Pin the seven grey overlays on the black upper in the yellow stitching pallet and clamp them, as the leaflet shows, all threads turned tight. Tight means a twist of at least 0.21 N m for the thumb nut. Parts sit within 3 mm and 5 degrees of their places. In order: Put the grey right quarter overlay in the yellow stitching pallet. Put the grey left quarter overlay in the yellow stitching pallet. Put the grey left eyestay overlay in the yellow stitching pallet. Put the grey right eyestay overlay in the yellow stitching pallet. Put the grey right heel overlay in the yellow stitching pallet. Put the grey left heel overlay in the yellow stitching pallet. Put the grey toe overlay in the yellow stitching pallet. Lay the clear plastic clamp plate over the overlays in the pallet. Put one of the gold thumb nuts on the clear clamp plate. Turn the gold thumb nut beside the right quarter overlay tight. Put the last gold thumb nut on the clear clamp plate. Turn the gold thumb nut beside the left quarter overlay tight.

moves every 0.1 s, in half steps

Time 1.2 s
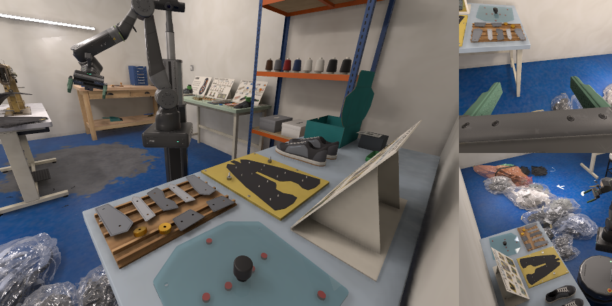C523 R350531472533548419415478452110e392435542

R502500500
B503501500
B511505500
B523511500
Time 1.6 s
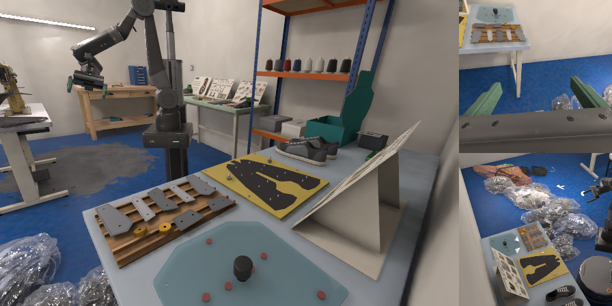C523 R351531470533547419415478452110e393435540

B534516500
B542520501
B549523501
B554526500
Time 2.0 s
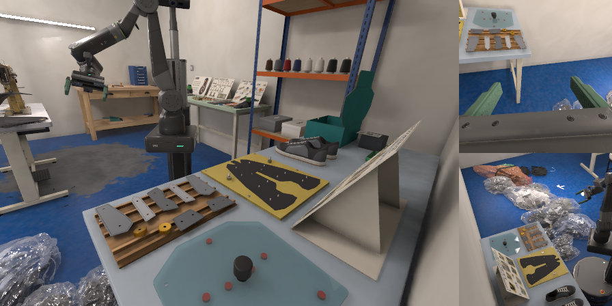C523 R363531451534547419415478452110e403435523

B557527500
B557527501
B555526501
B551524500
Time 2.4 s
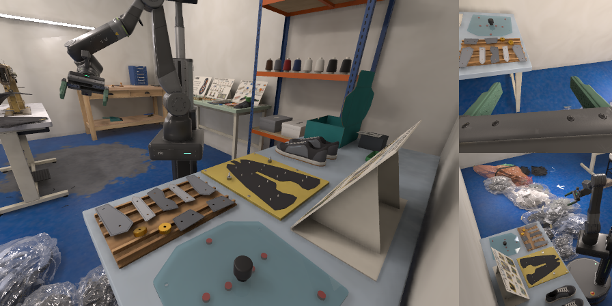C523 R375531430534548419415478452110e417435499

B544521500
B536517501
B526512501
B515507500
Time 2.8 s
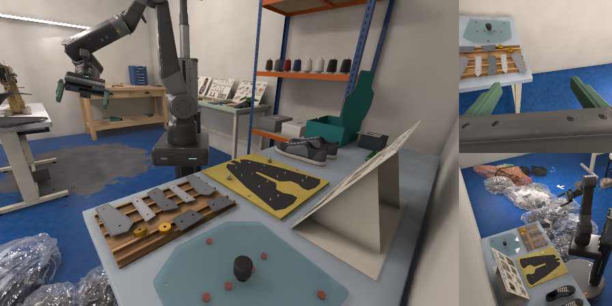C523 R385531413534548419415478452110e426435484

hold
hold
hold
hold
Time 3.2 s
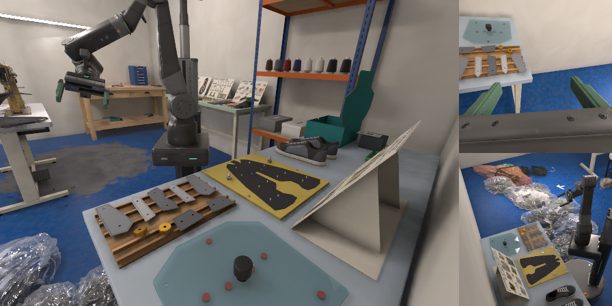C523 R385531413534548419415478452110e427435483

hold
R502502500
R502510500e500510500
R502522500e502524500
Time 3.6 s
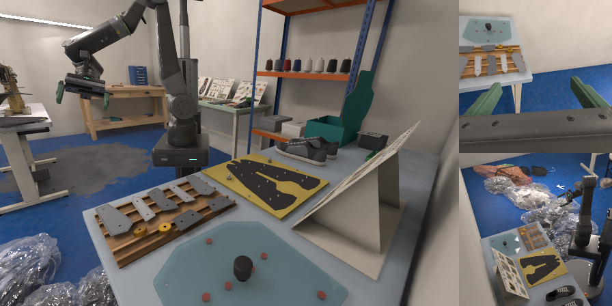C523 R385532413534548419415478452110e427435482

R502536500e500536500
R502546500e494542497
R502550498e492542497
R502544498e498540500
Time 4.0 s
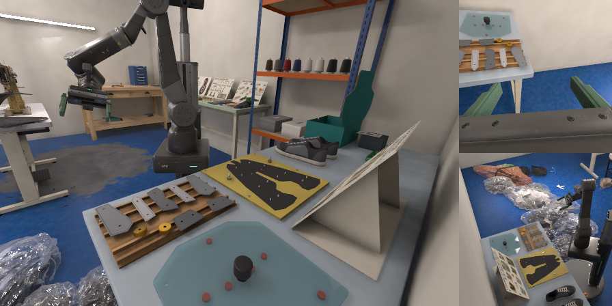C523 R385542413534548419415478452110e425444482

R502538500e502540500
R502538500e502540500
R502542500e500540500
R502542500e500542500
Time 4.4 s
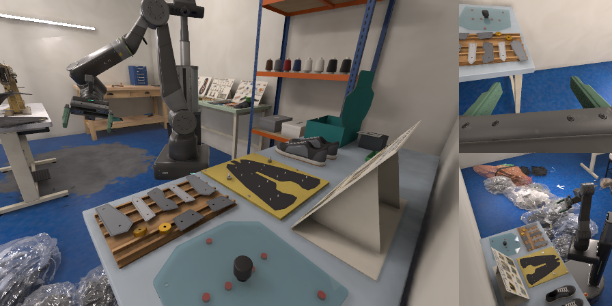C523 R385552413534548419415478452110e425453482

R502540500e502542500
R502538500e502542500
R502538500e502540500
R502540500e502540500
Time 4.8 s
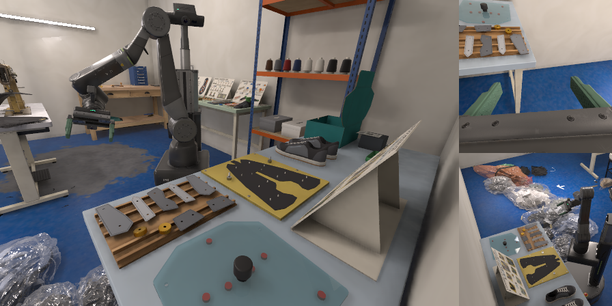C523 R385561413534548419415478452110e426462482

R502534500e506540503
R502522500e512532504
hold
hold
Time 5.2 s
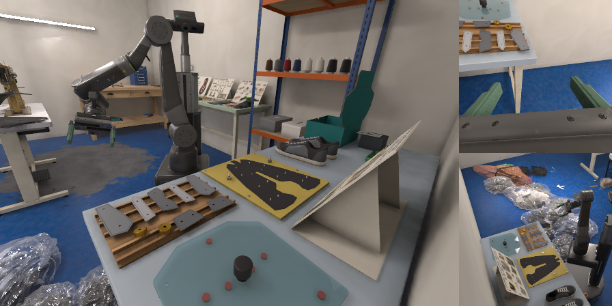C523 R385564413534548419415478452110e427469483

hold
hold
hold
R514498498497492508460
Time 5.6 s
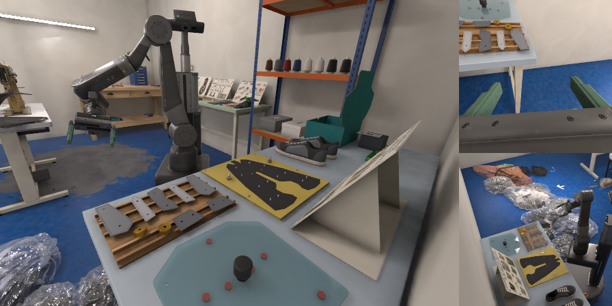C523 R385565413534548419415478452110e427468483

R529498497493482515460
R541496495491474521460
R550494494488468524500
R558494493485462528476
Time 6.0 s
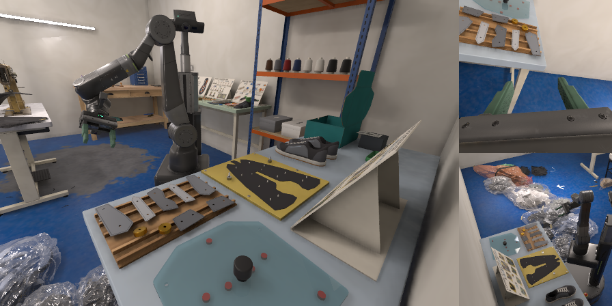C523 R394564412543548423433460438070e430468483

R562494494483458532500
R564494494482456534500
R564496494482456534500
R564496494482456534500
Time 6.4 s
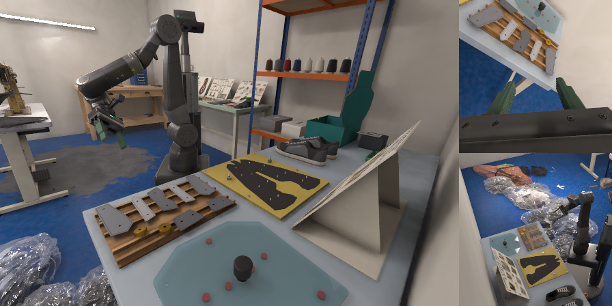C523 R408563411554550433469438428065e434467484

R564498494482458534500
R564498494482458534500
R561498496484456534500
R560500496484456534500
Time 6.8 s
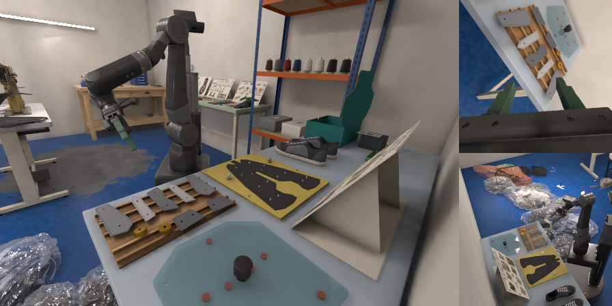C523 R422562410560558445511426434065e441467487

R560500494482456534500
R560502494482458534500
R560502496482458534500
R560504496482456534500
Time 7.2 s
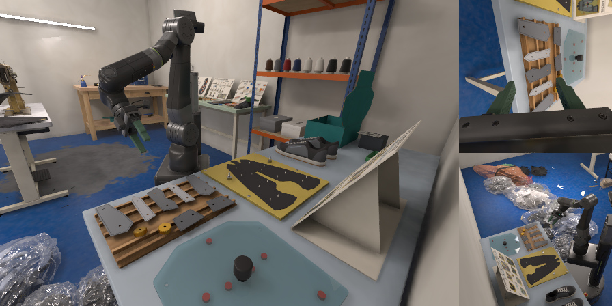C523 R433563408561566455544425451065e445467492

R558504495484456534500
R558506493484458534500
R558506493482458534500
R556508495482458534500
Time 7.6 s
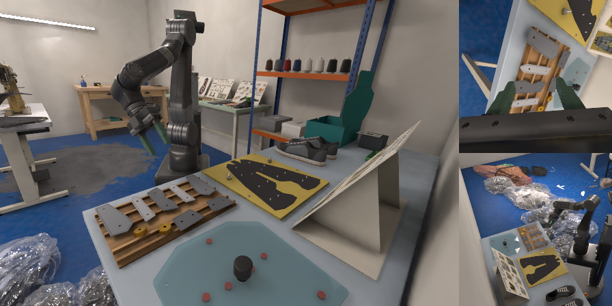C523 R446564407555576466575437480065e447467497

R554506495482458534500
R556508493483456532500
R556508491483456532500
R554508491482458534500
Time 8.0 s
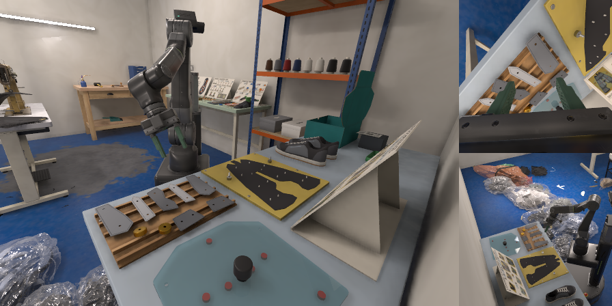C523 R460566405543586472590461519065e445467500

R554508491482458534500
R552508490483458532500
R550508490485460530500
R544508493486466526500
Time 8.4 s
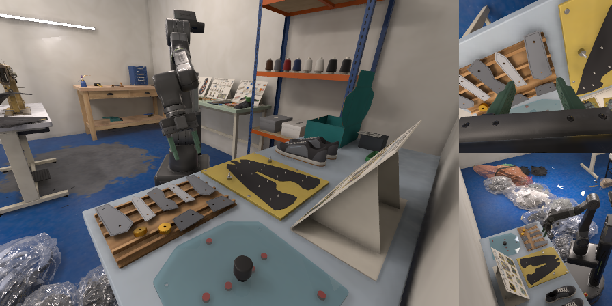C523 R470568403532591473587484547065e443467499

R535506494488472522500
R525504496491480517500
R519504497494486511500
R510502500497492506500
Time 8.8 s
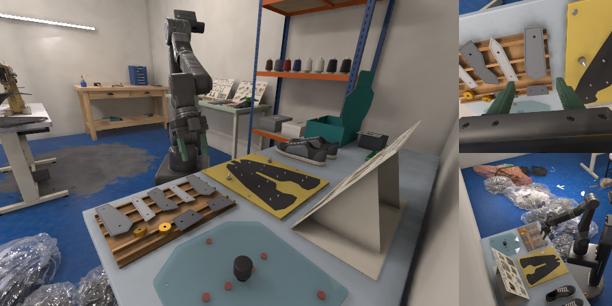C523 R476569402524593471579499562065e443467496

hold
hold
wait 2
R503516494
R508532487498500500500
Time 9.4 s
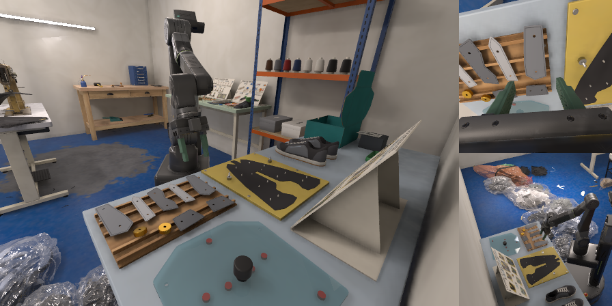C523 R477569402523593471578500563065e443467495

R511546482
R513552482498500498500
R515554482
R513550482498500498500
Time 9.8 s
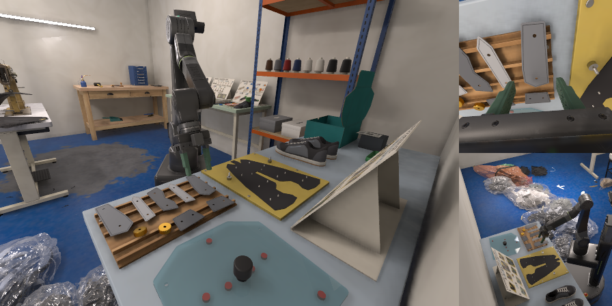C523 R480581398524592470578500563065e449467484

R510542486
R508534489498498500500
R508526491
R505522493
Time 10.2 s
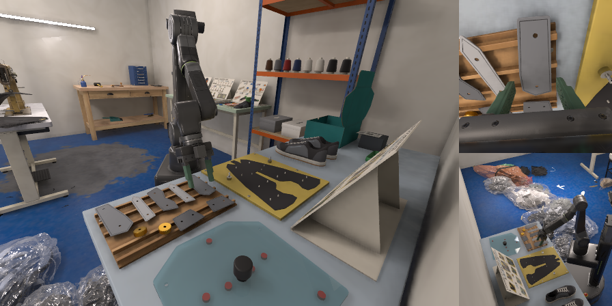C523 R482590395525592469577500563065e453468475

R503512496
hold
hold
R498500502500500500476
hold
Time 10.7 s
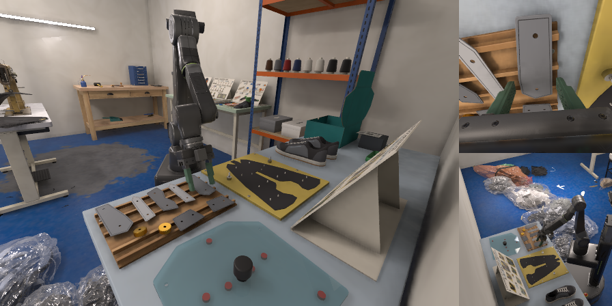C523 R482591394525592469577500563065e454468473

hold
hold
hold
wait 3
R502478500
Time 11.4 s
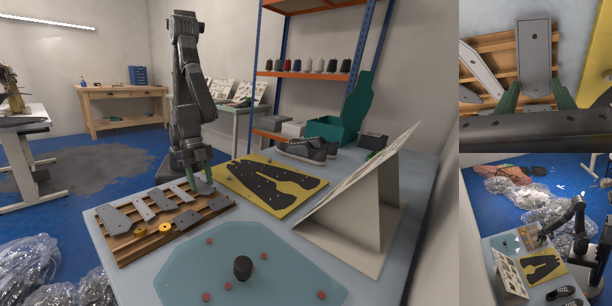C523 R482591394525592469577500563052e454468473

R506456501
R523446506
R547448512
R574464518
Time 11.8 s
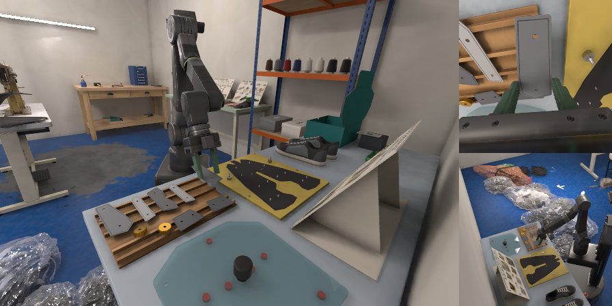C523 R490580396525592469578500563052e451467481

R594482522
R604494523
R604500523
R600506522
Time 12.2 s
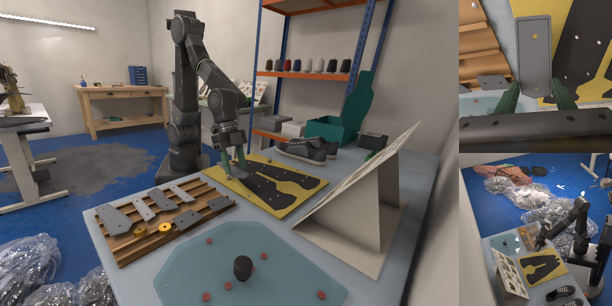C523 R512579401524592469578501563052e456468480

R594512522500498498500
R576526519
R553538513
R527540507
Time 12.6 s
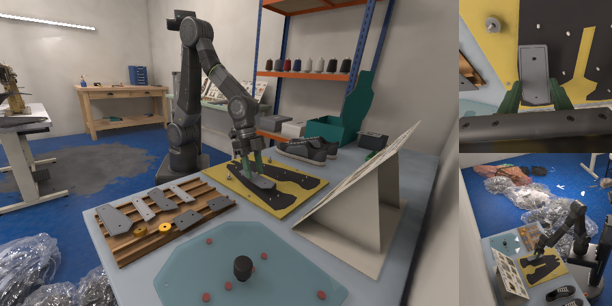C523 R527585404525592469577500564041e466470475

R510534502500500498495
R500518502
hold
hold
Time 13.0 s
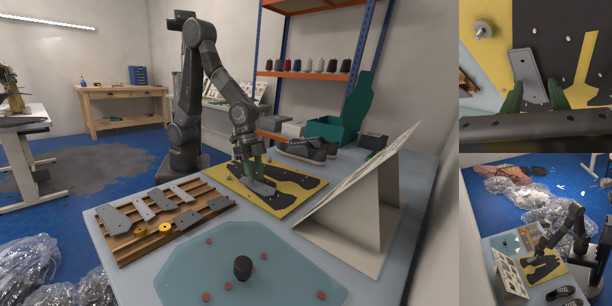C523 R527589404525592470577500564039e470471473

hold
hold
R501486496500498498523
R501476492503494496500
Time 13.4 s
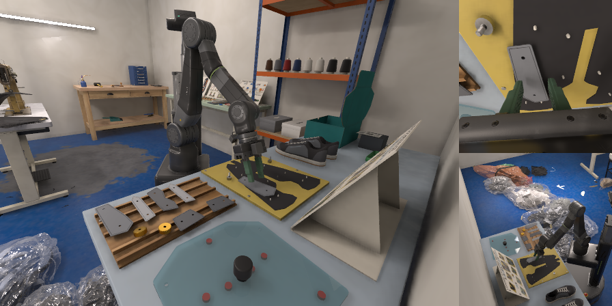C523 R527588404526592470577499564039e469471474

R501480484505490493500
R502490478508488491500
R504496476508488491500
R503496480506488491500
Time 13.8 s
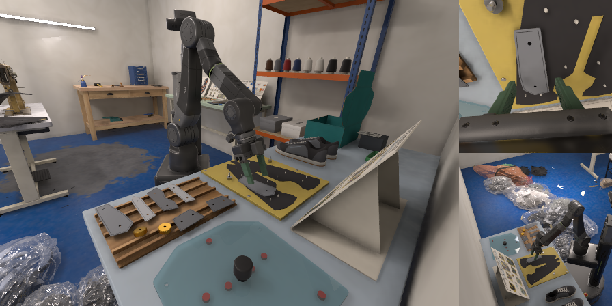C523 R528585399535591477570491571062e468471471

R503496484503490492500
R500496490503494494500
R501498496503496496500
hold
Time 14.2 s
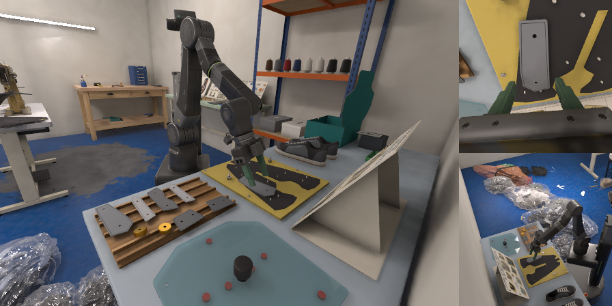C523 R529584397539590481566487574062e468471469

hold
R498498500
hold
R502506498
R507520497
R511530494
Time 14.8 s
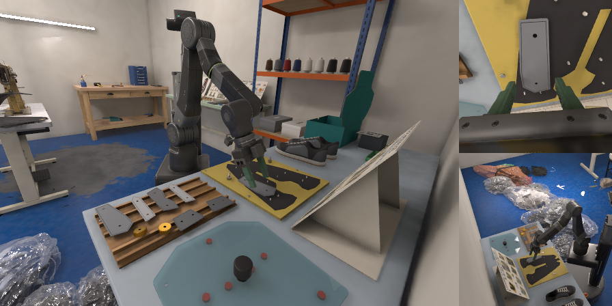C523 R529585397539590481566487574062e469472467

R511528494
R507518497
hold
R498500500
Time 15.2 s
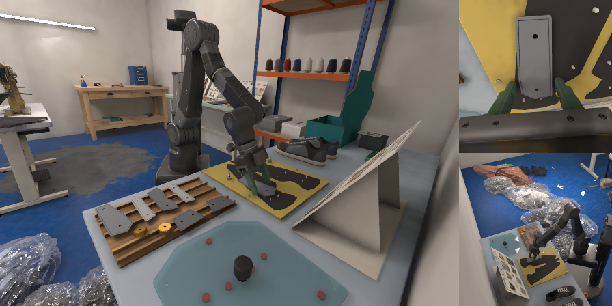C523 R531591396539590481566487574062e473474464

R498500500500502500478
hold
hold
hold
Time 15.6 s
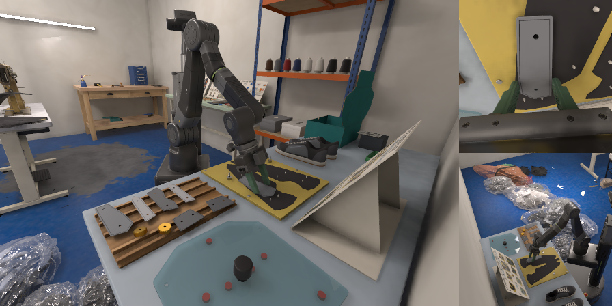C523 R531591396539590481567487573052e473474464

hold
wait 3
R500480502
R497460504
R495448507495502503500
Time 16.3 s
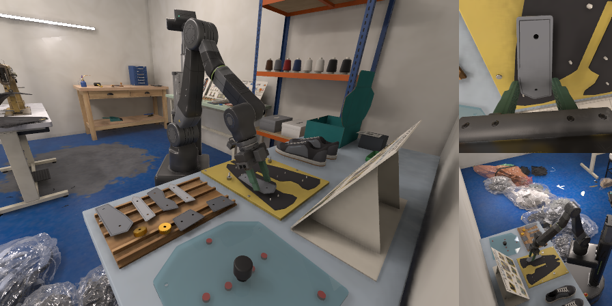C523 R531587396539590481567487573051e471473466

R490454513492508509500
R486470526490512514500
R482492536487514518500
R484516536490512514500
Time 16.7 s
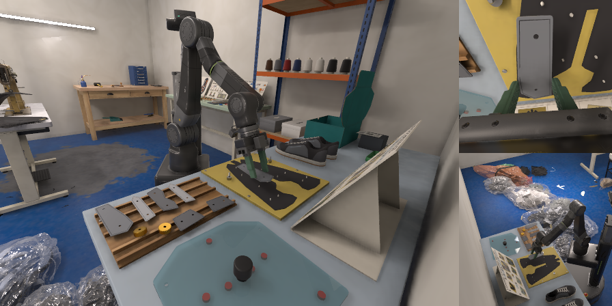C523 R528580401527592471573499568051e466470474

R488534526494508509500
R492538513497504504500
R497532506
R498518502
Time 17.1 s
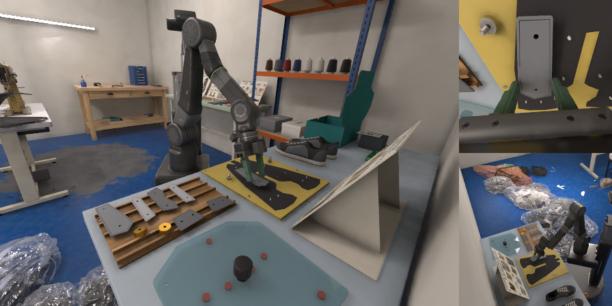C523 R527588405523592468576504565051e470471474

hold
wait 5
R498498500
hold
hold
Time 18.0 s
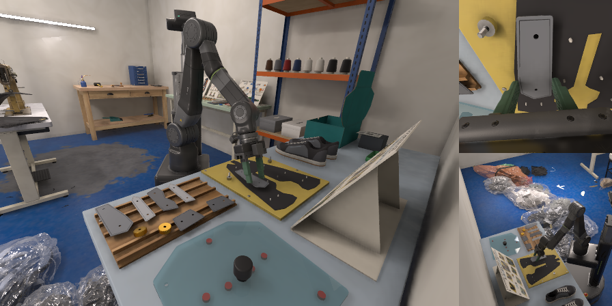C523 R527588404523592468576504565051e470471474

R498502502
R498506502
R498508502
R500508502
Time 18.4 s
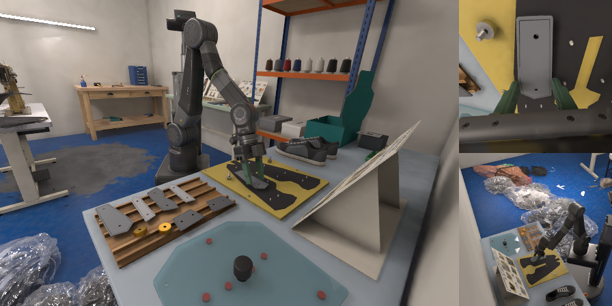C523 R527590405523592468576504565051e471471473

R500508502
R498506500500500500510
R498504500500500500508
hold
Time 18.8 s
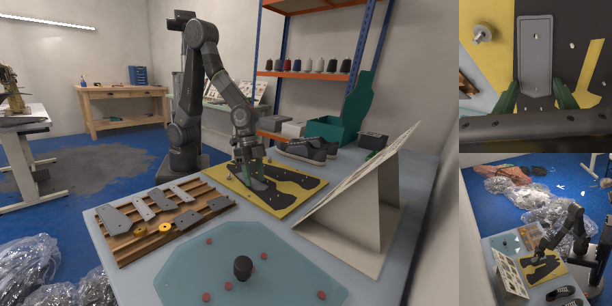C523 R527591405522592468576504565061e472472472

hold
hold
hold
hold
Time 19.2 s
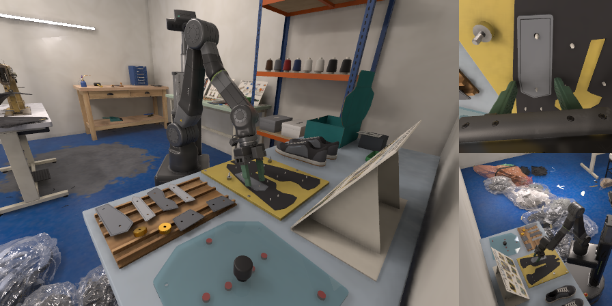C523 R527591405522592468576504565059e472472472

hold
hold
R498476500
R494454499500500500505
R475446490500500498500
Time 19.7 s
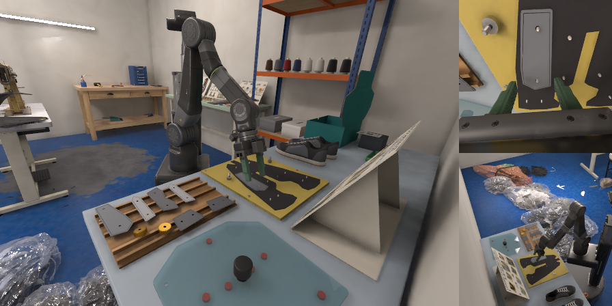C523 R527586405523592468576504565059e468470475

R453452476500498498500
R429468462
R412486453500496498500
R407494450500496498500
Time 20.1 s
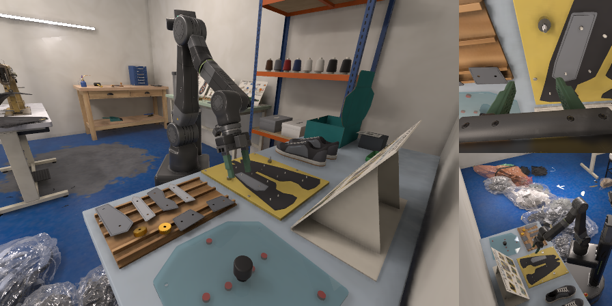C523 R510579396525592469574502567064e459468477

R405492450500496498500
R405494452500496498500
R407496450500496498500
R407498450
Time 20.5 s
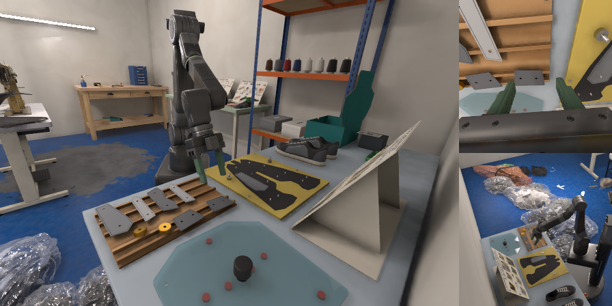C523 R490578385528591470572501570064e455468474

R405498450500496500500
R405500450500496500500
R405500450500498500500
R407502450500498500500
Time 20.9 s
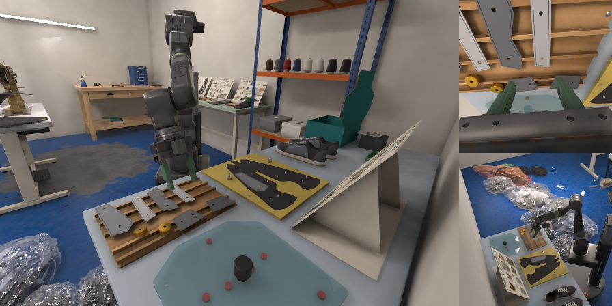C523 R469578373530591471570500571064e451469467

R407502450498496500500
R407504450498496500500
R407504452
R408504453498498500500
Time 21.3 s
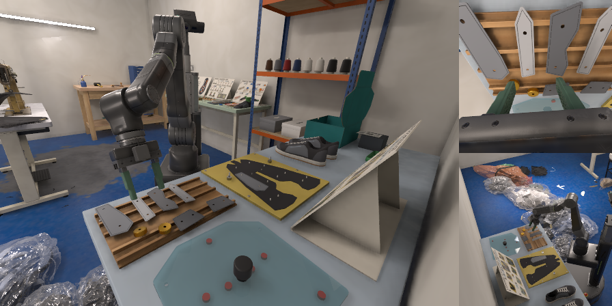C523 R448579362531590471568500573064e446472456

R412504453
R424506459500498500500
R438508468500498500500
R465514476
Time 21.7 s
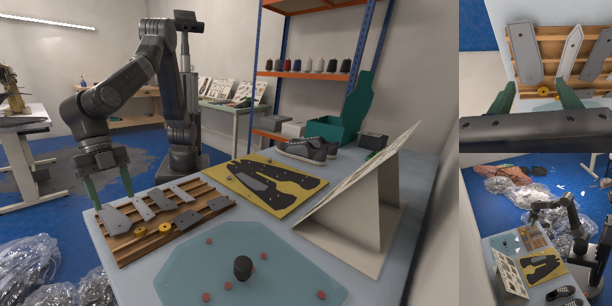C523 R433581354533590471567499574064e439477446

R488520484
R499514492
hold
hold
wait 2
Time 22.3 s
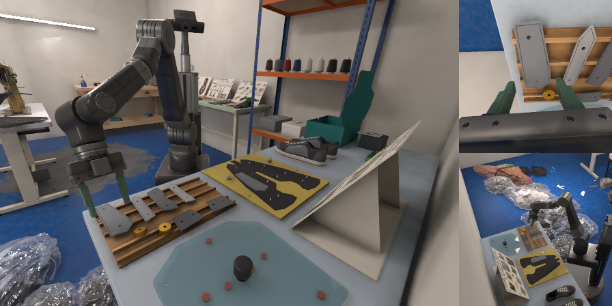C523 R432584352532590471567500574064e438478442

hold
R502498502
R503498505
hold
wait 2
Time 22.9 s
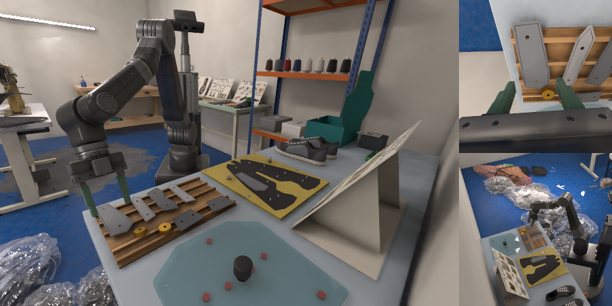C523 R433584352532590471567500574064e439478443

R507514497
R513530494
R513534492
R511526494
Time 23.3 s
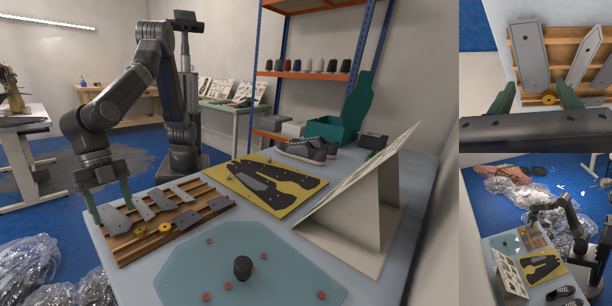C523 R434588351532590471567500574064e439480439

R507516497
hold
hold
R500498502500500500476
hold
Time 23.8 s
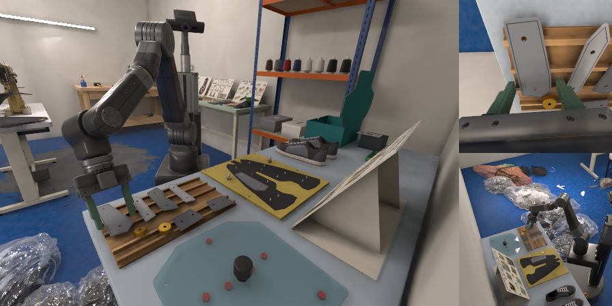C523 R435591350532590471567500574064e439481438

hold
hold
hold
hold
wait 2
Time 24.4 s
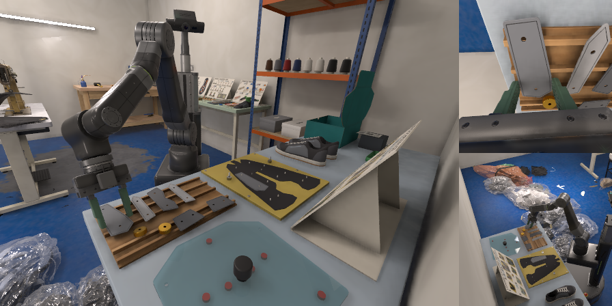C523 R435591350532590471567500574051e439481438

R502476502
R505454505
R525448520
R549456534
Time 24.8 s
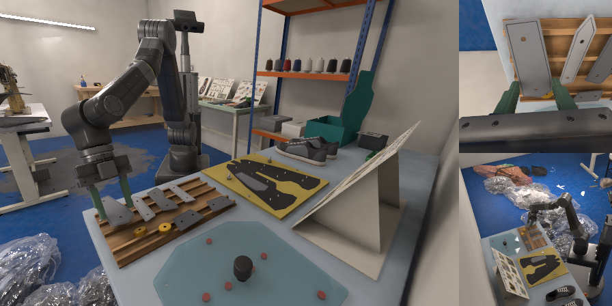C523 R436585351532590471567500574051e441478443

R571470548
R584486558
R591494564
R591494564
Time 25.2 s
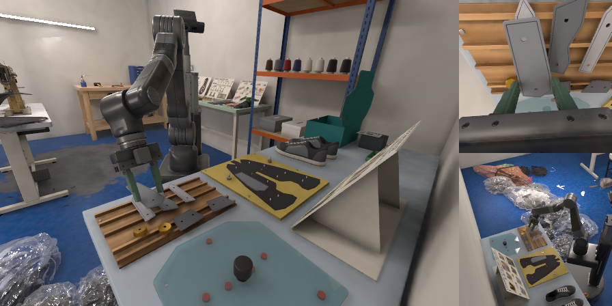C523 R455580363532590471567500574051e447472456

R589494563
R589494563
R589494563
R589496563
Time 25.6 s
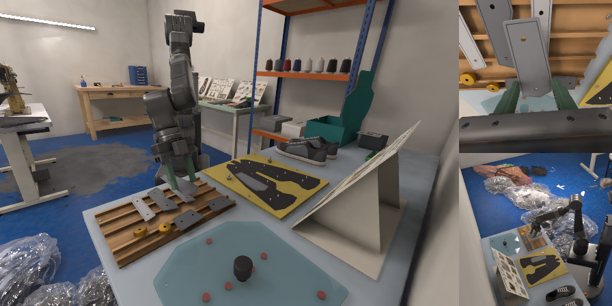C523 R472579375532590471567500574051e452469468

R589496561
R589498561
R589498561
R589498561
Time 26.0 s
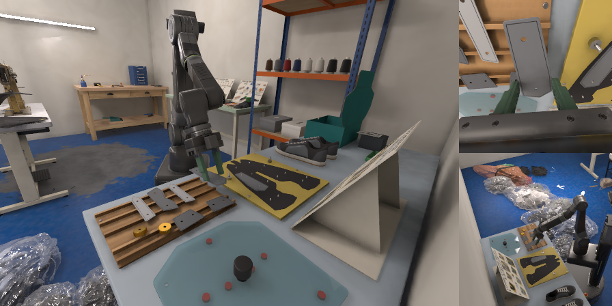C523 R494578390532590471567500574051e453468477

R589500563500500498500
R589502563
R589500561
R589502561500500500500
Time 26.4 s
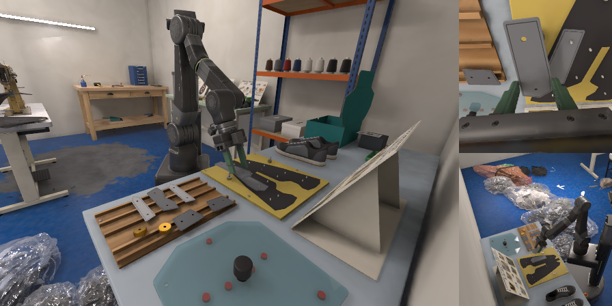C523 R514579404532590471567500574051e456468481

R589502561
R589504561
R589504561
R590504559
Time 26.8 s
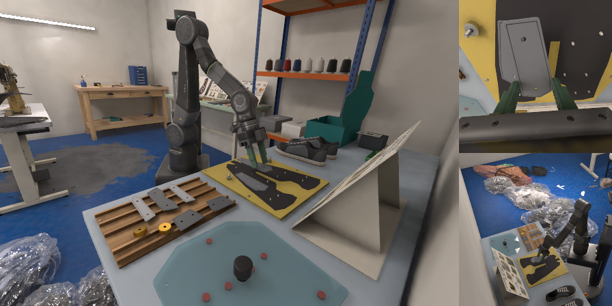C523 R531579416531590470568501574051e462468482

R588504559500500498500
R584506556
R567518546
R551530533
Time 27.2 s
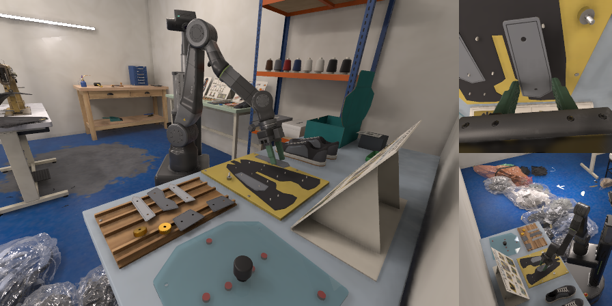C523 R552582430532590470568501574051e472470483

R527536519
R509534508
R500520500
hold
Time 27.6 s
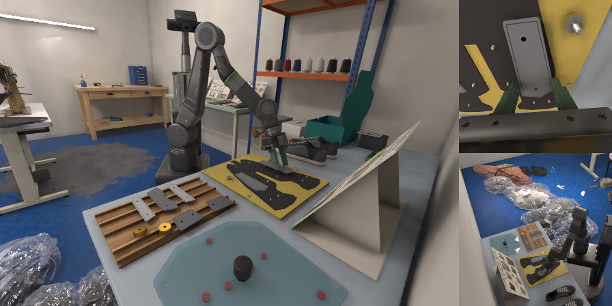C523 R556588433532590471567500574051e479472482

hold
hold
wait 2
R496500497
R494500497
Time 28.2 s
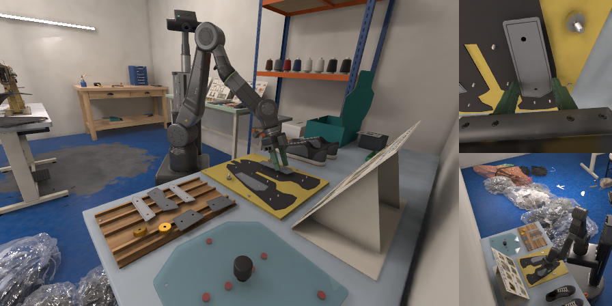C523 R556588432532590471568500574051e479472482

hold
hold
hold
R500502500
R500506500
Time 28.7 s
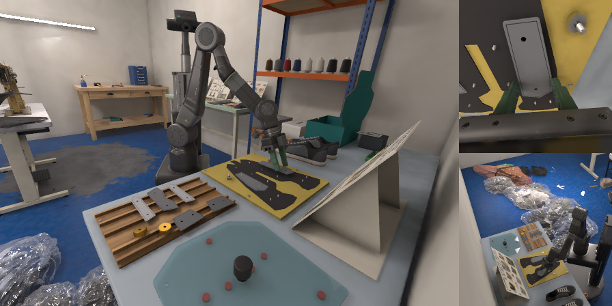C523 R556589432532590470568500574051e479472481

R498508500
R498508502
R498508502
R498508500500500500510
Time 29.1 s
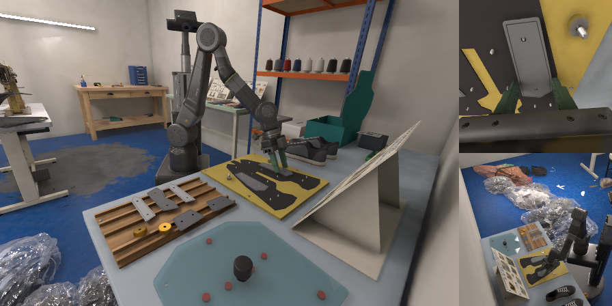C523 R556591432532590471568500574051e480473481

R498506500500500500508
hold
hold
R498498500
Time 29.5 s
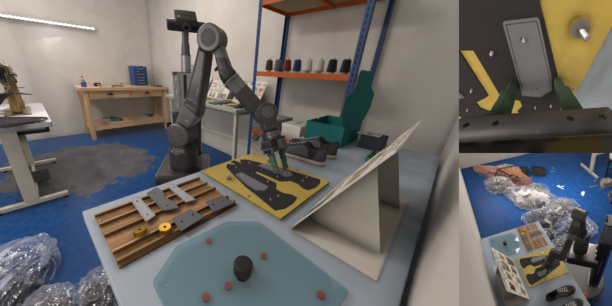C523 R556592432532590471568500574059e481473481

hold
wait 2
R498478500
R494458499500500500481
R479446492
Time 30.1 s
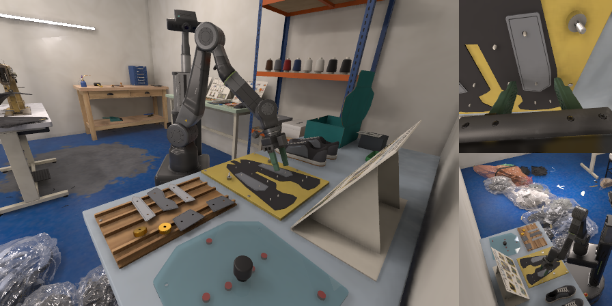C523 R555587432532590471568500574059e477472482

R462448482500502500500
R438464468
R418484458
R408492454502502502500
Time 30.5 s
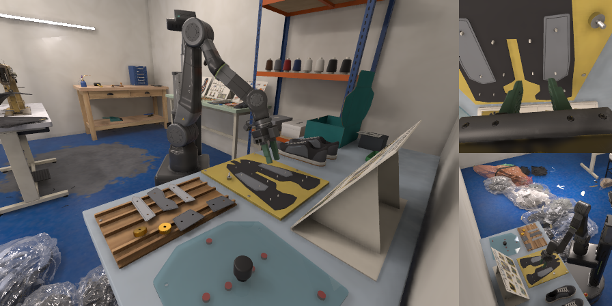C523 R543579426532590470568500573040e465469483

R408494454
R408494454
R408496454500502500500
R408496454
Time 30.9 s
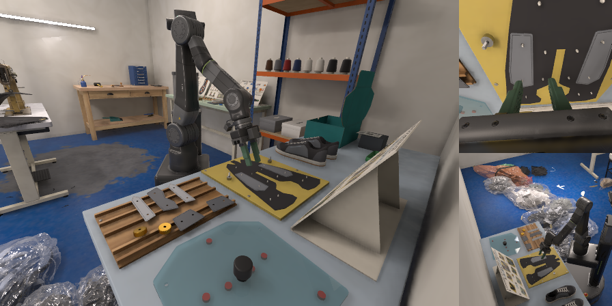C523 R523578416532590471569499573040e455467485

R408498454500502502500
R408500454
R408502453500502502500
R408502453502504502500
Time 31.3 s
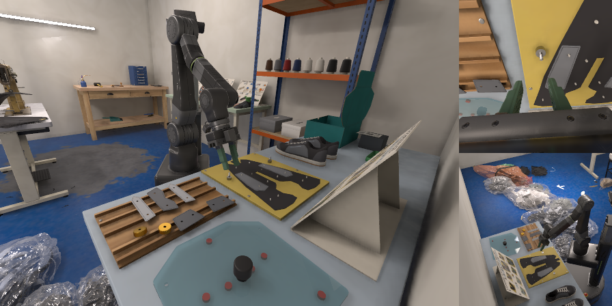C523 R503578406531591471569499572040e450467486

R408502453
R408504453
R408506454499502504500
R412506455
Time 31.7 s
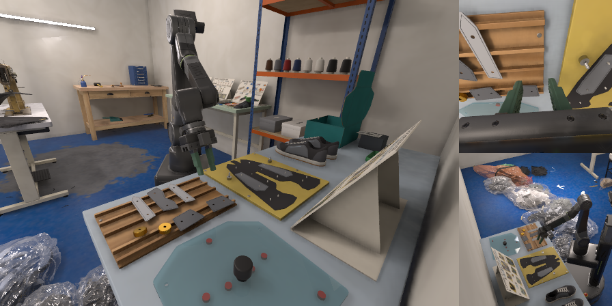C523 R483579396530591471571499571040e449467483

R416506458
R427506462500502502500
R442508468
R465516476
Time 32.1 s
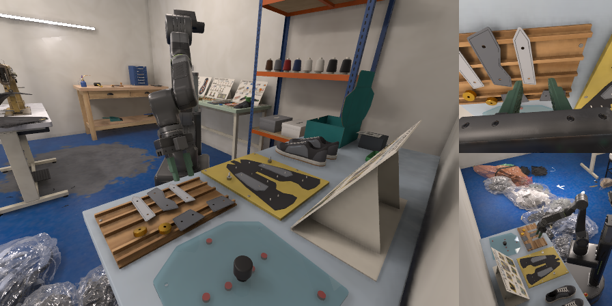C523 R469580388529591471571500570040e449468476

R486522484
R497516491
hold
hold
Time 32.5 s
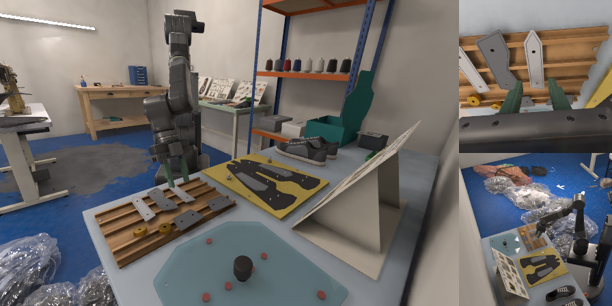C523 R466584385528591471571500570040e449468472

hold
hold
hold
R502500502
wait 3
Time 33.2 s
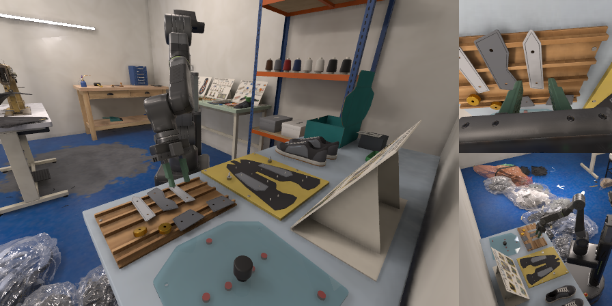C523 R466584385528591471571500570040e449468472

R505516497
R510530491502500500500
R510534489
R508528491
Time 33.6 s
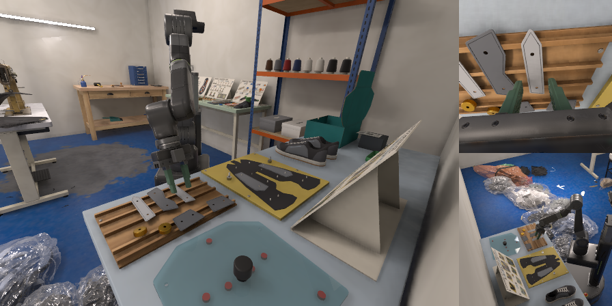C523 R468589384528592472571500570040e451470467

R505516497
hold
hold
R500498502500500500476
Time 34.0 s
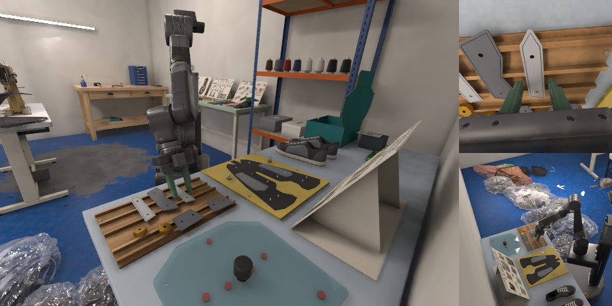C523 R468591383528592472571500570040e452470464

hold
hold
hold
hold
hold
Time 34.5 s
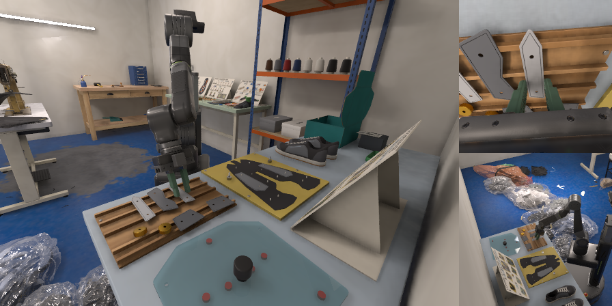C523 R468591383528592472571500570027e452470465

R500480502
R504458503
R520448511
R541452523
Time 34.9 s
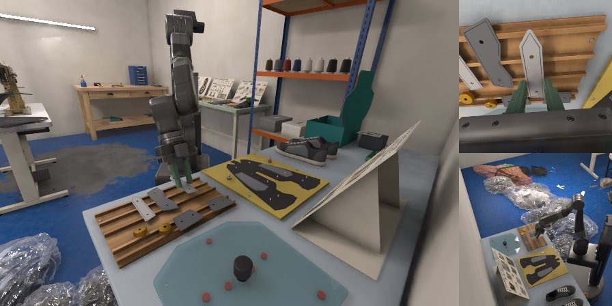C523 R470584384528592472571500570027e451469471

R563468537
R580484546
R587492549
R587494549
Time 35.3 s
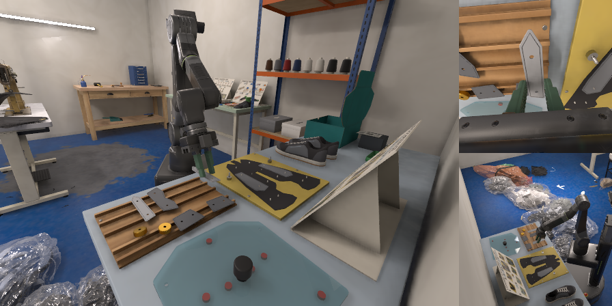C523 R489579394527592471571501570027e451467480

R587494549
R587496549
R589498549
R589500549
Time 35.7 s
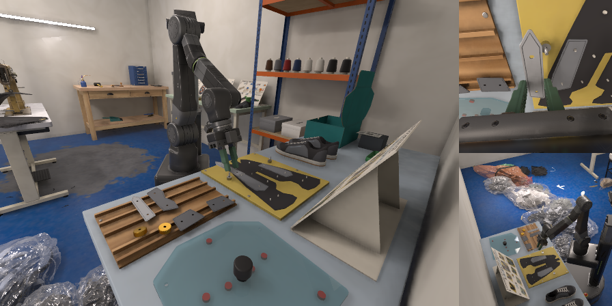C523 R508578405527592471571501570027e453467483

R587502549
R588504547
R590504547
R587506549
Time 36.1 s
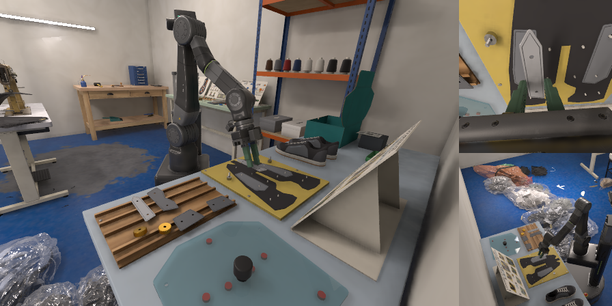C523 R528579416528592471571501570027e459468483

R584508546
R580510544
R563522535
R543534523
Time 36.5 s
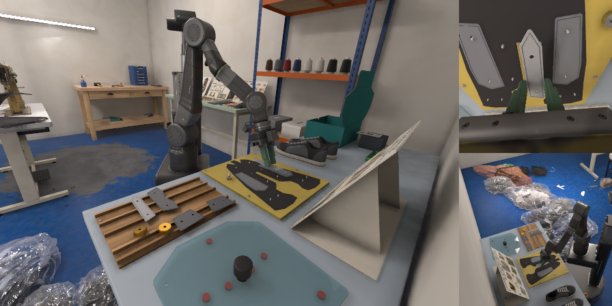C523 R542582424528592471571500570027e468469482

R522536512
R507532505
R500518500
hold
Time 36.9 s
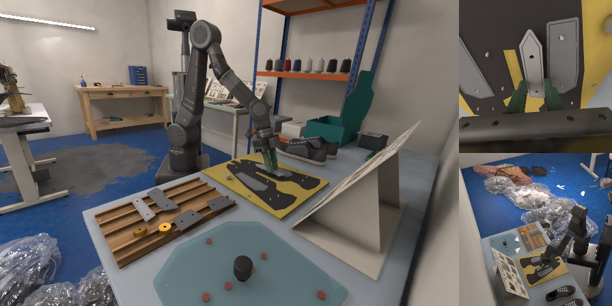C523 R546589425528592472571500570027e474471480

hold
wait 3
R496500499
hold
R496498499
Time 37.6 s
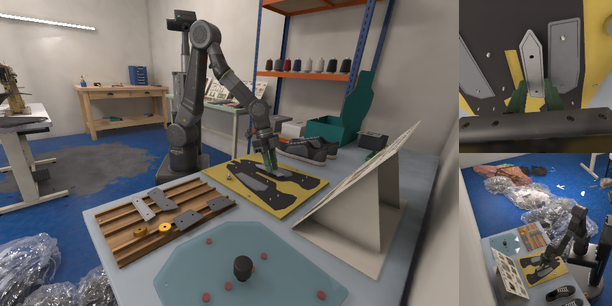C523 R545589425528592472571500570027e474471480

hold
hold
R498502500
R500506500
R500508500
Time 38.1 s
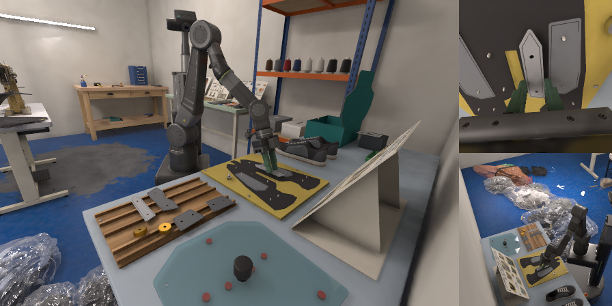C523 R545589425528592472571500570027e475471479

R498508502
R498506502
R498504500500500500510
R498502500500500500508
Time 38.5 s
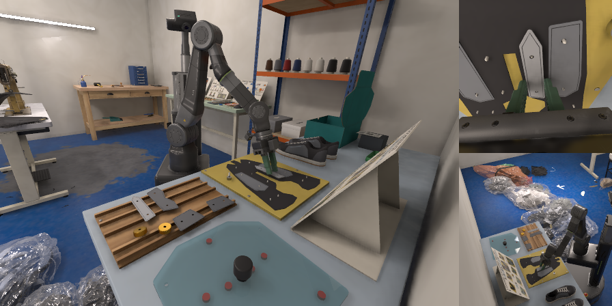C523 R545591425528592472571500570027e476472479

hold
hold
hold
hold
R498478500
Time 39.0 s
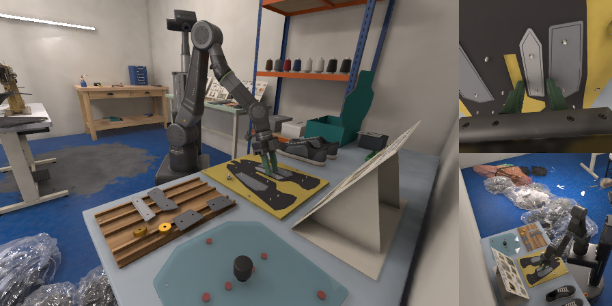C523 R545591425528592472571500570035e476472479

R494456497500500500505
R476448488
R453454476
R431468462
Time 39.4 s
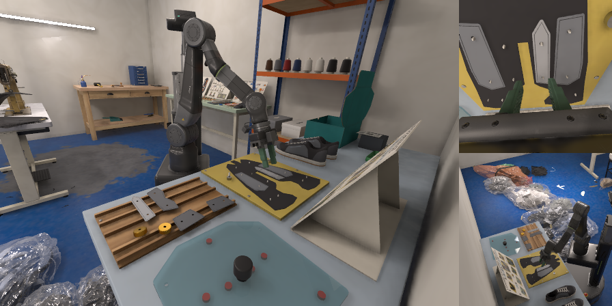C523 R540581422528592472571500570040e467469482

R417486452
R409494447498502500500
R407494448
R407494448
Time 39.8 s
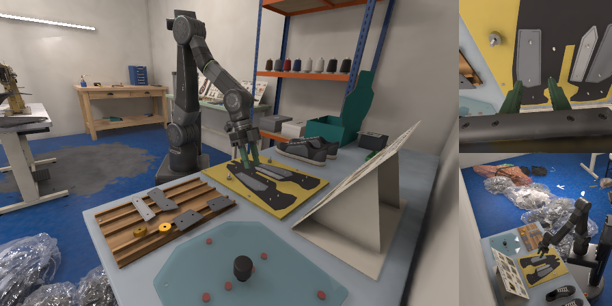C523 R522579412529591471572500570040e457468483

R407496448500502500500
R407498446
R409498447
R409498447498502502500
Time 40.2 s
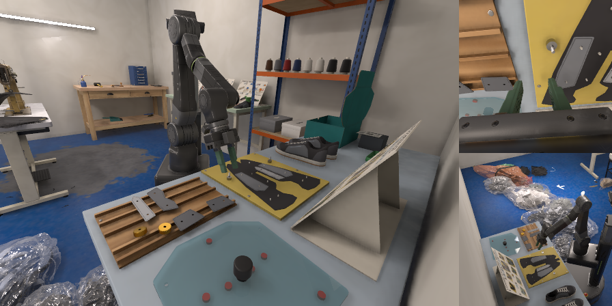C523 R502578400529591471572499569040e453467482

R407500448
R407500448498502500500
R407502446
R407504446500502502500
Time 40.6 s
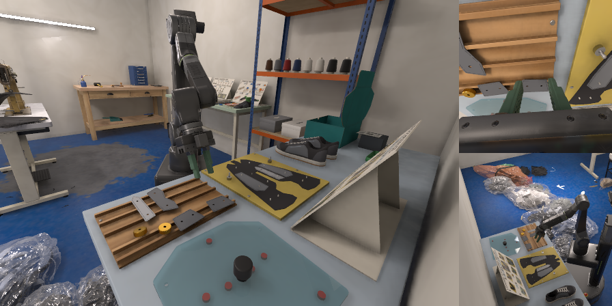C523 R484578390529591470573499569040e451467478

R409506449500502502500
R409504449
R409504447
R411506449500502500500
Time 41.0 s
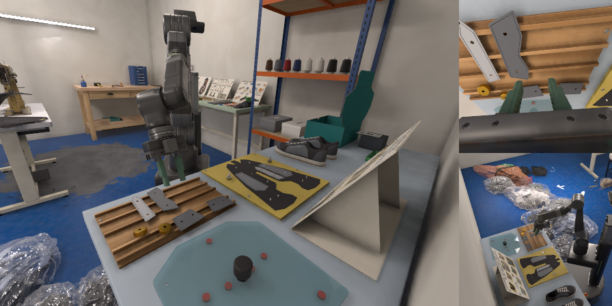C523 R462579377529591470573500568040e449469469

R415506452
R426506457498502502500
R443508466
R467514476
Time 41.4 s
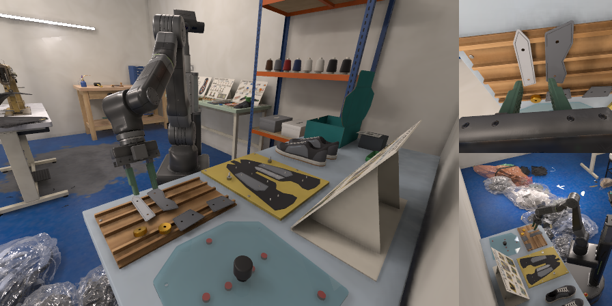C523 R446581368529591469574500568040e445471459

R488520484
R497514491
R500504498
hold
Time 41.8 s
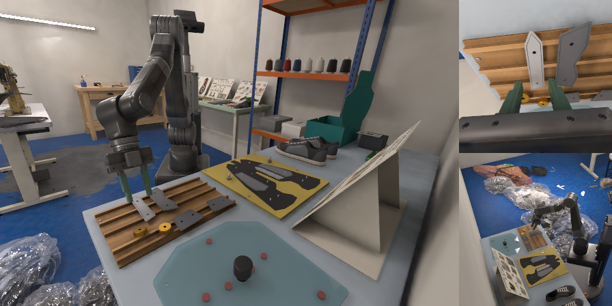C523 R444584365528591469574500568040e444473455

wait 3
R502498502
hold
R502498502
hold
hold
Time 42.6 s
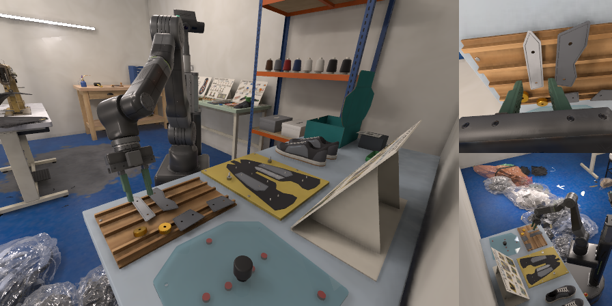C523 R445584365528591469574500567040e444473455

R507516497
R511532492
R512534490
R510526491
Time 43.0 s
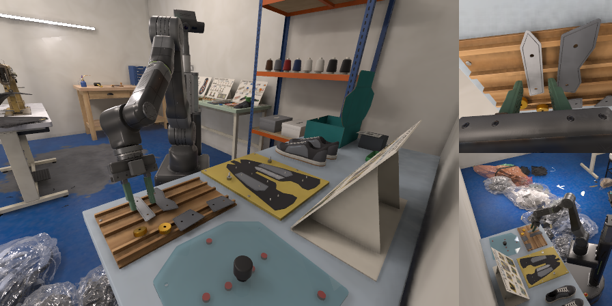C523 R447590363528591469574500567040e445474451

R505514497
hold
hold
R500498502500500500476
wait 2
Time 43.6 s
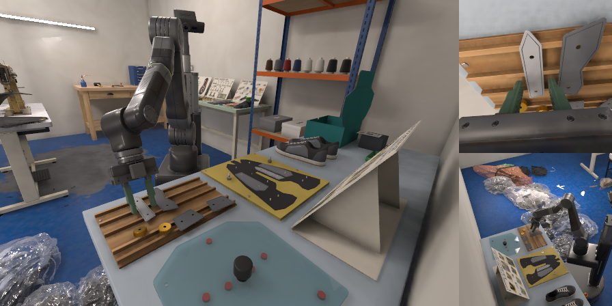C523 R447591363528591469574500568040e445475449

hold
hold
hold
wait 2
R502478502
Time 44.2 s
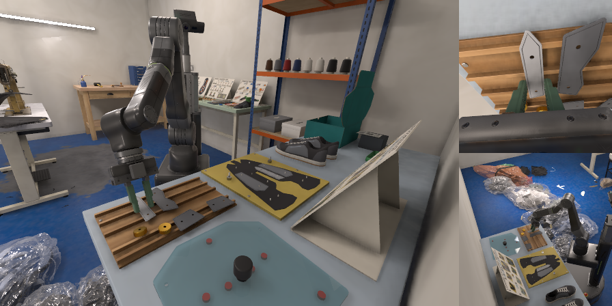C523 R447591363528591469574500568027e445475449

R505458505
R520448513
R542452527
R564468541
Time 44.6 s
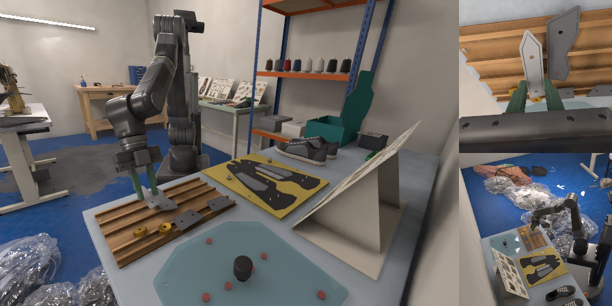C523 R450583365528591469574500567027e447472458

R581484550
R589492553
R589494553500500498500
R589494553
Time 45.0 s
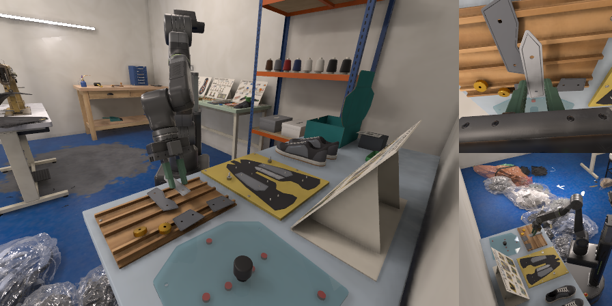C523 R470579377528591468574500567027e451469469

R589494553
R588496555
R586498555
R587500553
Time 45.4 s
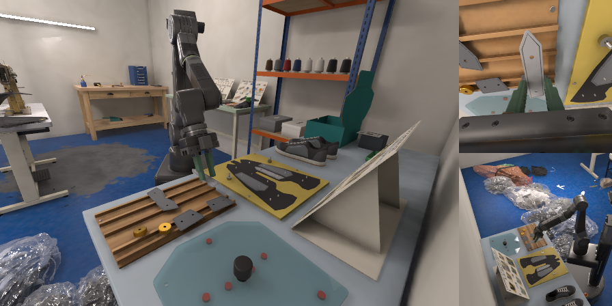C523 R490578388528591468574500567027e453468477

R589500553
R589502553
R587502553
R587506553
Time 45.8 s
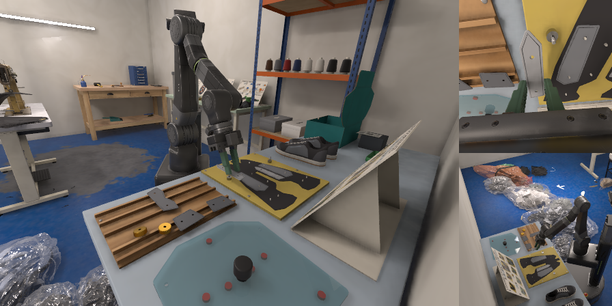C523 R507579398528591468574501567027e456468480

R589506553
R585506550
R579508548
R565520539
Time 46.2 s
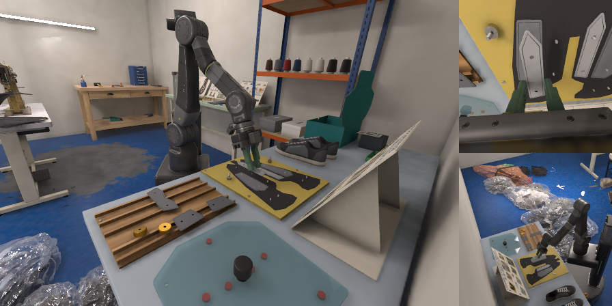C523 R526580410528591468574500567027e462468480

R546532528
R524536514
R508532503
R500520500
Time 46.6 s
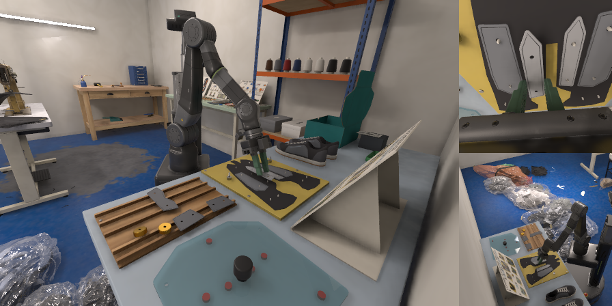C523 R535588415529591469574500567027e469470478

hold
hold
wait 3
R496498499
hold
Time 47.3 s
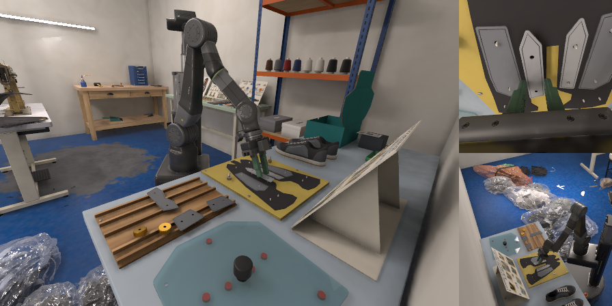C523 R535588415529591469574500567027e470470477

hold
R498500500
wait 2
R498502500
R498506500
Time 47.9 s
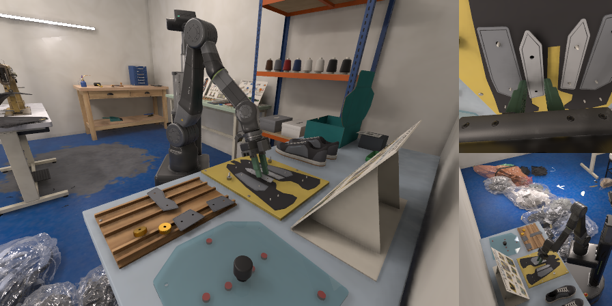C523 R534589415529591469574500567027e470470477

R500508500
R500508500
R498506500
R498504500500500500510
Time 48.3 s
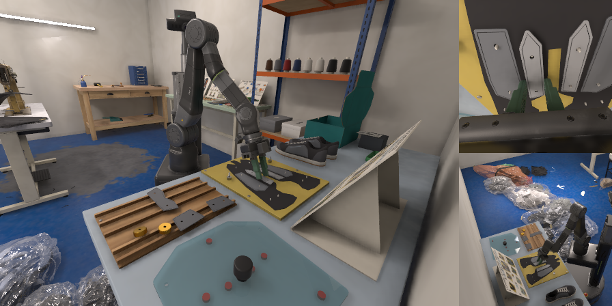C523 R534591415529591469574500567027e472471476

R498502502500500500508
hold
hold
hold
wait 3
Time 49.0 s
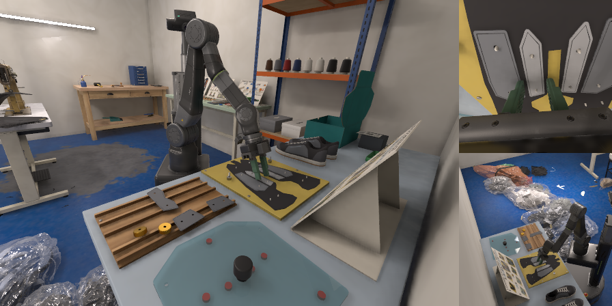C523 R534591415529591469574500567035e472471476

R498480500
R496460497500498500529
R486450488500488500500
R476450474500474500500
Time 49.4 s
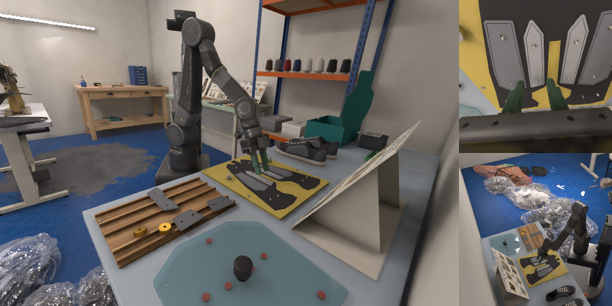C523 R534585414529591469573500569035e466469479

R464466462500462500500
R457482452500452500500
R452490447500448500500
R452494449500446502500
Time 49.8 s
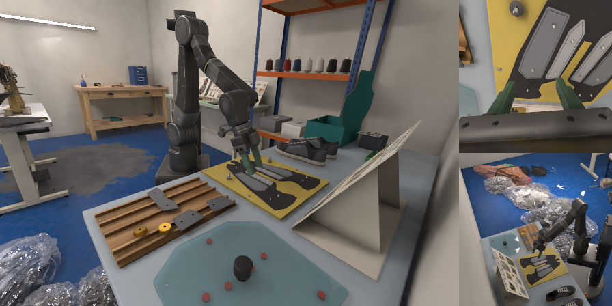C523 R526579405537590480549500587064e461469476

R452496449500444502500
R450496449500444500500
R448498449500444500500
R448500449498444500500
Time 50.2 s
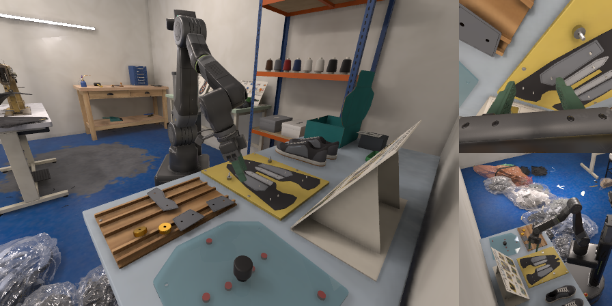C523 R515578394542590497509500600064e462471465

R448504449498446500500
R447506451500446500500
R449506451500446500500
R451506453500450502500
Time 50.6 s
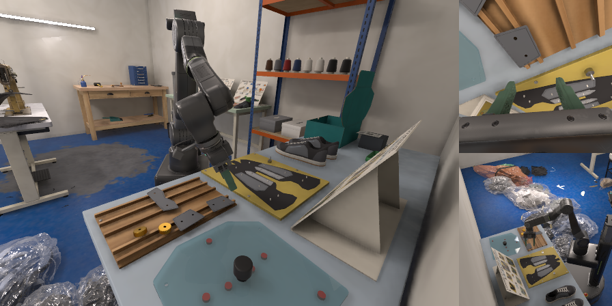C523 R503579381540590516463500593064e462476449

R456506460500456502500
R465508468498464500500
R481514483498476500500
R493522495500486500500
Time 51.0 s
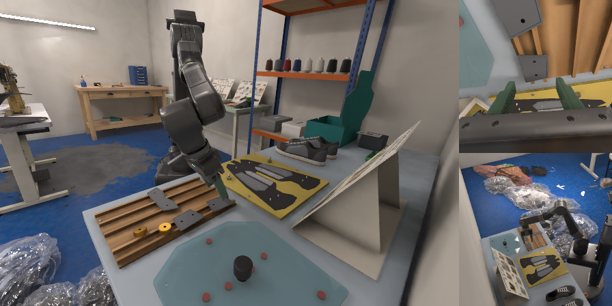C523 R495582374534591525439500580064e463482439

R500516502
hold
R500498502
hold
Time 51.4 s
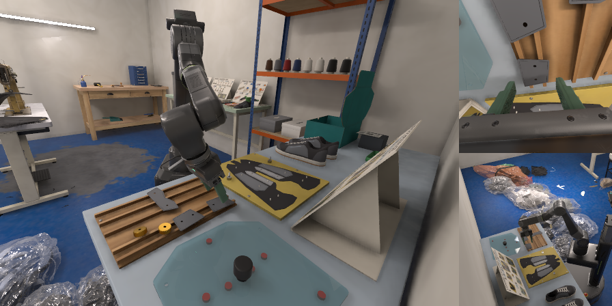C523 R495584374533590527437500578064e464483438

R500502502
R505514505
R511528510
R513532510
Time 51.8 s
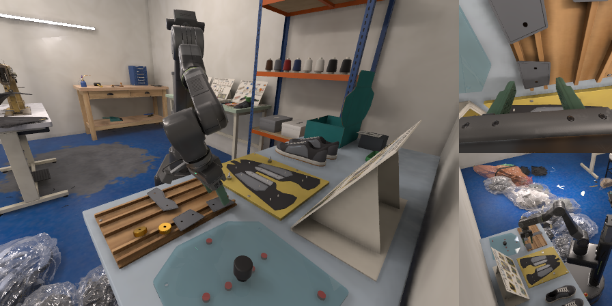C523 R496587375533590527438500578064e465483437

R511528510
R505516507
hold
hold
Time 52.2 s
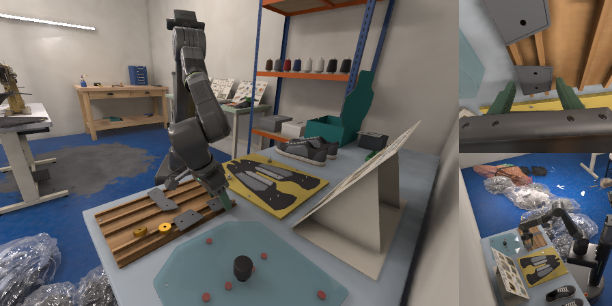C523 R498591376533590527438500578064e466484436

R498498502500502500476
hold
hold
R500498502
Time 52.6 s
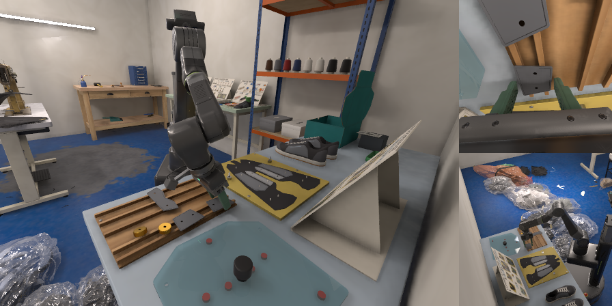C523 R498591376533590526438500579051e466484436

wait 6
R500498502
R499498504
hold
hold
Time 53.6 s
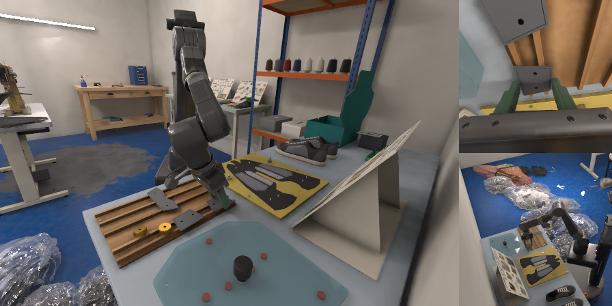C523 R498591376533590526438500579051e466484436

hold
R500478502
R504458503
R521446508
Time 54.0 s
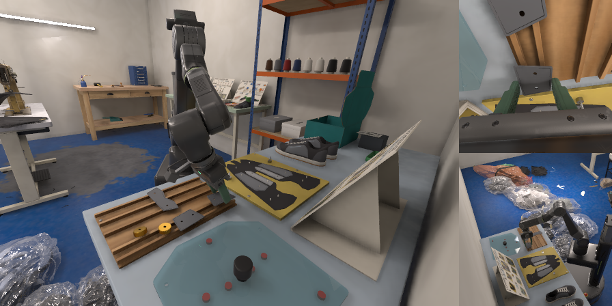C523 R498587376533590526438500579051e465483438

R545450511
R572464518
R589480523
R597492526
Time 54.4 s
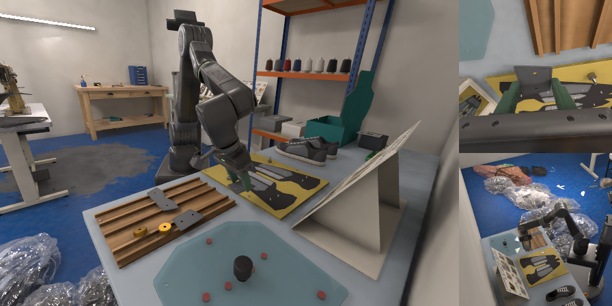C523 R515579380533591526438500579051e470481443

R599498526
R595504524
R589510523
R570524520
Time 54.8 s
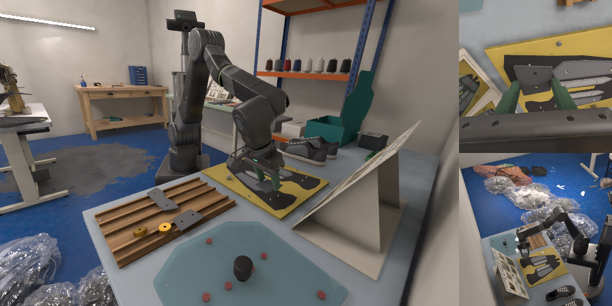C523 R536581385533591527438500579051e479483444

R546536516
R523536508
R508532503498500500500
R498518502
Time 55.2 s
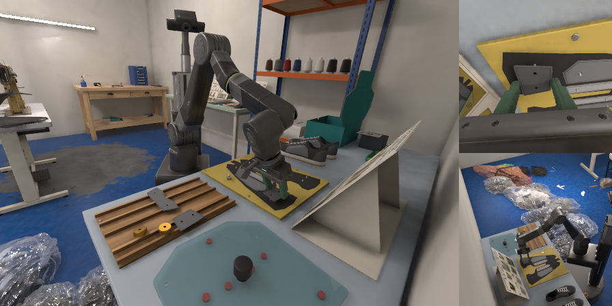C523 R541589386533591526438500579051e484486442

hold
hold
hold
R498500500
R498504500
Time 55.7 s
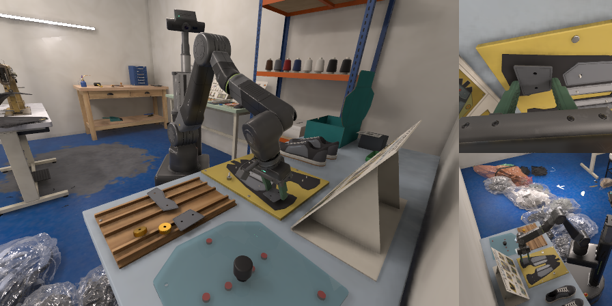C523 R541589386533591526438500579051e484487442

R498506500
R498508502
R498508502
R500506502500500500510
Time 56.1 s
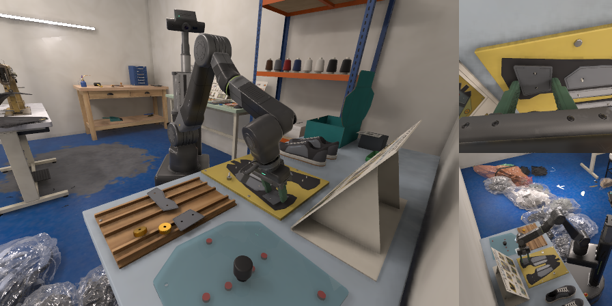C523 R541591386533591526438500579051e485487441

R500502502500500500508
hold
hold
R498498502
hold
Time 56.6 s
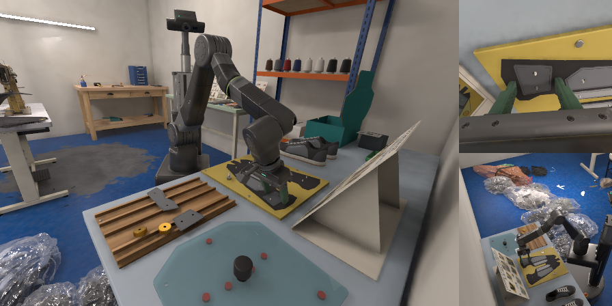C523 R541592386533591526438500579061e485488441

hold
hold
hold
hold
R498476502
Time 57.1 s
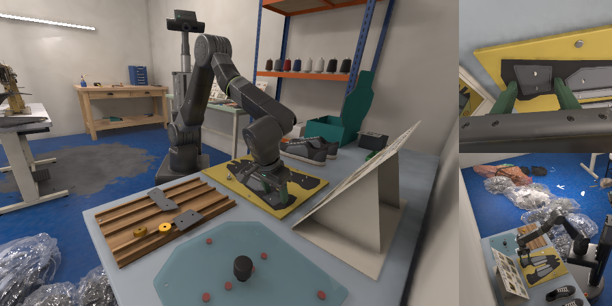C523 R541592386533591526438500579059e485488441

R494454499500500500506
R475444492500498500500
R455450480500496500500
R430464468500494498500
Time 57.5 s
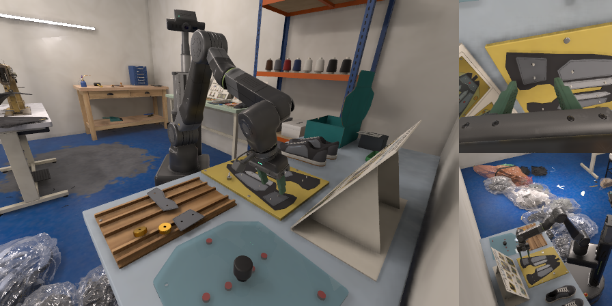C523 R536581384533591526437500578059e480484443

R413480459500494498500
R406490456500492500500
R404492456500492500500
R404496456500492500500
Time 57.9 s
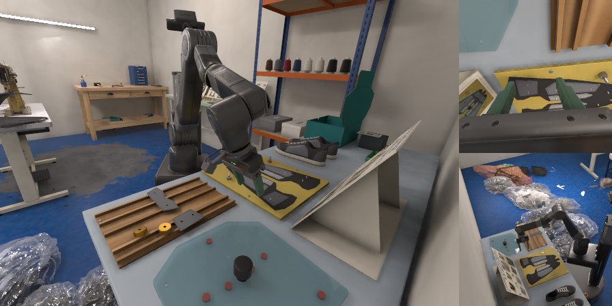C523 R516578374532590528433501574065e473485438

R404498456500492500500
R404502456502492500500
R404502456502492500500
R408504458500492500500
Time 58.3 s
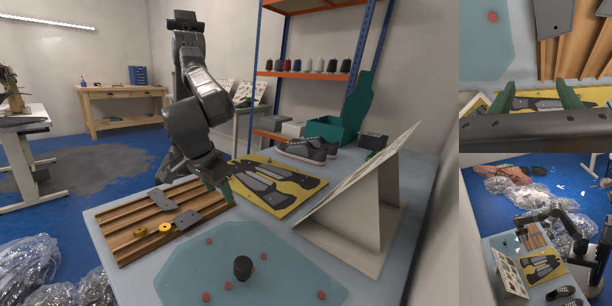C523 R495579364531590531428500570065e465488430

R411506459500494500500
R423508465500494500500
R438510472500494500500
R462516488
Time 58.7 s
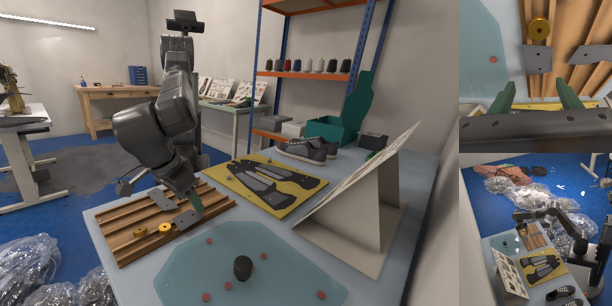C523 R480580357530590533426500567065e459492423

R484522499
R495516503
hold
hold
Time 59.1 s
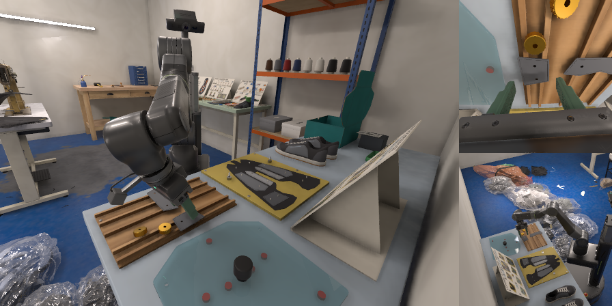C523 R476584355529590533425500566065e458493422

hold
R505514507
R508530511
R510534514
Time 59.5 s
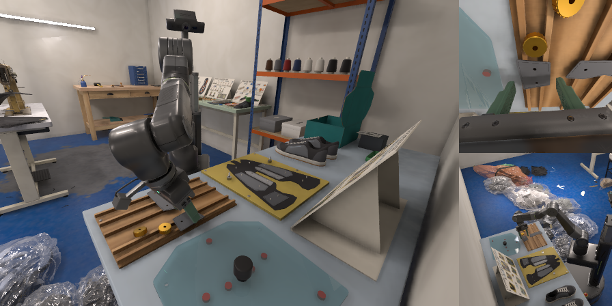C523 R477587356529590533425500566065e459493421

R508528511
R505516507
hold
R500498502
R500498502500500502476
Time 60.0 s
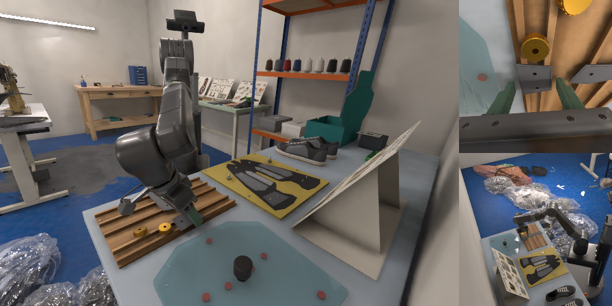C523 R479591358529590533425500566065e460494421

hold
R500498502
hold
hold
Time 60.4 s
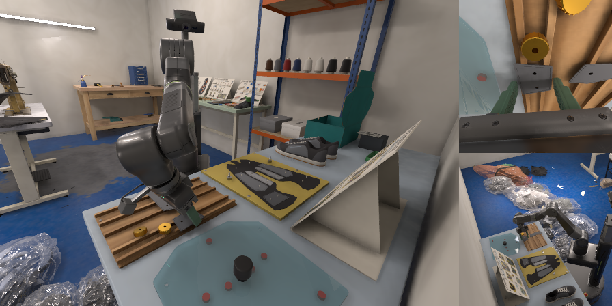C523 R479591358528590533425499566051e460494421

hold
hold
hold
R500478502
R503456505
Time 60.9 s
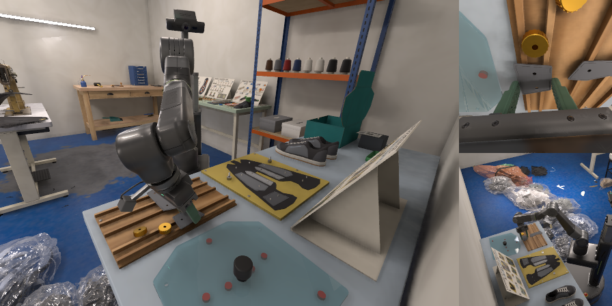C523 R479588358528590533425500566051e460493422

R520446515
R542452529
R566468543
R580484554
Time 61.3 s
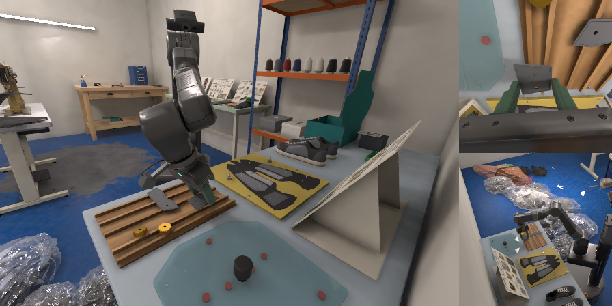C523 R490580365528590533425499566051e463488429

R588494557
R588494557
R588494557
R586492559
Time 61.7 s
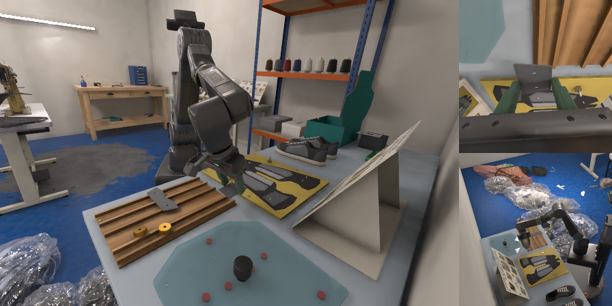C523 R509579377528590533425499566051e470484438

R586494559
R586496557
R586498557500500498500
R586498557
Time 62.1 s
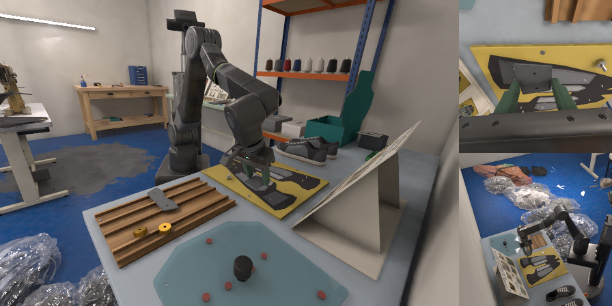C523 R528579390528590533425500566051e476482445

R586498559
R588500559
R588502557
R586502557
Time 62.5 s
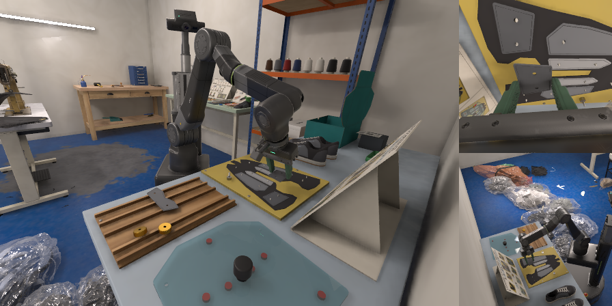C523 R548579402528590533425499566051e484482450

R584502556
R584502558
R584504556
R578506553
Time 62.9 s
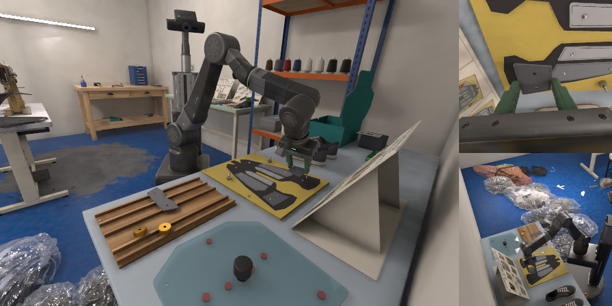C523 R567580414528590533425500566051e492484455

R564518543
R544532529
R522536516
R507532505
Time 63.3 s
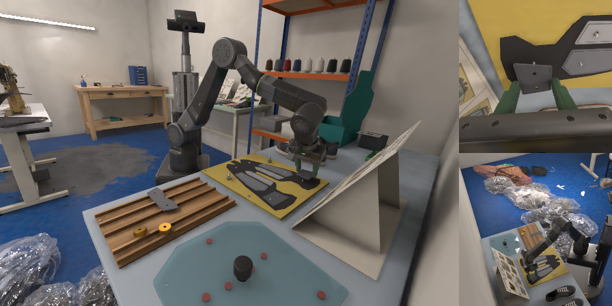C523 R576587420528590533425500566051e499488456

R500518502
hold
hold
hold
R498502502
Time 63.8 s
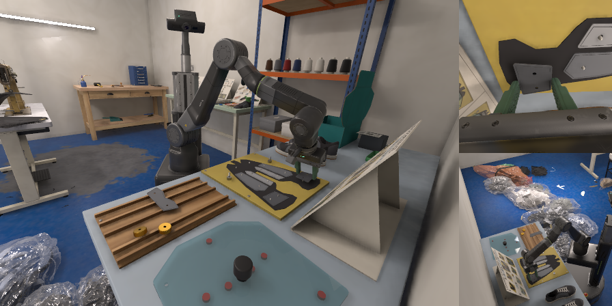C523 R576589420529590533425500566051e500488456

R498506502
R498508502
R498508502
R498506502
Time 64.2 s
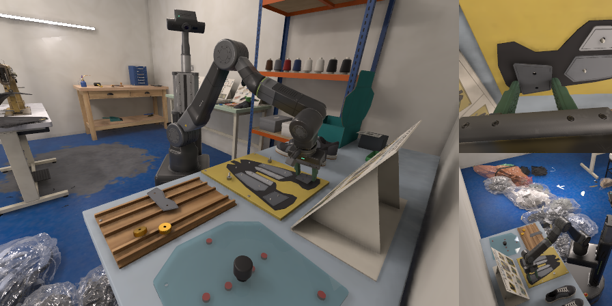C523 R576591420529590533425500566051e500489455

R498506500500500500510
R498502500500500500508
hold
hold
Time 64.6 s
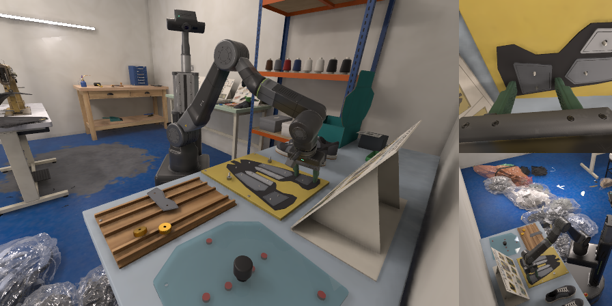C523 R576592420529590533425500566060e501489455

hold
hold
hold
hold
R498478502
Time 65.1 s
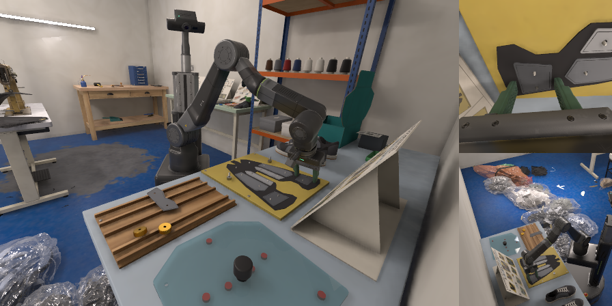C523 R576591420528590533425499566059e501489455

R494456501500502500497
R479446494498508500500
R460448485500516500500
R437464475500526500500
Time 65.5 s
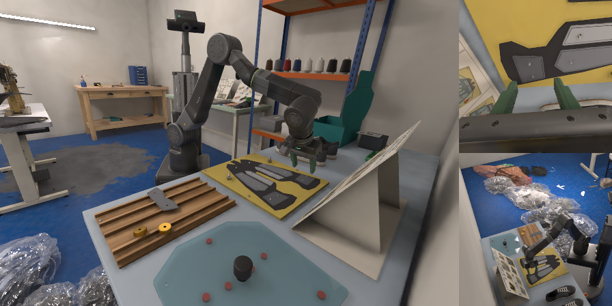C523 R570581417532590530431500573056e494484458

R422484469500532500500
R414494468500534500500
R414494468500534502500
R414494468500536502500
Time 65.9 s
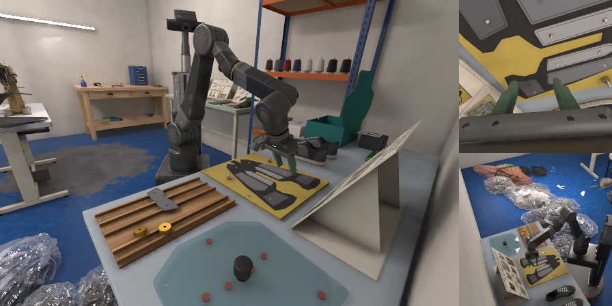C523 R551579410538590521452500588056e481478460

R412496467500536500500
R412496465500534500500
R412494465500534502500
R412496465500536502500
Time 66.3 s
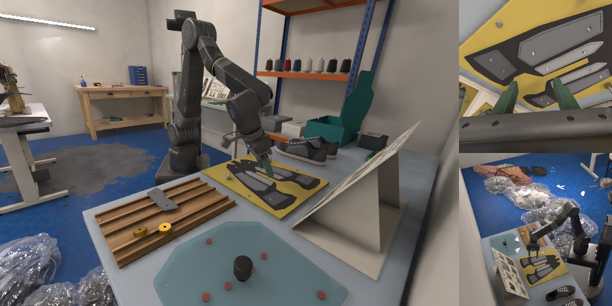C523 R532578402542590510478499597056e470473463

R412498467498536502500
R412498465498536502500
R412498465500536502500
R412500465500534502500
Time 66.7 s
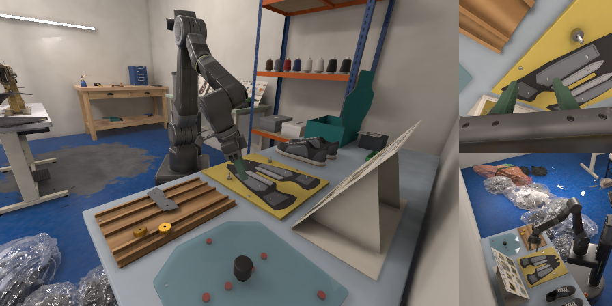C523 R513578394543590498505500600056e462471466

R412500465500534502500
R410500467500536502500
R410502467500536500500
R410504467500536500500
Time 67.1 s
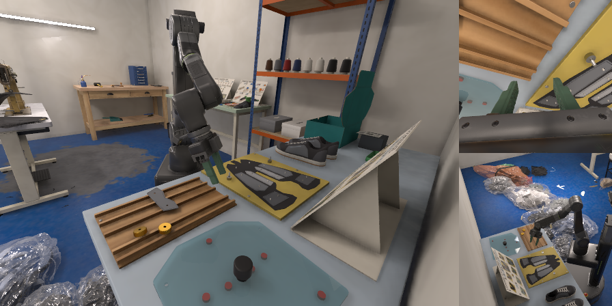C523 R494579387541590487532499595056e456470468

R412504465500536502500
R412502465500534502500
R410504465500534502500
R412504467500534502500
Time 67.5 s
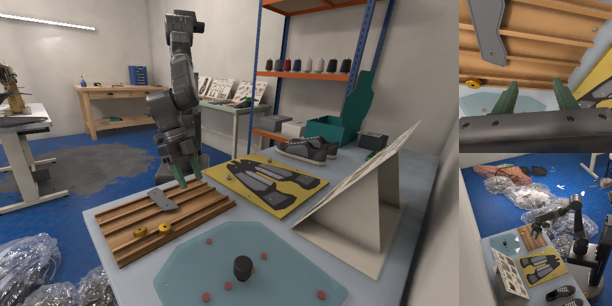C523 R474580379535591477555500583056e452470467

R418504470500534502500
R427504474500530502500
R443508478500524502500
R466516482500516502500
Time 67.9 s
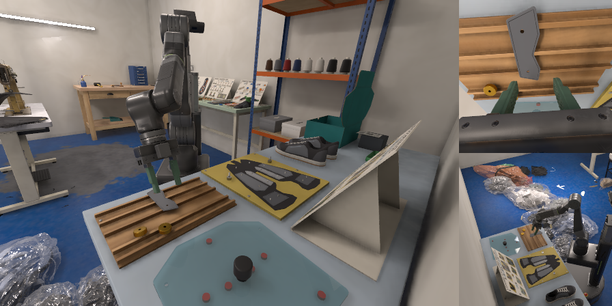C523 R460581373529591470571500570056e449470464

R486520486500508500500
R497514491
hold
hold
hold
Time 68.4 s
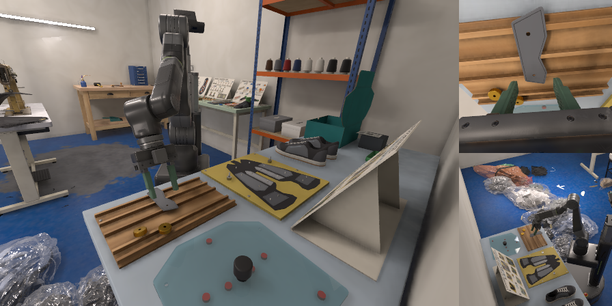C523 R459584372529591470573500569056e449471461

hold
hold
R505514497
R510530491
R512534490
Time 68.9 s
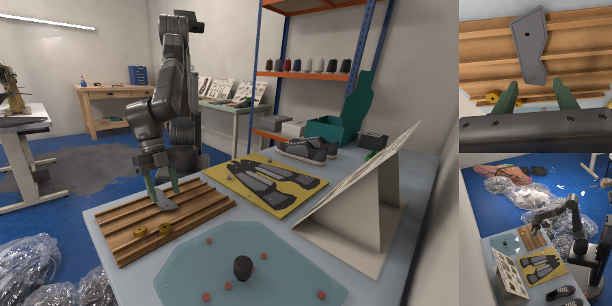C523 R460586371529591470573500569056e449472458

R510528491
R505516497
hold
hold
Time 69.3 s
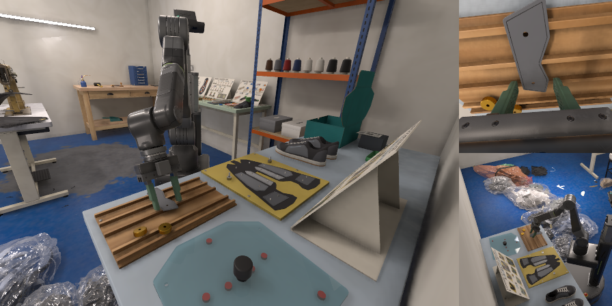C523 R462591369529591470573500569056e450473454

R498498502500500502476
hold
R500498502500500500500
hold
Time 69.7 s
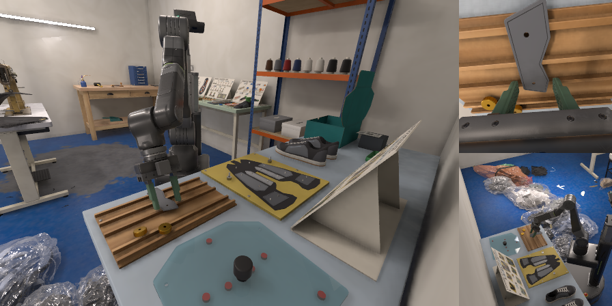C523 R461591369528591470573500569054e450473454

hold
hold
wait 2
R502478502
R503456505500502500500
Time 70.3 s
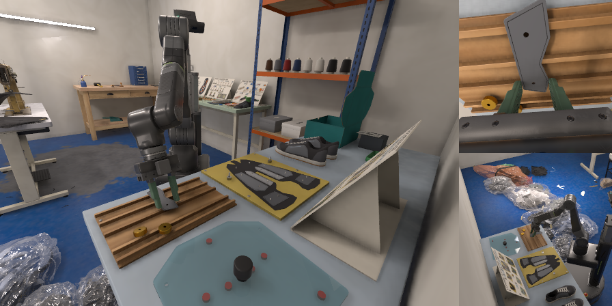C523 R461589369528591470573500569043e450473455

R512448516500512500500
R523454530500520500500
R533470544500528500500
R539486549500534500500
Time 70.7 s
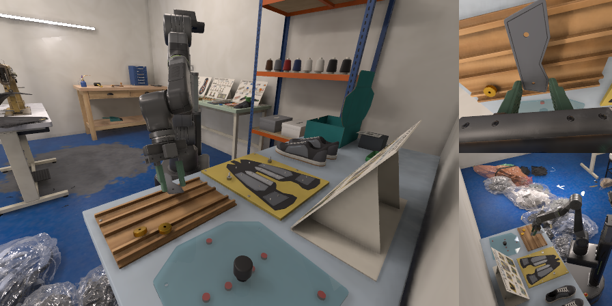C523 R466580375524591467582500558043e451469468

R540494551498536500500
R540494553500536500500
R538494553500536498500
R538496553500536498500
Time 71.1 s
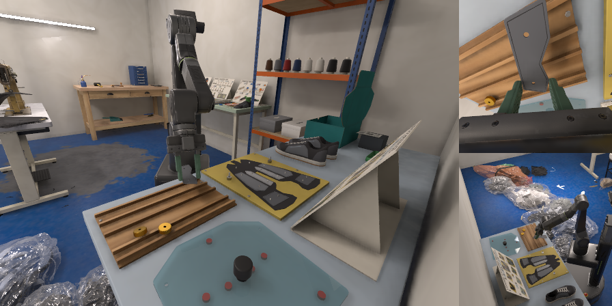C523 R475579386513591461594500534043e451467479

R540496553500538498500
R540498553500538498500
R538498553500536498500
R538500553500536500500
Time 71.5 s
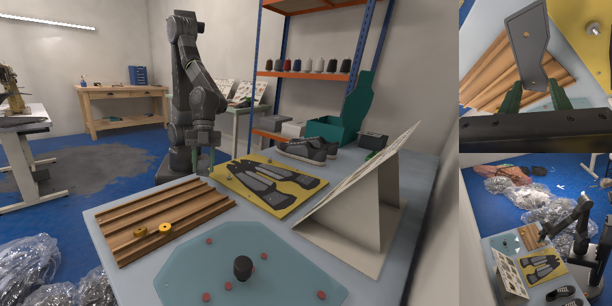C523 R483578398503591459600500506043e450467485

R538500553500538500500
R540500553500538498500
R540502553502536498500
R538504553502536498500
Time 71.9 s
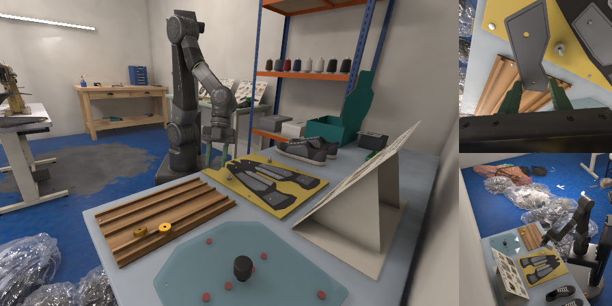C523 R492578410491591459598500479043e451467486

R538504555502538498500
R538504555502538498500
R540506555502536498500
R540506555502536500500
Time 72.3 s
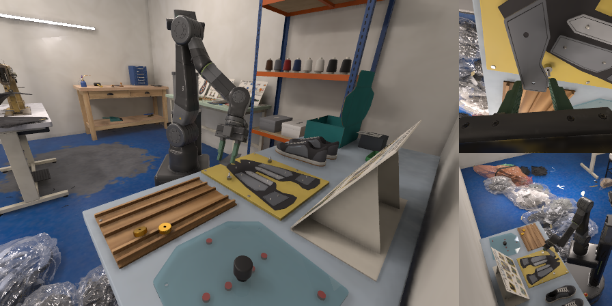C523 R501579422481591463588500453043e456467486

R540506553502536500500
R536510553502536498500
R531522544500530498500
R525532534500524500500
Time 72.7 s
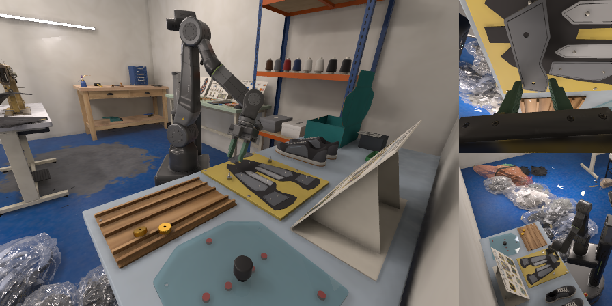C523 R509582433472591469574499432043e465469485

R513536520502514500500
R505532507
R498520502
hold
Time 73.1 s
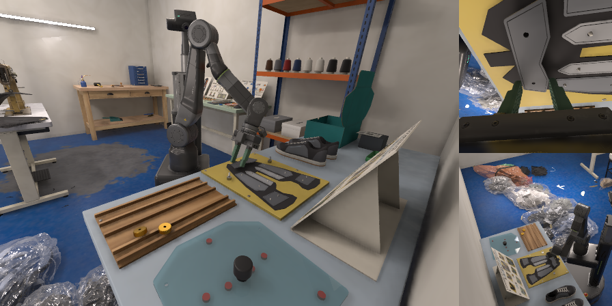C523 R511589435470591471569500428043e472470484

hold
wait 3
R498500498
hold
R498500498500502500500
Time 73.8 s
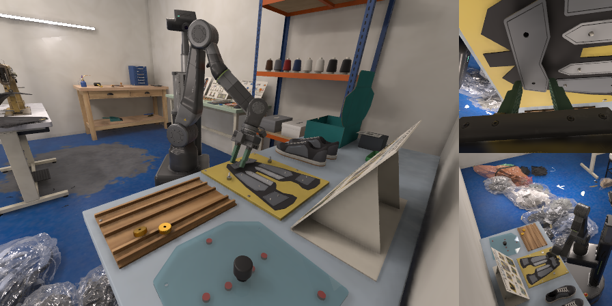C523 R511589435470591471569500428043e472470483

hold
hold
hold
R498502500
R498506500
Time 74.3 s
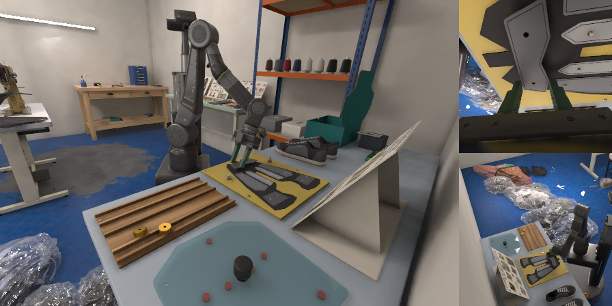C523 R511589435470591472569500427043e472470483

R500508500
R500510500
R498510502
R498508500500500500510
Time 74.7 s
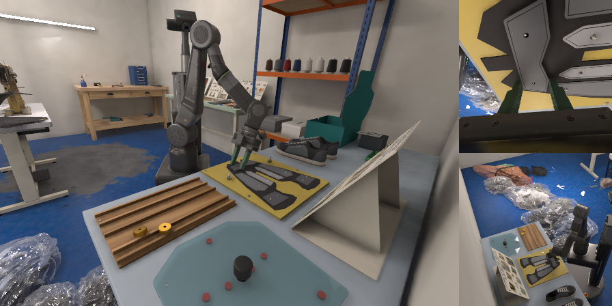C523 R511591435470591472569500427043e474471483

R498504500500500500508
hold
hold
hold
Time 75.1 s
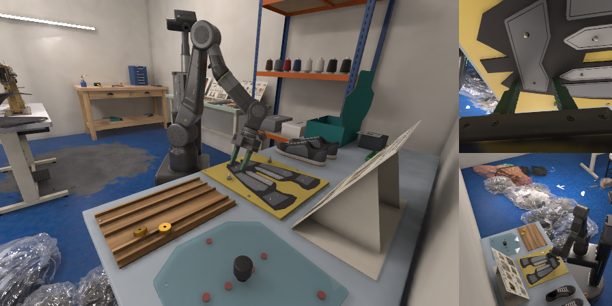C523 R511592435470591472569500427051e475471483

hold
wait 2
R498476500
R498452500
R498432500
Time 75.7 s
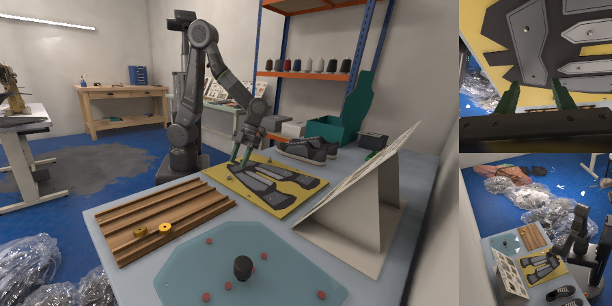C523 R511587435470591472569500427051e471470484

R497424491500496500505
R496430461500484500500
R496448428498472500500
R494470404498464502500
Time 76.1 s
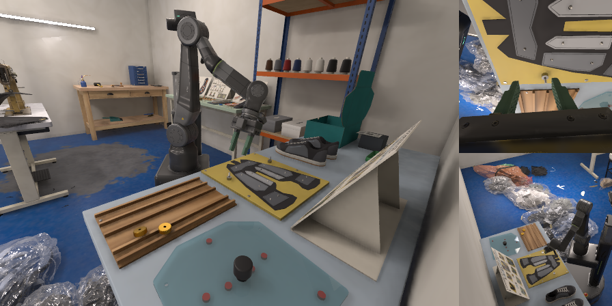C523 R510572427474591468577500436051e461468485

R494486392498458502500
R494494390498456502500
R494494390496456501500
R494494390496456501500
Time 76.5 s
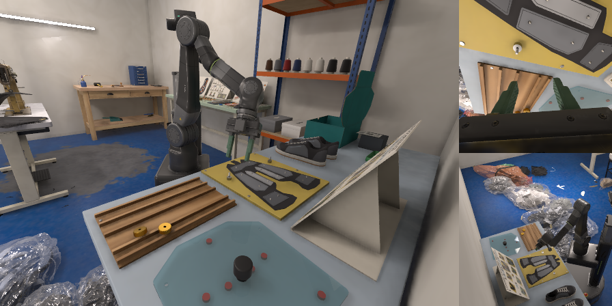C523 R509570406483591461591500459056e462468480

R494496390496456499500
R494498390496456499500
R494500392496456499500
R495500392496456499500
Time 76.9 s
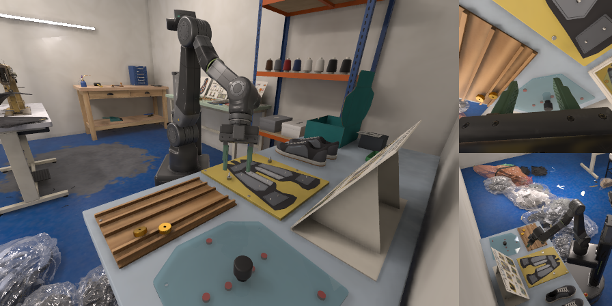C523 R508569379498590456600500495056e465470471

R495500392496456499500
R495502392498458500500
R495504394498458500500
R495506396496456499500
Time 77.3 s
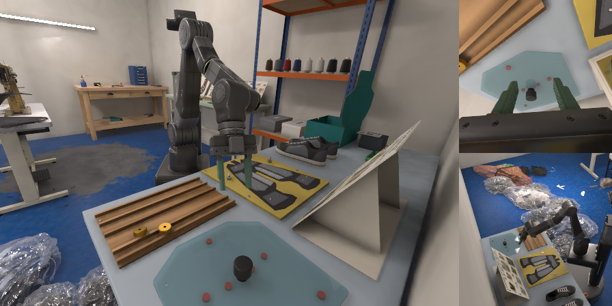C523 R507570359511589457597499523056e468475457

R493504395496456499500
R495504398496458499500
R496506404496460499500
R499514419498466500500
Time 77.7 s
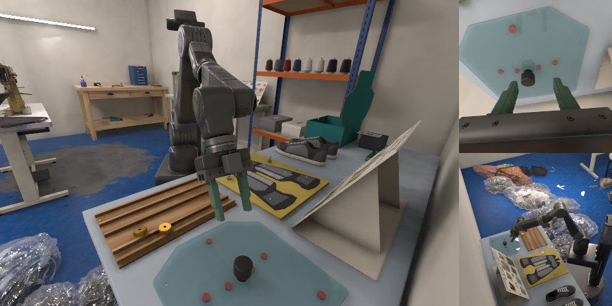C523 R507571336525588461585500553056e470483439

R502522438498476498500
R506526461498488498500
R508524479498496500500
R505516493
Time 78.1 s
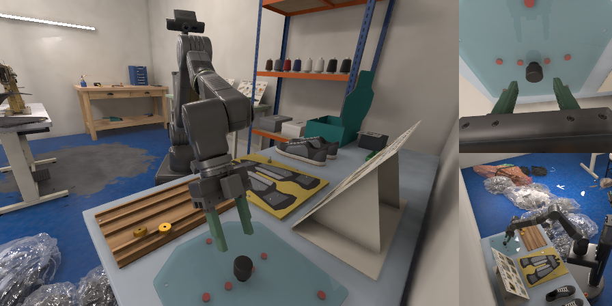C523 R508577323531588464576500565056e471490429

R502504498
hold
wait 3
R499498504
hold
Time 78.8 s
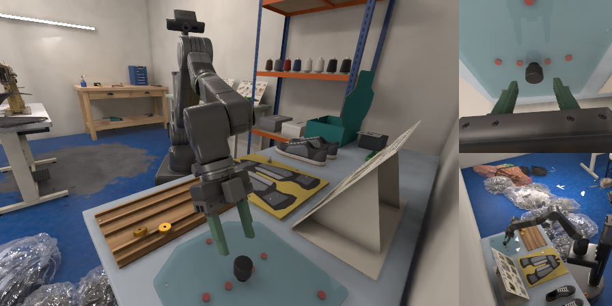C523 R508578323531588464576500565056e472491428

hold
hold
R503516494
R507534485
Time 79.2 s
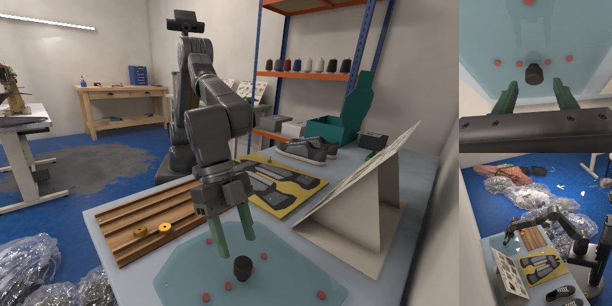C523 R509581322531588464576500565056e472492427

R511542482
R513538484
R512534486
R510530489
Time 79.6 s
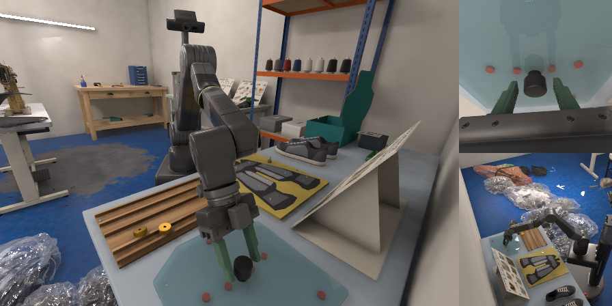C523 R511588318531588464576500565056e475497422

R505516495
hold
hold
R498498502500500500466
hold
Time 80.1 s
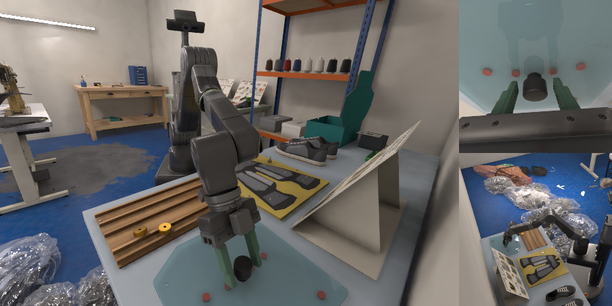C523 R512591317531588464576500565056e476499421

hold
hold
hold
hold
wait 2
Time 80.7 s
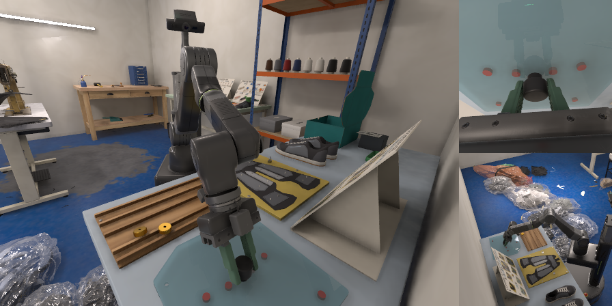C523 R512591317531588464576500565035e476499421

R492476509
R485456518
R474440532498502500500
R463436551500504500500
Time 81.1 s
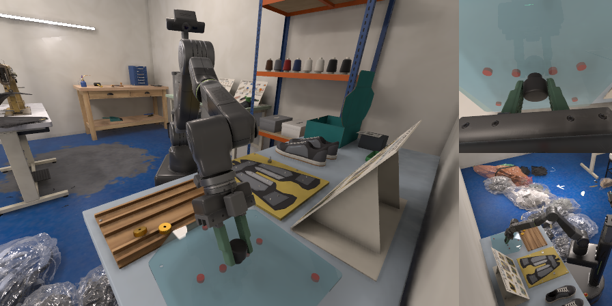C523 R508582322530588464576500565035e473494425

R452436567500504500500
R449442577500504500500
R453448586
R461454591
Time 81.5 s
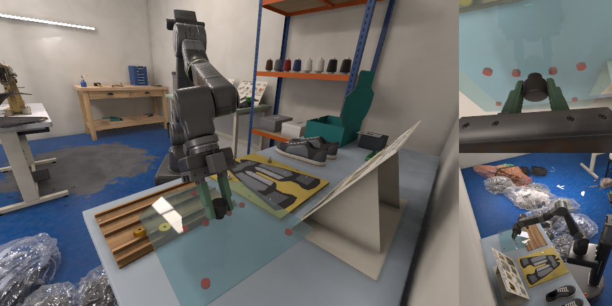C523 R499572337530588463578500563035e465481442

R480462598500496500500
R501472604500494500500
R526484604500494500500
R540494602500492498500
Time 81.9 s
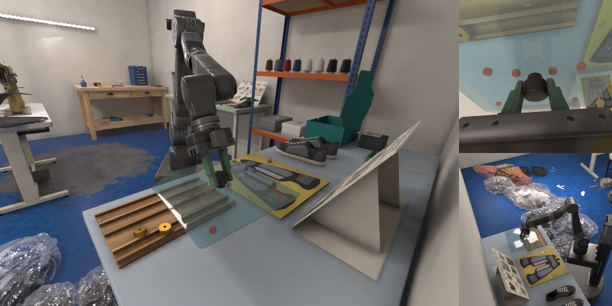C523 R500566361531588464575500566035e460472460

R551502600500492498500
R553506596500494500500
R557508595500494500500
R558506593
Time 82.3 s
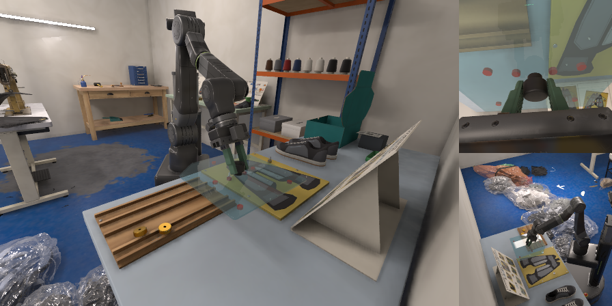C523 R513568382533588465572500569035e459469473

R558504591500496498500
R560504591500496500500
R560504591500496500500
R560502591500496498500
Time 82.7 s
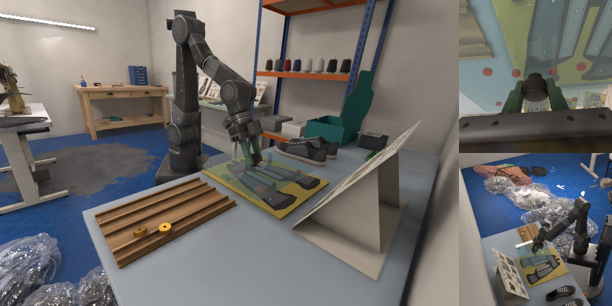C523 R526570402533588466571501571035e457468481

R557506586
R554510580
R544520564
R533528548502498500500
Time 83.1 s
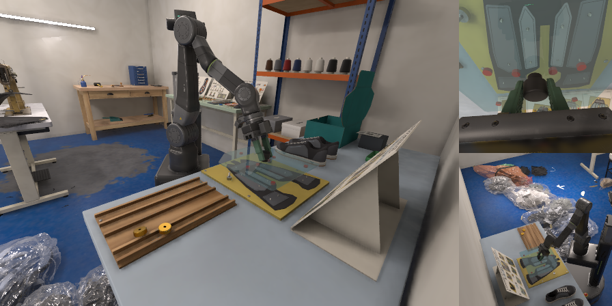C523 R537574417534588466570500571035e459468484

R519530530
R510526516
R503524507
R499522504
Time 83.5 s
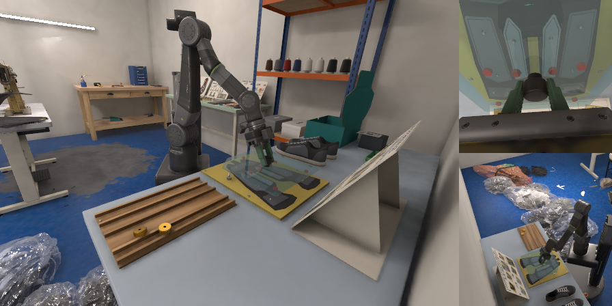C523 R539580421533588467570500571035e464468483

R499512504
hold
hold
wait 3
R496496497
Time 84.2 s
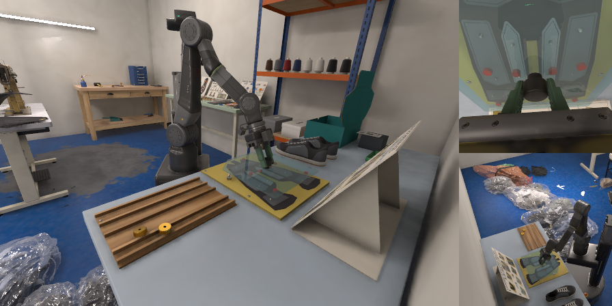C523 R539582421533588467570500571035e465469482

R496496497498500498500
hold
hold
hold
R498498500
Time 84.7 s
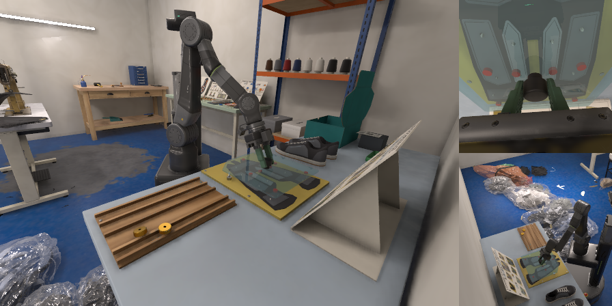C523 R539582421534588467570500571035e465469482

hold
R498500500
R498502502
R498504502
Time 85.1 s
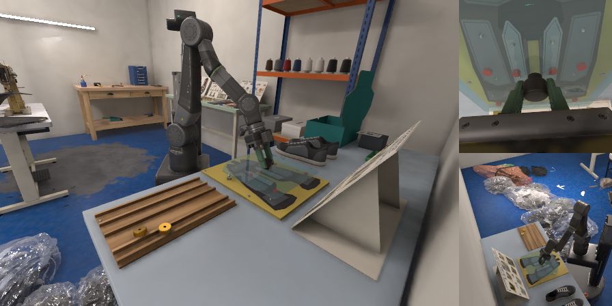C523 R539582421534588467570500571035e466469482

R498504502
R498506500
R498506500
R498506500
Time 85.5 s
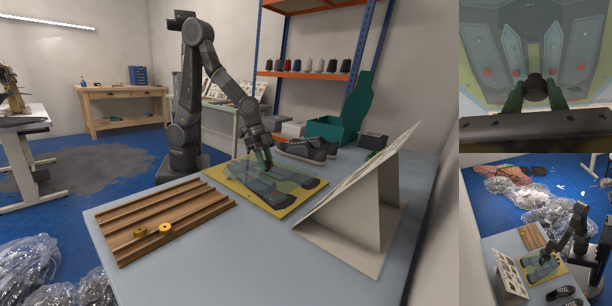C523 R539584421534588467570500571035e467469481

R498504502
R498504502
R498502502
R496502499
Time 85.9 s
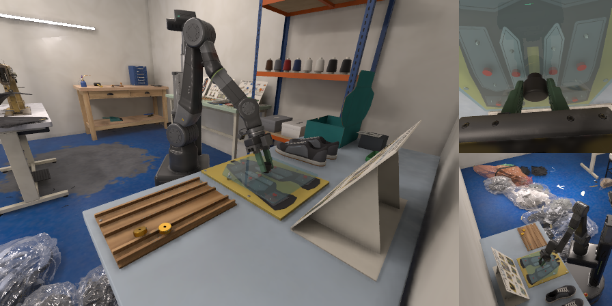C523 R539586421534588467570500571035e468470480

R496502499
hold
hold
hold
R498500502
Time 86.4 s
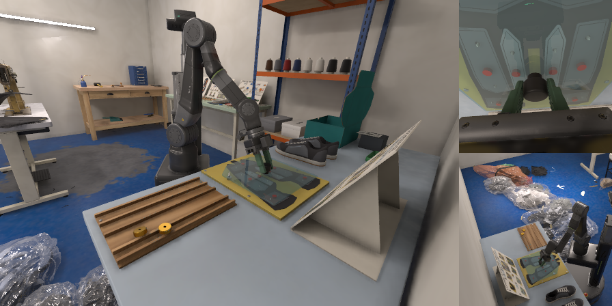C523 R539587421534588467570500571035e469470480

R500504500500498500515
hold
R498502500500500500500
hold
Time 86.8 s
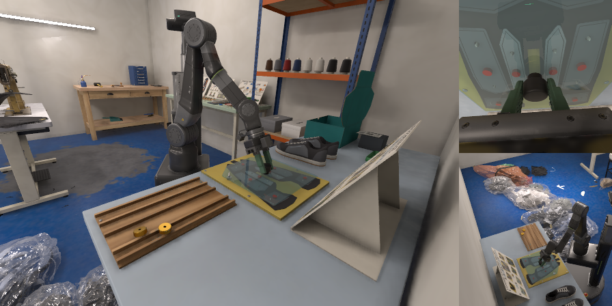C523 R539587421534588467570500572046e469470480

hold
hold
hold
hold
R498476502
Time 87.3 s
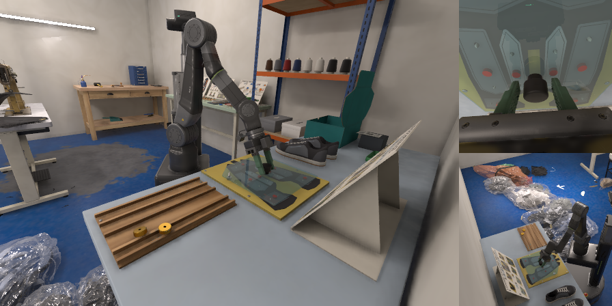C523 R539588420534588467570500572050e470470480

R496456499500500500494
R482448485502500502500
R467450466505498505500
R448466447507496507500
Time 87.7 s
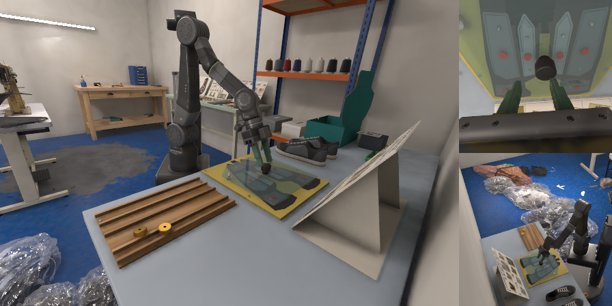C523 R534577416533589469569500573044e462468482

R432486432509496510500
R427496425508496511500
R426496423508496511500
R424496423510496512500
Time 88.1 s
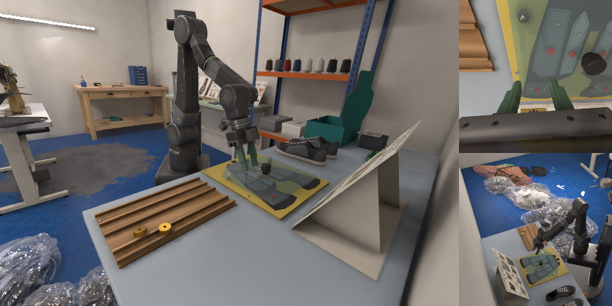C523 R519575400527594477566500575044e460468478

R423498425510496512500
R425498425508496513500
R425500425508498513500
R425502425508498511500
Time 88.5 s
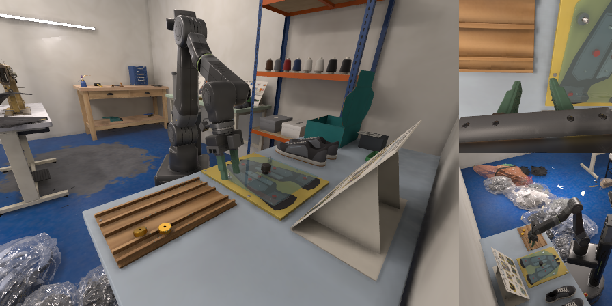C523 R503575383519597484564500577044e462470468

R425502425508496511500
R425502425508496513500
R425504425508496513500
R425506425508496511500
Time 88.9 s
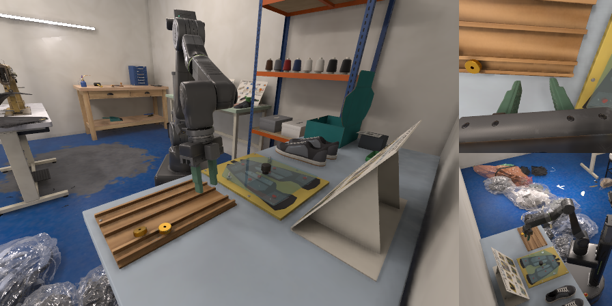C523 R489576368512599491561500579044e462475454

R425506427508496511500
R427506429508496511500
R430506432506496511500
R441514442504496511500
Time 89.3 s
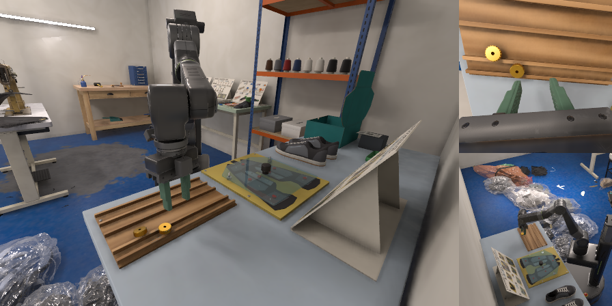C523 R471578351503600498558500581044e461482438

R456522458505498509500
R475528478
R489528490
R496516499
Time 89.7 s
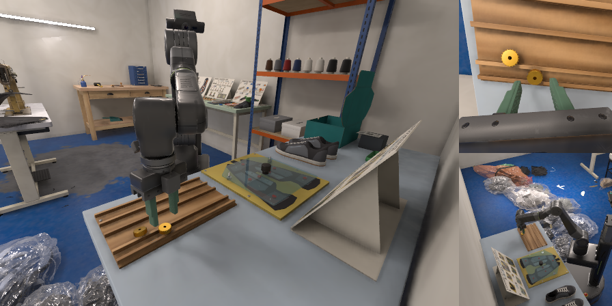C523 R466584346500600500558500581044e461487430

hold
hold
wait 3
R502500502
hold
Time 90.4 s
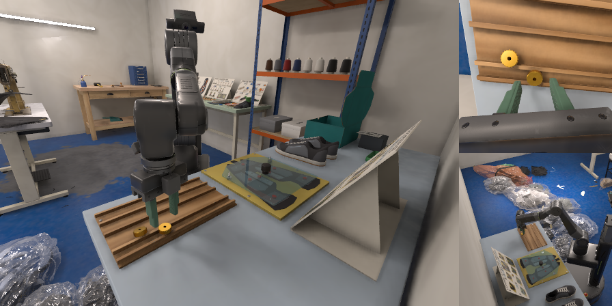C523 R466584346500600500558500581044e461487430

R502498502
hold
hold
hold
R498516500
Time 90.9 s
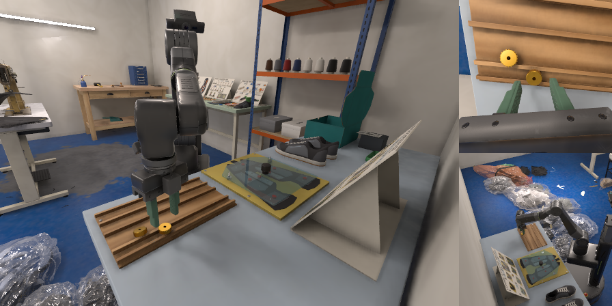C523 R467584346500600500558500581044e461487430

R496532499
R498536500
R500528500
R500514502
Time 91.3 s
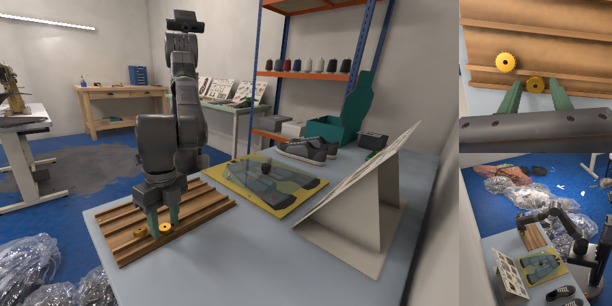C523 R466592345500600500558500581044e462489427

R500504502
hold
R500498502500498500470
hold
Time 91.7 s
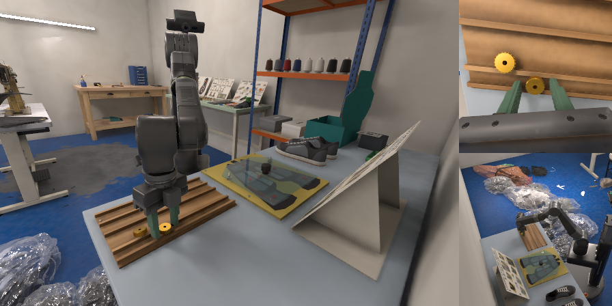C523 R466592346500600500557500582044e462489427

hold
hold
hold
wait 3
R500476502
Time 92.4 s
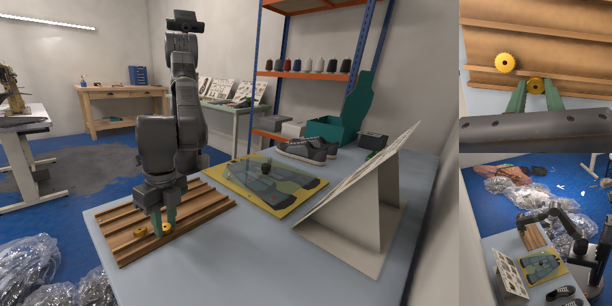C523 R466592346500600500557500582028e462489427

R501454504500498500500
R507442519500488500500
R518444535500474500500
R529460556500456500500
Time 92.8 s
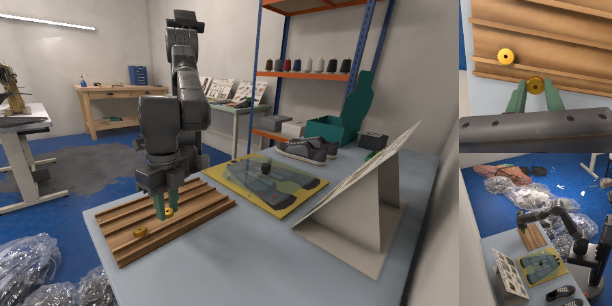C523 R468581349500600500549500587028e461484434

R537482569500444500500
R540492576500442500500
R540492578500440500500
R540492578500440500500
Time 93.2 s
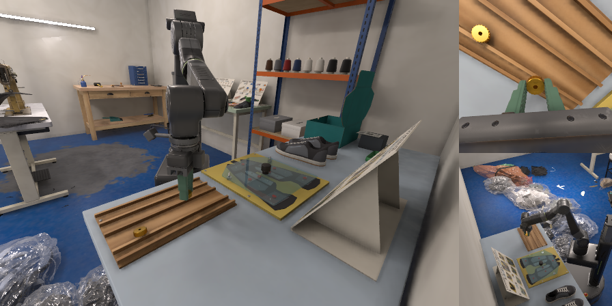C523 R477578365500600499507501600028e462478447

R540494576502440500500
R540496576502440500500
R540498576500440500500
R540500576500440500500
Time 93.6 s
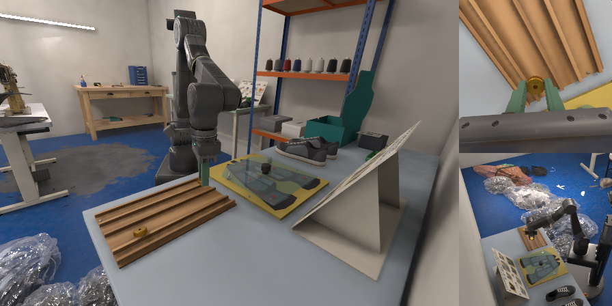C523 R486578381500600500462500592028e463473459

R540500576500440498500
R540502576500442498500
R538504577502442500500
R538504575502442500500
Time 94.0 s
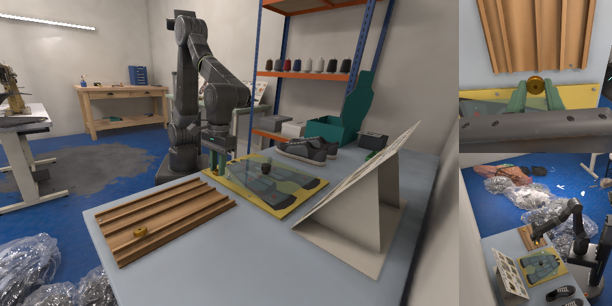C523 R494578396500600499429500571028e462470469

R537504571500444498500
R534506562500450498500
R528508551500458500500
R517518535500472500500
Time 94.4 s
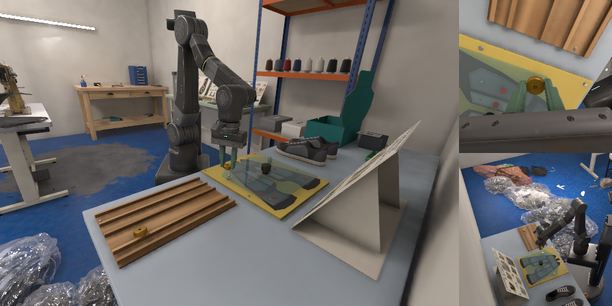C523 R503580412500600499406500533028e461469476

R509524520500486498500
R503516507
R500504502
R498500500500500500500
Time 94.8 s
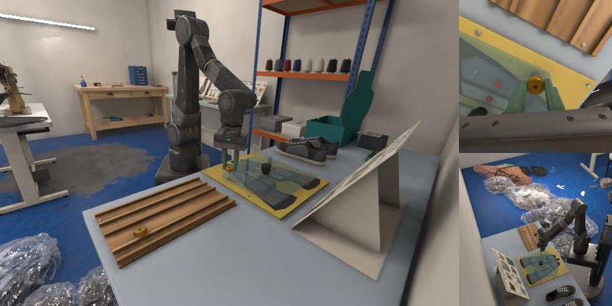C523 R504584414500600500404501527028e462469475

hold
hold
R498500502
R498502502
R500506500
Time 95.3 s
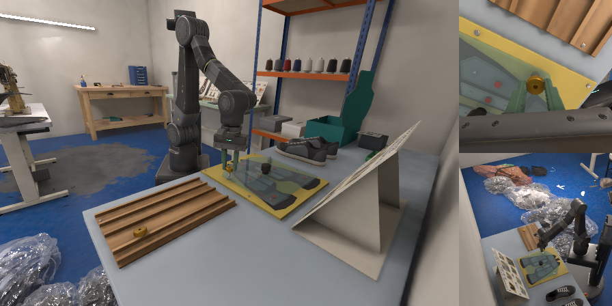C523 R504584414500600500404500527028e462469475

R500508500
R498508500
R498508502
R498508502
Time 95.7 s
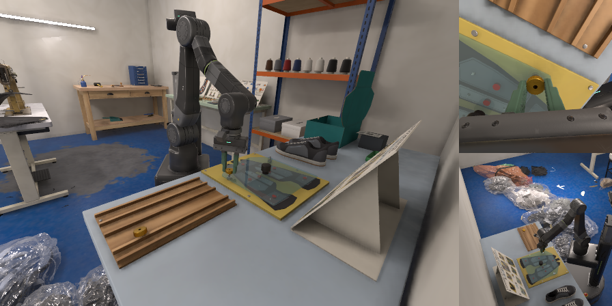C523 R504586414500600500404500527028e463469474

R500506500
hold
hold
R498500500500546500500
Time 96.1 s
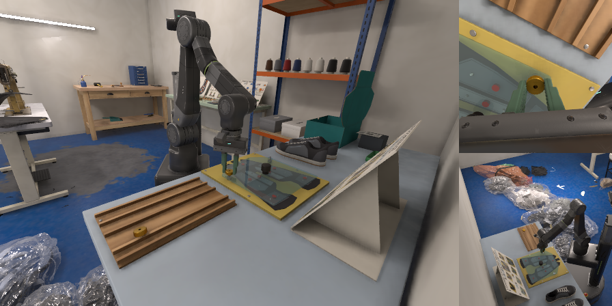C523 R504587414500600500404500527028e464470474

R498500500500590500500
R498500500500606500500
R498500502500608500500
R498500502500608500500
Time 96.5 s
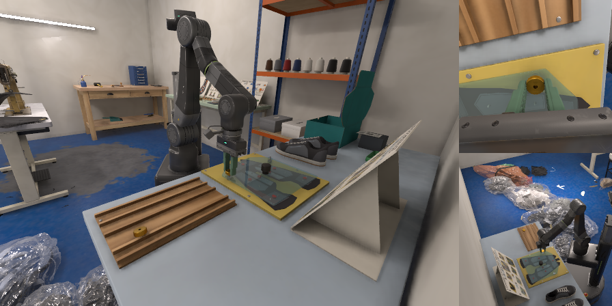C523 R504587414500600499448500585028e464470474

R498500502500608500500
R498500502500608500500
R498500502500608500500
R497500504500608500500
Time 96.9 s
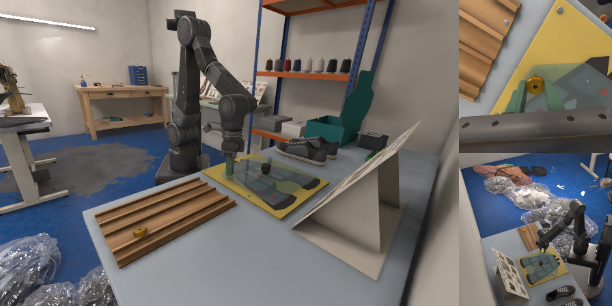C523 R504587414500600500526500596028e464470473

R497500504500608498500
R497500504500608500500
R497500504502608500500
R497500504502608498500
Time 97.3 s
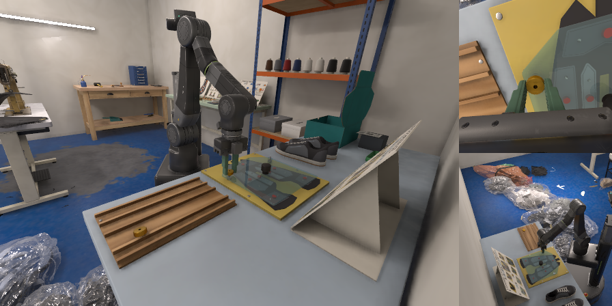C523 R504587413500600500588500547028e464470473

R499500504500608500500
R499500504500608500500
R499500504500608498500
R499500504500608498500
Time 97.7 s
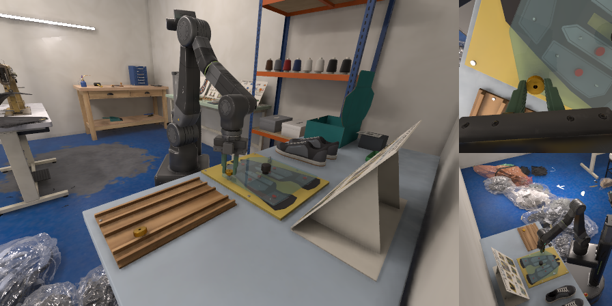C523 R504587413500600500595500467027e464470473

R499500504500606498500
R499502504500606498500
R501502504500608500500
R501502504500608500500
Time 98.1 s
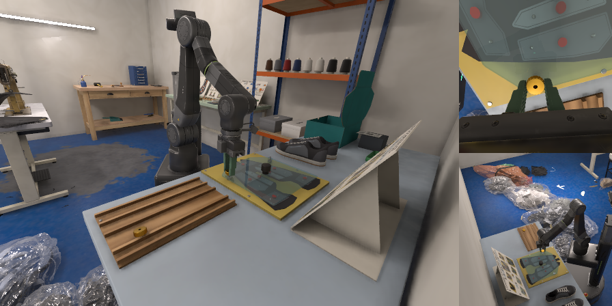C523 R504587414499600500541500409027e464470473

R501500504500608498500
R502500502500608498500
R502502502500600498510
R502502502500564500509
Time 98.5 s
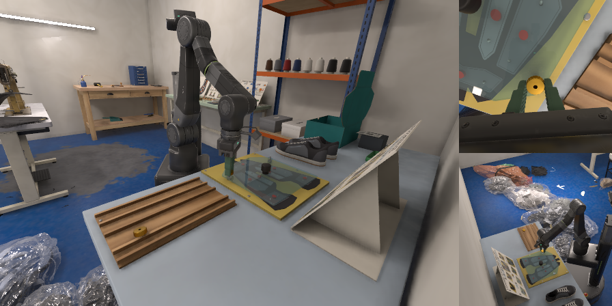C523 R504587414500600500464500407027e464470473

hold
hold
hold
hold
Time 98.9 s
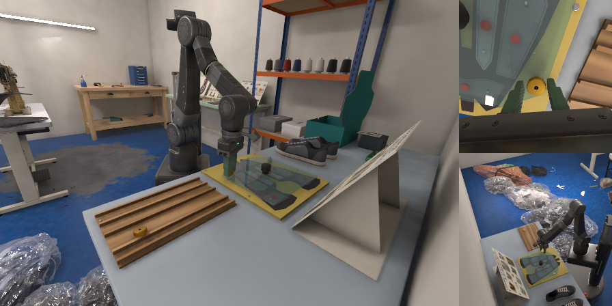C523 R504587414500600500455500411036e464470473

R498498500500492498500
R498498500500456498500
R498498502500418500500
R500500502500400500500
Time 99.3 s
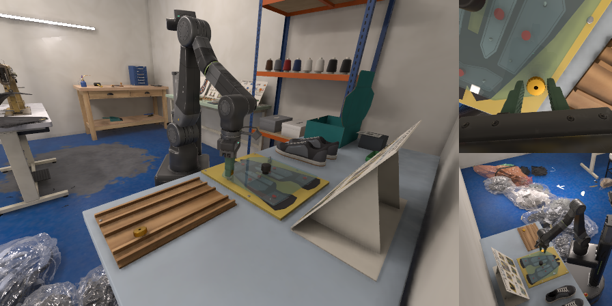C523 R504587414500600500485500401036e464470473

R500500500500396500500
R498500500500396500500
R498498502500398500500
R498498502500398500500
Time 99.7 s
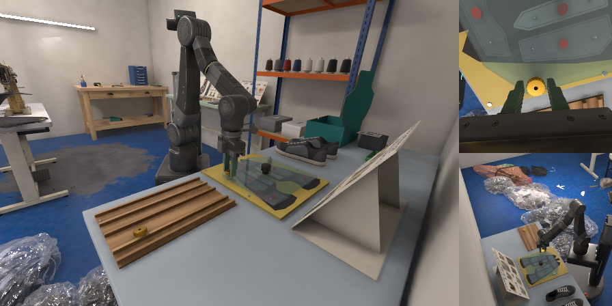C523 R504587414500600500552500414036e464470473

R498500500500396500500
R500500500500396500500
R500500500500396500500
R498498502500396500500
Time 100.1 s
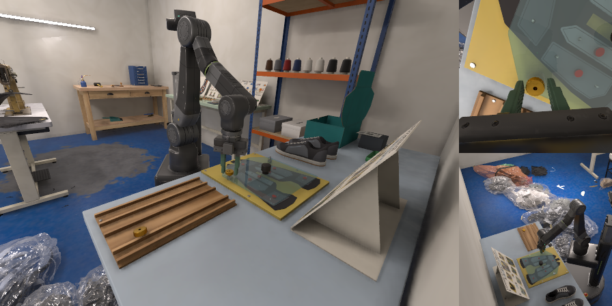C523 R504587414500600500599500486036e464470473

R498498502500398500500
R498498500500398500500
R500500500500396500500
R500500500500396500500
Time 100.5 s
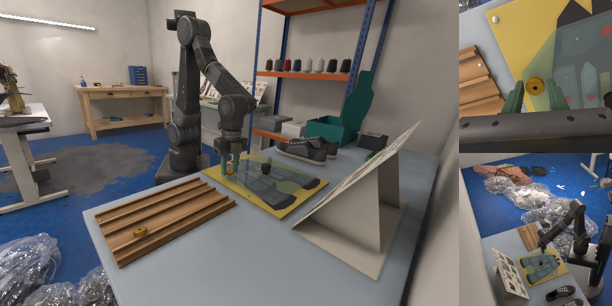C523 R504587414500600500580500560036e464470473

R498500502500396500500
R498500502500398500500
R498498500500398500500
R500498500500396500500
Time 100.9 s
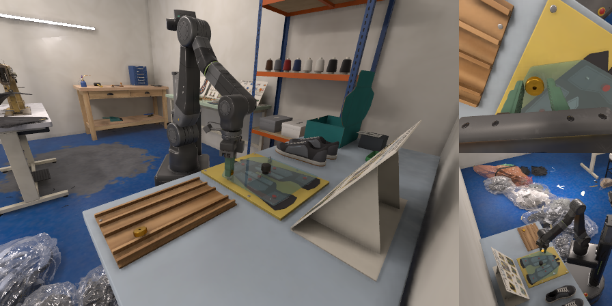C523 R504587414500600500515500599036e464470473

R500500500500396500500
R500500502500396500500
R498498502500396500500
R498498500500398500500
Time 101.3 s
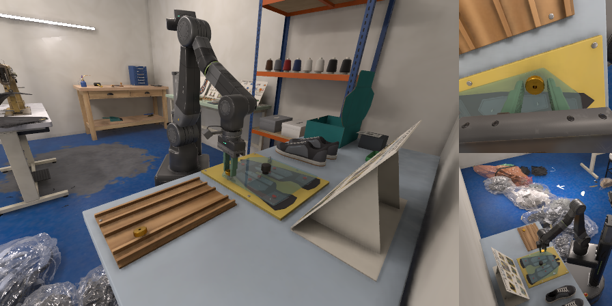C523 R504587414500600500440500580036e464470473

R498500500500398500500
R498500500500396500500
R500500502498396500500
R500500500498396500500
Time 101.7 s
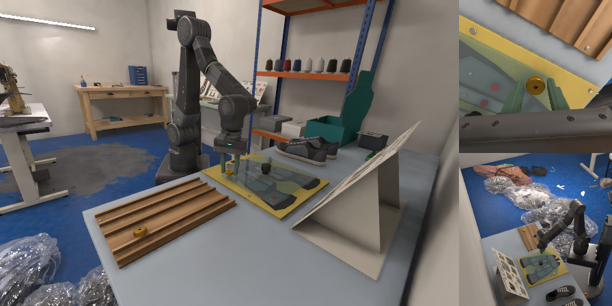C523 R504587414500600500403500524036e464470473

R498498500500404500500
R498498500500442500500
R498500502500480500500
hold
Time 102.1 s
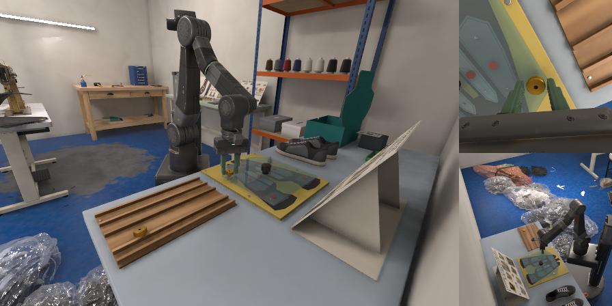C523 R504587414500600500405500469036e464470473

R500498500500500500478
R500498500
hold
hold
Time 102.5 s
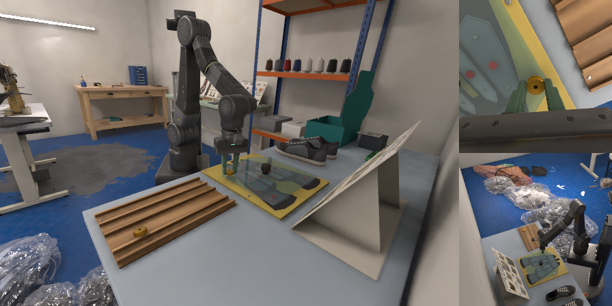C523 R504587414499600500405499469028e464470473

hold
hold
R500500500500500498500
hold
hold
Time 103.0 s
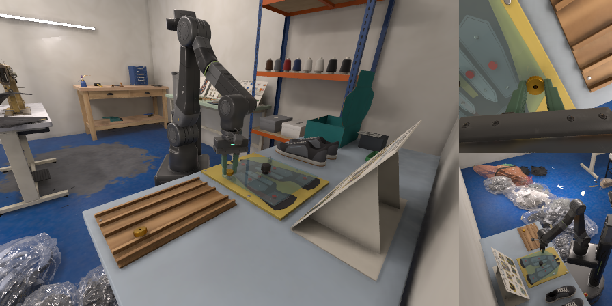C523 R504587414500600500405500469027e464470473

R500500500500544500500
R500500500500588500500
R500500500500602498500
R500500500500602500500
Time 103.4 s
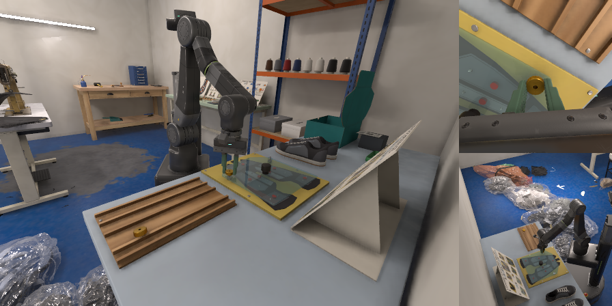C523 R504587414500600500404500529027e464470473

R500500502500604500500
R500500502500604500500
R498500502500604500500
R498500502500604500500
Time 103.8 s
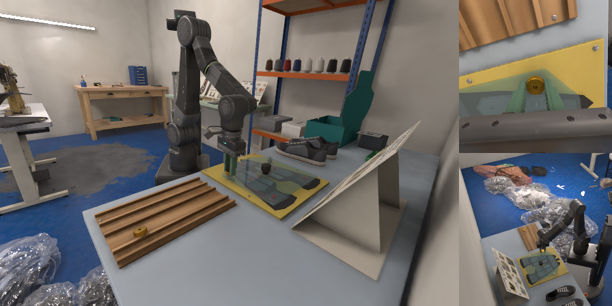C523 R504587414500600500453500588027e464470473

R498500502500604500500
R498500502500602500500
R498500502500602500500
R498500502500604500500
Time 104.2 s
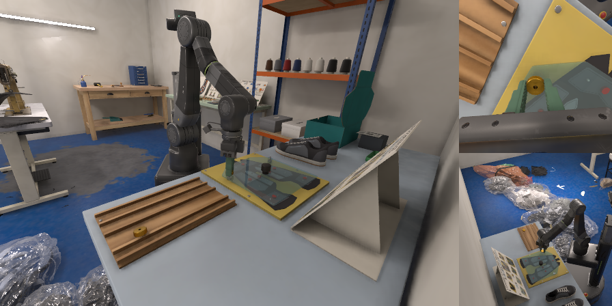C523 R504587414500600500529500596027e464470473

R497500504500604500500
R499500504500604500500
R499500504500604500500
R499500504500604500500
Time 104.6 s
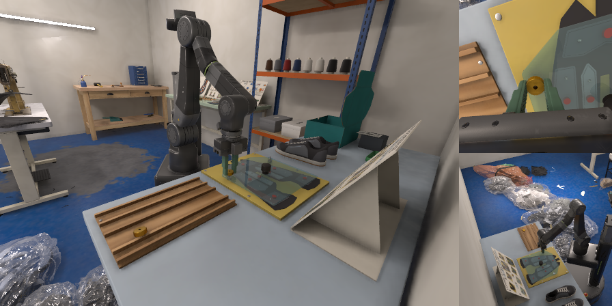C523 R504587414500600500588500547026e464470473

R499500504500604500500
R499500504500602498500
R499500504500602498500
R499500504500604500500
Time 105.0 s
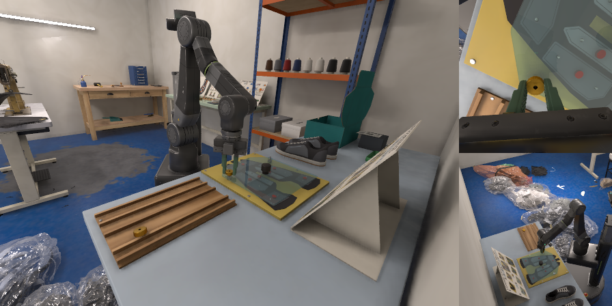C523 R504587414500600500596500471026e464470473

R499500504500604500500
R499500504500604498500
R499500504500604498500
R499500504500604500500
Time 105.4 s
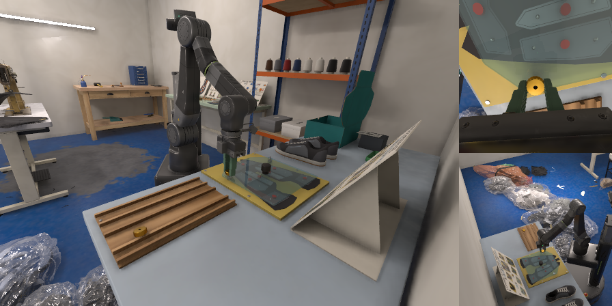C523 R504587414500600500555500417026e464470473

R500500502500604500500
R500500502500604498500
R500500502500604500500
R500500502500596500510
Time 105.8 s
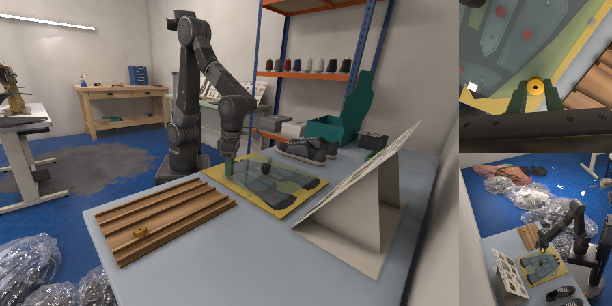C523 R504587414500600500480500402026e464470473

R500500502498560500500
hold
R500500502500502500500
hold
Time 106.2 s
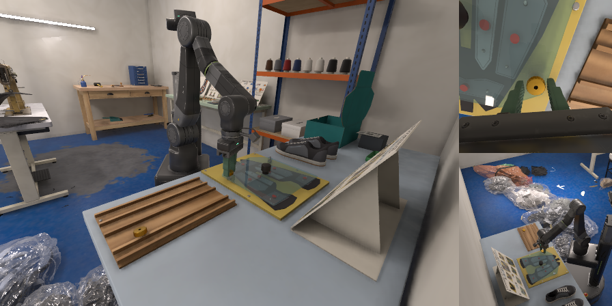C523 R504588414500600500455500411036e464470473

hold
R500498500500492500500
R500498500500456500500
R498498502500418500500
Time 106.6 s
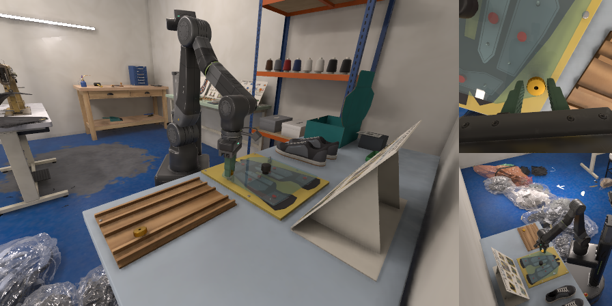C523 R504587414500600500476500403036e464470473

R498500502500400500500
R498500500500396498500
R500500500500396498500
R500498500500398500500
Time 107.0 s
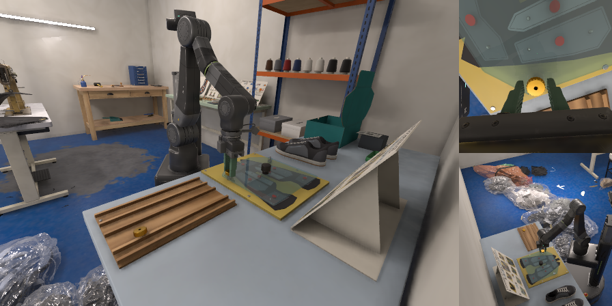C523 R504588414500600500543500410036e464470473

R498498502500398500500
R498500502500396500500
R498500500500396500500
R500500500500396500500
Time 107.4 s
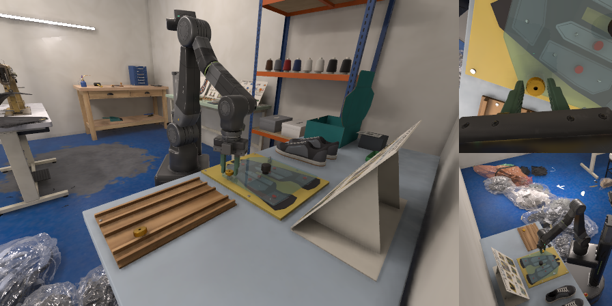C523 R504588414500600500597500476036e464470473

R500498500500396500500
R498498502500396500500
R498498502500398500500
R498500500500398500500
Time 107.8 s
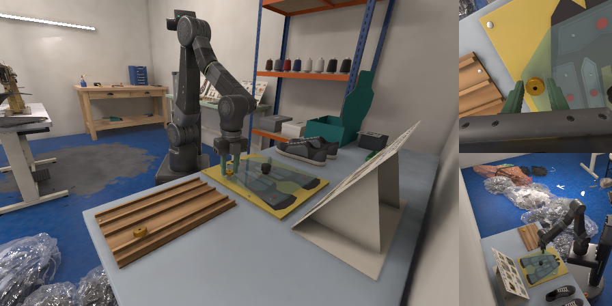C523 R504587414500600500590500543036e464470473

R500500500500396500500
R500500500500396500500
R498498502500396500500
R498498502500398500500
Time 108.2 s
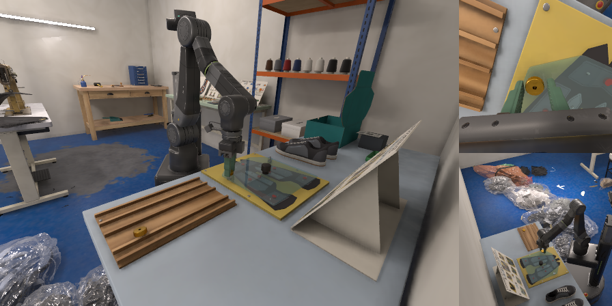C523 R504587414500600500524500597036e464470473

R498500500500398500500
R500500500500396500500
R500500500500396500500
R498498502500396500500
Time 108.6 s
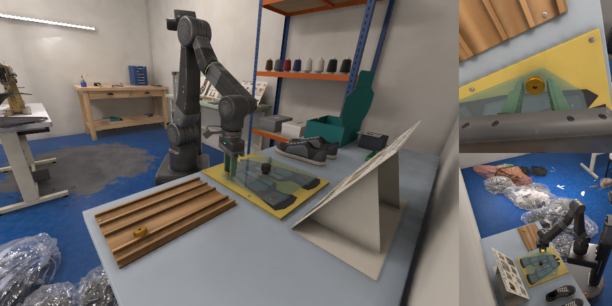C523 R504588414500600500448500586036e464470473

R498498500500396500500
R498500500500398500500
R500500500500398498500
R500500502500396498500
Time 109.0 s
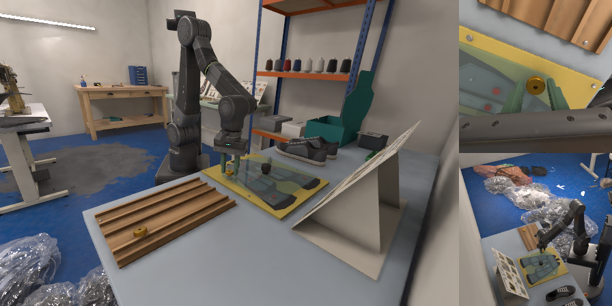C523 R504587414500600500403500524036e464470473

R498498502498396500500
R498498502498404500500
R498498500500440500500
R498500500
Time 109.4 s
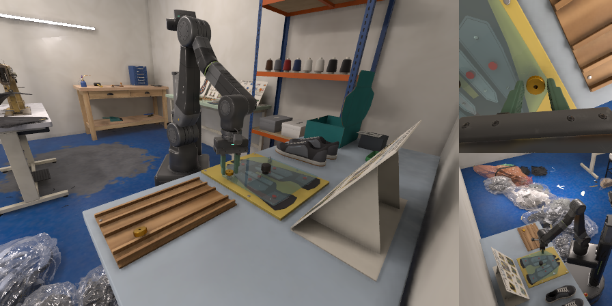C523 R504587414500600500405500469036e464470473

hold
R500500502500500500478
hold
hold
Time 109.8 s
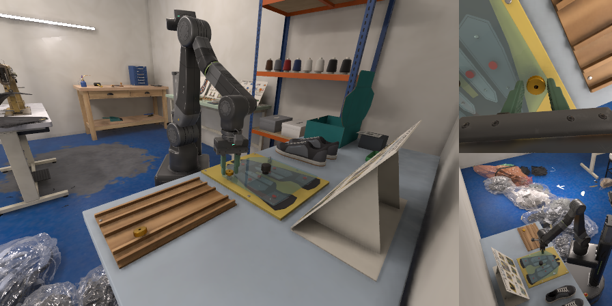C523 R504588414500600500405500469036e464470473

hold
hold
hold
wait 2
R500498500500544498500
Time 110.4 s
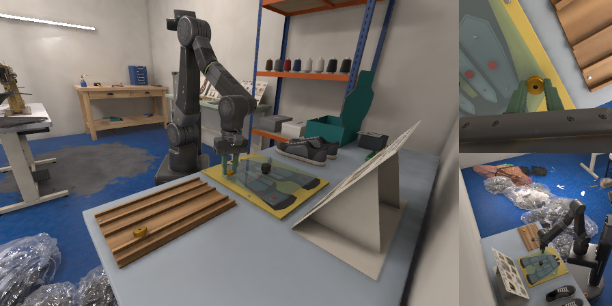C523 R504588414500600500405500469026e464470473

R500498500500588498500
R500498500500602498500
R500498500500602500500
R500498500500604500500
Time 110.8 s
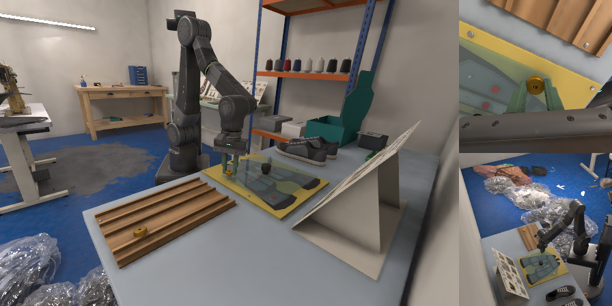C523 R504588414500600500408500538026e464470473

R498498500498604500500
R498498500498604500500
R498498502500604500500
R498498502500604500500
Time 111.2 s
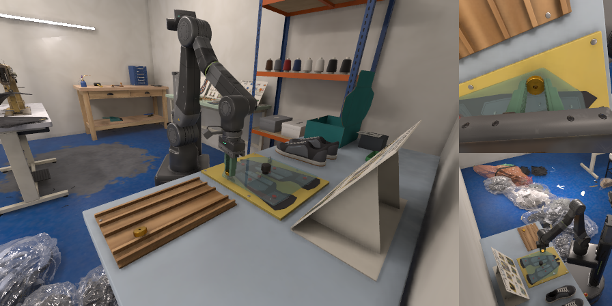C523 R504588414500600500462500593026e465470473

R498498502498602500500
R498498502498602500500
R498498502500604500500
R497498504500604500500
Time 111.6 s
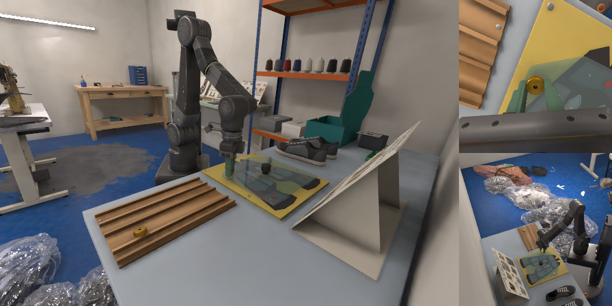C523 R504588414500600500529500596026e465470473

R497498504500604500500
R497498504500604500500
R497498504500604500500
R497498504500604500500
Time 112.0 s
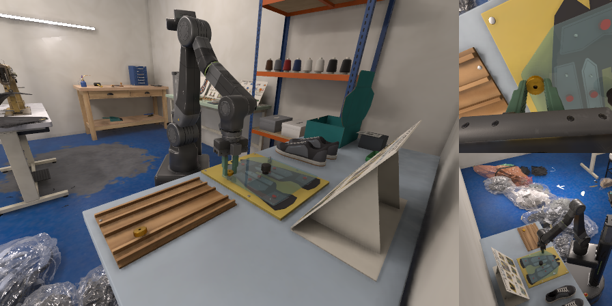C523 R504588413500600500588500547026e464470473

R499498506500602500500
R499498506500602500500
R499498506500604500500
R499498504500604500500
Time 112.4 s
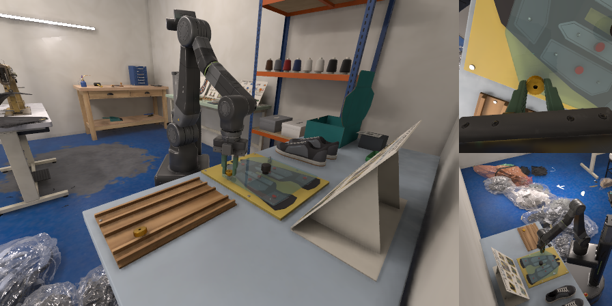C523 R504588413500600500592500461026e464470473

R499498504500604500500
R501498504500604500500
R501498504500604500500
R501498504500602500500
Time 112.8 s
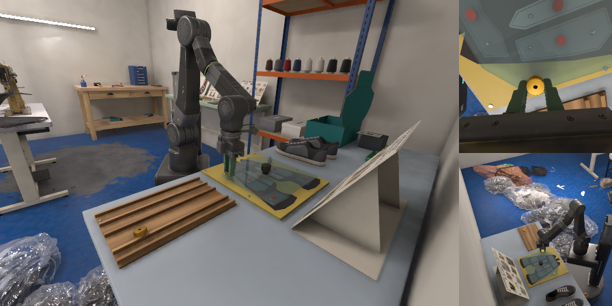C523 R503588414500600500538500407026e464470473

R501498504500602500500
R502498502500604500500
R502498502500598500510
R502498502500560500500
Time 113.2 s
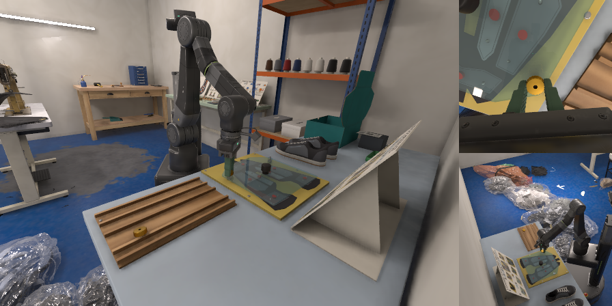C523 R503588414500600500463500407026e464470473

R502498502500520500500
hold
hold
hold
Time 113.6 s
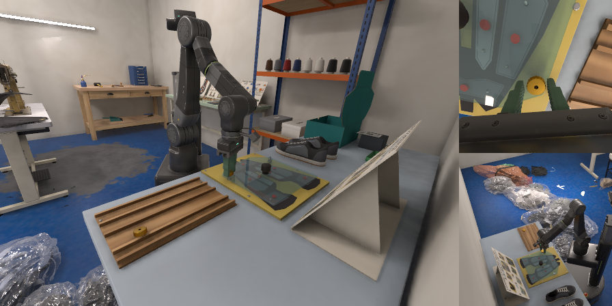C523 R504588414500600500455500411036e464470473

R500500500500492500500
R498500500500456500500
R498500500500418500500
R498500502500400500500
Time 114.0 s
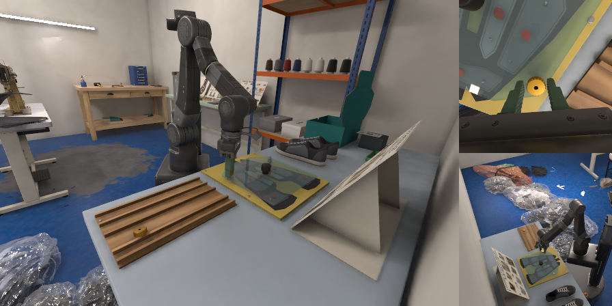C523 R504588414500600500486500401036e465470473

R500500502500396500500
R500498500500396500500
R498498500500398500500
R498498500500398500500
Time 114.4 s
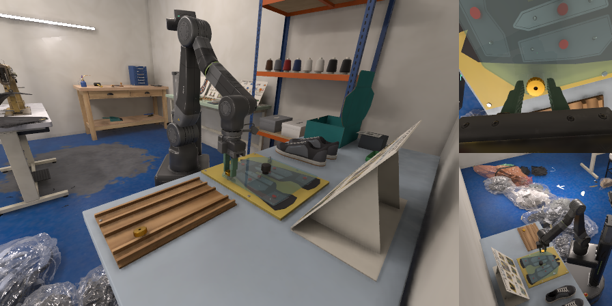C523 R504588414500600500560500420036e464470473

R498500502500396500500
R498500502502396500500
R500500500502396500500
R500498500500398500500
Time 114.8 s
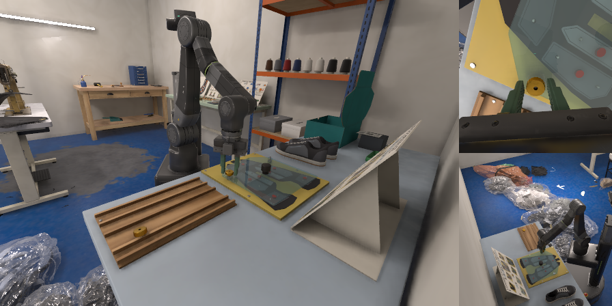C523 R504588414500600500599500486036e465470473

R498498502500398500500
R498498502500396500500
R498500500500396500500
R500500500500396500500
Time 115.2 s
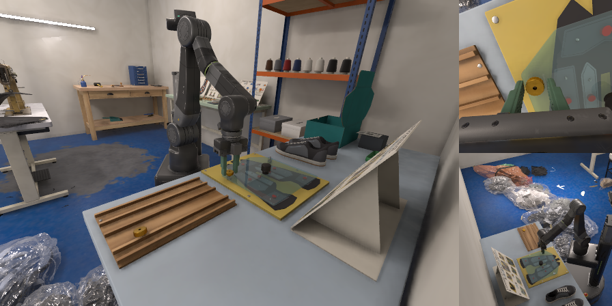C523 R504588414500600500586500552036e464470473

R500500500500396500500
R498500500500398500500
R498498502500398500500
R498498502500396500500
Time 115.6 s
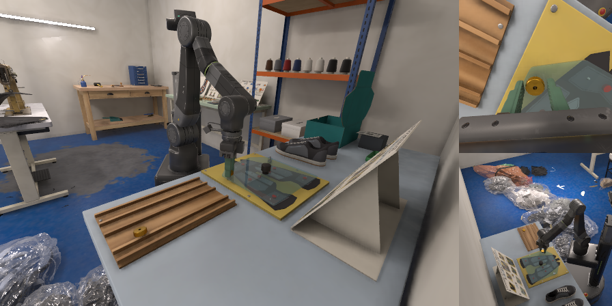C523 R504588414500600500515500599036e464470473

R500500500500396500500
R500500500500396500500
R500498500500396500500
R498498502500398500500
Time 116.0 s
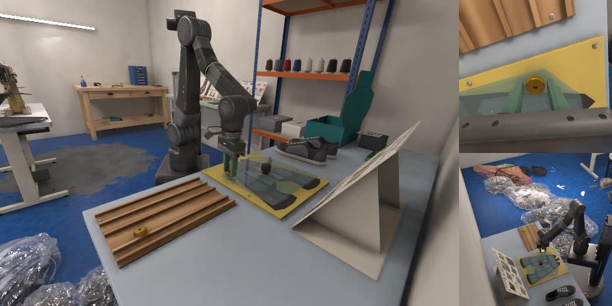C523 R504588414500600500448500586036e464470473

R498500502500398500500
R498500500500396500500
R498500500500396500500
R498498500500396500500
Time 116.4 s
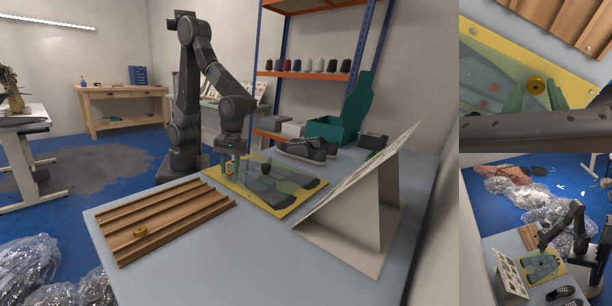C523 R504588414500600500401500514036e465470473

R500498502500404500500
R500498502500440500500
hold
R498500500
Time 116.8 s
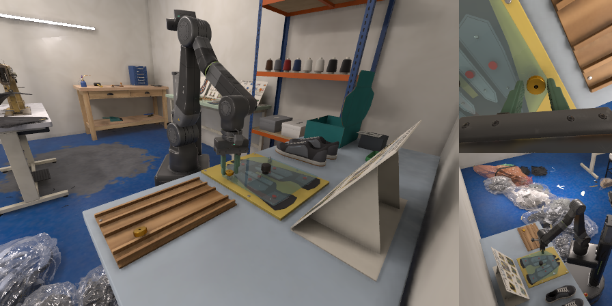C523 R504588414499600500405500469036e464470473

R498500500500500498478
hold
hold
hold
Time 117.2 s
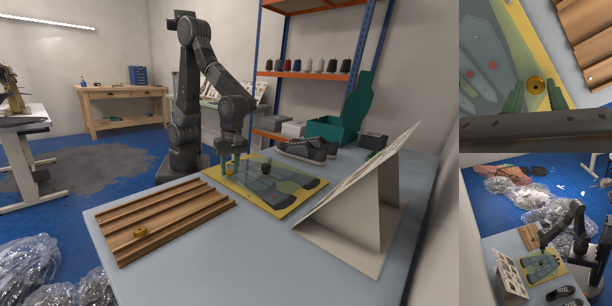C523 R504588414500600500405500468027e464470473

hold
hold
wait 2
R500500500500544500500
R500500500500588500500
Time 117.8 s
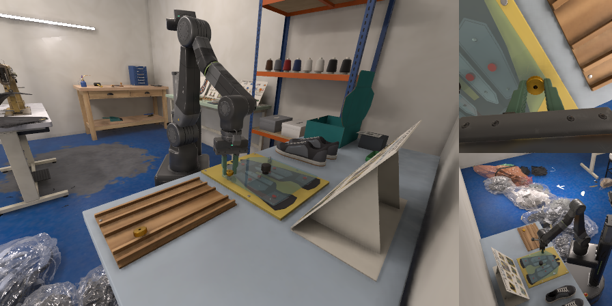C523 R504588414500600500402500481026e464470473

R500500500500602500500
R500500500500604500500
R500500502500604500500
R500500502500604500500
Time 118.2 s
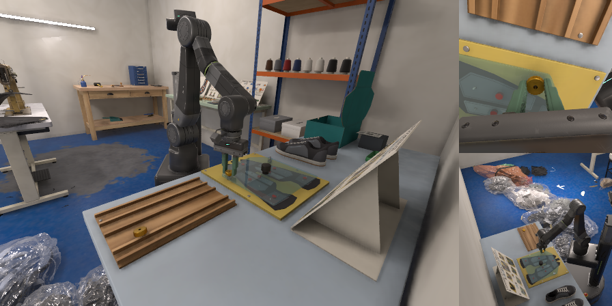C523 R504588414500600500417500556026e464470473

R498500502500604500500
R498500502500604500500
R498500502500604500500
R498500502500604500500
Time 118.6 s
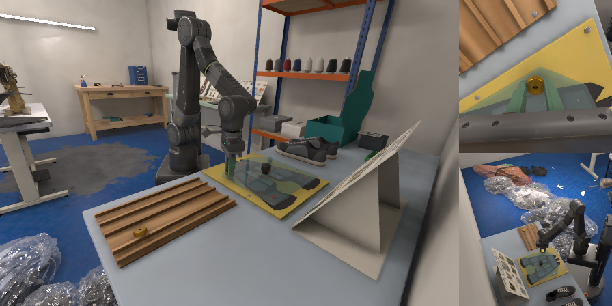C523 R504588414500600500472500596026e464470473

R498500502500604500500
R498500502500604500500
R497500504500604500500
R497500504500604500500
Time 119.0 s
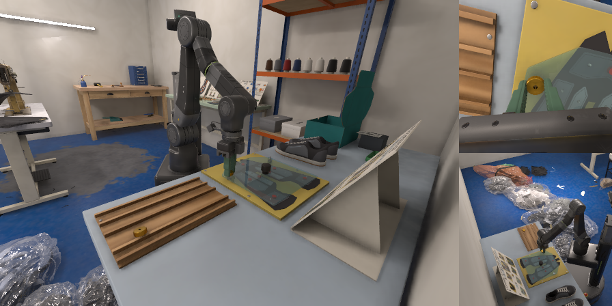C523 R504588414500600500556500583026e464470473

R497500504500604500500
R497500504500602500500
R499500504500602500500
R499500504500604500500
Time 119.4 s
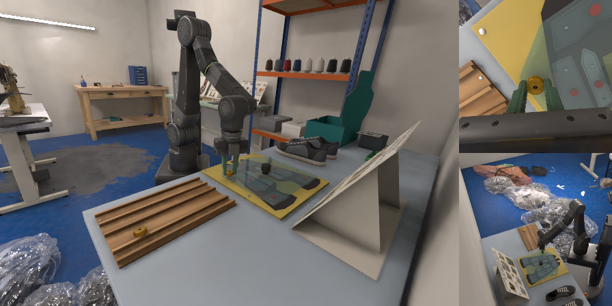C523 R504588413500600500598500519026e465470473

R499500504500604500500
R499500504500604500500
R499500504500604500500
R499500504500604500500
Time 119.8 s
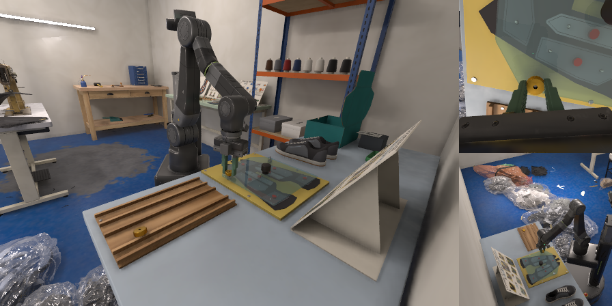C523 R504588413500600500588500452026e465470473

R499500504500604500500
R501500504500604500500
R501500504500604500500
R501500504500604500500
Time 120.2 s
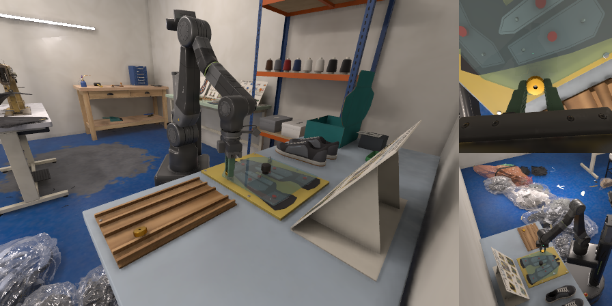C523 R504588414500600500528500404026e465470473

R502500502500604500500
R502500502500596500510
R502500502500560500500
hold
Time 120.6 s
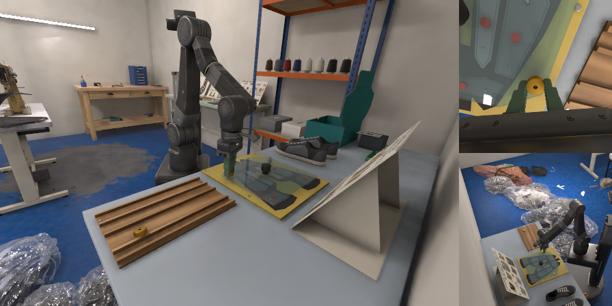C523 R504588414500600500455500411026e465470473

hold
R500500502500500500500
hold
R498498500500492500500
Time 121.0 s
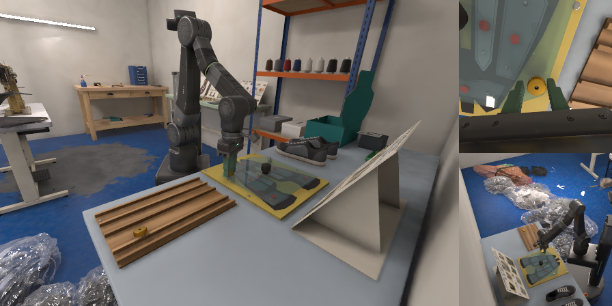C523 R504588414500600500454500411036e465470473

R498498500500456500500
R498498500500418500500
R500500502500400500500
R500500502500396500500
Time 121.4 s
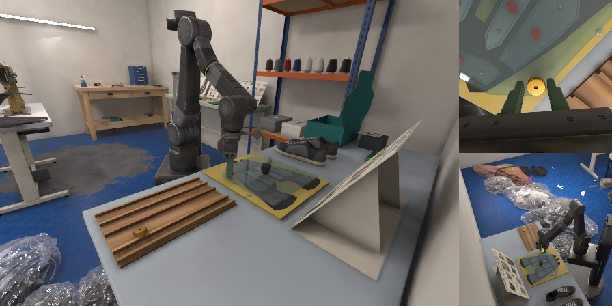C523 R504588414500600500504500400036e465470473

R498500500500396500500
R498498500500396498500
R498498500500398498500
R498500500500398500500
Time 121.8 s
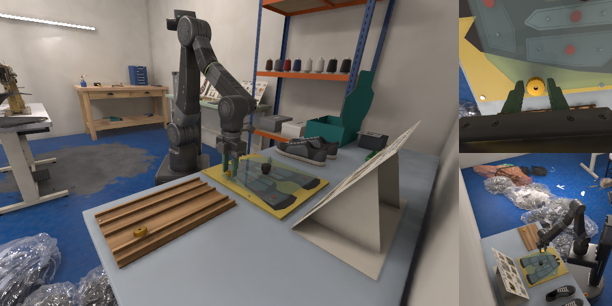C523 R504588414500600500573500432036e464470473

R500500502500396500500
R500500502500396500500
R498498500500396500500
R498498500500396500500
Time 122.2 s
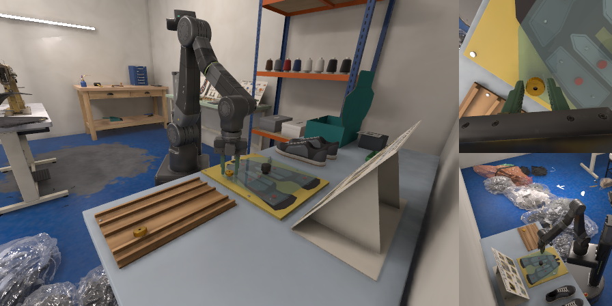C523 R504588414500600500600500494036e464470473

R500500500500398500500
R500500502500398500500
R498500502500396500500
R498498502500396500500
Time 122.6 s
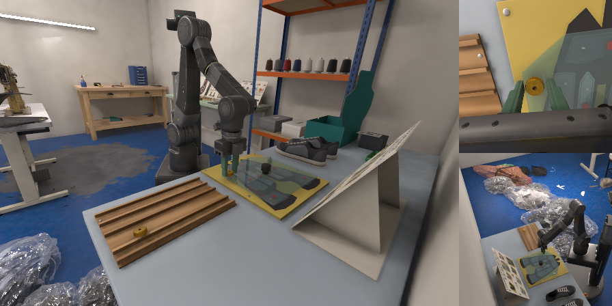C523 R504588414500600500568500573036e464470473

R498498500500396500500
R500498500500396500500
R500500500500398500500
R498500500500398500500
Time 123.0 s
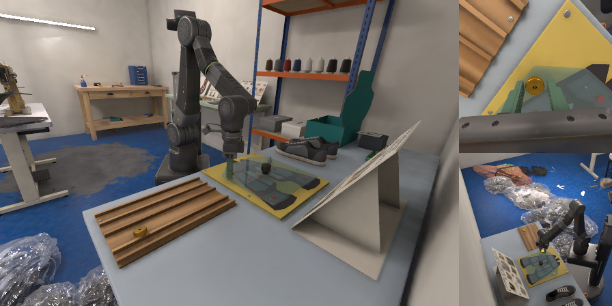C523 R504588414500600500506500600036e465470473

R498500500500396500500
R498498502498396500500
R500498502498396500500
R500500502500396500500
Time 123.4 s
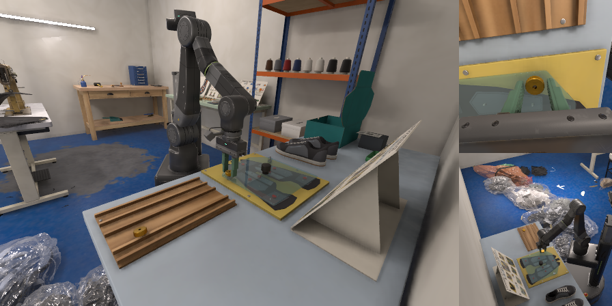C523 R504588414500600500426500568036e464470473

R498500500500398500500
R498500500500398500500
R498498500500396500500
R500498500500404500500
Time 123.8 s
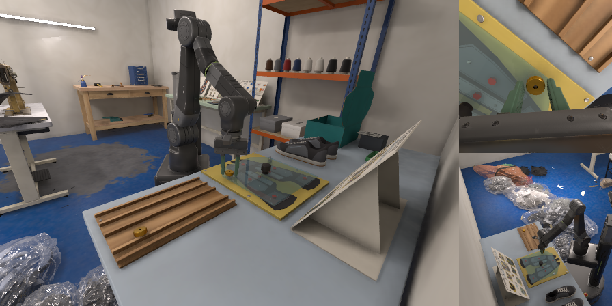C523 R504588414500600500400500496036e465470473

R500498502500440500500
R498500502
hold
R498500500500500500478
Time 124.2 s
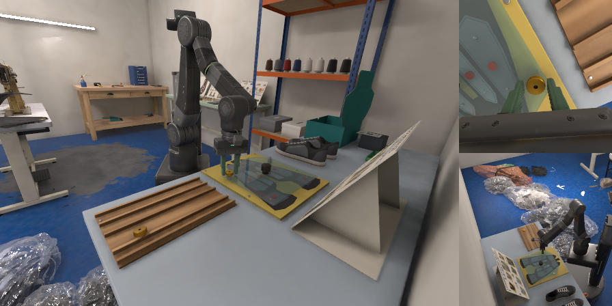C523 R504588414500600500405500470036e464470473

hold
hold
hold
hold
hold
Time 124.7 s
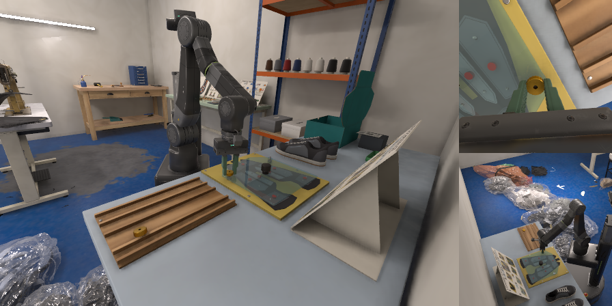C523 R504588414500600500405500470026e465470473

R500498500500546498493
R500498500500590498500
R500498500500604500500
R500498500500606500504
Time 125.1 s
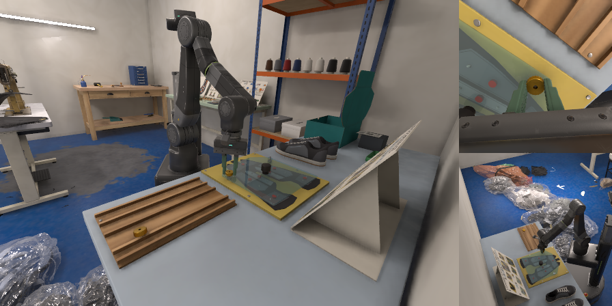C523 R504588414500600500402500522026e465470473

R500498502500606500500
R500498502500606500500
R498498502500606500500
R498498502500606500500
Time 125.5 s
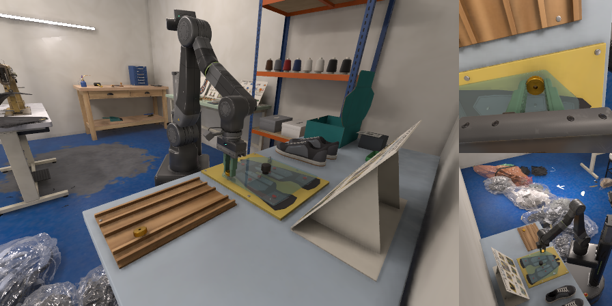C523 R504588414500600500440500580026e465470473

R498498502500606500500
R498498502500606500500
R498498502500606500500
R498498502500606500500
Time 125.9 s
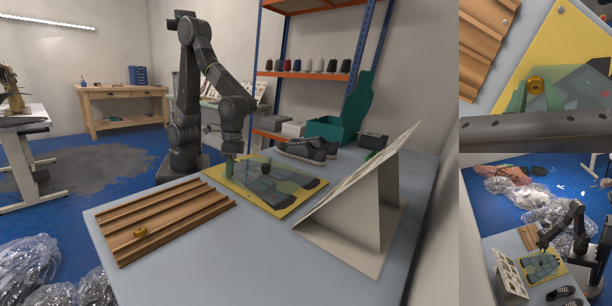C523 R504588414500600500526500597026e465470473

R497498504500606500500
R497498504500606500500
R497498504500606500500
R497498504500606500500
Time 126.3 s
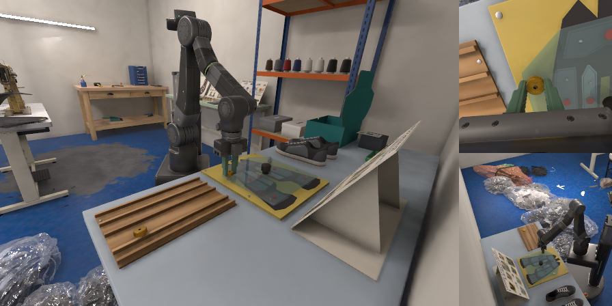C523 R504588413500600500587500548026e465470473

R499498504500606500500
R499498504500604500500
R499498504500586500500
R499498504500568500500
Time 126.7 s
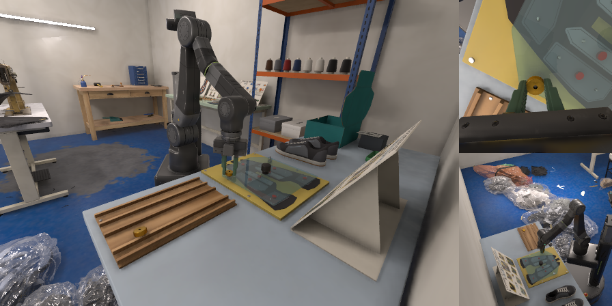C523 R504588413500600500597500477027e465470473

R499498504500560500500
R499498504500558500500
R499498504500558500500
R500498502500558500504
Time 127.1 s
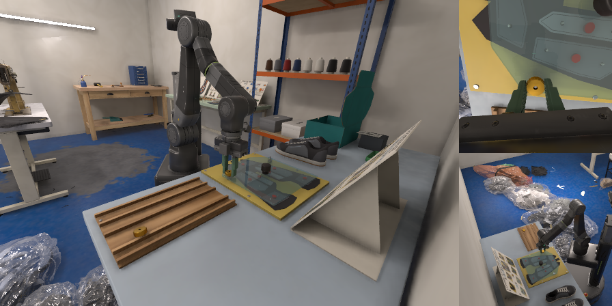C523 R504588414500600500582500442027e465470473

R500498502500558500500
R498500502500558498504
R498500502500558500500
R496500501500558500500
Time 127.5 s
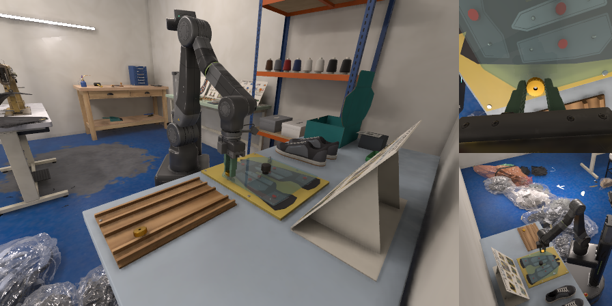C523 R504588414500600500545500411029e465470473

R498500502500558500500
R498498502500554500500
R498498502500532500504
R498500502500512500500
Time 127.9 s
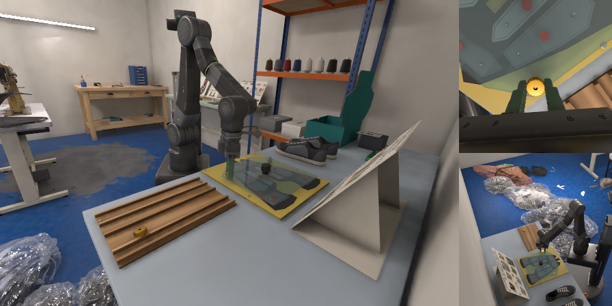C523 R504588414500600500512500401028e465470473

R498500502500504500504
hold
hold
hold
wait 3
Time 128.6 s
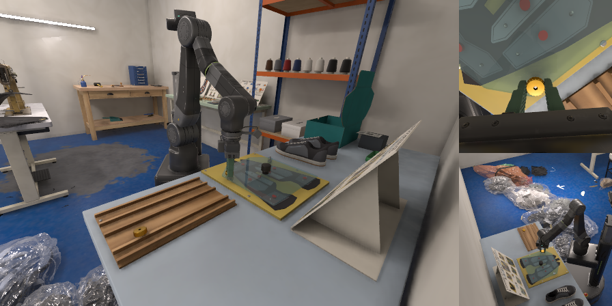C523 R504588414500600500510500400028e465470473

R498500502500500500515
hold
hold
hold
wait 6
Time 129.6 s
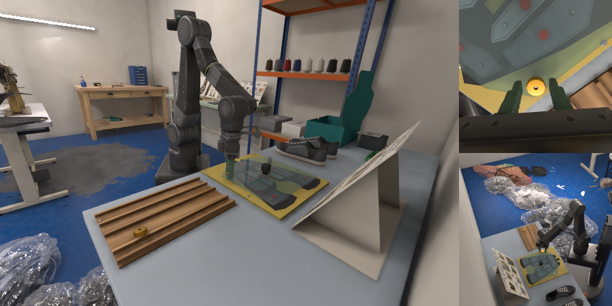C523 R504588414500600500510500400043e465470473

R498476500
R494456497500498500500
R485450483500484500500
R473456467500468500500
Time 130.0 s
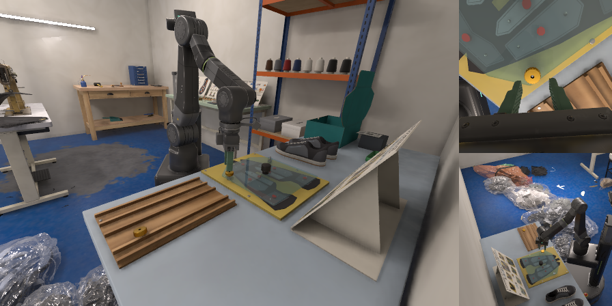C523 R502580411500600500518500402043e461469476

R463470451500454500500
R457486442500446500500
R454494438500442500500
R454496438500440500500
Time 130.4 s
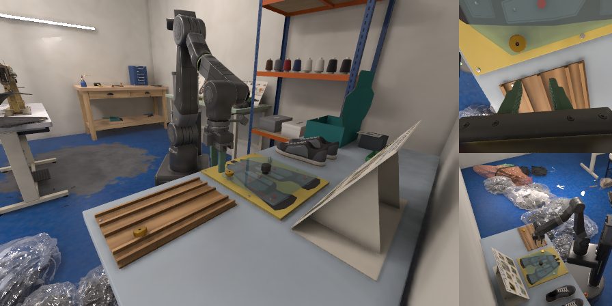C523 R494577400501600500551500414043e460469472

R454496438500440502500
R453496440500440502500
R453496440500440500500
R453496440498442500500
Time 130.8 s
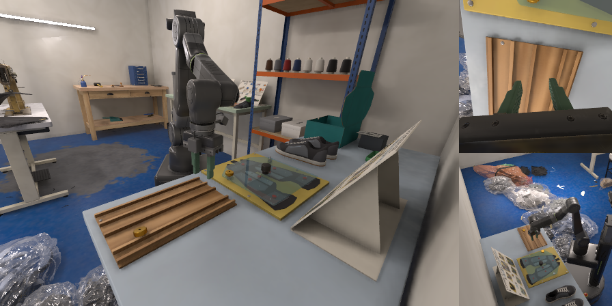C523 R482576385501600500587500450043e460471463

R454498438498442500500
R453498440500440502500
R453500440500440502500
R455500440498440500500
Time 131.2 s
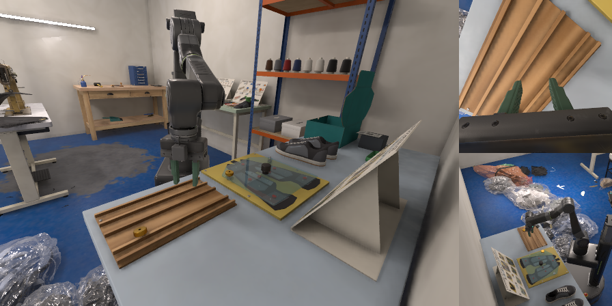C523 R474576373500600500599500487043e460474453

R453502440498440500500
R453502440500442500500
R453504440500442502500
R455504440498442502500
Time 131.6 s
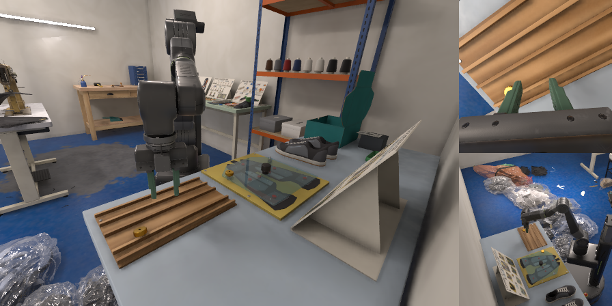C523 R462577357500600500593500537043e458479443

R455504440498442500500
R456506444500444500500
R461512451500450500500
R470520461498460500500
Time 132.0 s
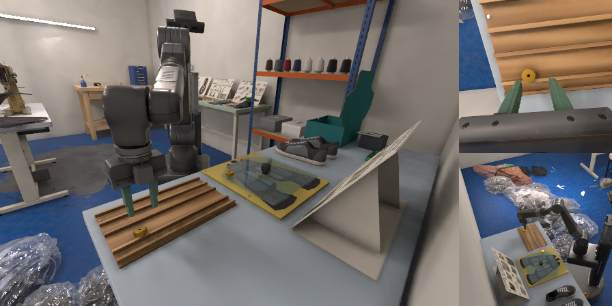C523 R454578346500600501574499567043e455485432

R482528477498476500500
R491530492500490502500
R498518500
hold
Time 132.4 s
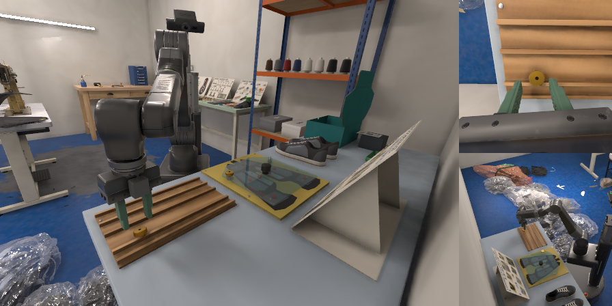C523 R452584343500600500565500576043e455488427

hold
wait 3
R501498504
hold
hold
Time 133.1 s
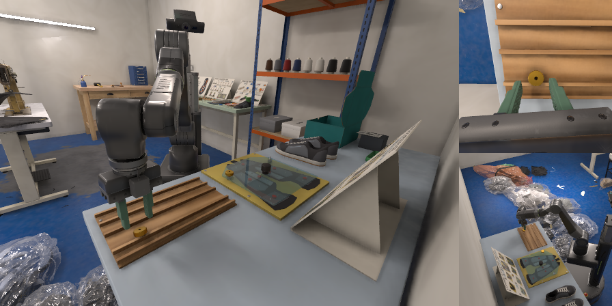C523 R452584343500600500566500575043e455488428

hold
R500514502
R499530504
R499536504
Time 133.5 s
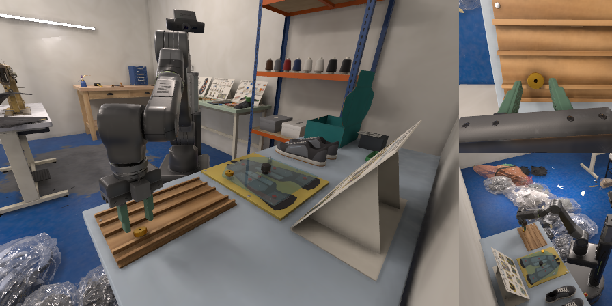C523 R452587343500600500566500575043e455488427

R499530504
R500516502
hold
R500498502
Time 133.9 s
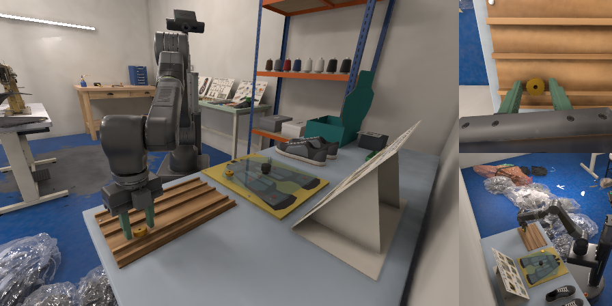C523 R452592344500600500566500575043e456489425

R500498502498500500472
hold
hold
hold
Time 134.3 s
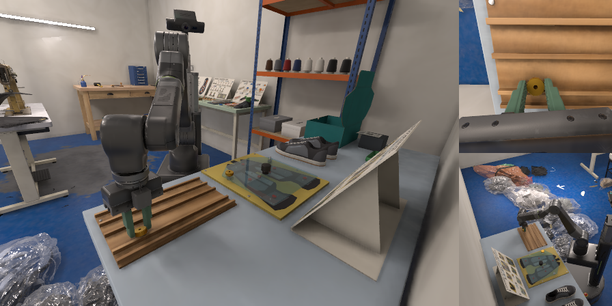C523 R452592344500600500566501575028e455489426

hold
hold
R500478502
R502454502
R505432507500496500500
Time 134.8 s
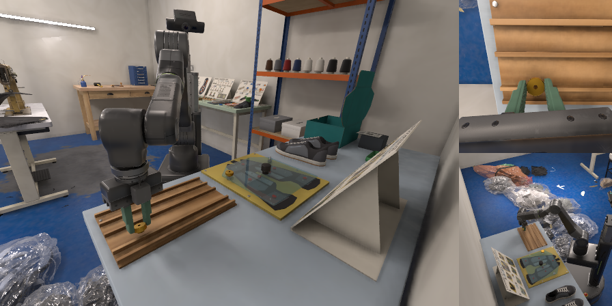C523 R452589344500600499566501575028e455488428

R512424516502490500500
R534444542500474500500
R556472568500456500500
R568486580500448500500
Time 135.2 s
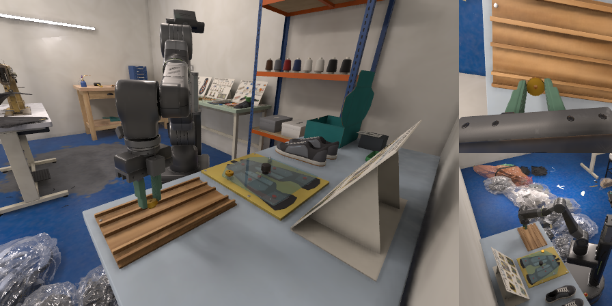C523 R459576352500600500550501587028e457481438

R570492582500448498500
R570494582502446498500
R570494582502446500500
R570494582500446500500
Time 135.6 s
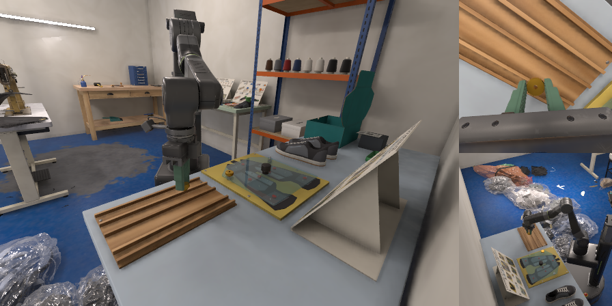C523 R475574370500600500511500599028e460475452

R567494584500446500500
R568496582500448498500
R568496582500448498500
R568496582500446500500
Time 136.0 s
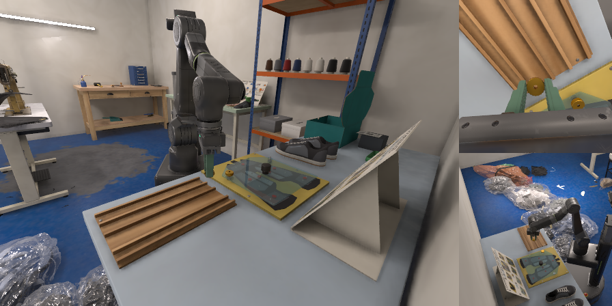C523 R490574388500600499471501596028e462471465

R570498582502446500500
R570498582502446498500
R568498582500446498500
R568500582500448500500
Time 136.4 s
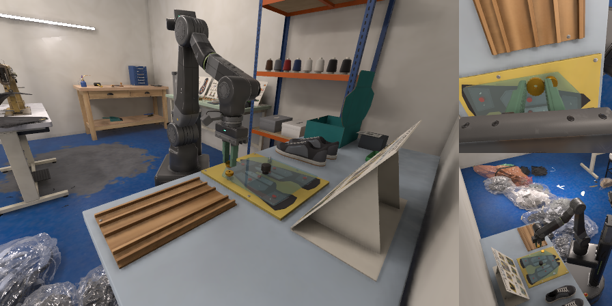C523 R505574406500600499434500575028e462469474

R568500582502448500500
R570502580502446498500
R570502580500446498500
R570502580500446498500
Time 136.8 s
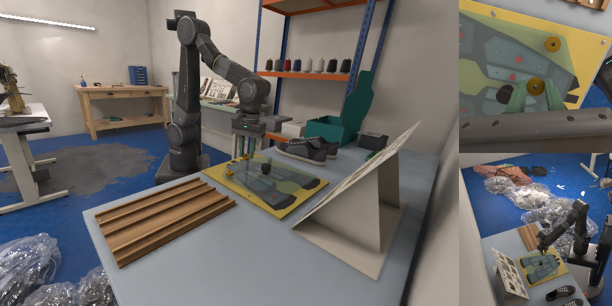C523 R520574424500600499410500543028e463469480

R568502580502446498500
R568502580502448500500
R570504580500448500500
R570504580500448498500
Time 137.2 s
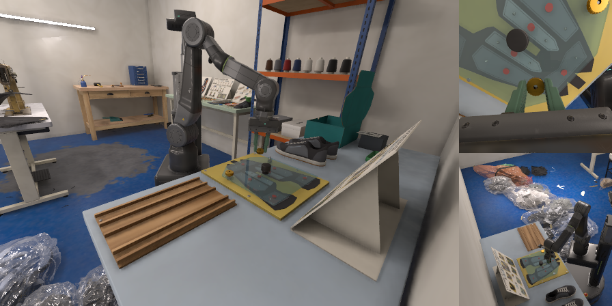C523 R533575439499600499400499509028e468469483

R565506575502450498500
R551516559502460498500
R538530543502472498500
R520534524500484498500
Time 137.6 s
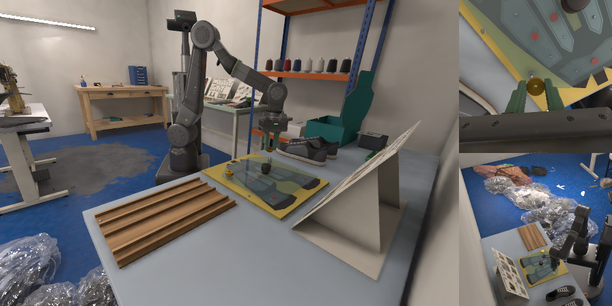C523 R547579455500600500404500473028e475471485

R507532507500494500500
R498518500
R498506498
hold
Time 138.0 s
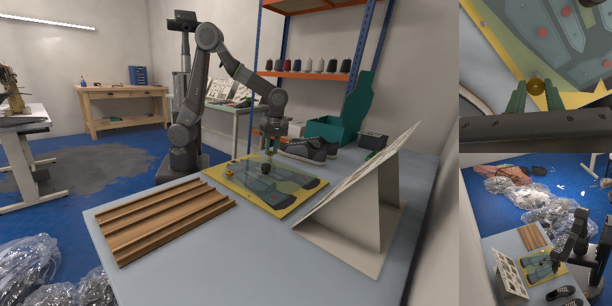C523 R548583456500600500405500470028e478472485

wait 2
R498504500
R498506500
R498510500
R498514498
R498500500
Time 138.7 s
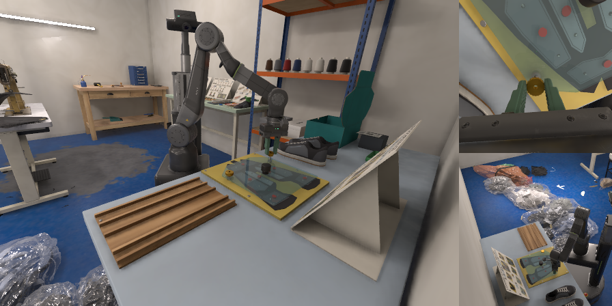C523 R548584456500600500405500470028e478472485

R498498498
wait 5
R498500500
R498502500
R498504500
R498506500
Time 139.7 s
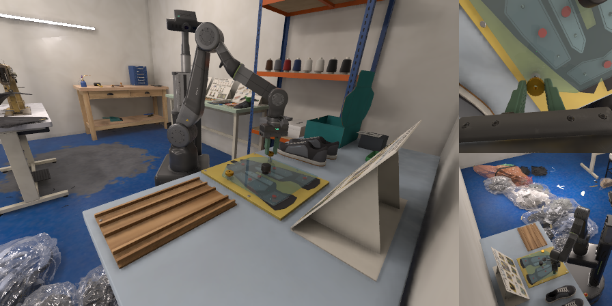C523 R548584456500600500404500471028e478472485

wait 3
R500504500
hold
R498504498
hold
R496506499
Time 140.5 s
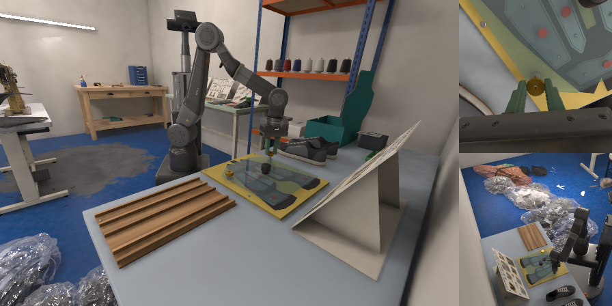C523 R548584456500600500404500470028e478472485

hold
R496504499
R496504501
R495504503
R497506504
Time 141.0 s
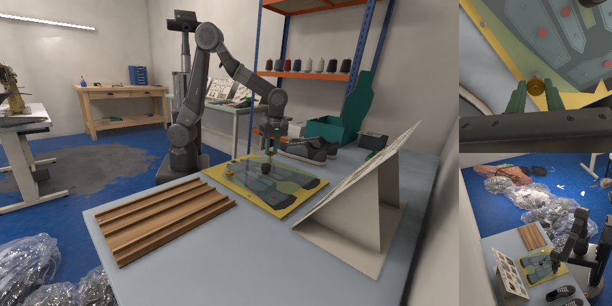C523 R548584456500600500404500471028e478472485

R500504502
R498504500
hold
R496506499
hold
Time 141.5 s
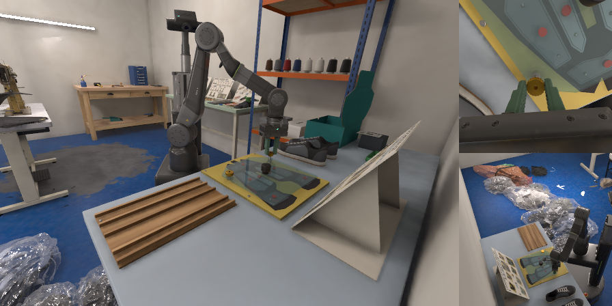C523 R548584456500600500404500470028e478472485

hold
R498504500
R500504498
R501506496
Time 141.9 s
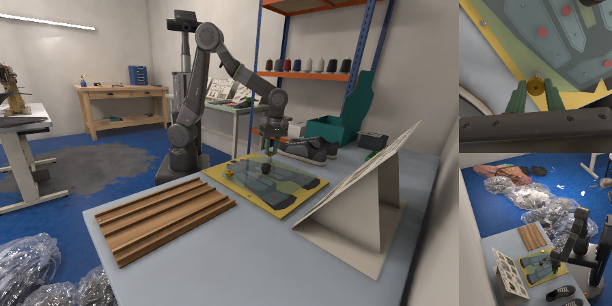C523 R548584456500600500404500471028e478472485

R501506494
R501504494
hold
R498504498
R496504499
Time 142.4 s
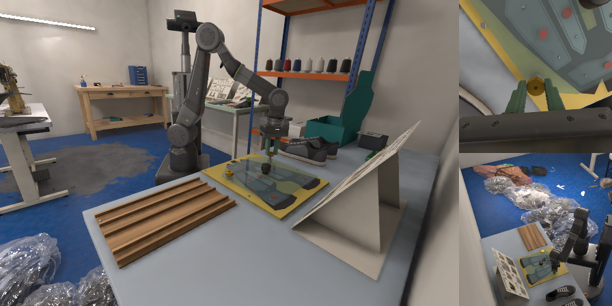C523 R548584456500600500404500471028e479472485

hold
hold
R496506501
hold
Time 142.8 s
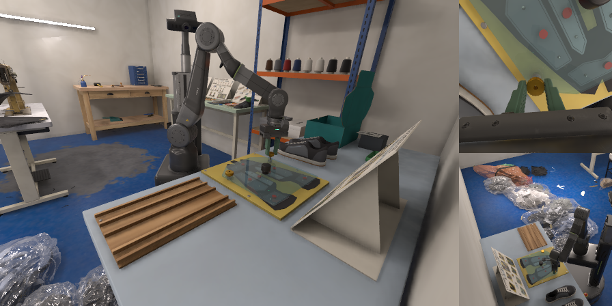C523 R548584456500600500404500470028e478472485

R498504500
hold
hold
R496506499
R494506499
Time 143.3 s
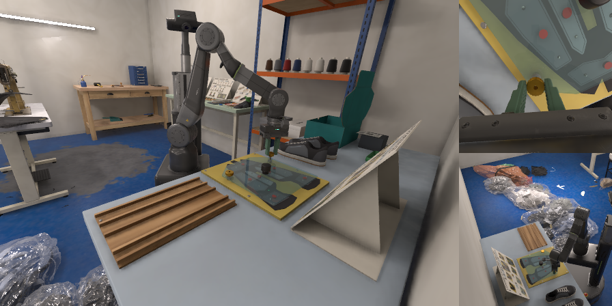C523 R548584456500600500404500470028e479472485

R492504499
R490504498
R492506501
R494506501
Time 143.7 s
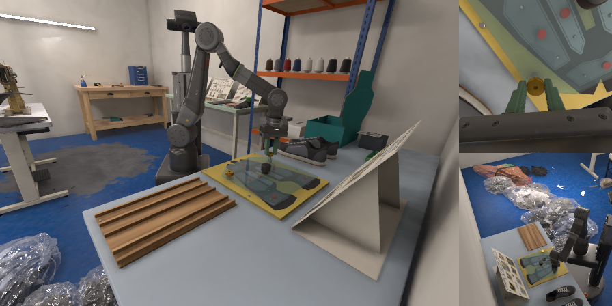C523 R548584455500600500404500470028e478472485

R493506503
R493504505
R495506507
R496506499
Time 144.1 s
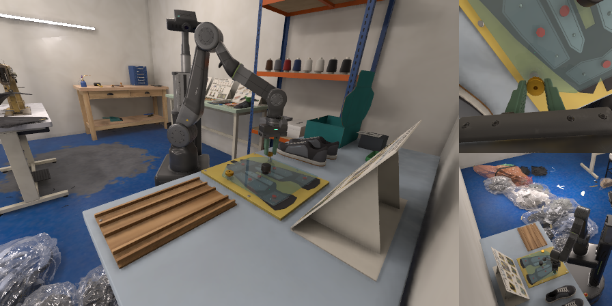C523 R547584456500600499404500471028e478472485

hold
R499506496
R498506498
hold
R498506500
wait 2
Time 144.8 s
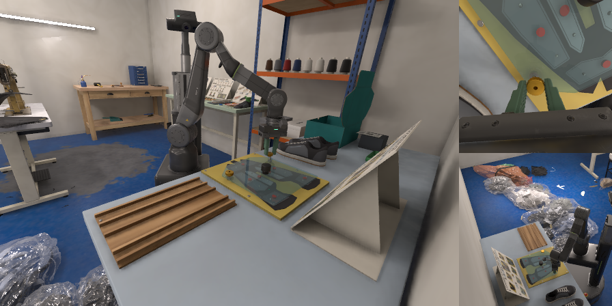C523 R547584456500600500404500470028e478472485

R498504500
hold
R502506502
R503506505
hold
R502504502
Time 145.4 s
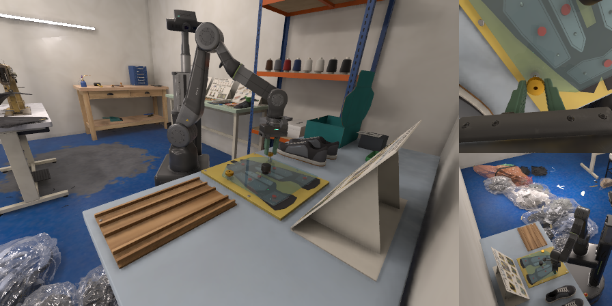C523 R548584456500600500404499471028e478472485

R504504503
R504504501
R504506501
R502504498
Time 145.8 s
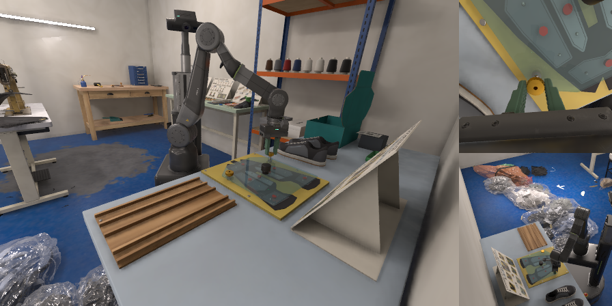C523 R548584457499600500404499471028e479472485

R503504496
hold
R503506496
R501504494
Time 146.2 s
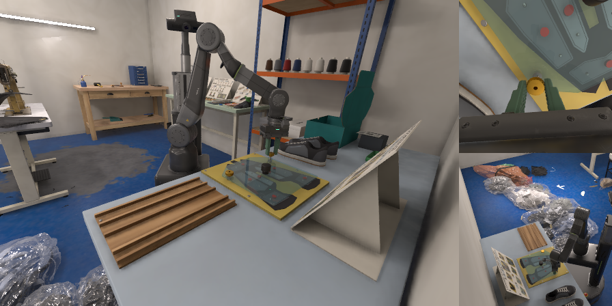C523 R549584456499600500404499471028e479472485

R499504494
R497506495
R495504495
R493504493
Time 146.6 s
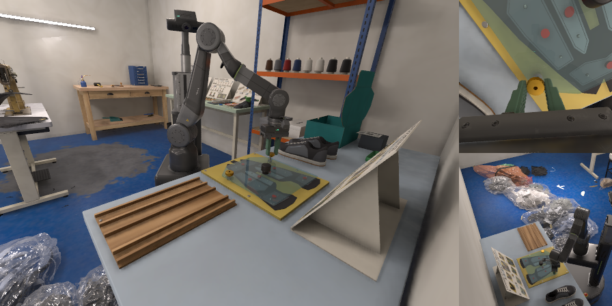C523 R549584456500600500404500470028e479472485

R493506493
hold
R494504499
R492504499
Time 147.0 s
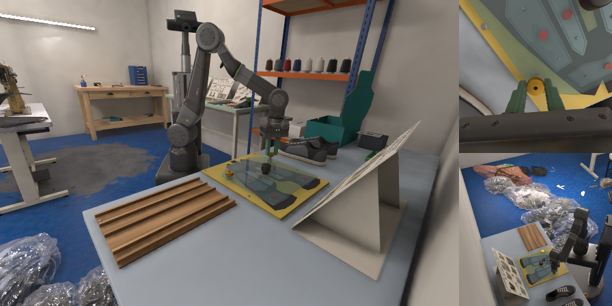C523 R549584455500600500404500471028e479472485

R490504498
R498502500
R500502500
R500504500500500500500
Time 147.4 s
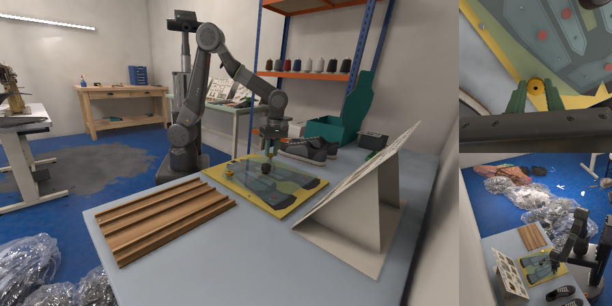C523 R548585455500600500404500471028e479472485

R500504500
R498506500500500498500
R498506500
R498506500
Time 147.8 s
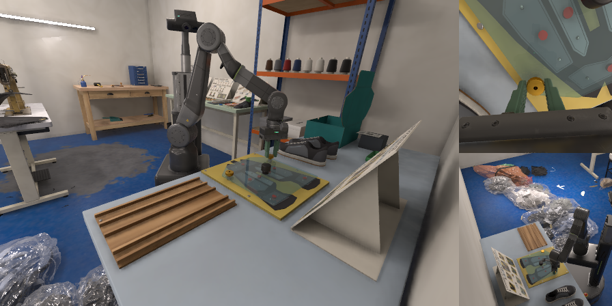C523 R548586455501600500404501471028e480472485

R498508500
hold
R498510500
R498508500502500500500
R498508500502500502500
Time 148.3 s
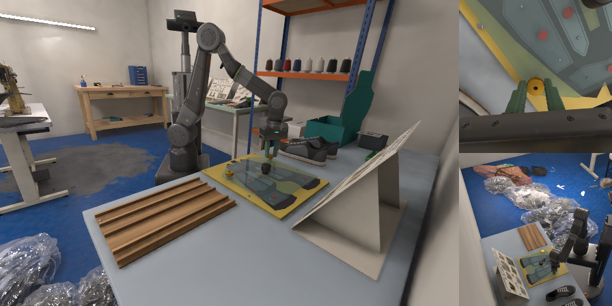C523 R548586455500600501404501471028e480472484

hold
R498506502
R498500500
hold
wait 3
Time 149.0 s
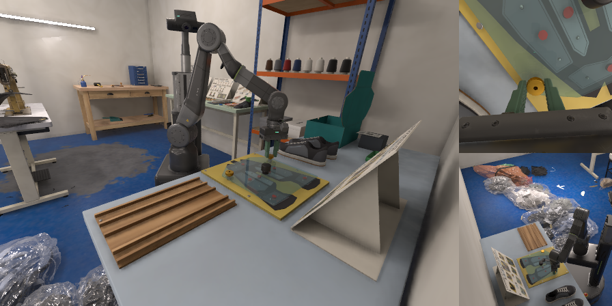C523 R548586455500600501404500471028e480473484

R498500500500542500500
R498500500500584500500
R500500500500598500500
R500500500500600500500
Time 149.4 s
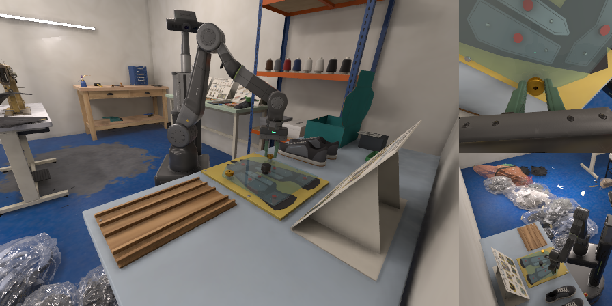C523 R548586455500600501404500529028e480472484

R502500500500600502500
R502500498500600502500
R502500498500600500500
R504500499500600498500
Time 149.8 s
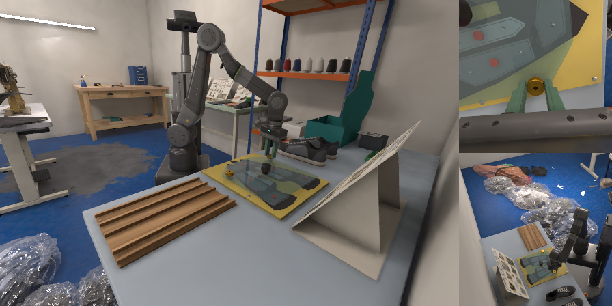C523 R547586455499600501450499587028e480473484

R505500497500600498500
R505500497500600500500
R505500497500600500500
R505500495498602498500
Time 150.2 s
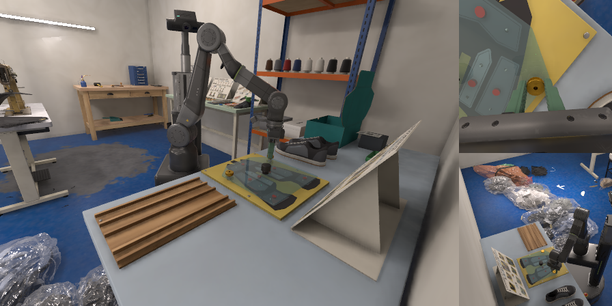C523 R547586456499600502523499597028e480473484

R505500495498602498500
R503500494498600500500
R501500496500600500500
R501500496498600500500
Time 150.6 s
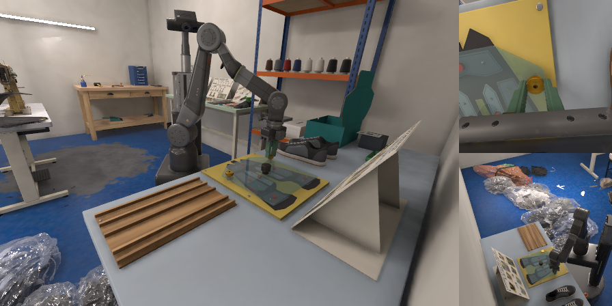C523 R548586456500600501584499554026e480473484

R501500496498600500500
R501500496500600500500
R501500496500600502500
R501500496500600502500
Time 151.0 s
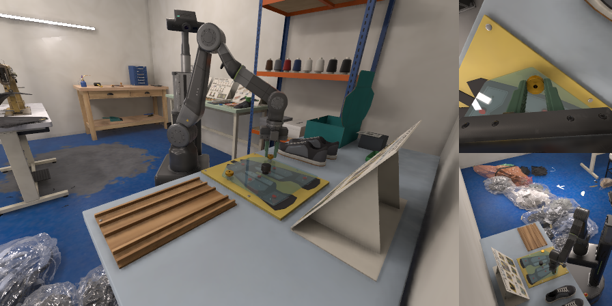C523 R548587456500600501598500482026e480473484

R501500496498600500500
R501500496498600500500
R501500496500600502500
R501500496500600500500
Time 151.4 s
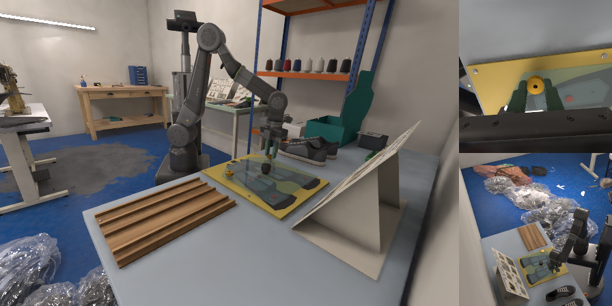C523 R548587456500600501559501419026e480473484

R501500496498600500500
R501500494498592500510
R501500494500558500500
hold
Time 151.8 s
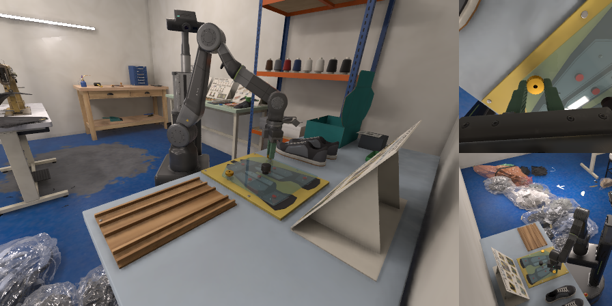C523 R548587456500600502509502400026e480473484

hold
R501500494498500500500
hold
R498498502500492500500
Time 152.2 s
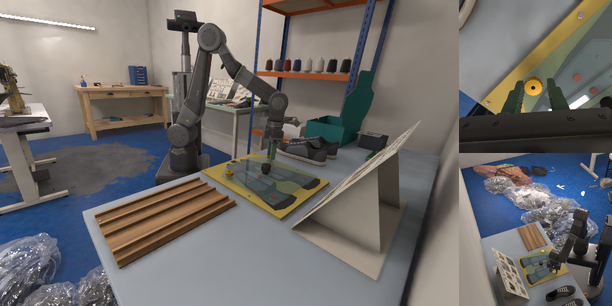C523 R548587455500600501509501400036e480473484

R498498502500456498500
R498500500500418498500
R498500500500400500500
R498500500500396500500
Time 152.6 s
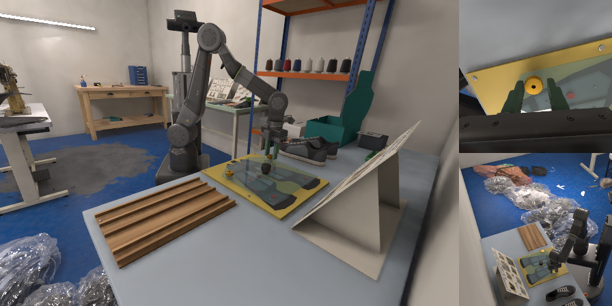C523 R548587455500600501564501424036e480473484

R498498500500396498500
R498498500500396498500
R498498500500396500500
R498500500500398500500
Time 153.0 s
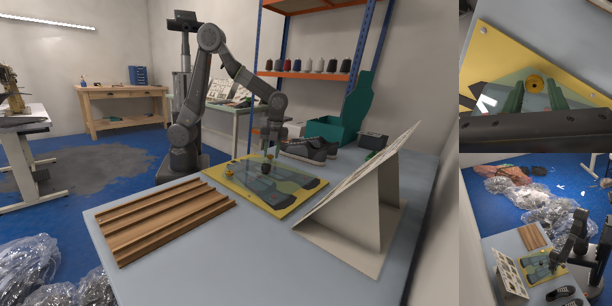C523 R548587455500600501600500492036e480473484

R498500500500398498500
R498500500500396498500
R498498500500396500500
R500498500500396500500
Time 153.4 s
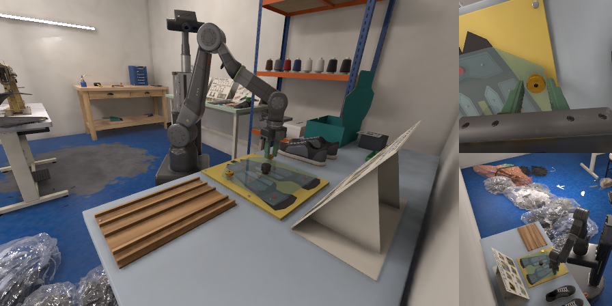C523 R548587455500600501576500565036e480473484

R500500500500396500500
R498500500500398498500
R498498500500398498500
R498498500500396500500
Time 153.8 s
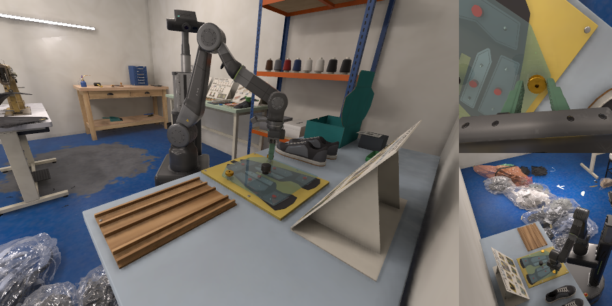C523 R548587455500600501518499598036e480473484

R498500500500396500500
R498500500500398498500
R498498500500398498500
R498498500500396500500
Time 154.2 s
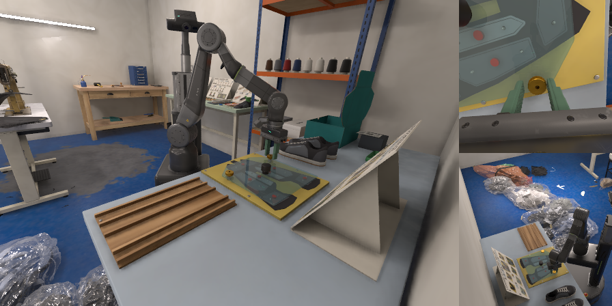C523 R548587455500600501436499577036e480473484

R498500500500396500500
R498500500500396498500
R498498500500396498500
R498498500500396498500
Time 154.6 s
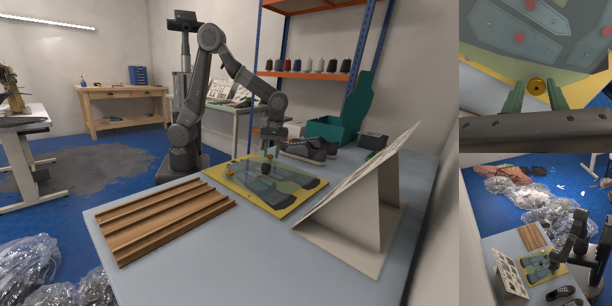C523 R548587455500600501400500508036e480473484

R498500500500398498500
R498500500498398498500
R498498500498396498500
R498498500500404500500
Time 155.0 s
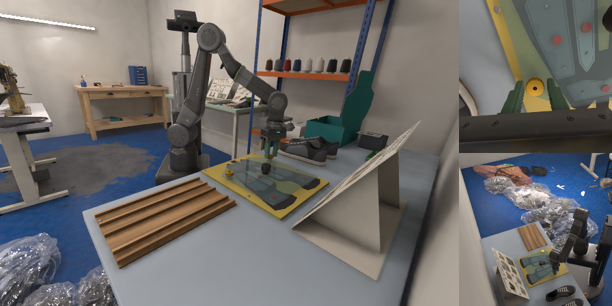C523 R548587455500600501418501443036e480473484

R498500500500440500500
hold
hold
R500498500500500500478
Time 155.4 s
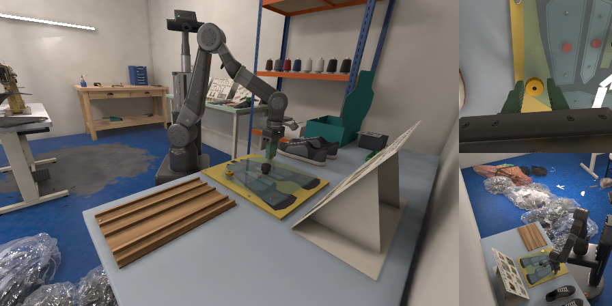C523 R548587455500600501436500424036e480473484

hold
hold
hold
hold
hold
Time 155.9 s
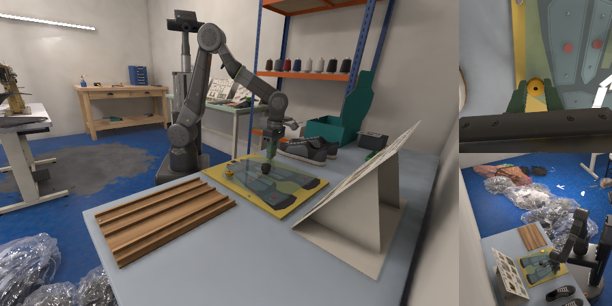C523 R549587455500600501436501423026e480473484

R496500499500544500500
R496500499500588500500
R496500499500602500500
R498500500500604502500
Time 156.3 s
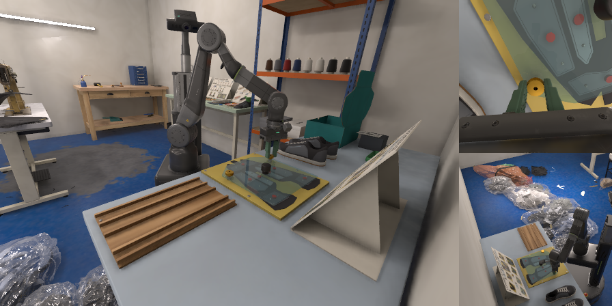C523 R548587455500600501406501465026e480473484

R498500500500604502500
R500500500500604500500
R500500500500604500500
R502500500500602500500
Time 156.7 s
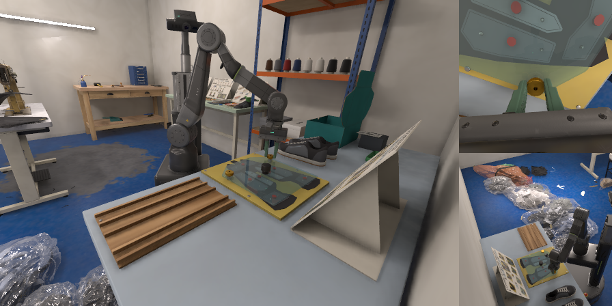C523 R548587455500600500409500542026e480472484

R502500500500602500500
R504500499500604500500
R504500499500604500500
R504500499500604500500
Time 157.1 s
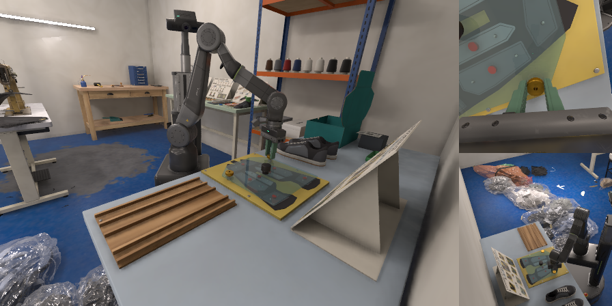C523 R547587455499600500465499594026e480473485

R507500497500604500500
R507500495500604498500
R507500495500604498500
R505500493498604498500
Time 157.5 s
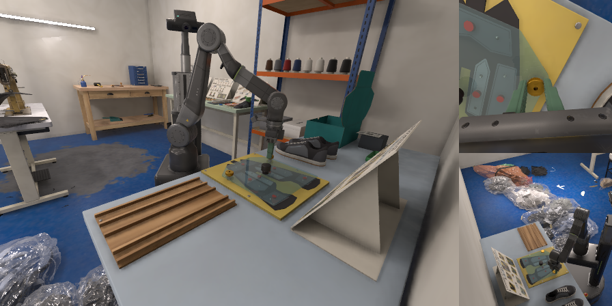C523 R547587456499600501542499591026e480473484

R505500493498604500500
R505500493498602500500
R506500491496602499500
R504500490496604499500
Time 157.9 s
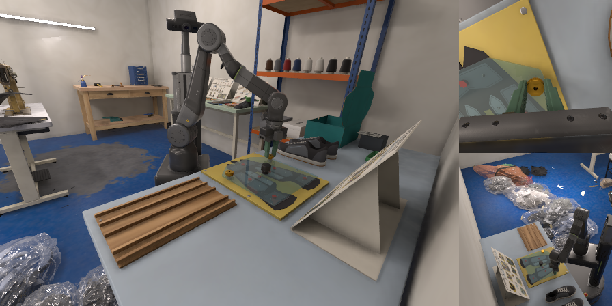C523 R548587456499600502594500535026e480473484

R502500490498604500500
R502500490498604502500
R500500490498604502500
R500500490498604502500
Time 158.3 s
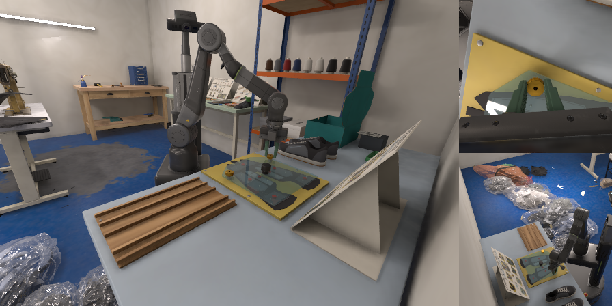C523 R548587456500600502594501467026e480473484

R498500489498604502500
R498500489498602502500
R497500491497602504500
R495500491497596504510
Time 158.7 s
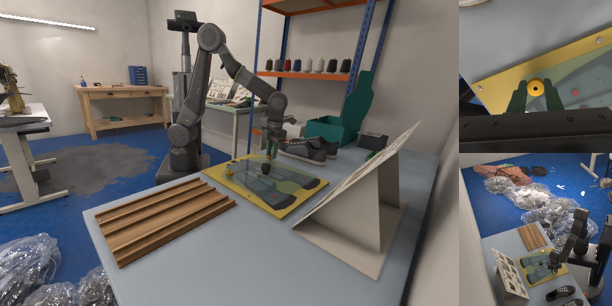C523 R549587456501600501535501406026e480473484

R495500493498560502500
R495500493500522502500
hold
R498498498498492500500
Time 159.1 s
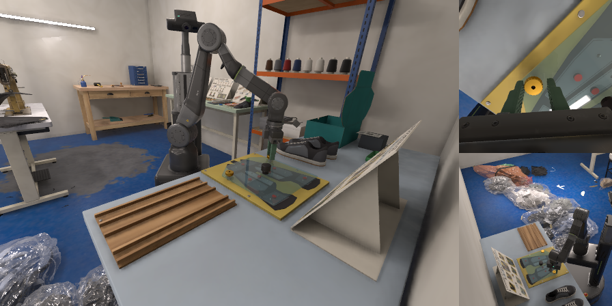C523 R548587455500600502508502400036e480473484

R500498500498454500500
R498498500500416500500
R498500500500400500500
R498500500500398498500
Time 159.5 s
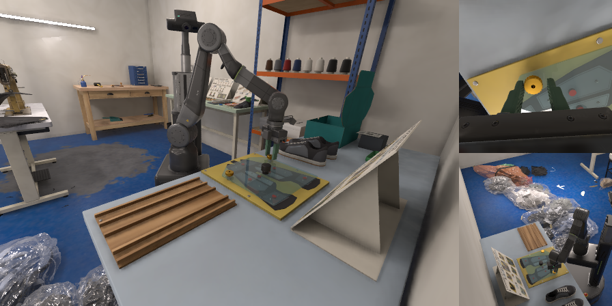C523 R548587455500600501557501418036e480473484

R498500502500396498500
R498498500500396498500
R498498500500398500500
R498498500500398500500
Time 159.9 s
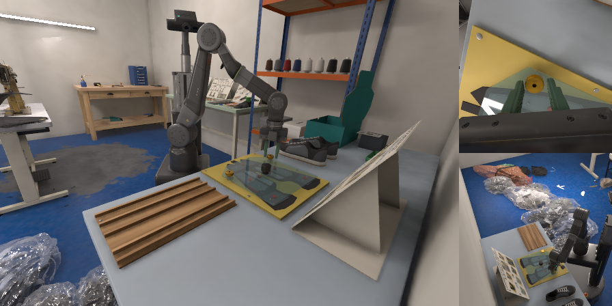C523 R548587455500600501598500482036e480473484

R500500500500396500500
R500500500500396498500
R498500500500396498500
R496498499500396500500
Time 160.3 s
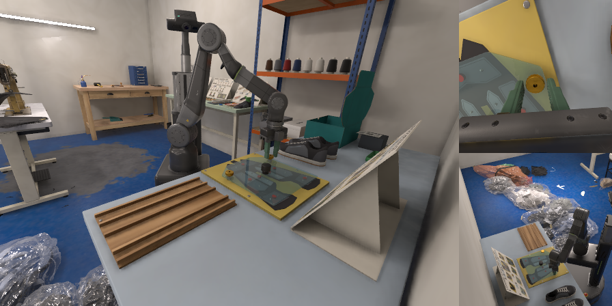C523 R548587455500600501582499557036e480473484

R498498500500398500500
R500500500500398500500
R498500500500396500500
R498498500500396498500
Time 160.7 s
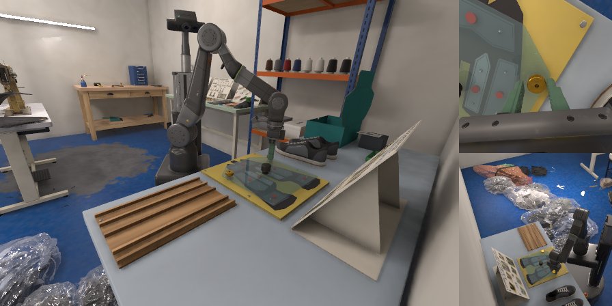C523 R548587455500600501528499596036e481473484

R498498500500396498500
R498500500500396500500
R498500500500398500500
R498498500500398498500
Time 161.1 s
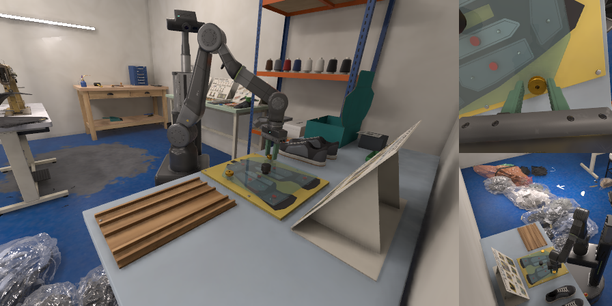C523 R548587455500600501452499587036e481473484

R498498500500396498500
R498500500500396500500
R498500500500396500500
R498498500500396498500
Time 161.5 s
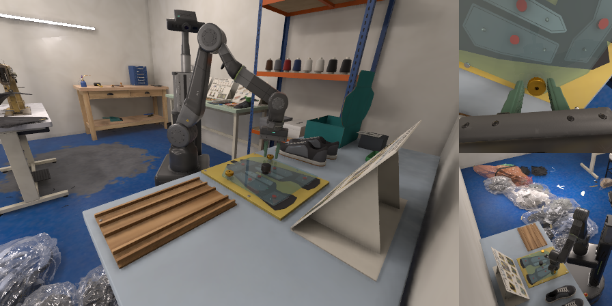C523 R548587455499600501402499518036e481473484

R498498500500398498500
R498500500500398498500
R500500500500396498500
R498498500500404498500
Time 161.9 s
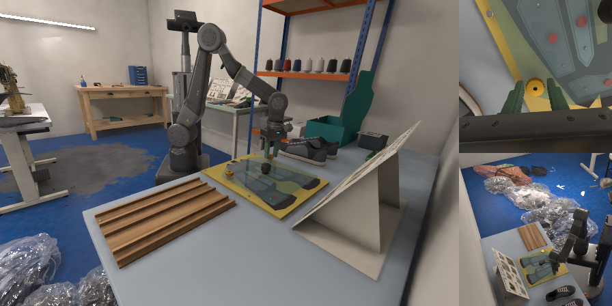C523 R548587455500600501418501443036e480473484

R498498500500440500500
hold
hold
R498500500500500498478
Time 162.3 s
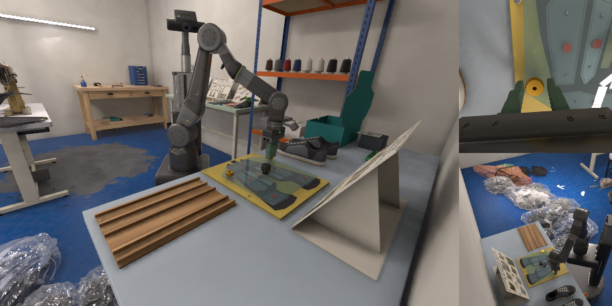C523 R548587455500600501435500424036e481473484

hold
hold
hold
hold
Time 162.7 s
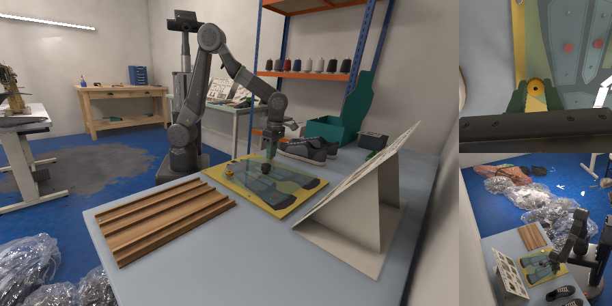C523 R549587455500600501436501424026e480473484

hold
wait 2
R496498497500544502500
R496498497500588502500
R496498499500602502500
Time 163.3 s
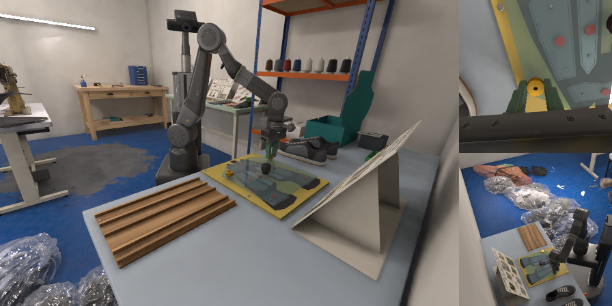C523 R548587455501600501415501448026e480473484

R498498500500604502500
R498498500500604502500
R500498500500604502500
R500498500500604502500
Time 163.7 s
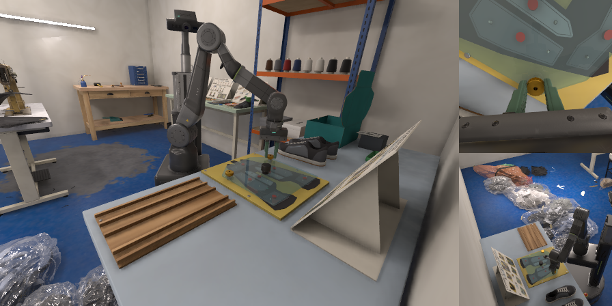C523 R548587455501600501401501514026e480472484

R500498500500604502500
R502498498502604502500
R502498498502604500500
R504498499500604500500
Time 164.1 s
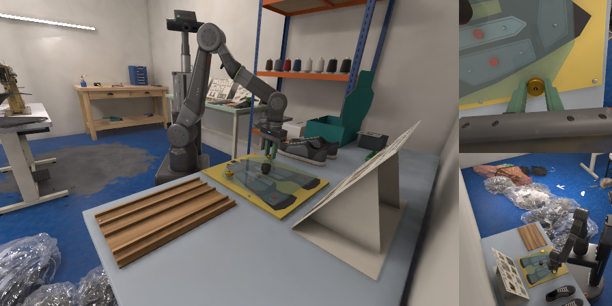C523 R548587455500600501440499580026e480473484

R505498497500604500500
R505498497500604500500
R505498495500604500500
R505498495498602500500
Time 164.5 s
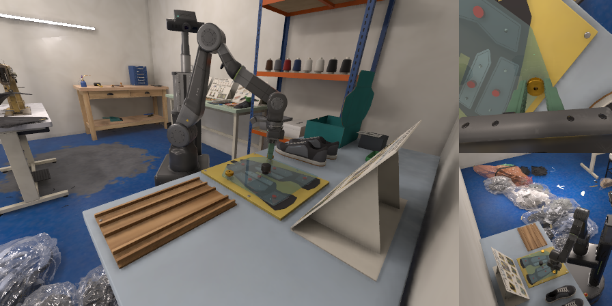C523 R547587456499600502524499597026e480473484

R505498495498602500500
R505498493498604500500
R505498493498604500500
R504498490496604499500
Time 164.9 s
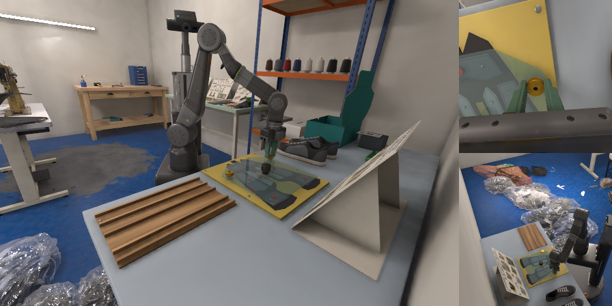C523 R548587456499600502585499552026e480473484

R504498490496604499500
R502498490498604502500
R502498490498604502500
R500498490498604502500
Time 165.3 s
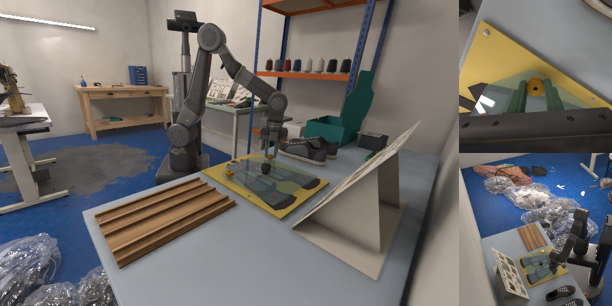C523 R548587456500600502597501476026e480473484

R500498490498604502500
R499498492498604502500
R497498491497604504500
R497498491497602504500
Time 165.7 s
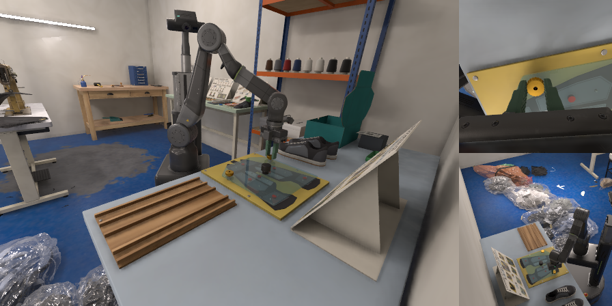C523 R549587456501600502551501414026e480473484

R497498491498596502510
R497498493498560502500
hold
hold
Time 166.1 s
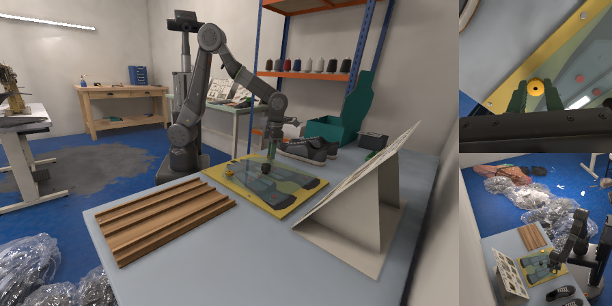C523 R549587456500600501508501400030e480473484

R497498495500500500500
hold
R498500500500492500500
R498500500498456500500
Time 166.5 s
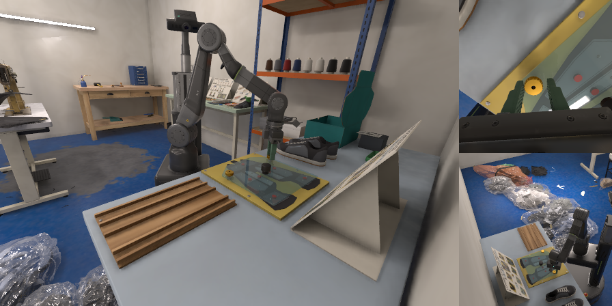C523 R548587455500600501508501400036e480473484

R498500500498418500500
R498498500500400500500
R498498500500396500500
R498500500500396498500
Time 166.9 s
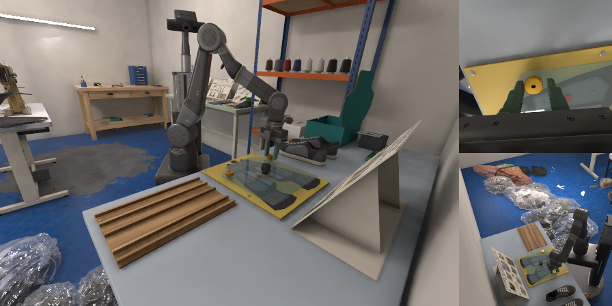C523 R548587455500600500571500430036e480473484

R498500500502398498500
R498498500500398500500
R498498500500396500500
R498500502500396500500
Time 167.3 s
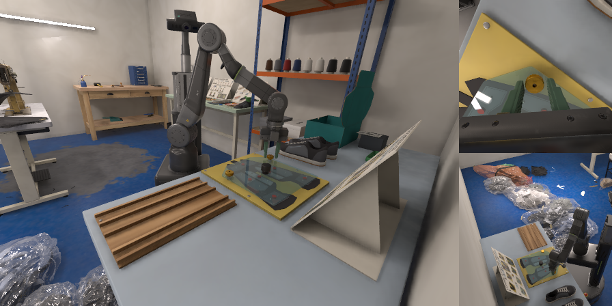C523 R548587455500600501600500501036e480473484

R498500500500396498500
R498498500500396498500
R498498500500398500500
R500500500500398500500
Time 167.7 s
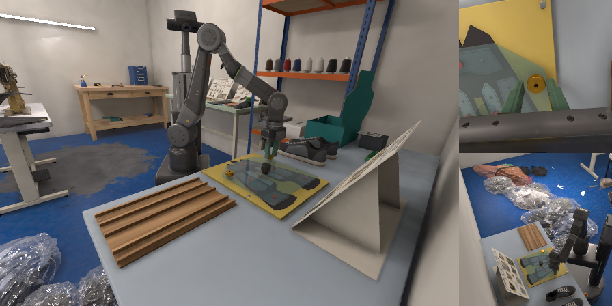C523 R548587455500600501570499571036e480473484

R500500500500396500500
R498498500500396498500
R498498500500396498500
R498500500500396500500
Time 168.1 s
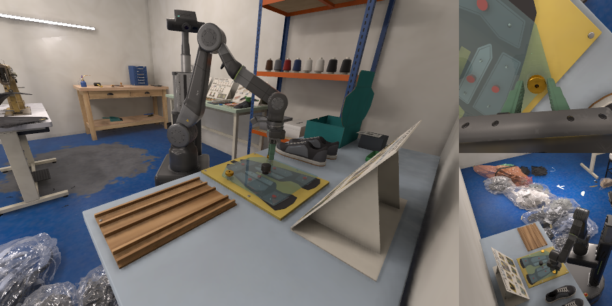C523 R548587455500600501499499600036e480473484

R498500500500398500500
R498498500500398498500
R498498500500396498500
R498500500500396498500
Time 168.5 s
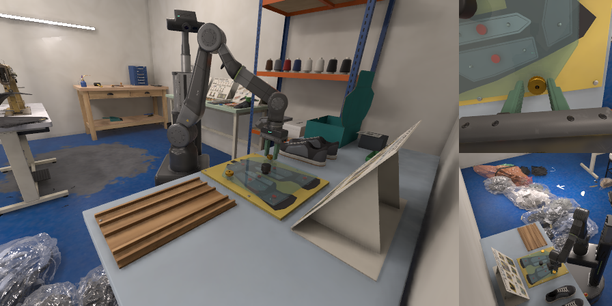C523 R548587455500600501436499577036e480473484

R498500500500396500500
R498498500498398500500
R498498500500398498500
R498498500500396498500
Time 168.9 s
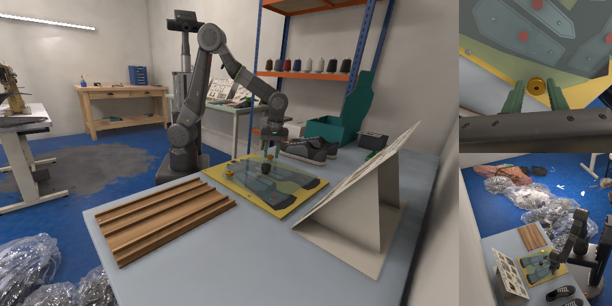C523 R548587455500600501400500500036e481473484

R498500500500396498500
R498500500500396498500
R498500500500404500500
R498498500500440500500
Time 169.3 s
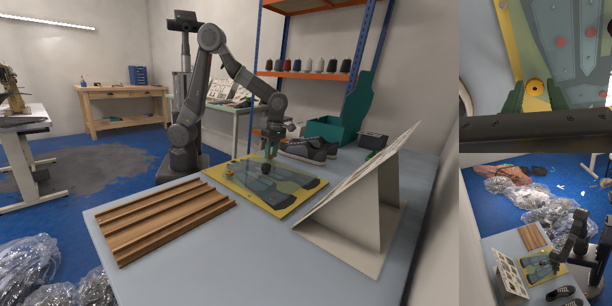C523 R548587455500600501428500430036e481473484

hold
hold
R498500500500500500478
hold
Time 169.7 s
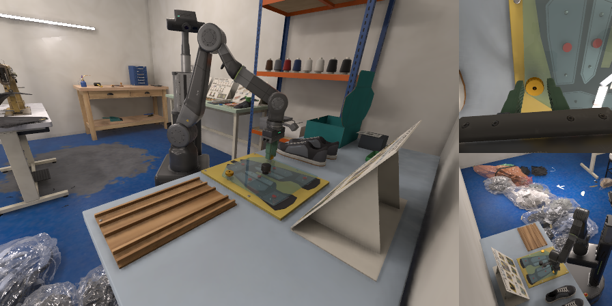C523 R548587455500600501435501424036e481473484

hold
hold
hold
hold
R496498497500544500500
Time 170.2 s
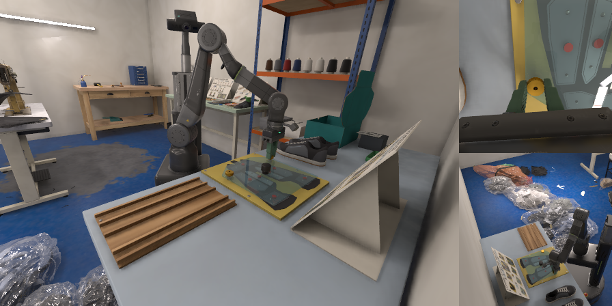C523 R548587455500600501432501427026e481473484

R496498497500588500500
R498498498500604500500
R498498498500604502500
R498498498500604502500
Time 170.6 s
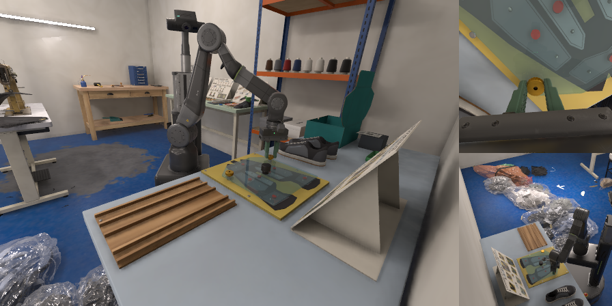C523 R548587455500600501400500494026e480473484

R500498498500604502500
R500498498500604502500
R500498498500606502500
R502498498500606502500
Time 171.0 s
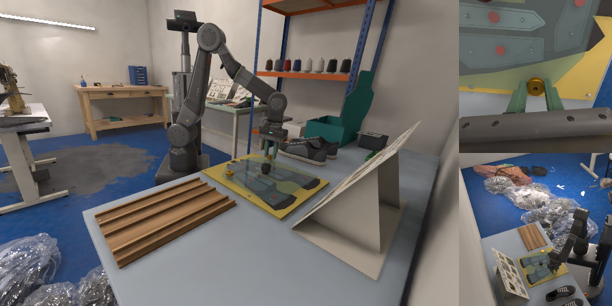C523 R548587455500600501419499559026e480473484

R502498498500604502500
R502498498500604500500
R505498497500604500500
R505498497500604500500
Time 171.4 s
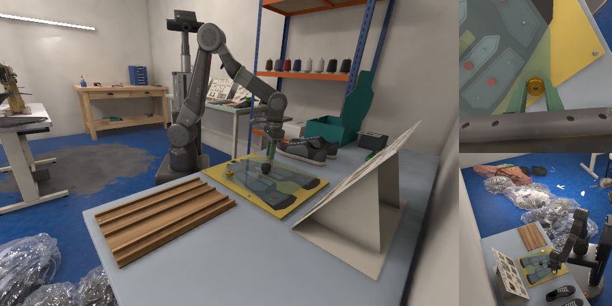C523 R547587456499600501494499600026e480473484

R505498495498606500500
R505498495498606500500
R505498495498604500500
R505498493498604500500
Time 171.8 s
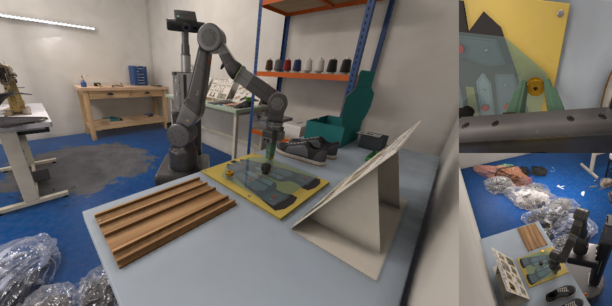C523 R548587456499600502566499575026e481473484

R503498492498604500500
R503498492496604499500
R503498492496606499500
R502498490498606502500
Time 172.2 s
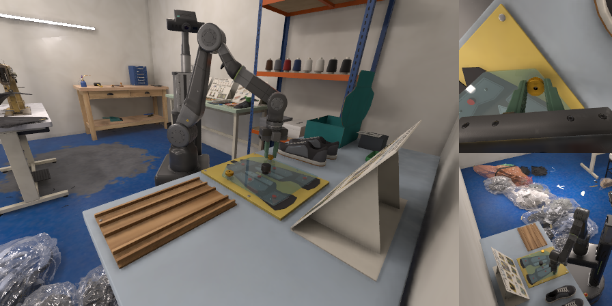C523 R548587456500600502600500506026e480473484

R502498490498604502500
R500498490498604502500
R499498492498604502500
R499498492498604502500
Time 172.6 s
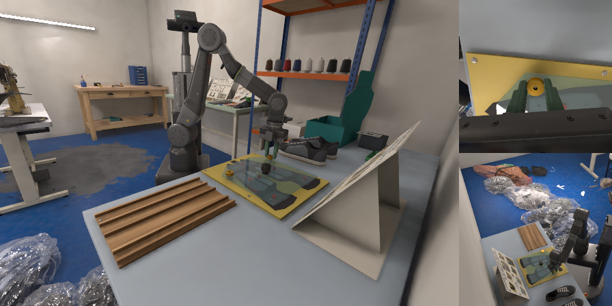C523 R548587456500600502575501434026e480473484

R497498491498606502500
R497498491498606502500
R497498493500598502510
R497498493500560502500
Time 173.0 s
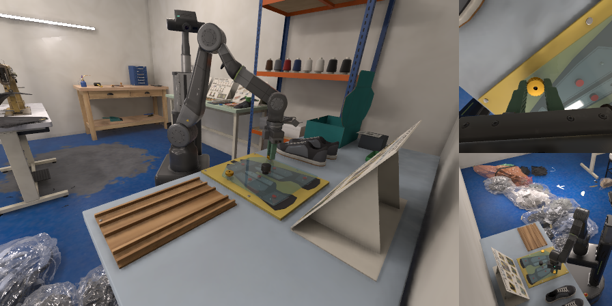C523 R549587456501600502512501401026e480473484

R497498493498522502500
hold
hold
hold
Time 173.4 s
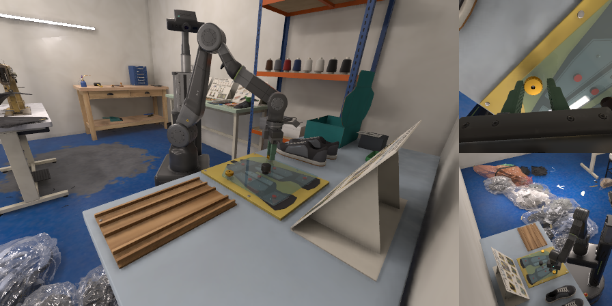C523 R548587455500600501508501400036e480473484

R498500500500492502500
R498500502500456500500
R498500500500418498500
R498498500500400500500
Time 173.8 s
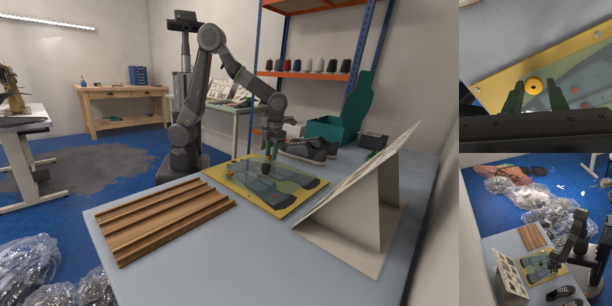C523 R548587455500600501548500412036e480473484

R498498500500398500500
R500500500500396498500
R498500500500396498500
R498498500500396500500
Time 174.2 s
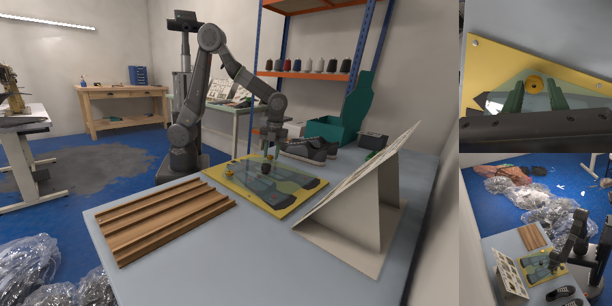C523 R548587455500600501596500472036e480473484

R498498500500396500500
R498500500500398500500
R498500500500398500500
R498498500500396500500
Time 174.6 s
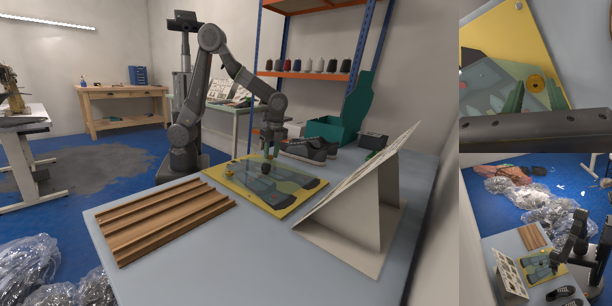C523 R548587455500600501592500539036e481473484

R498498500500396498500
R498498500500396498500
R498500500500398500500
R500500500500398500500
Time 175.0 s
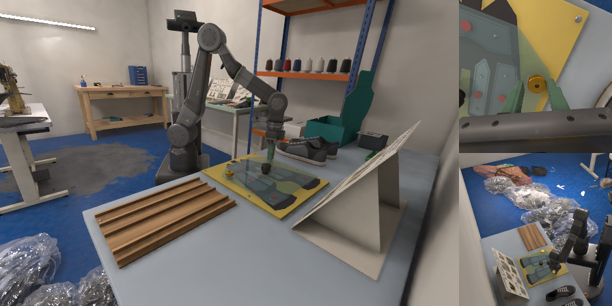C523 R548587455500600501528499596036e481473484

R500500500500396500500
R498498500500396500500
R498498500500396498500
R498498500500396498500
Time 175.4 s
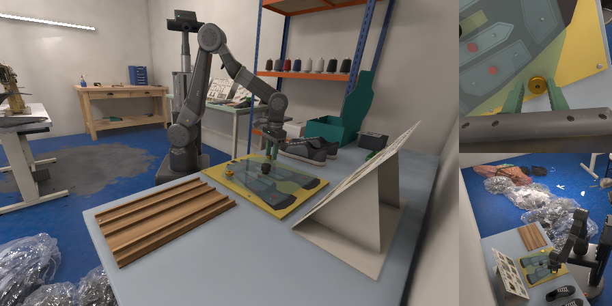C523 R548587455500600501452499588036e481473484

R498500500500398500500
R498500500500398500500
R498500500500396498500
R498498500500396498500
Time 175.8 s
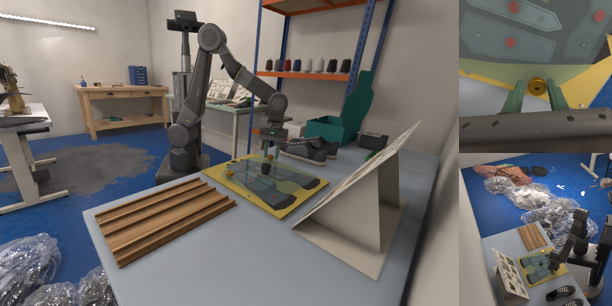C523 R548588455500600501404500528036e481473484

R498498500500396498500
R498498500500396500500
R498500500500398500500
R498500502500398498500
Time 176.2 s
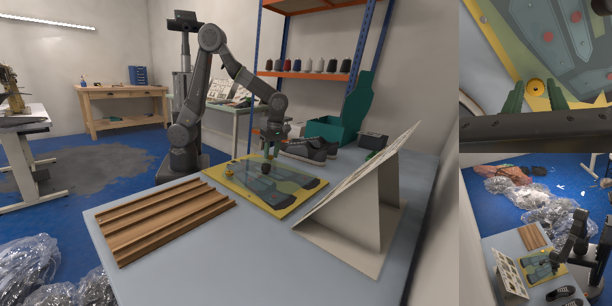C523 R548588455500600501412500452036e481473484

R498498500500404498500
R498498500500440498500
R498500500500478500500
hold
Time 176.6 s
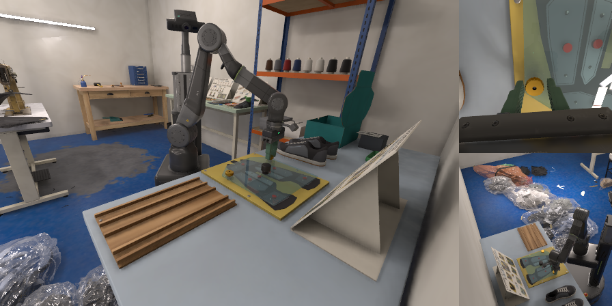C523 R548587455500600501436500423036e481473484

R500498500500500500478
hold
R498500500
hold
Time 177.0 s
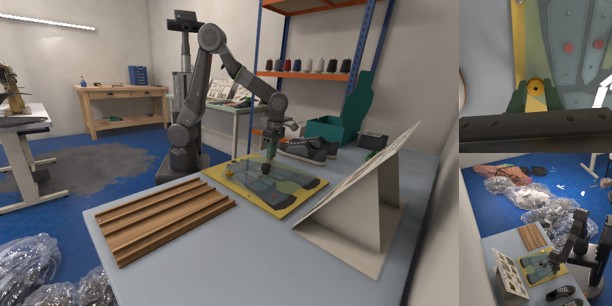C523 R549587455500600501436501423026e481473484

hold
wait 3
R496500499500546500504
R496500499500590500500
R496500499500604502500
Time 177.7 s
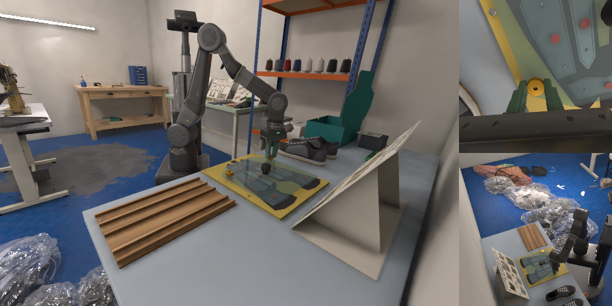C523 R548587455500600501410501457026e480473484

R498500500500606502500
R498500500500606502500
R500500500500606502500
R500500500500606502500
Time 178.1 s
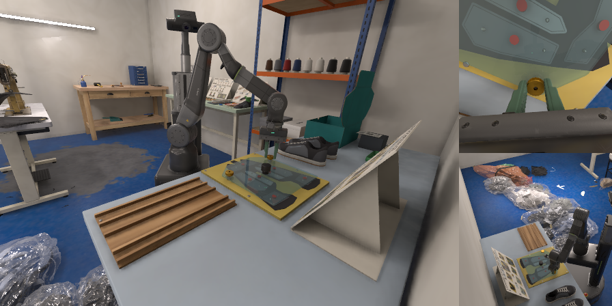C523 R548587455500600501407500536027e480473484

R502500500500606500500
R502500498500606500500
R504500499500606500500
R504500499500606500500
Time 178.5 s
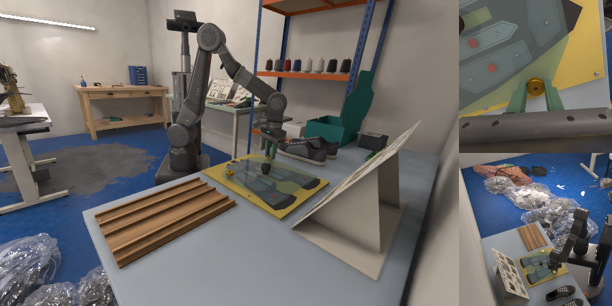C523 R547587455500600501461499592027e480473484

R505500497500604500500
R505500497500604500500
R505500495498606500500
R505500495498606500500
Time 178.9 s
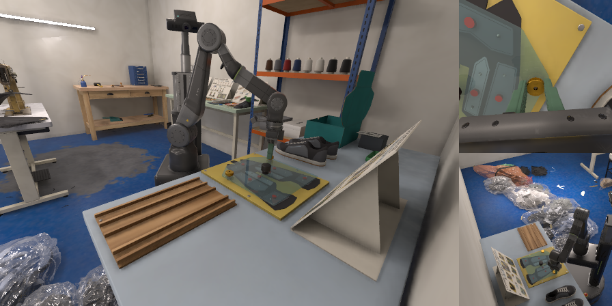C523 R547587456499600501538499592027e480473484

R505500493498606500500
R505500493498606500500
R505500493498602500500
R504500490496586499500
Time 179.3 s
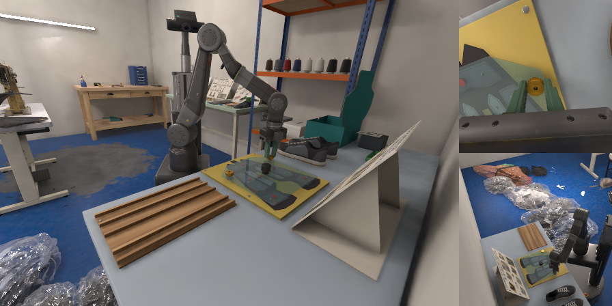C523 R548587456499600502592500540027e481473484

R504500490496568499500
R502500490498560500500
R502500490498558500500
R501500492498558500504
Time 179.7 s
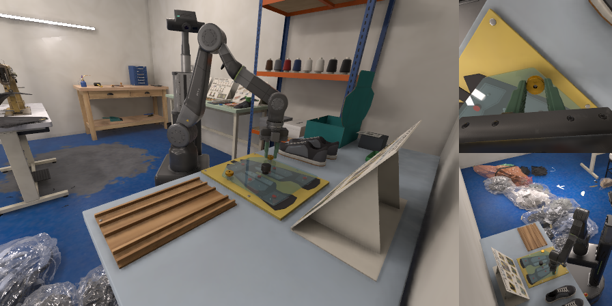C523 R548588455499600502600501496028e481473484

R501500496498558500500
R500500498498558500504
R502500500498558500500
R502498500500558500500
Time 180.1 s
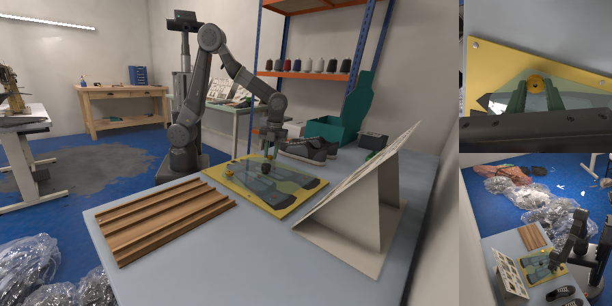C523 R548588455499600501591501458028e481473484

R502498498500556498500
R502498498498556498504
R502498498498554500500
R504498499500534500504
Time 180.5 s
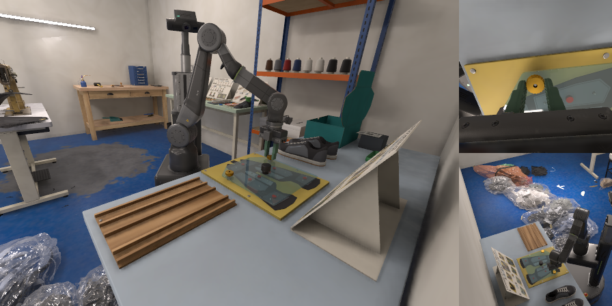C523 R548588455499600501564501423029e481473484

hold
R503498496500504498500
hold
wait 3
R498500500500500500500
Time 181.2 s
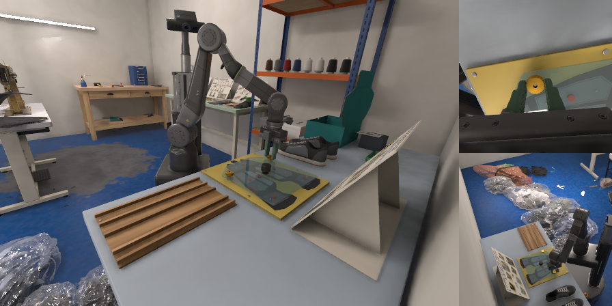C523 R548588455499600501562501421028e481473484

hold
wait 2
R498500498500500500514
hold
hold
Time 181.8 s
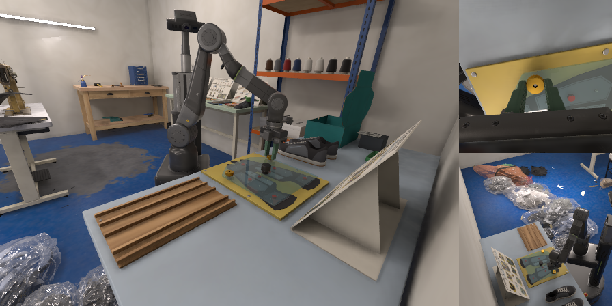C523 R548588455499600501562501421039e481473484

hold
R498498500
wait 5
R498500500
R498500498498500498500
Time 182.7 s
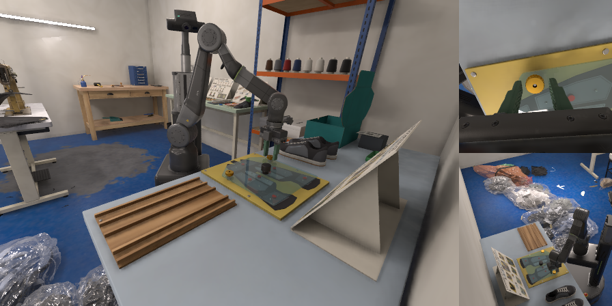C523 R548588455499600501562501421042e481473484

hold
hold
R500478500
R500454498500500500518
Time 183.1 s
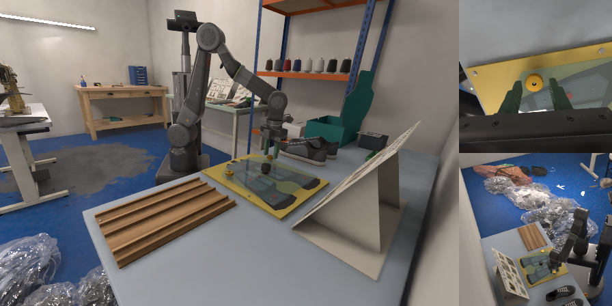C523 R548586455500600501562500421042e479472484

R494432497
R484420497
R468414497
R456416495
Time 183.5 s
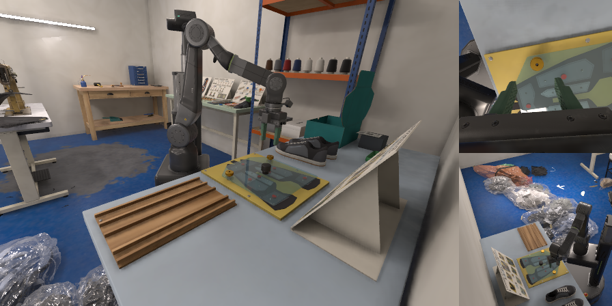C523 R543567454500600500562500421060e468469486

R452428494
R454442495
R464456496
R474468496
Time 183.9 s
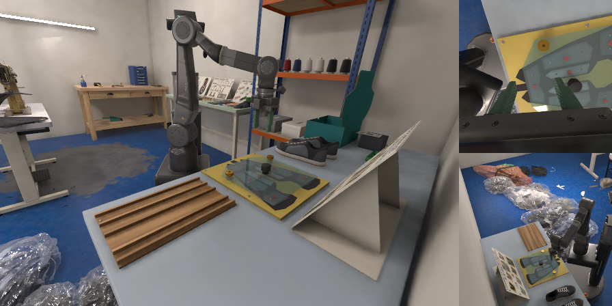C523 R535556453500600501562500421060e455467489

R486482498
hold
hold
hold
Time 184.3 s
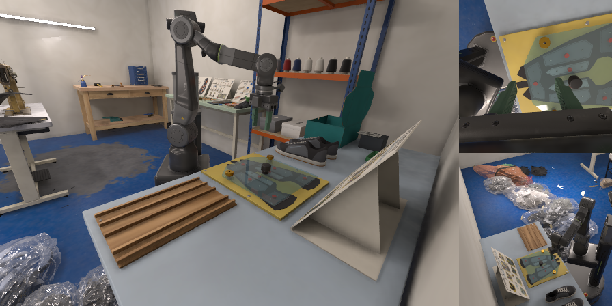C523 R534554453500600501562500421060e453467489

hold
hold
hold
hold
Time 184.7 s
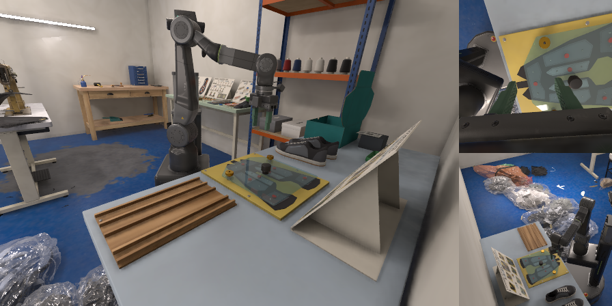C523 R534554453500600501562500421060e453467489

hold
hold
hold
hold
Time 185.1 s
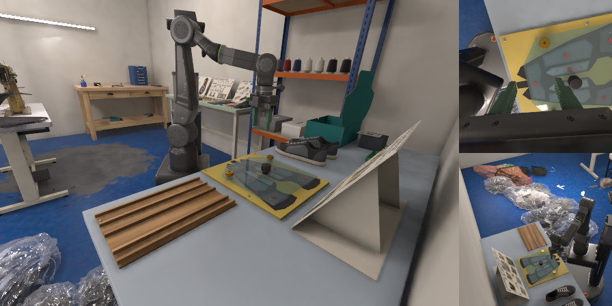C523 R534554453500600501562500421060e453467489

done
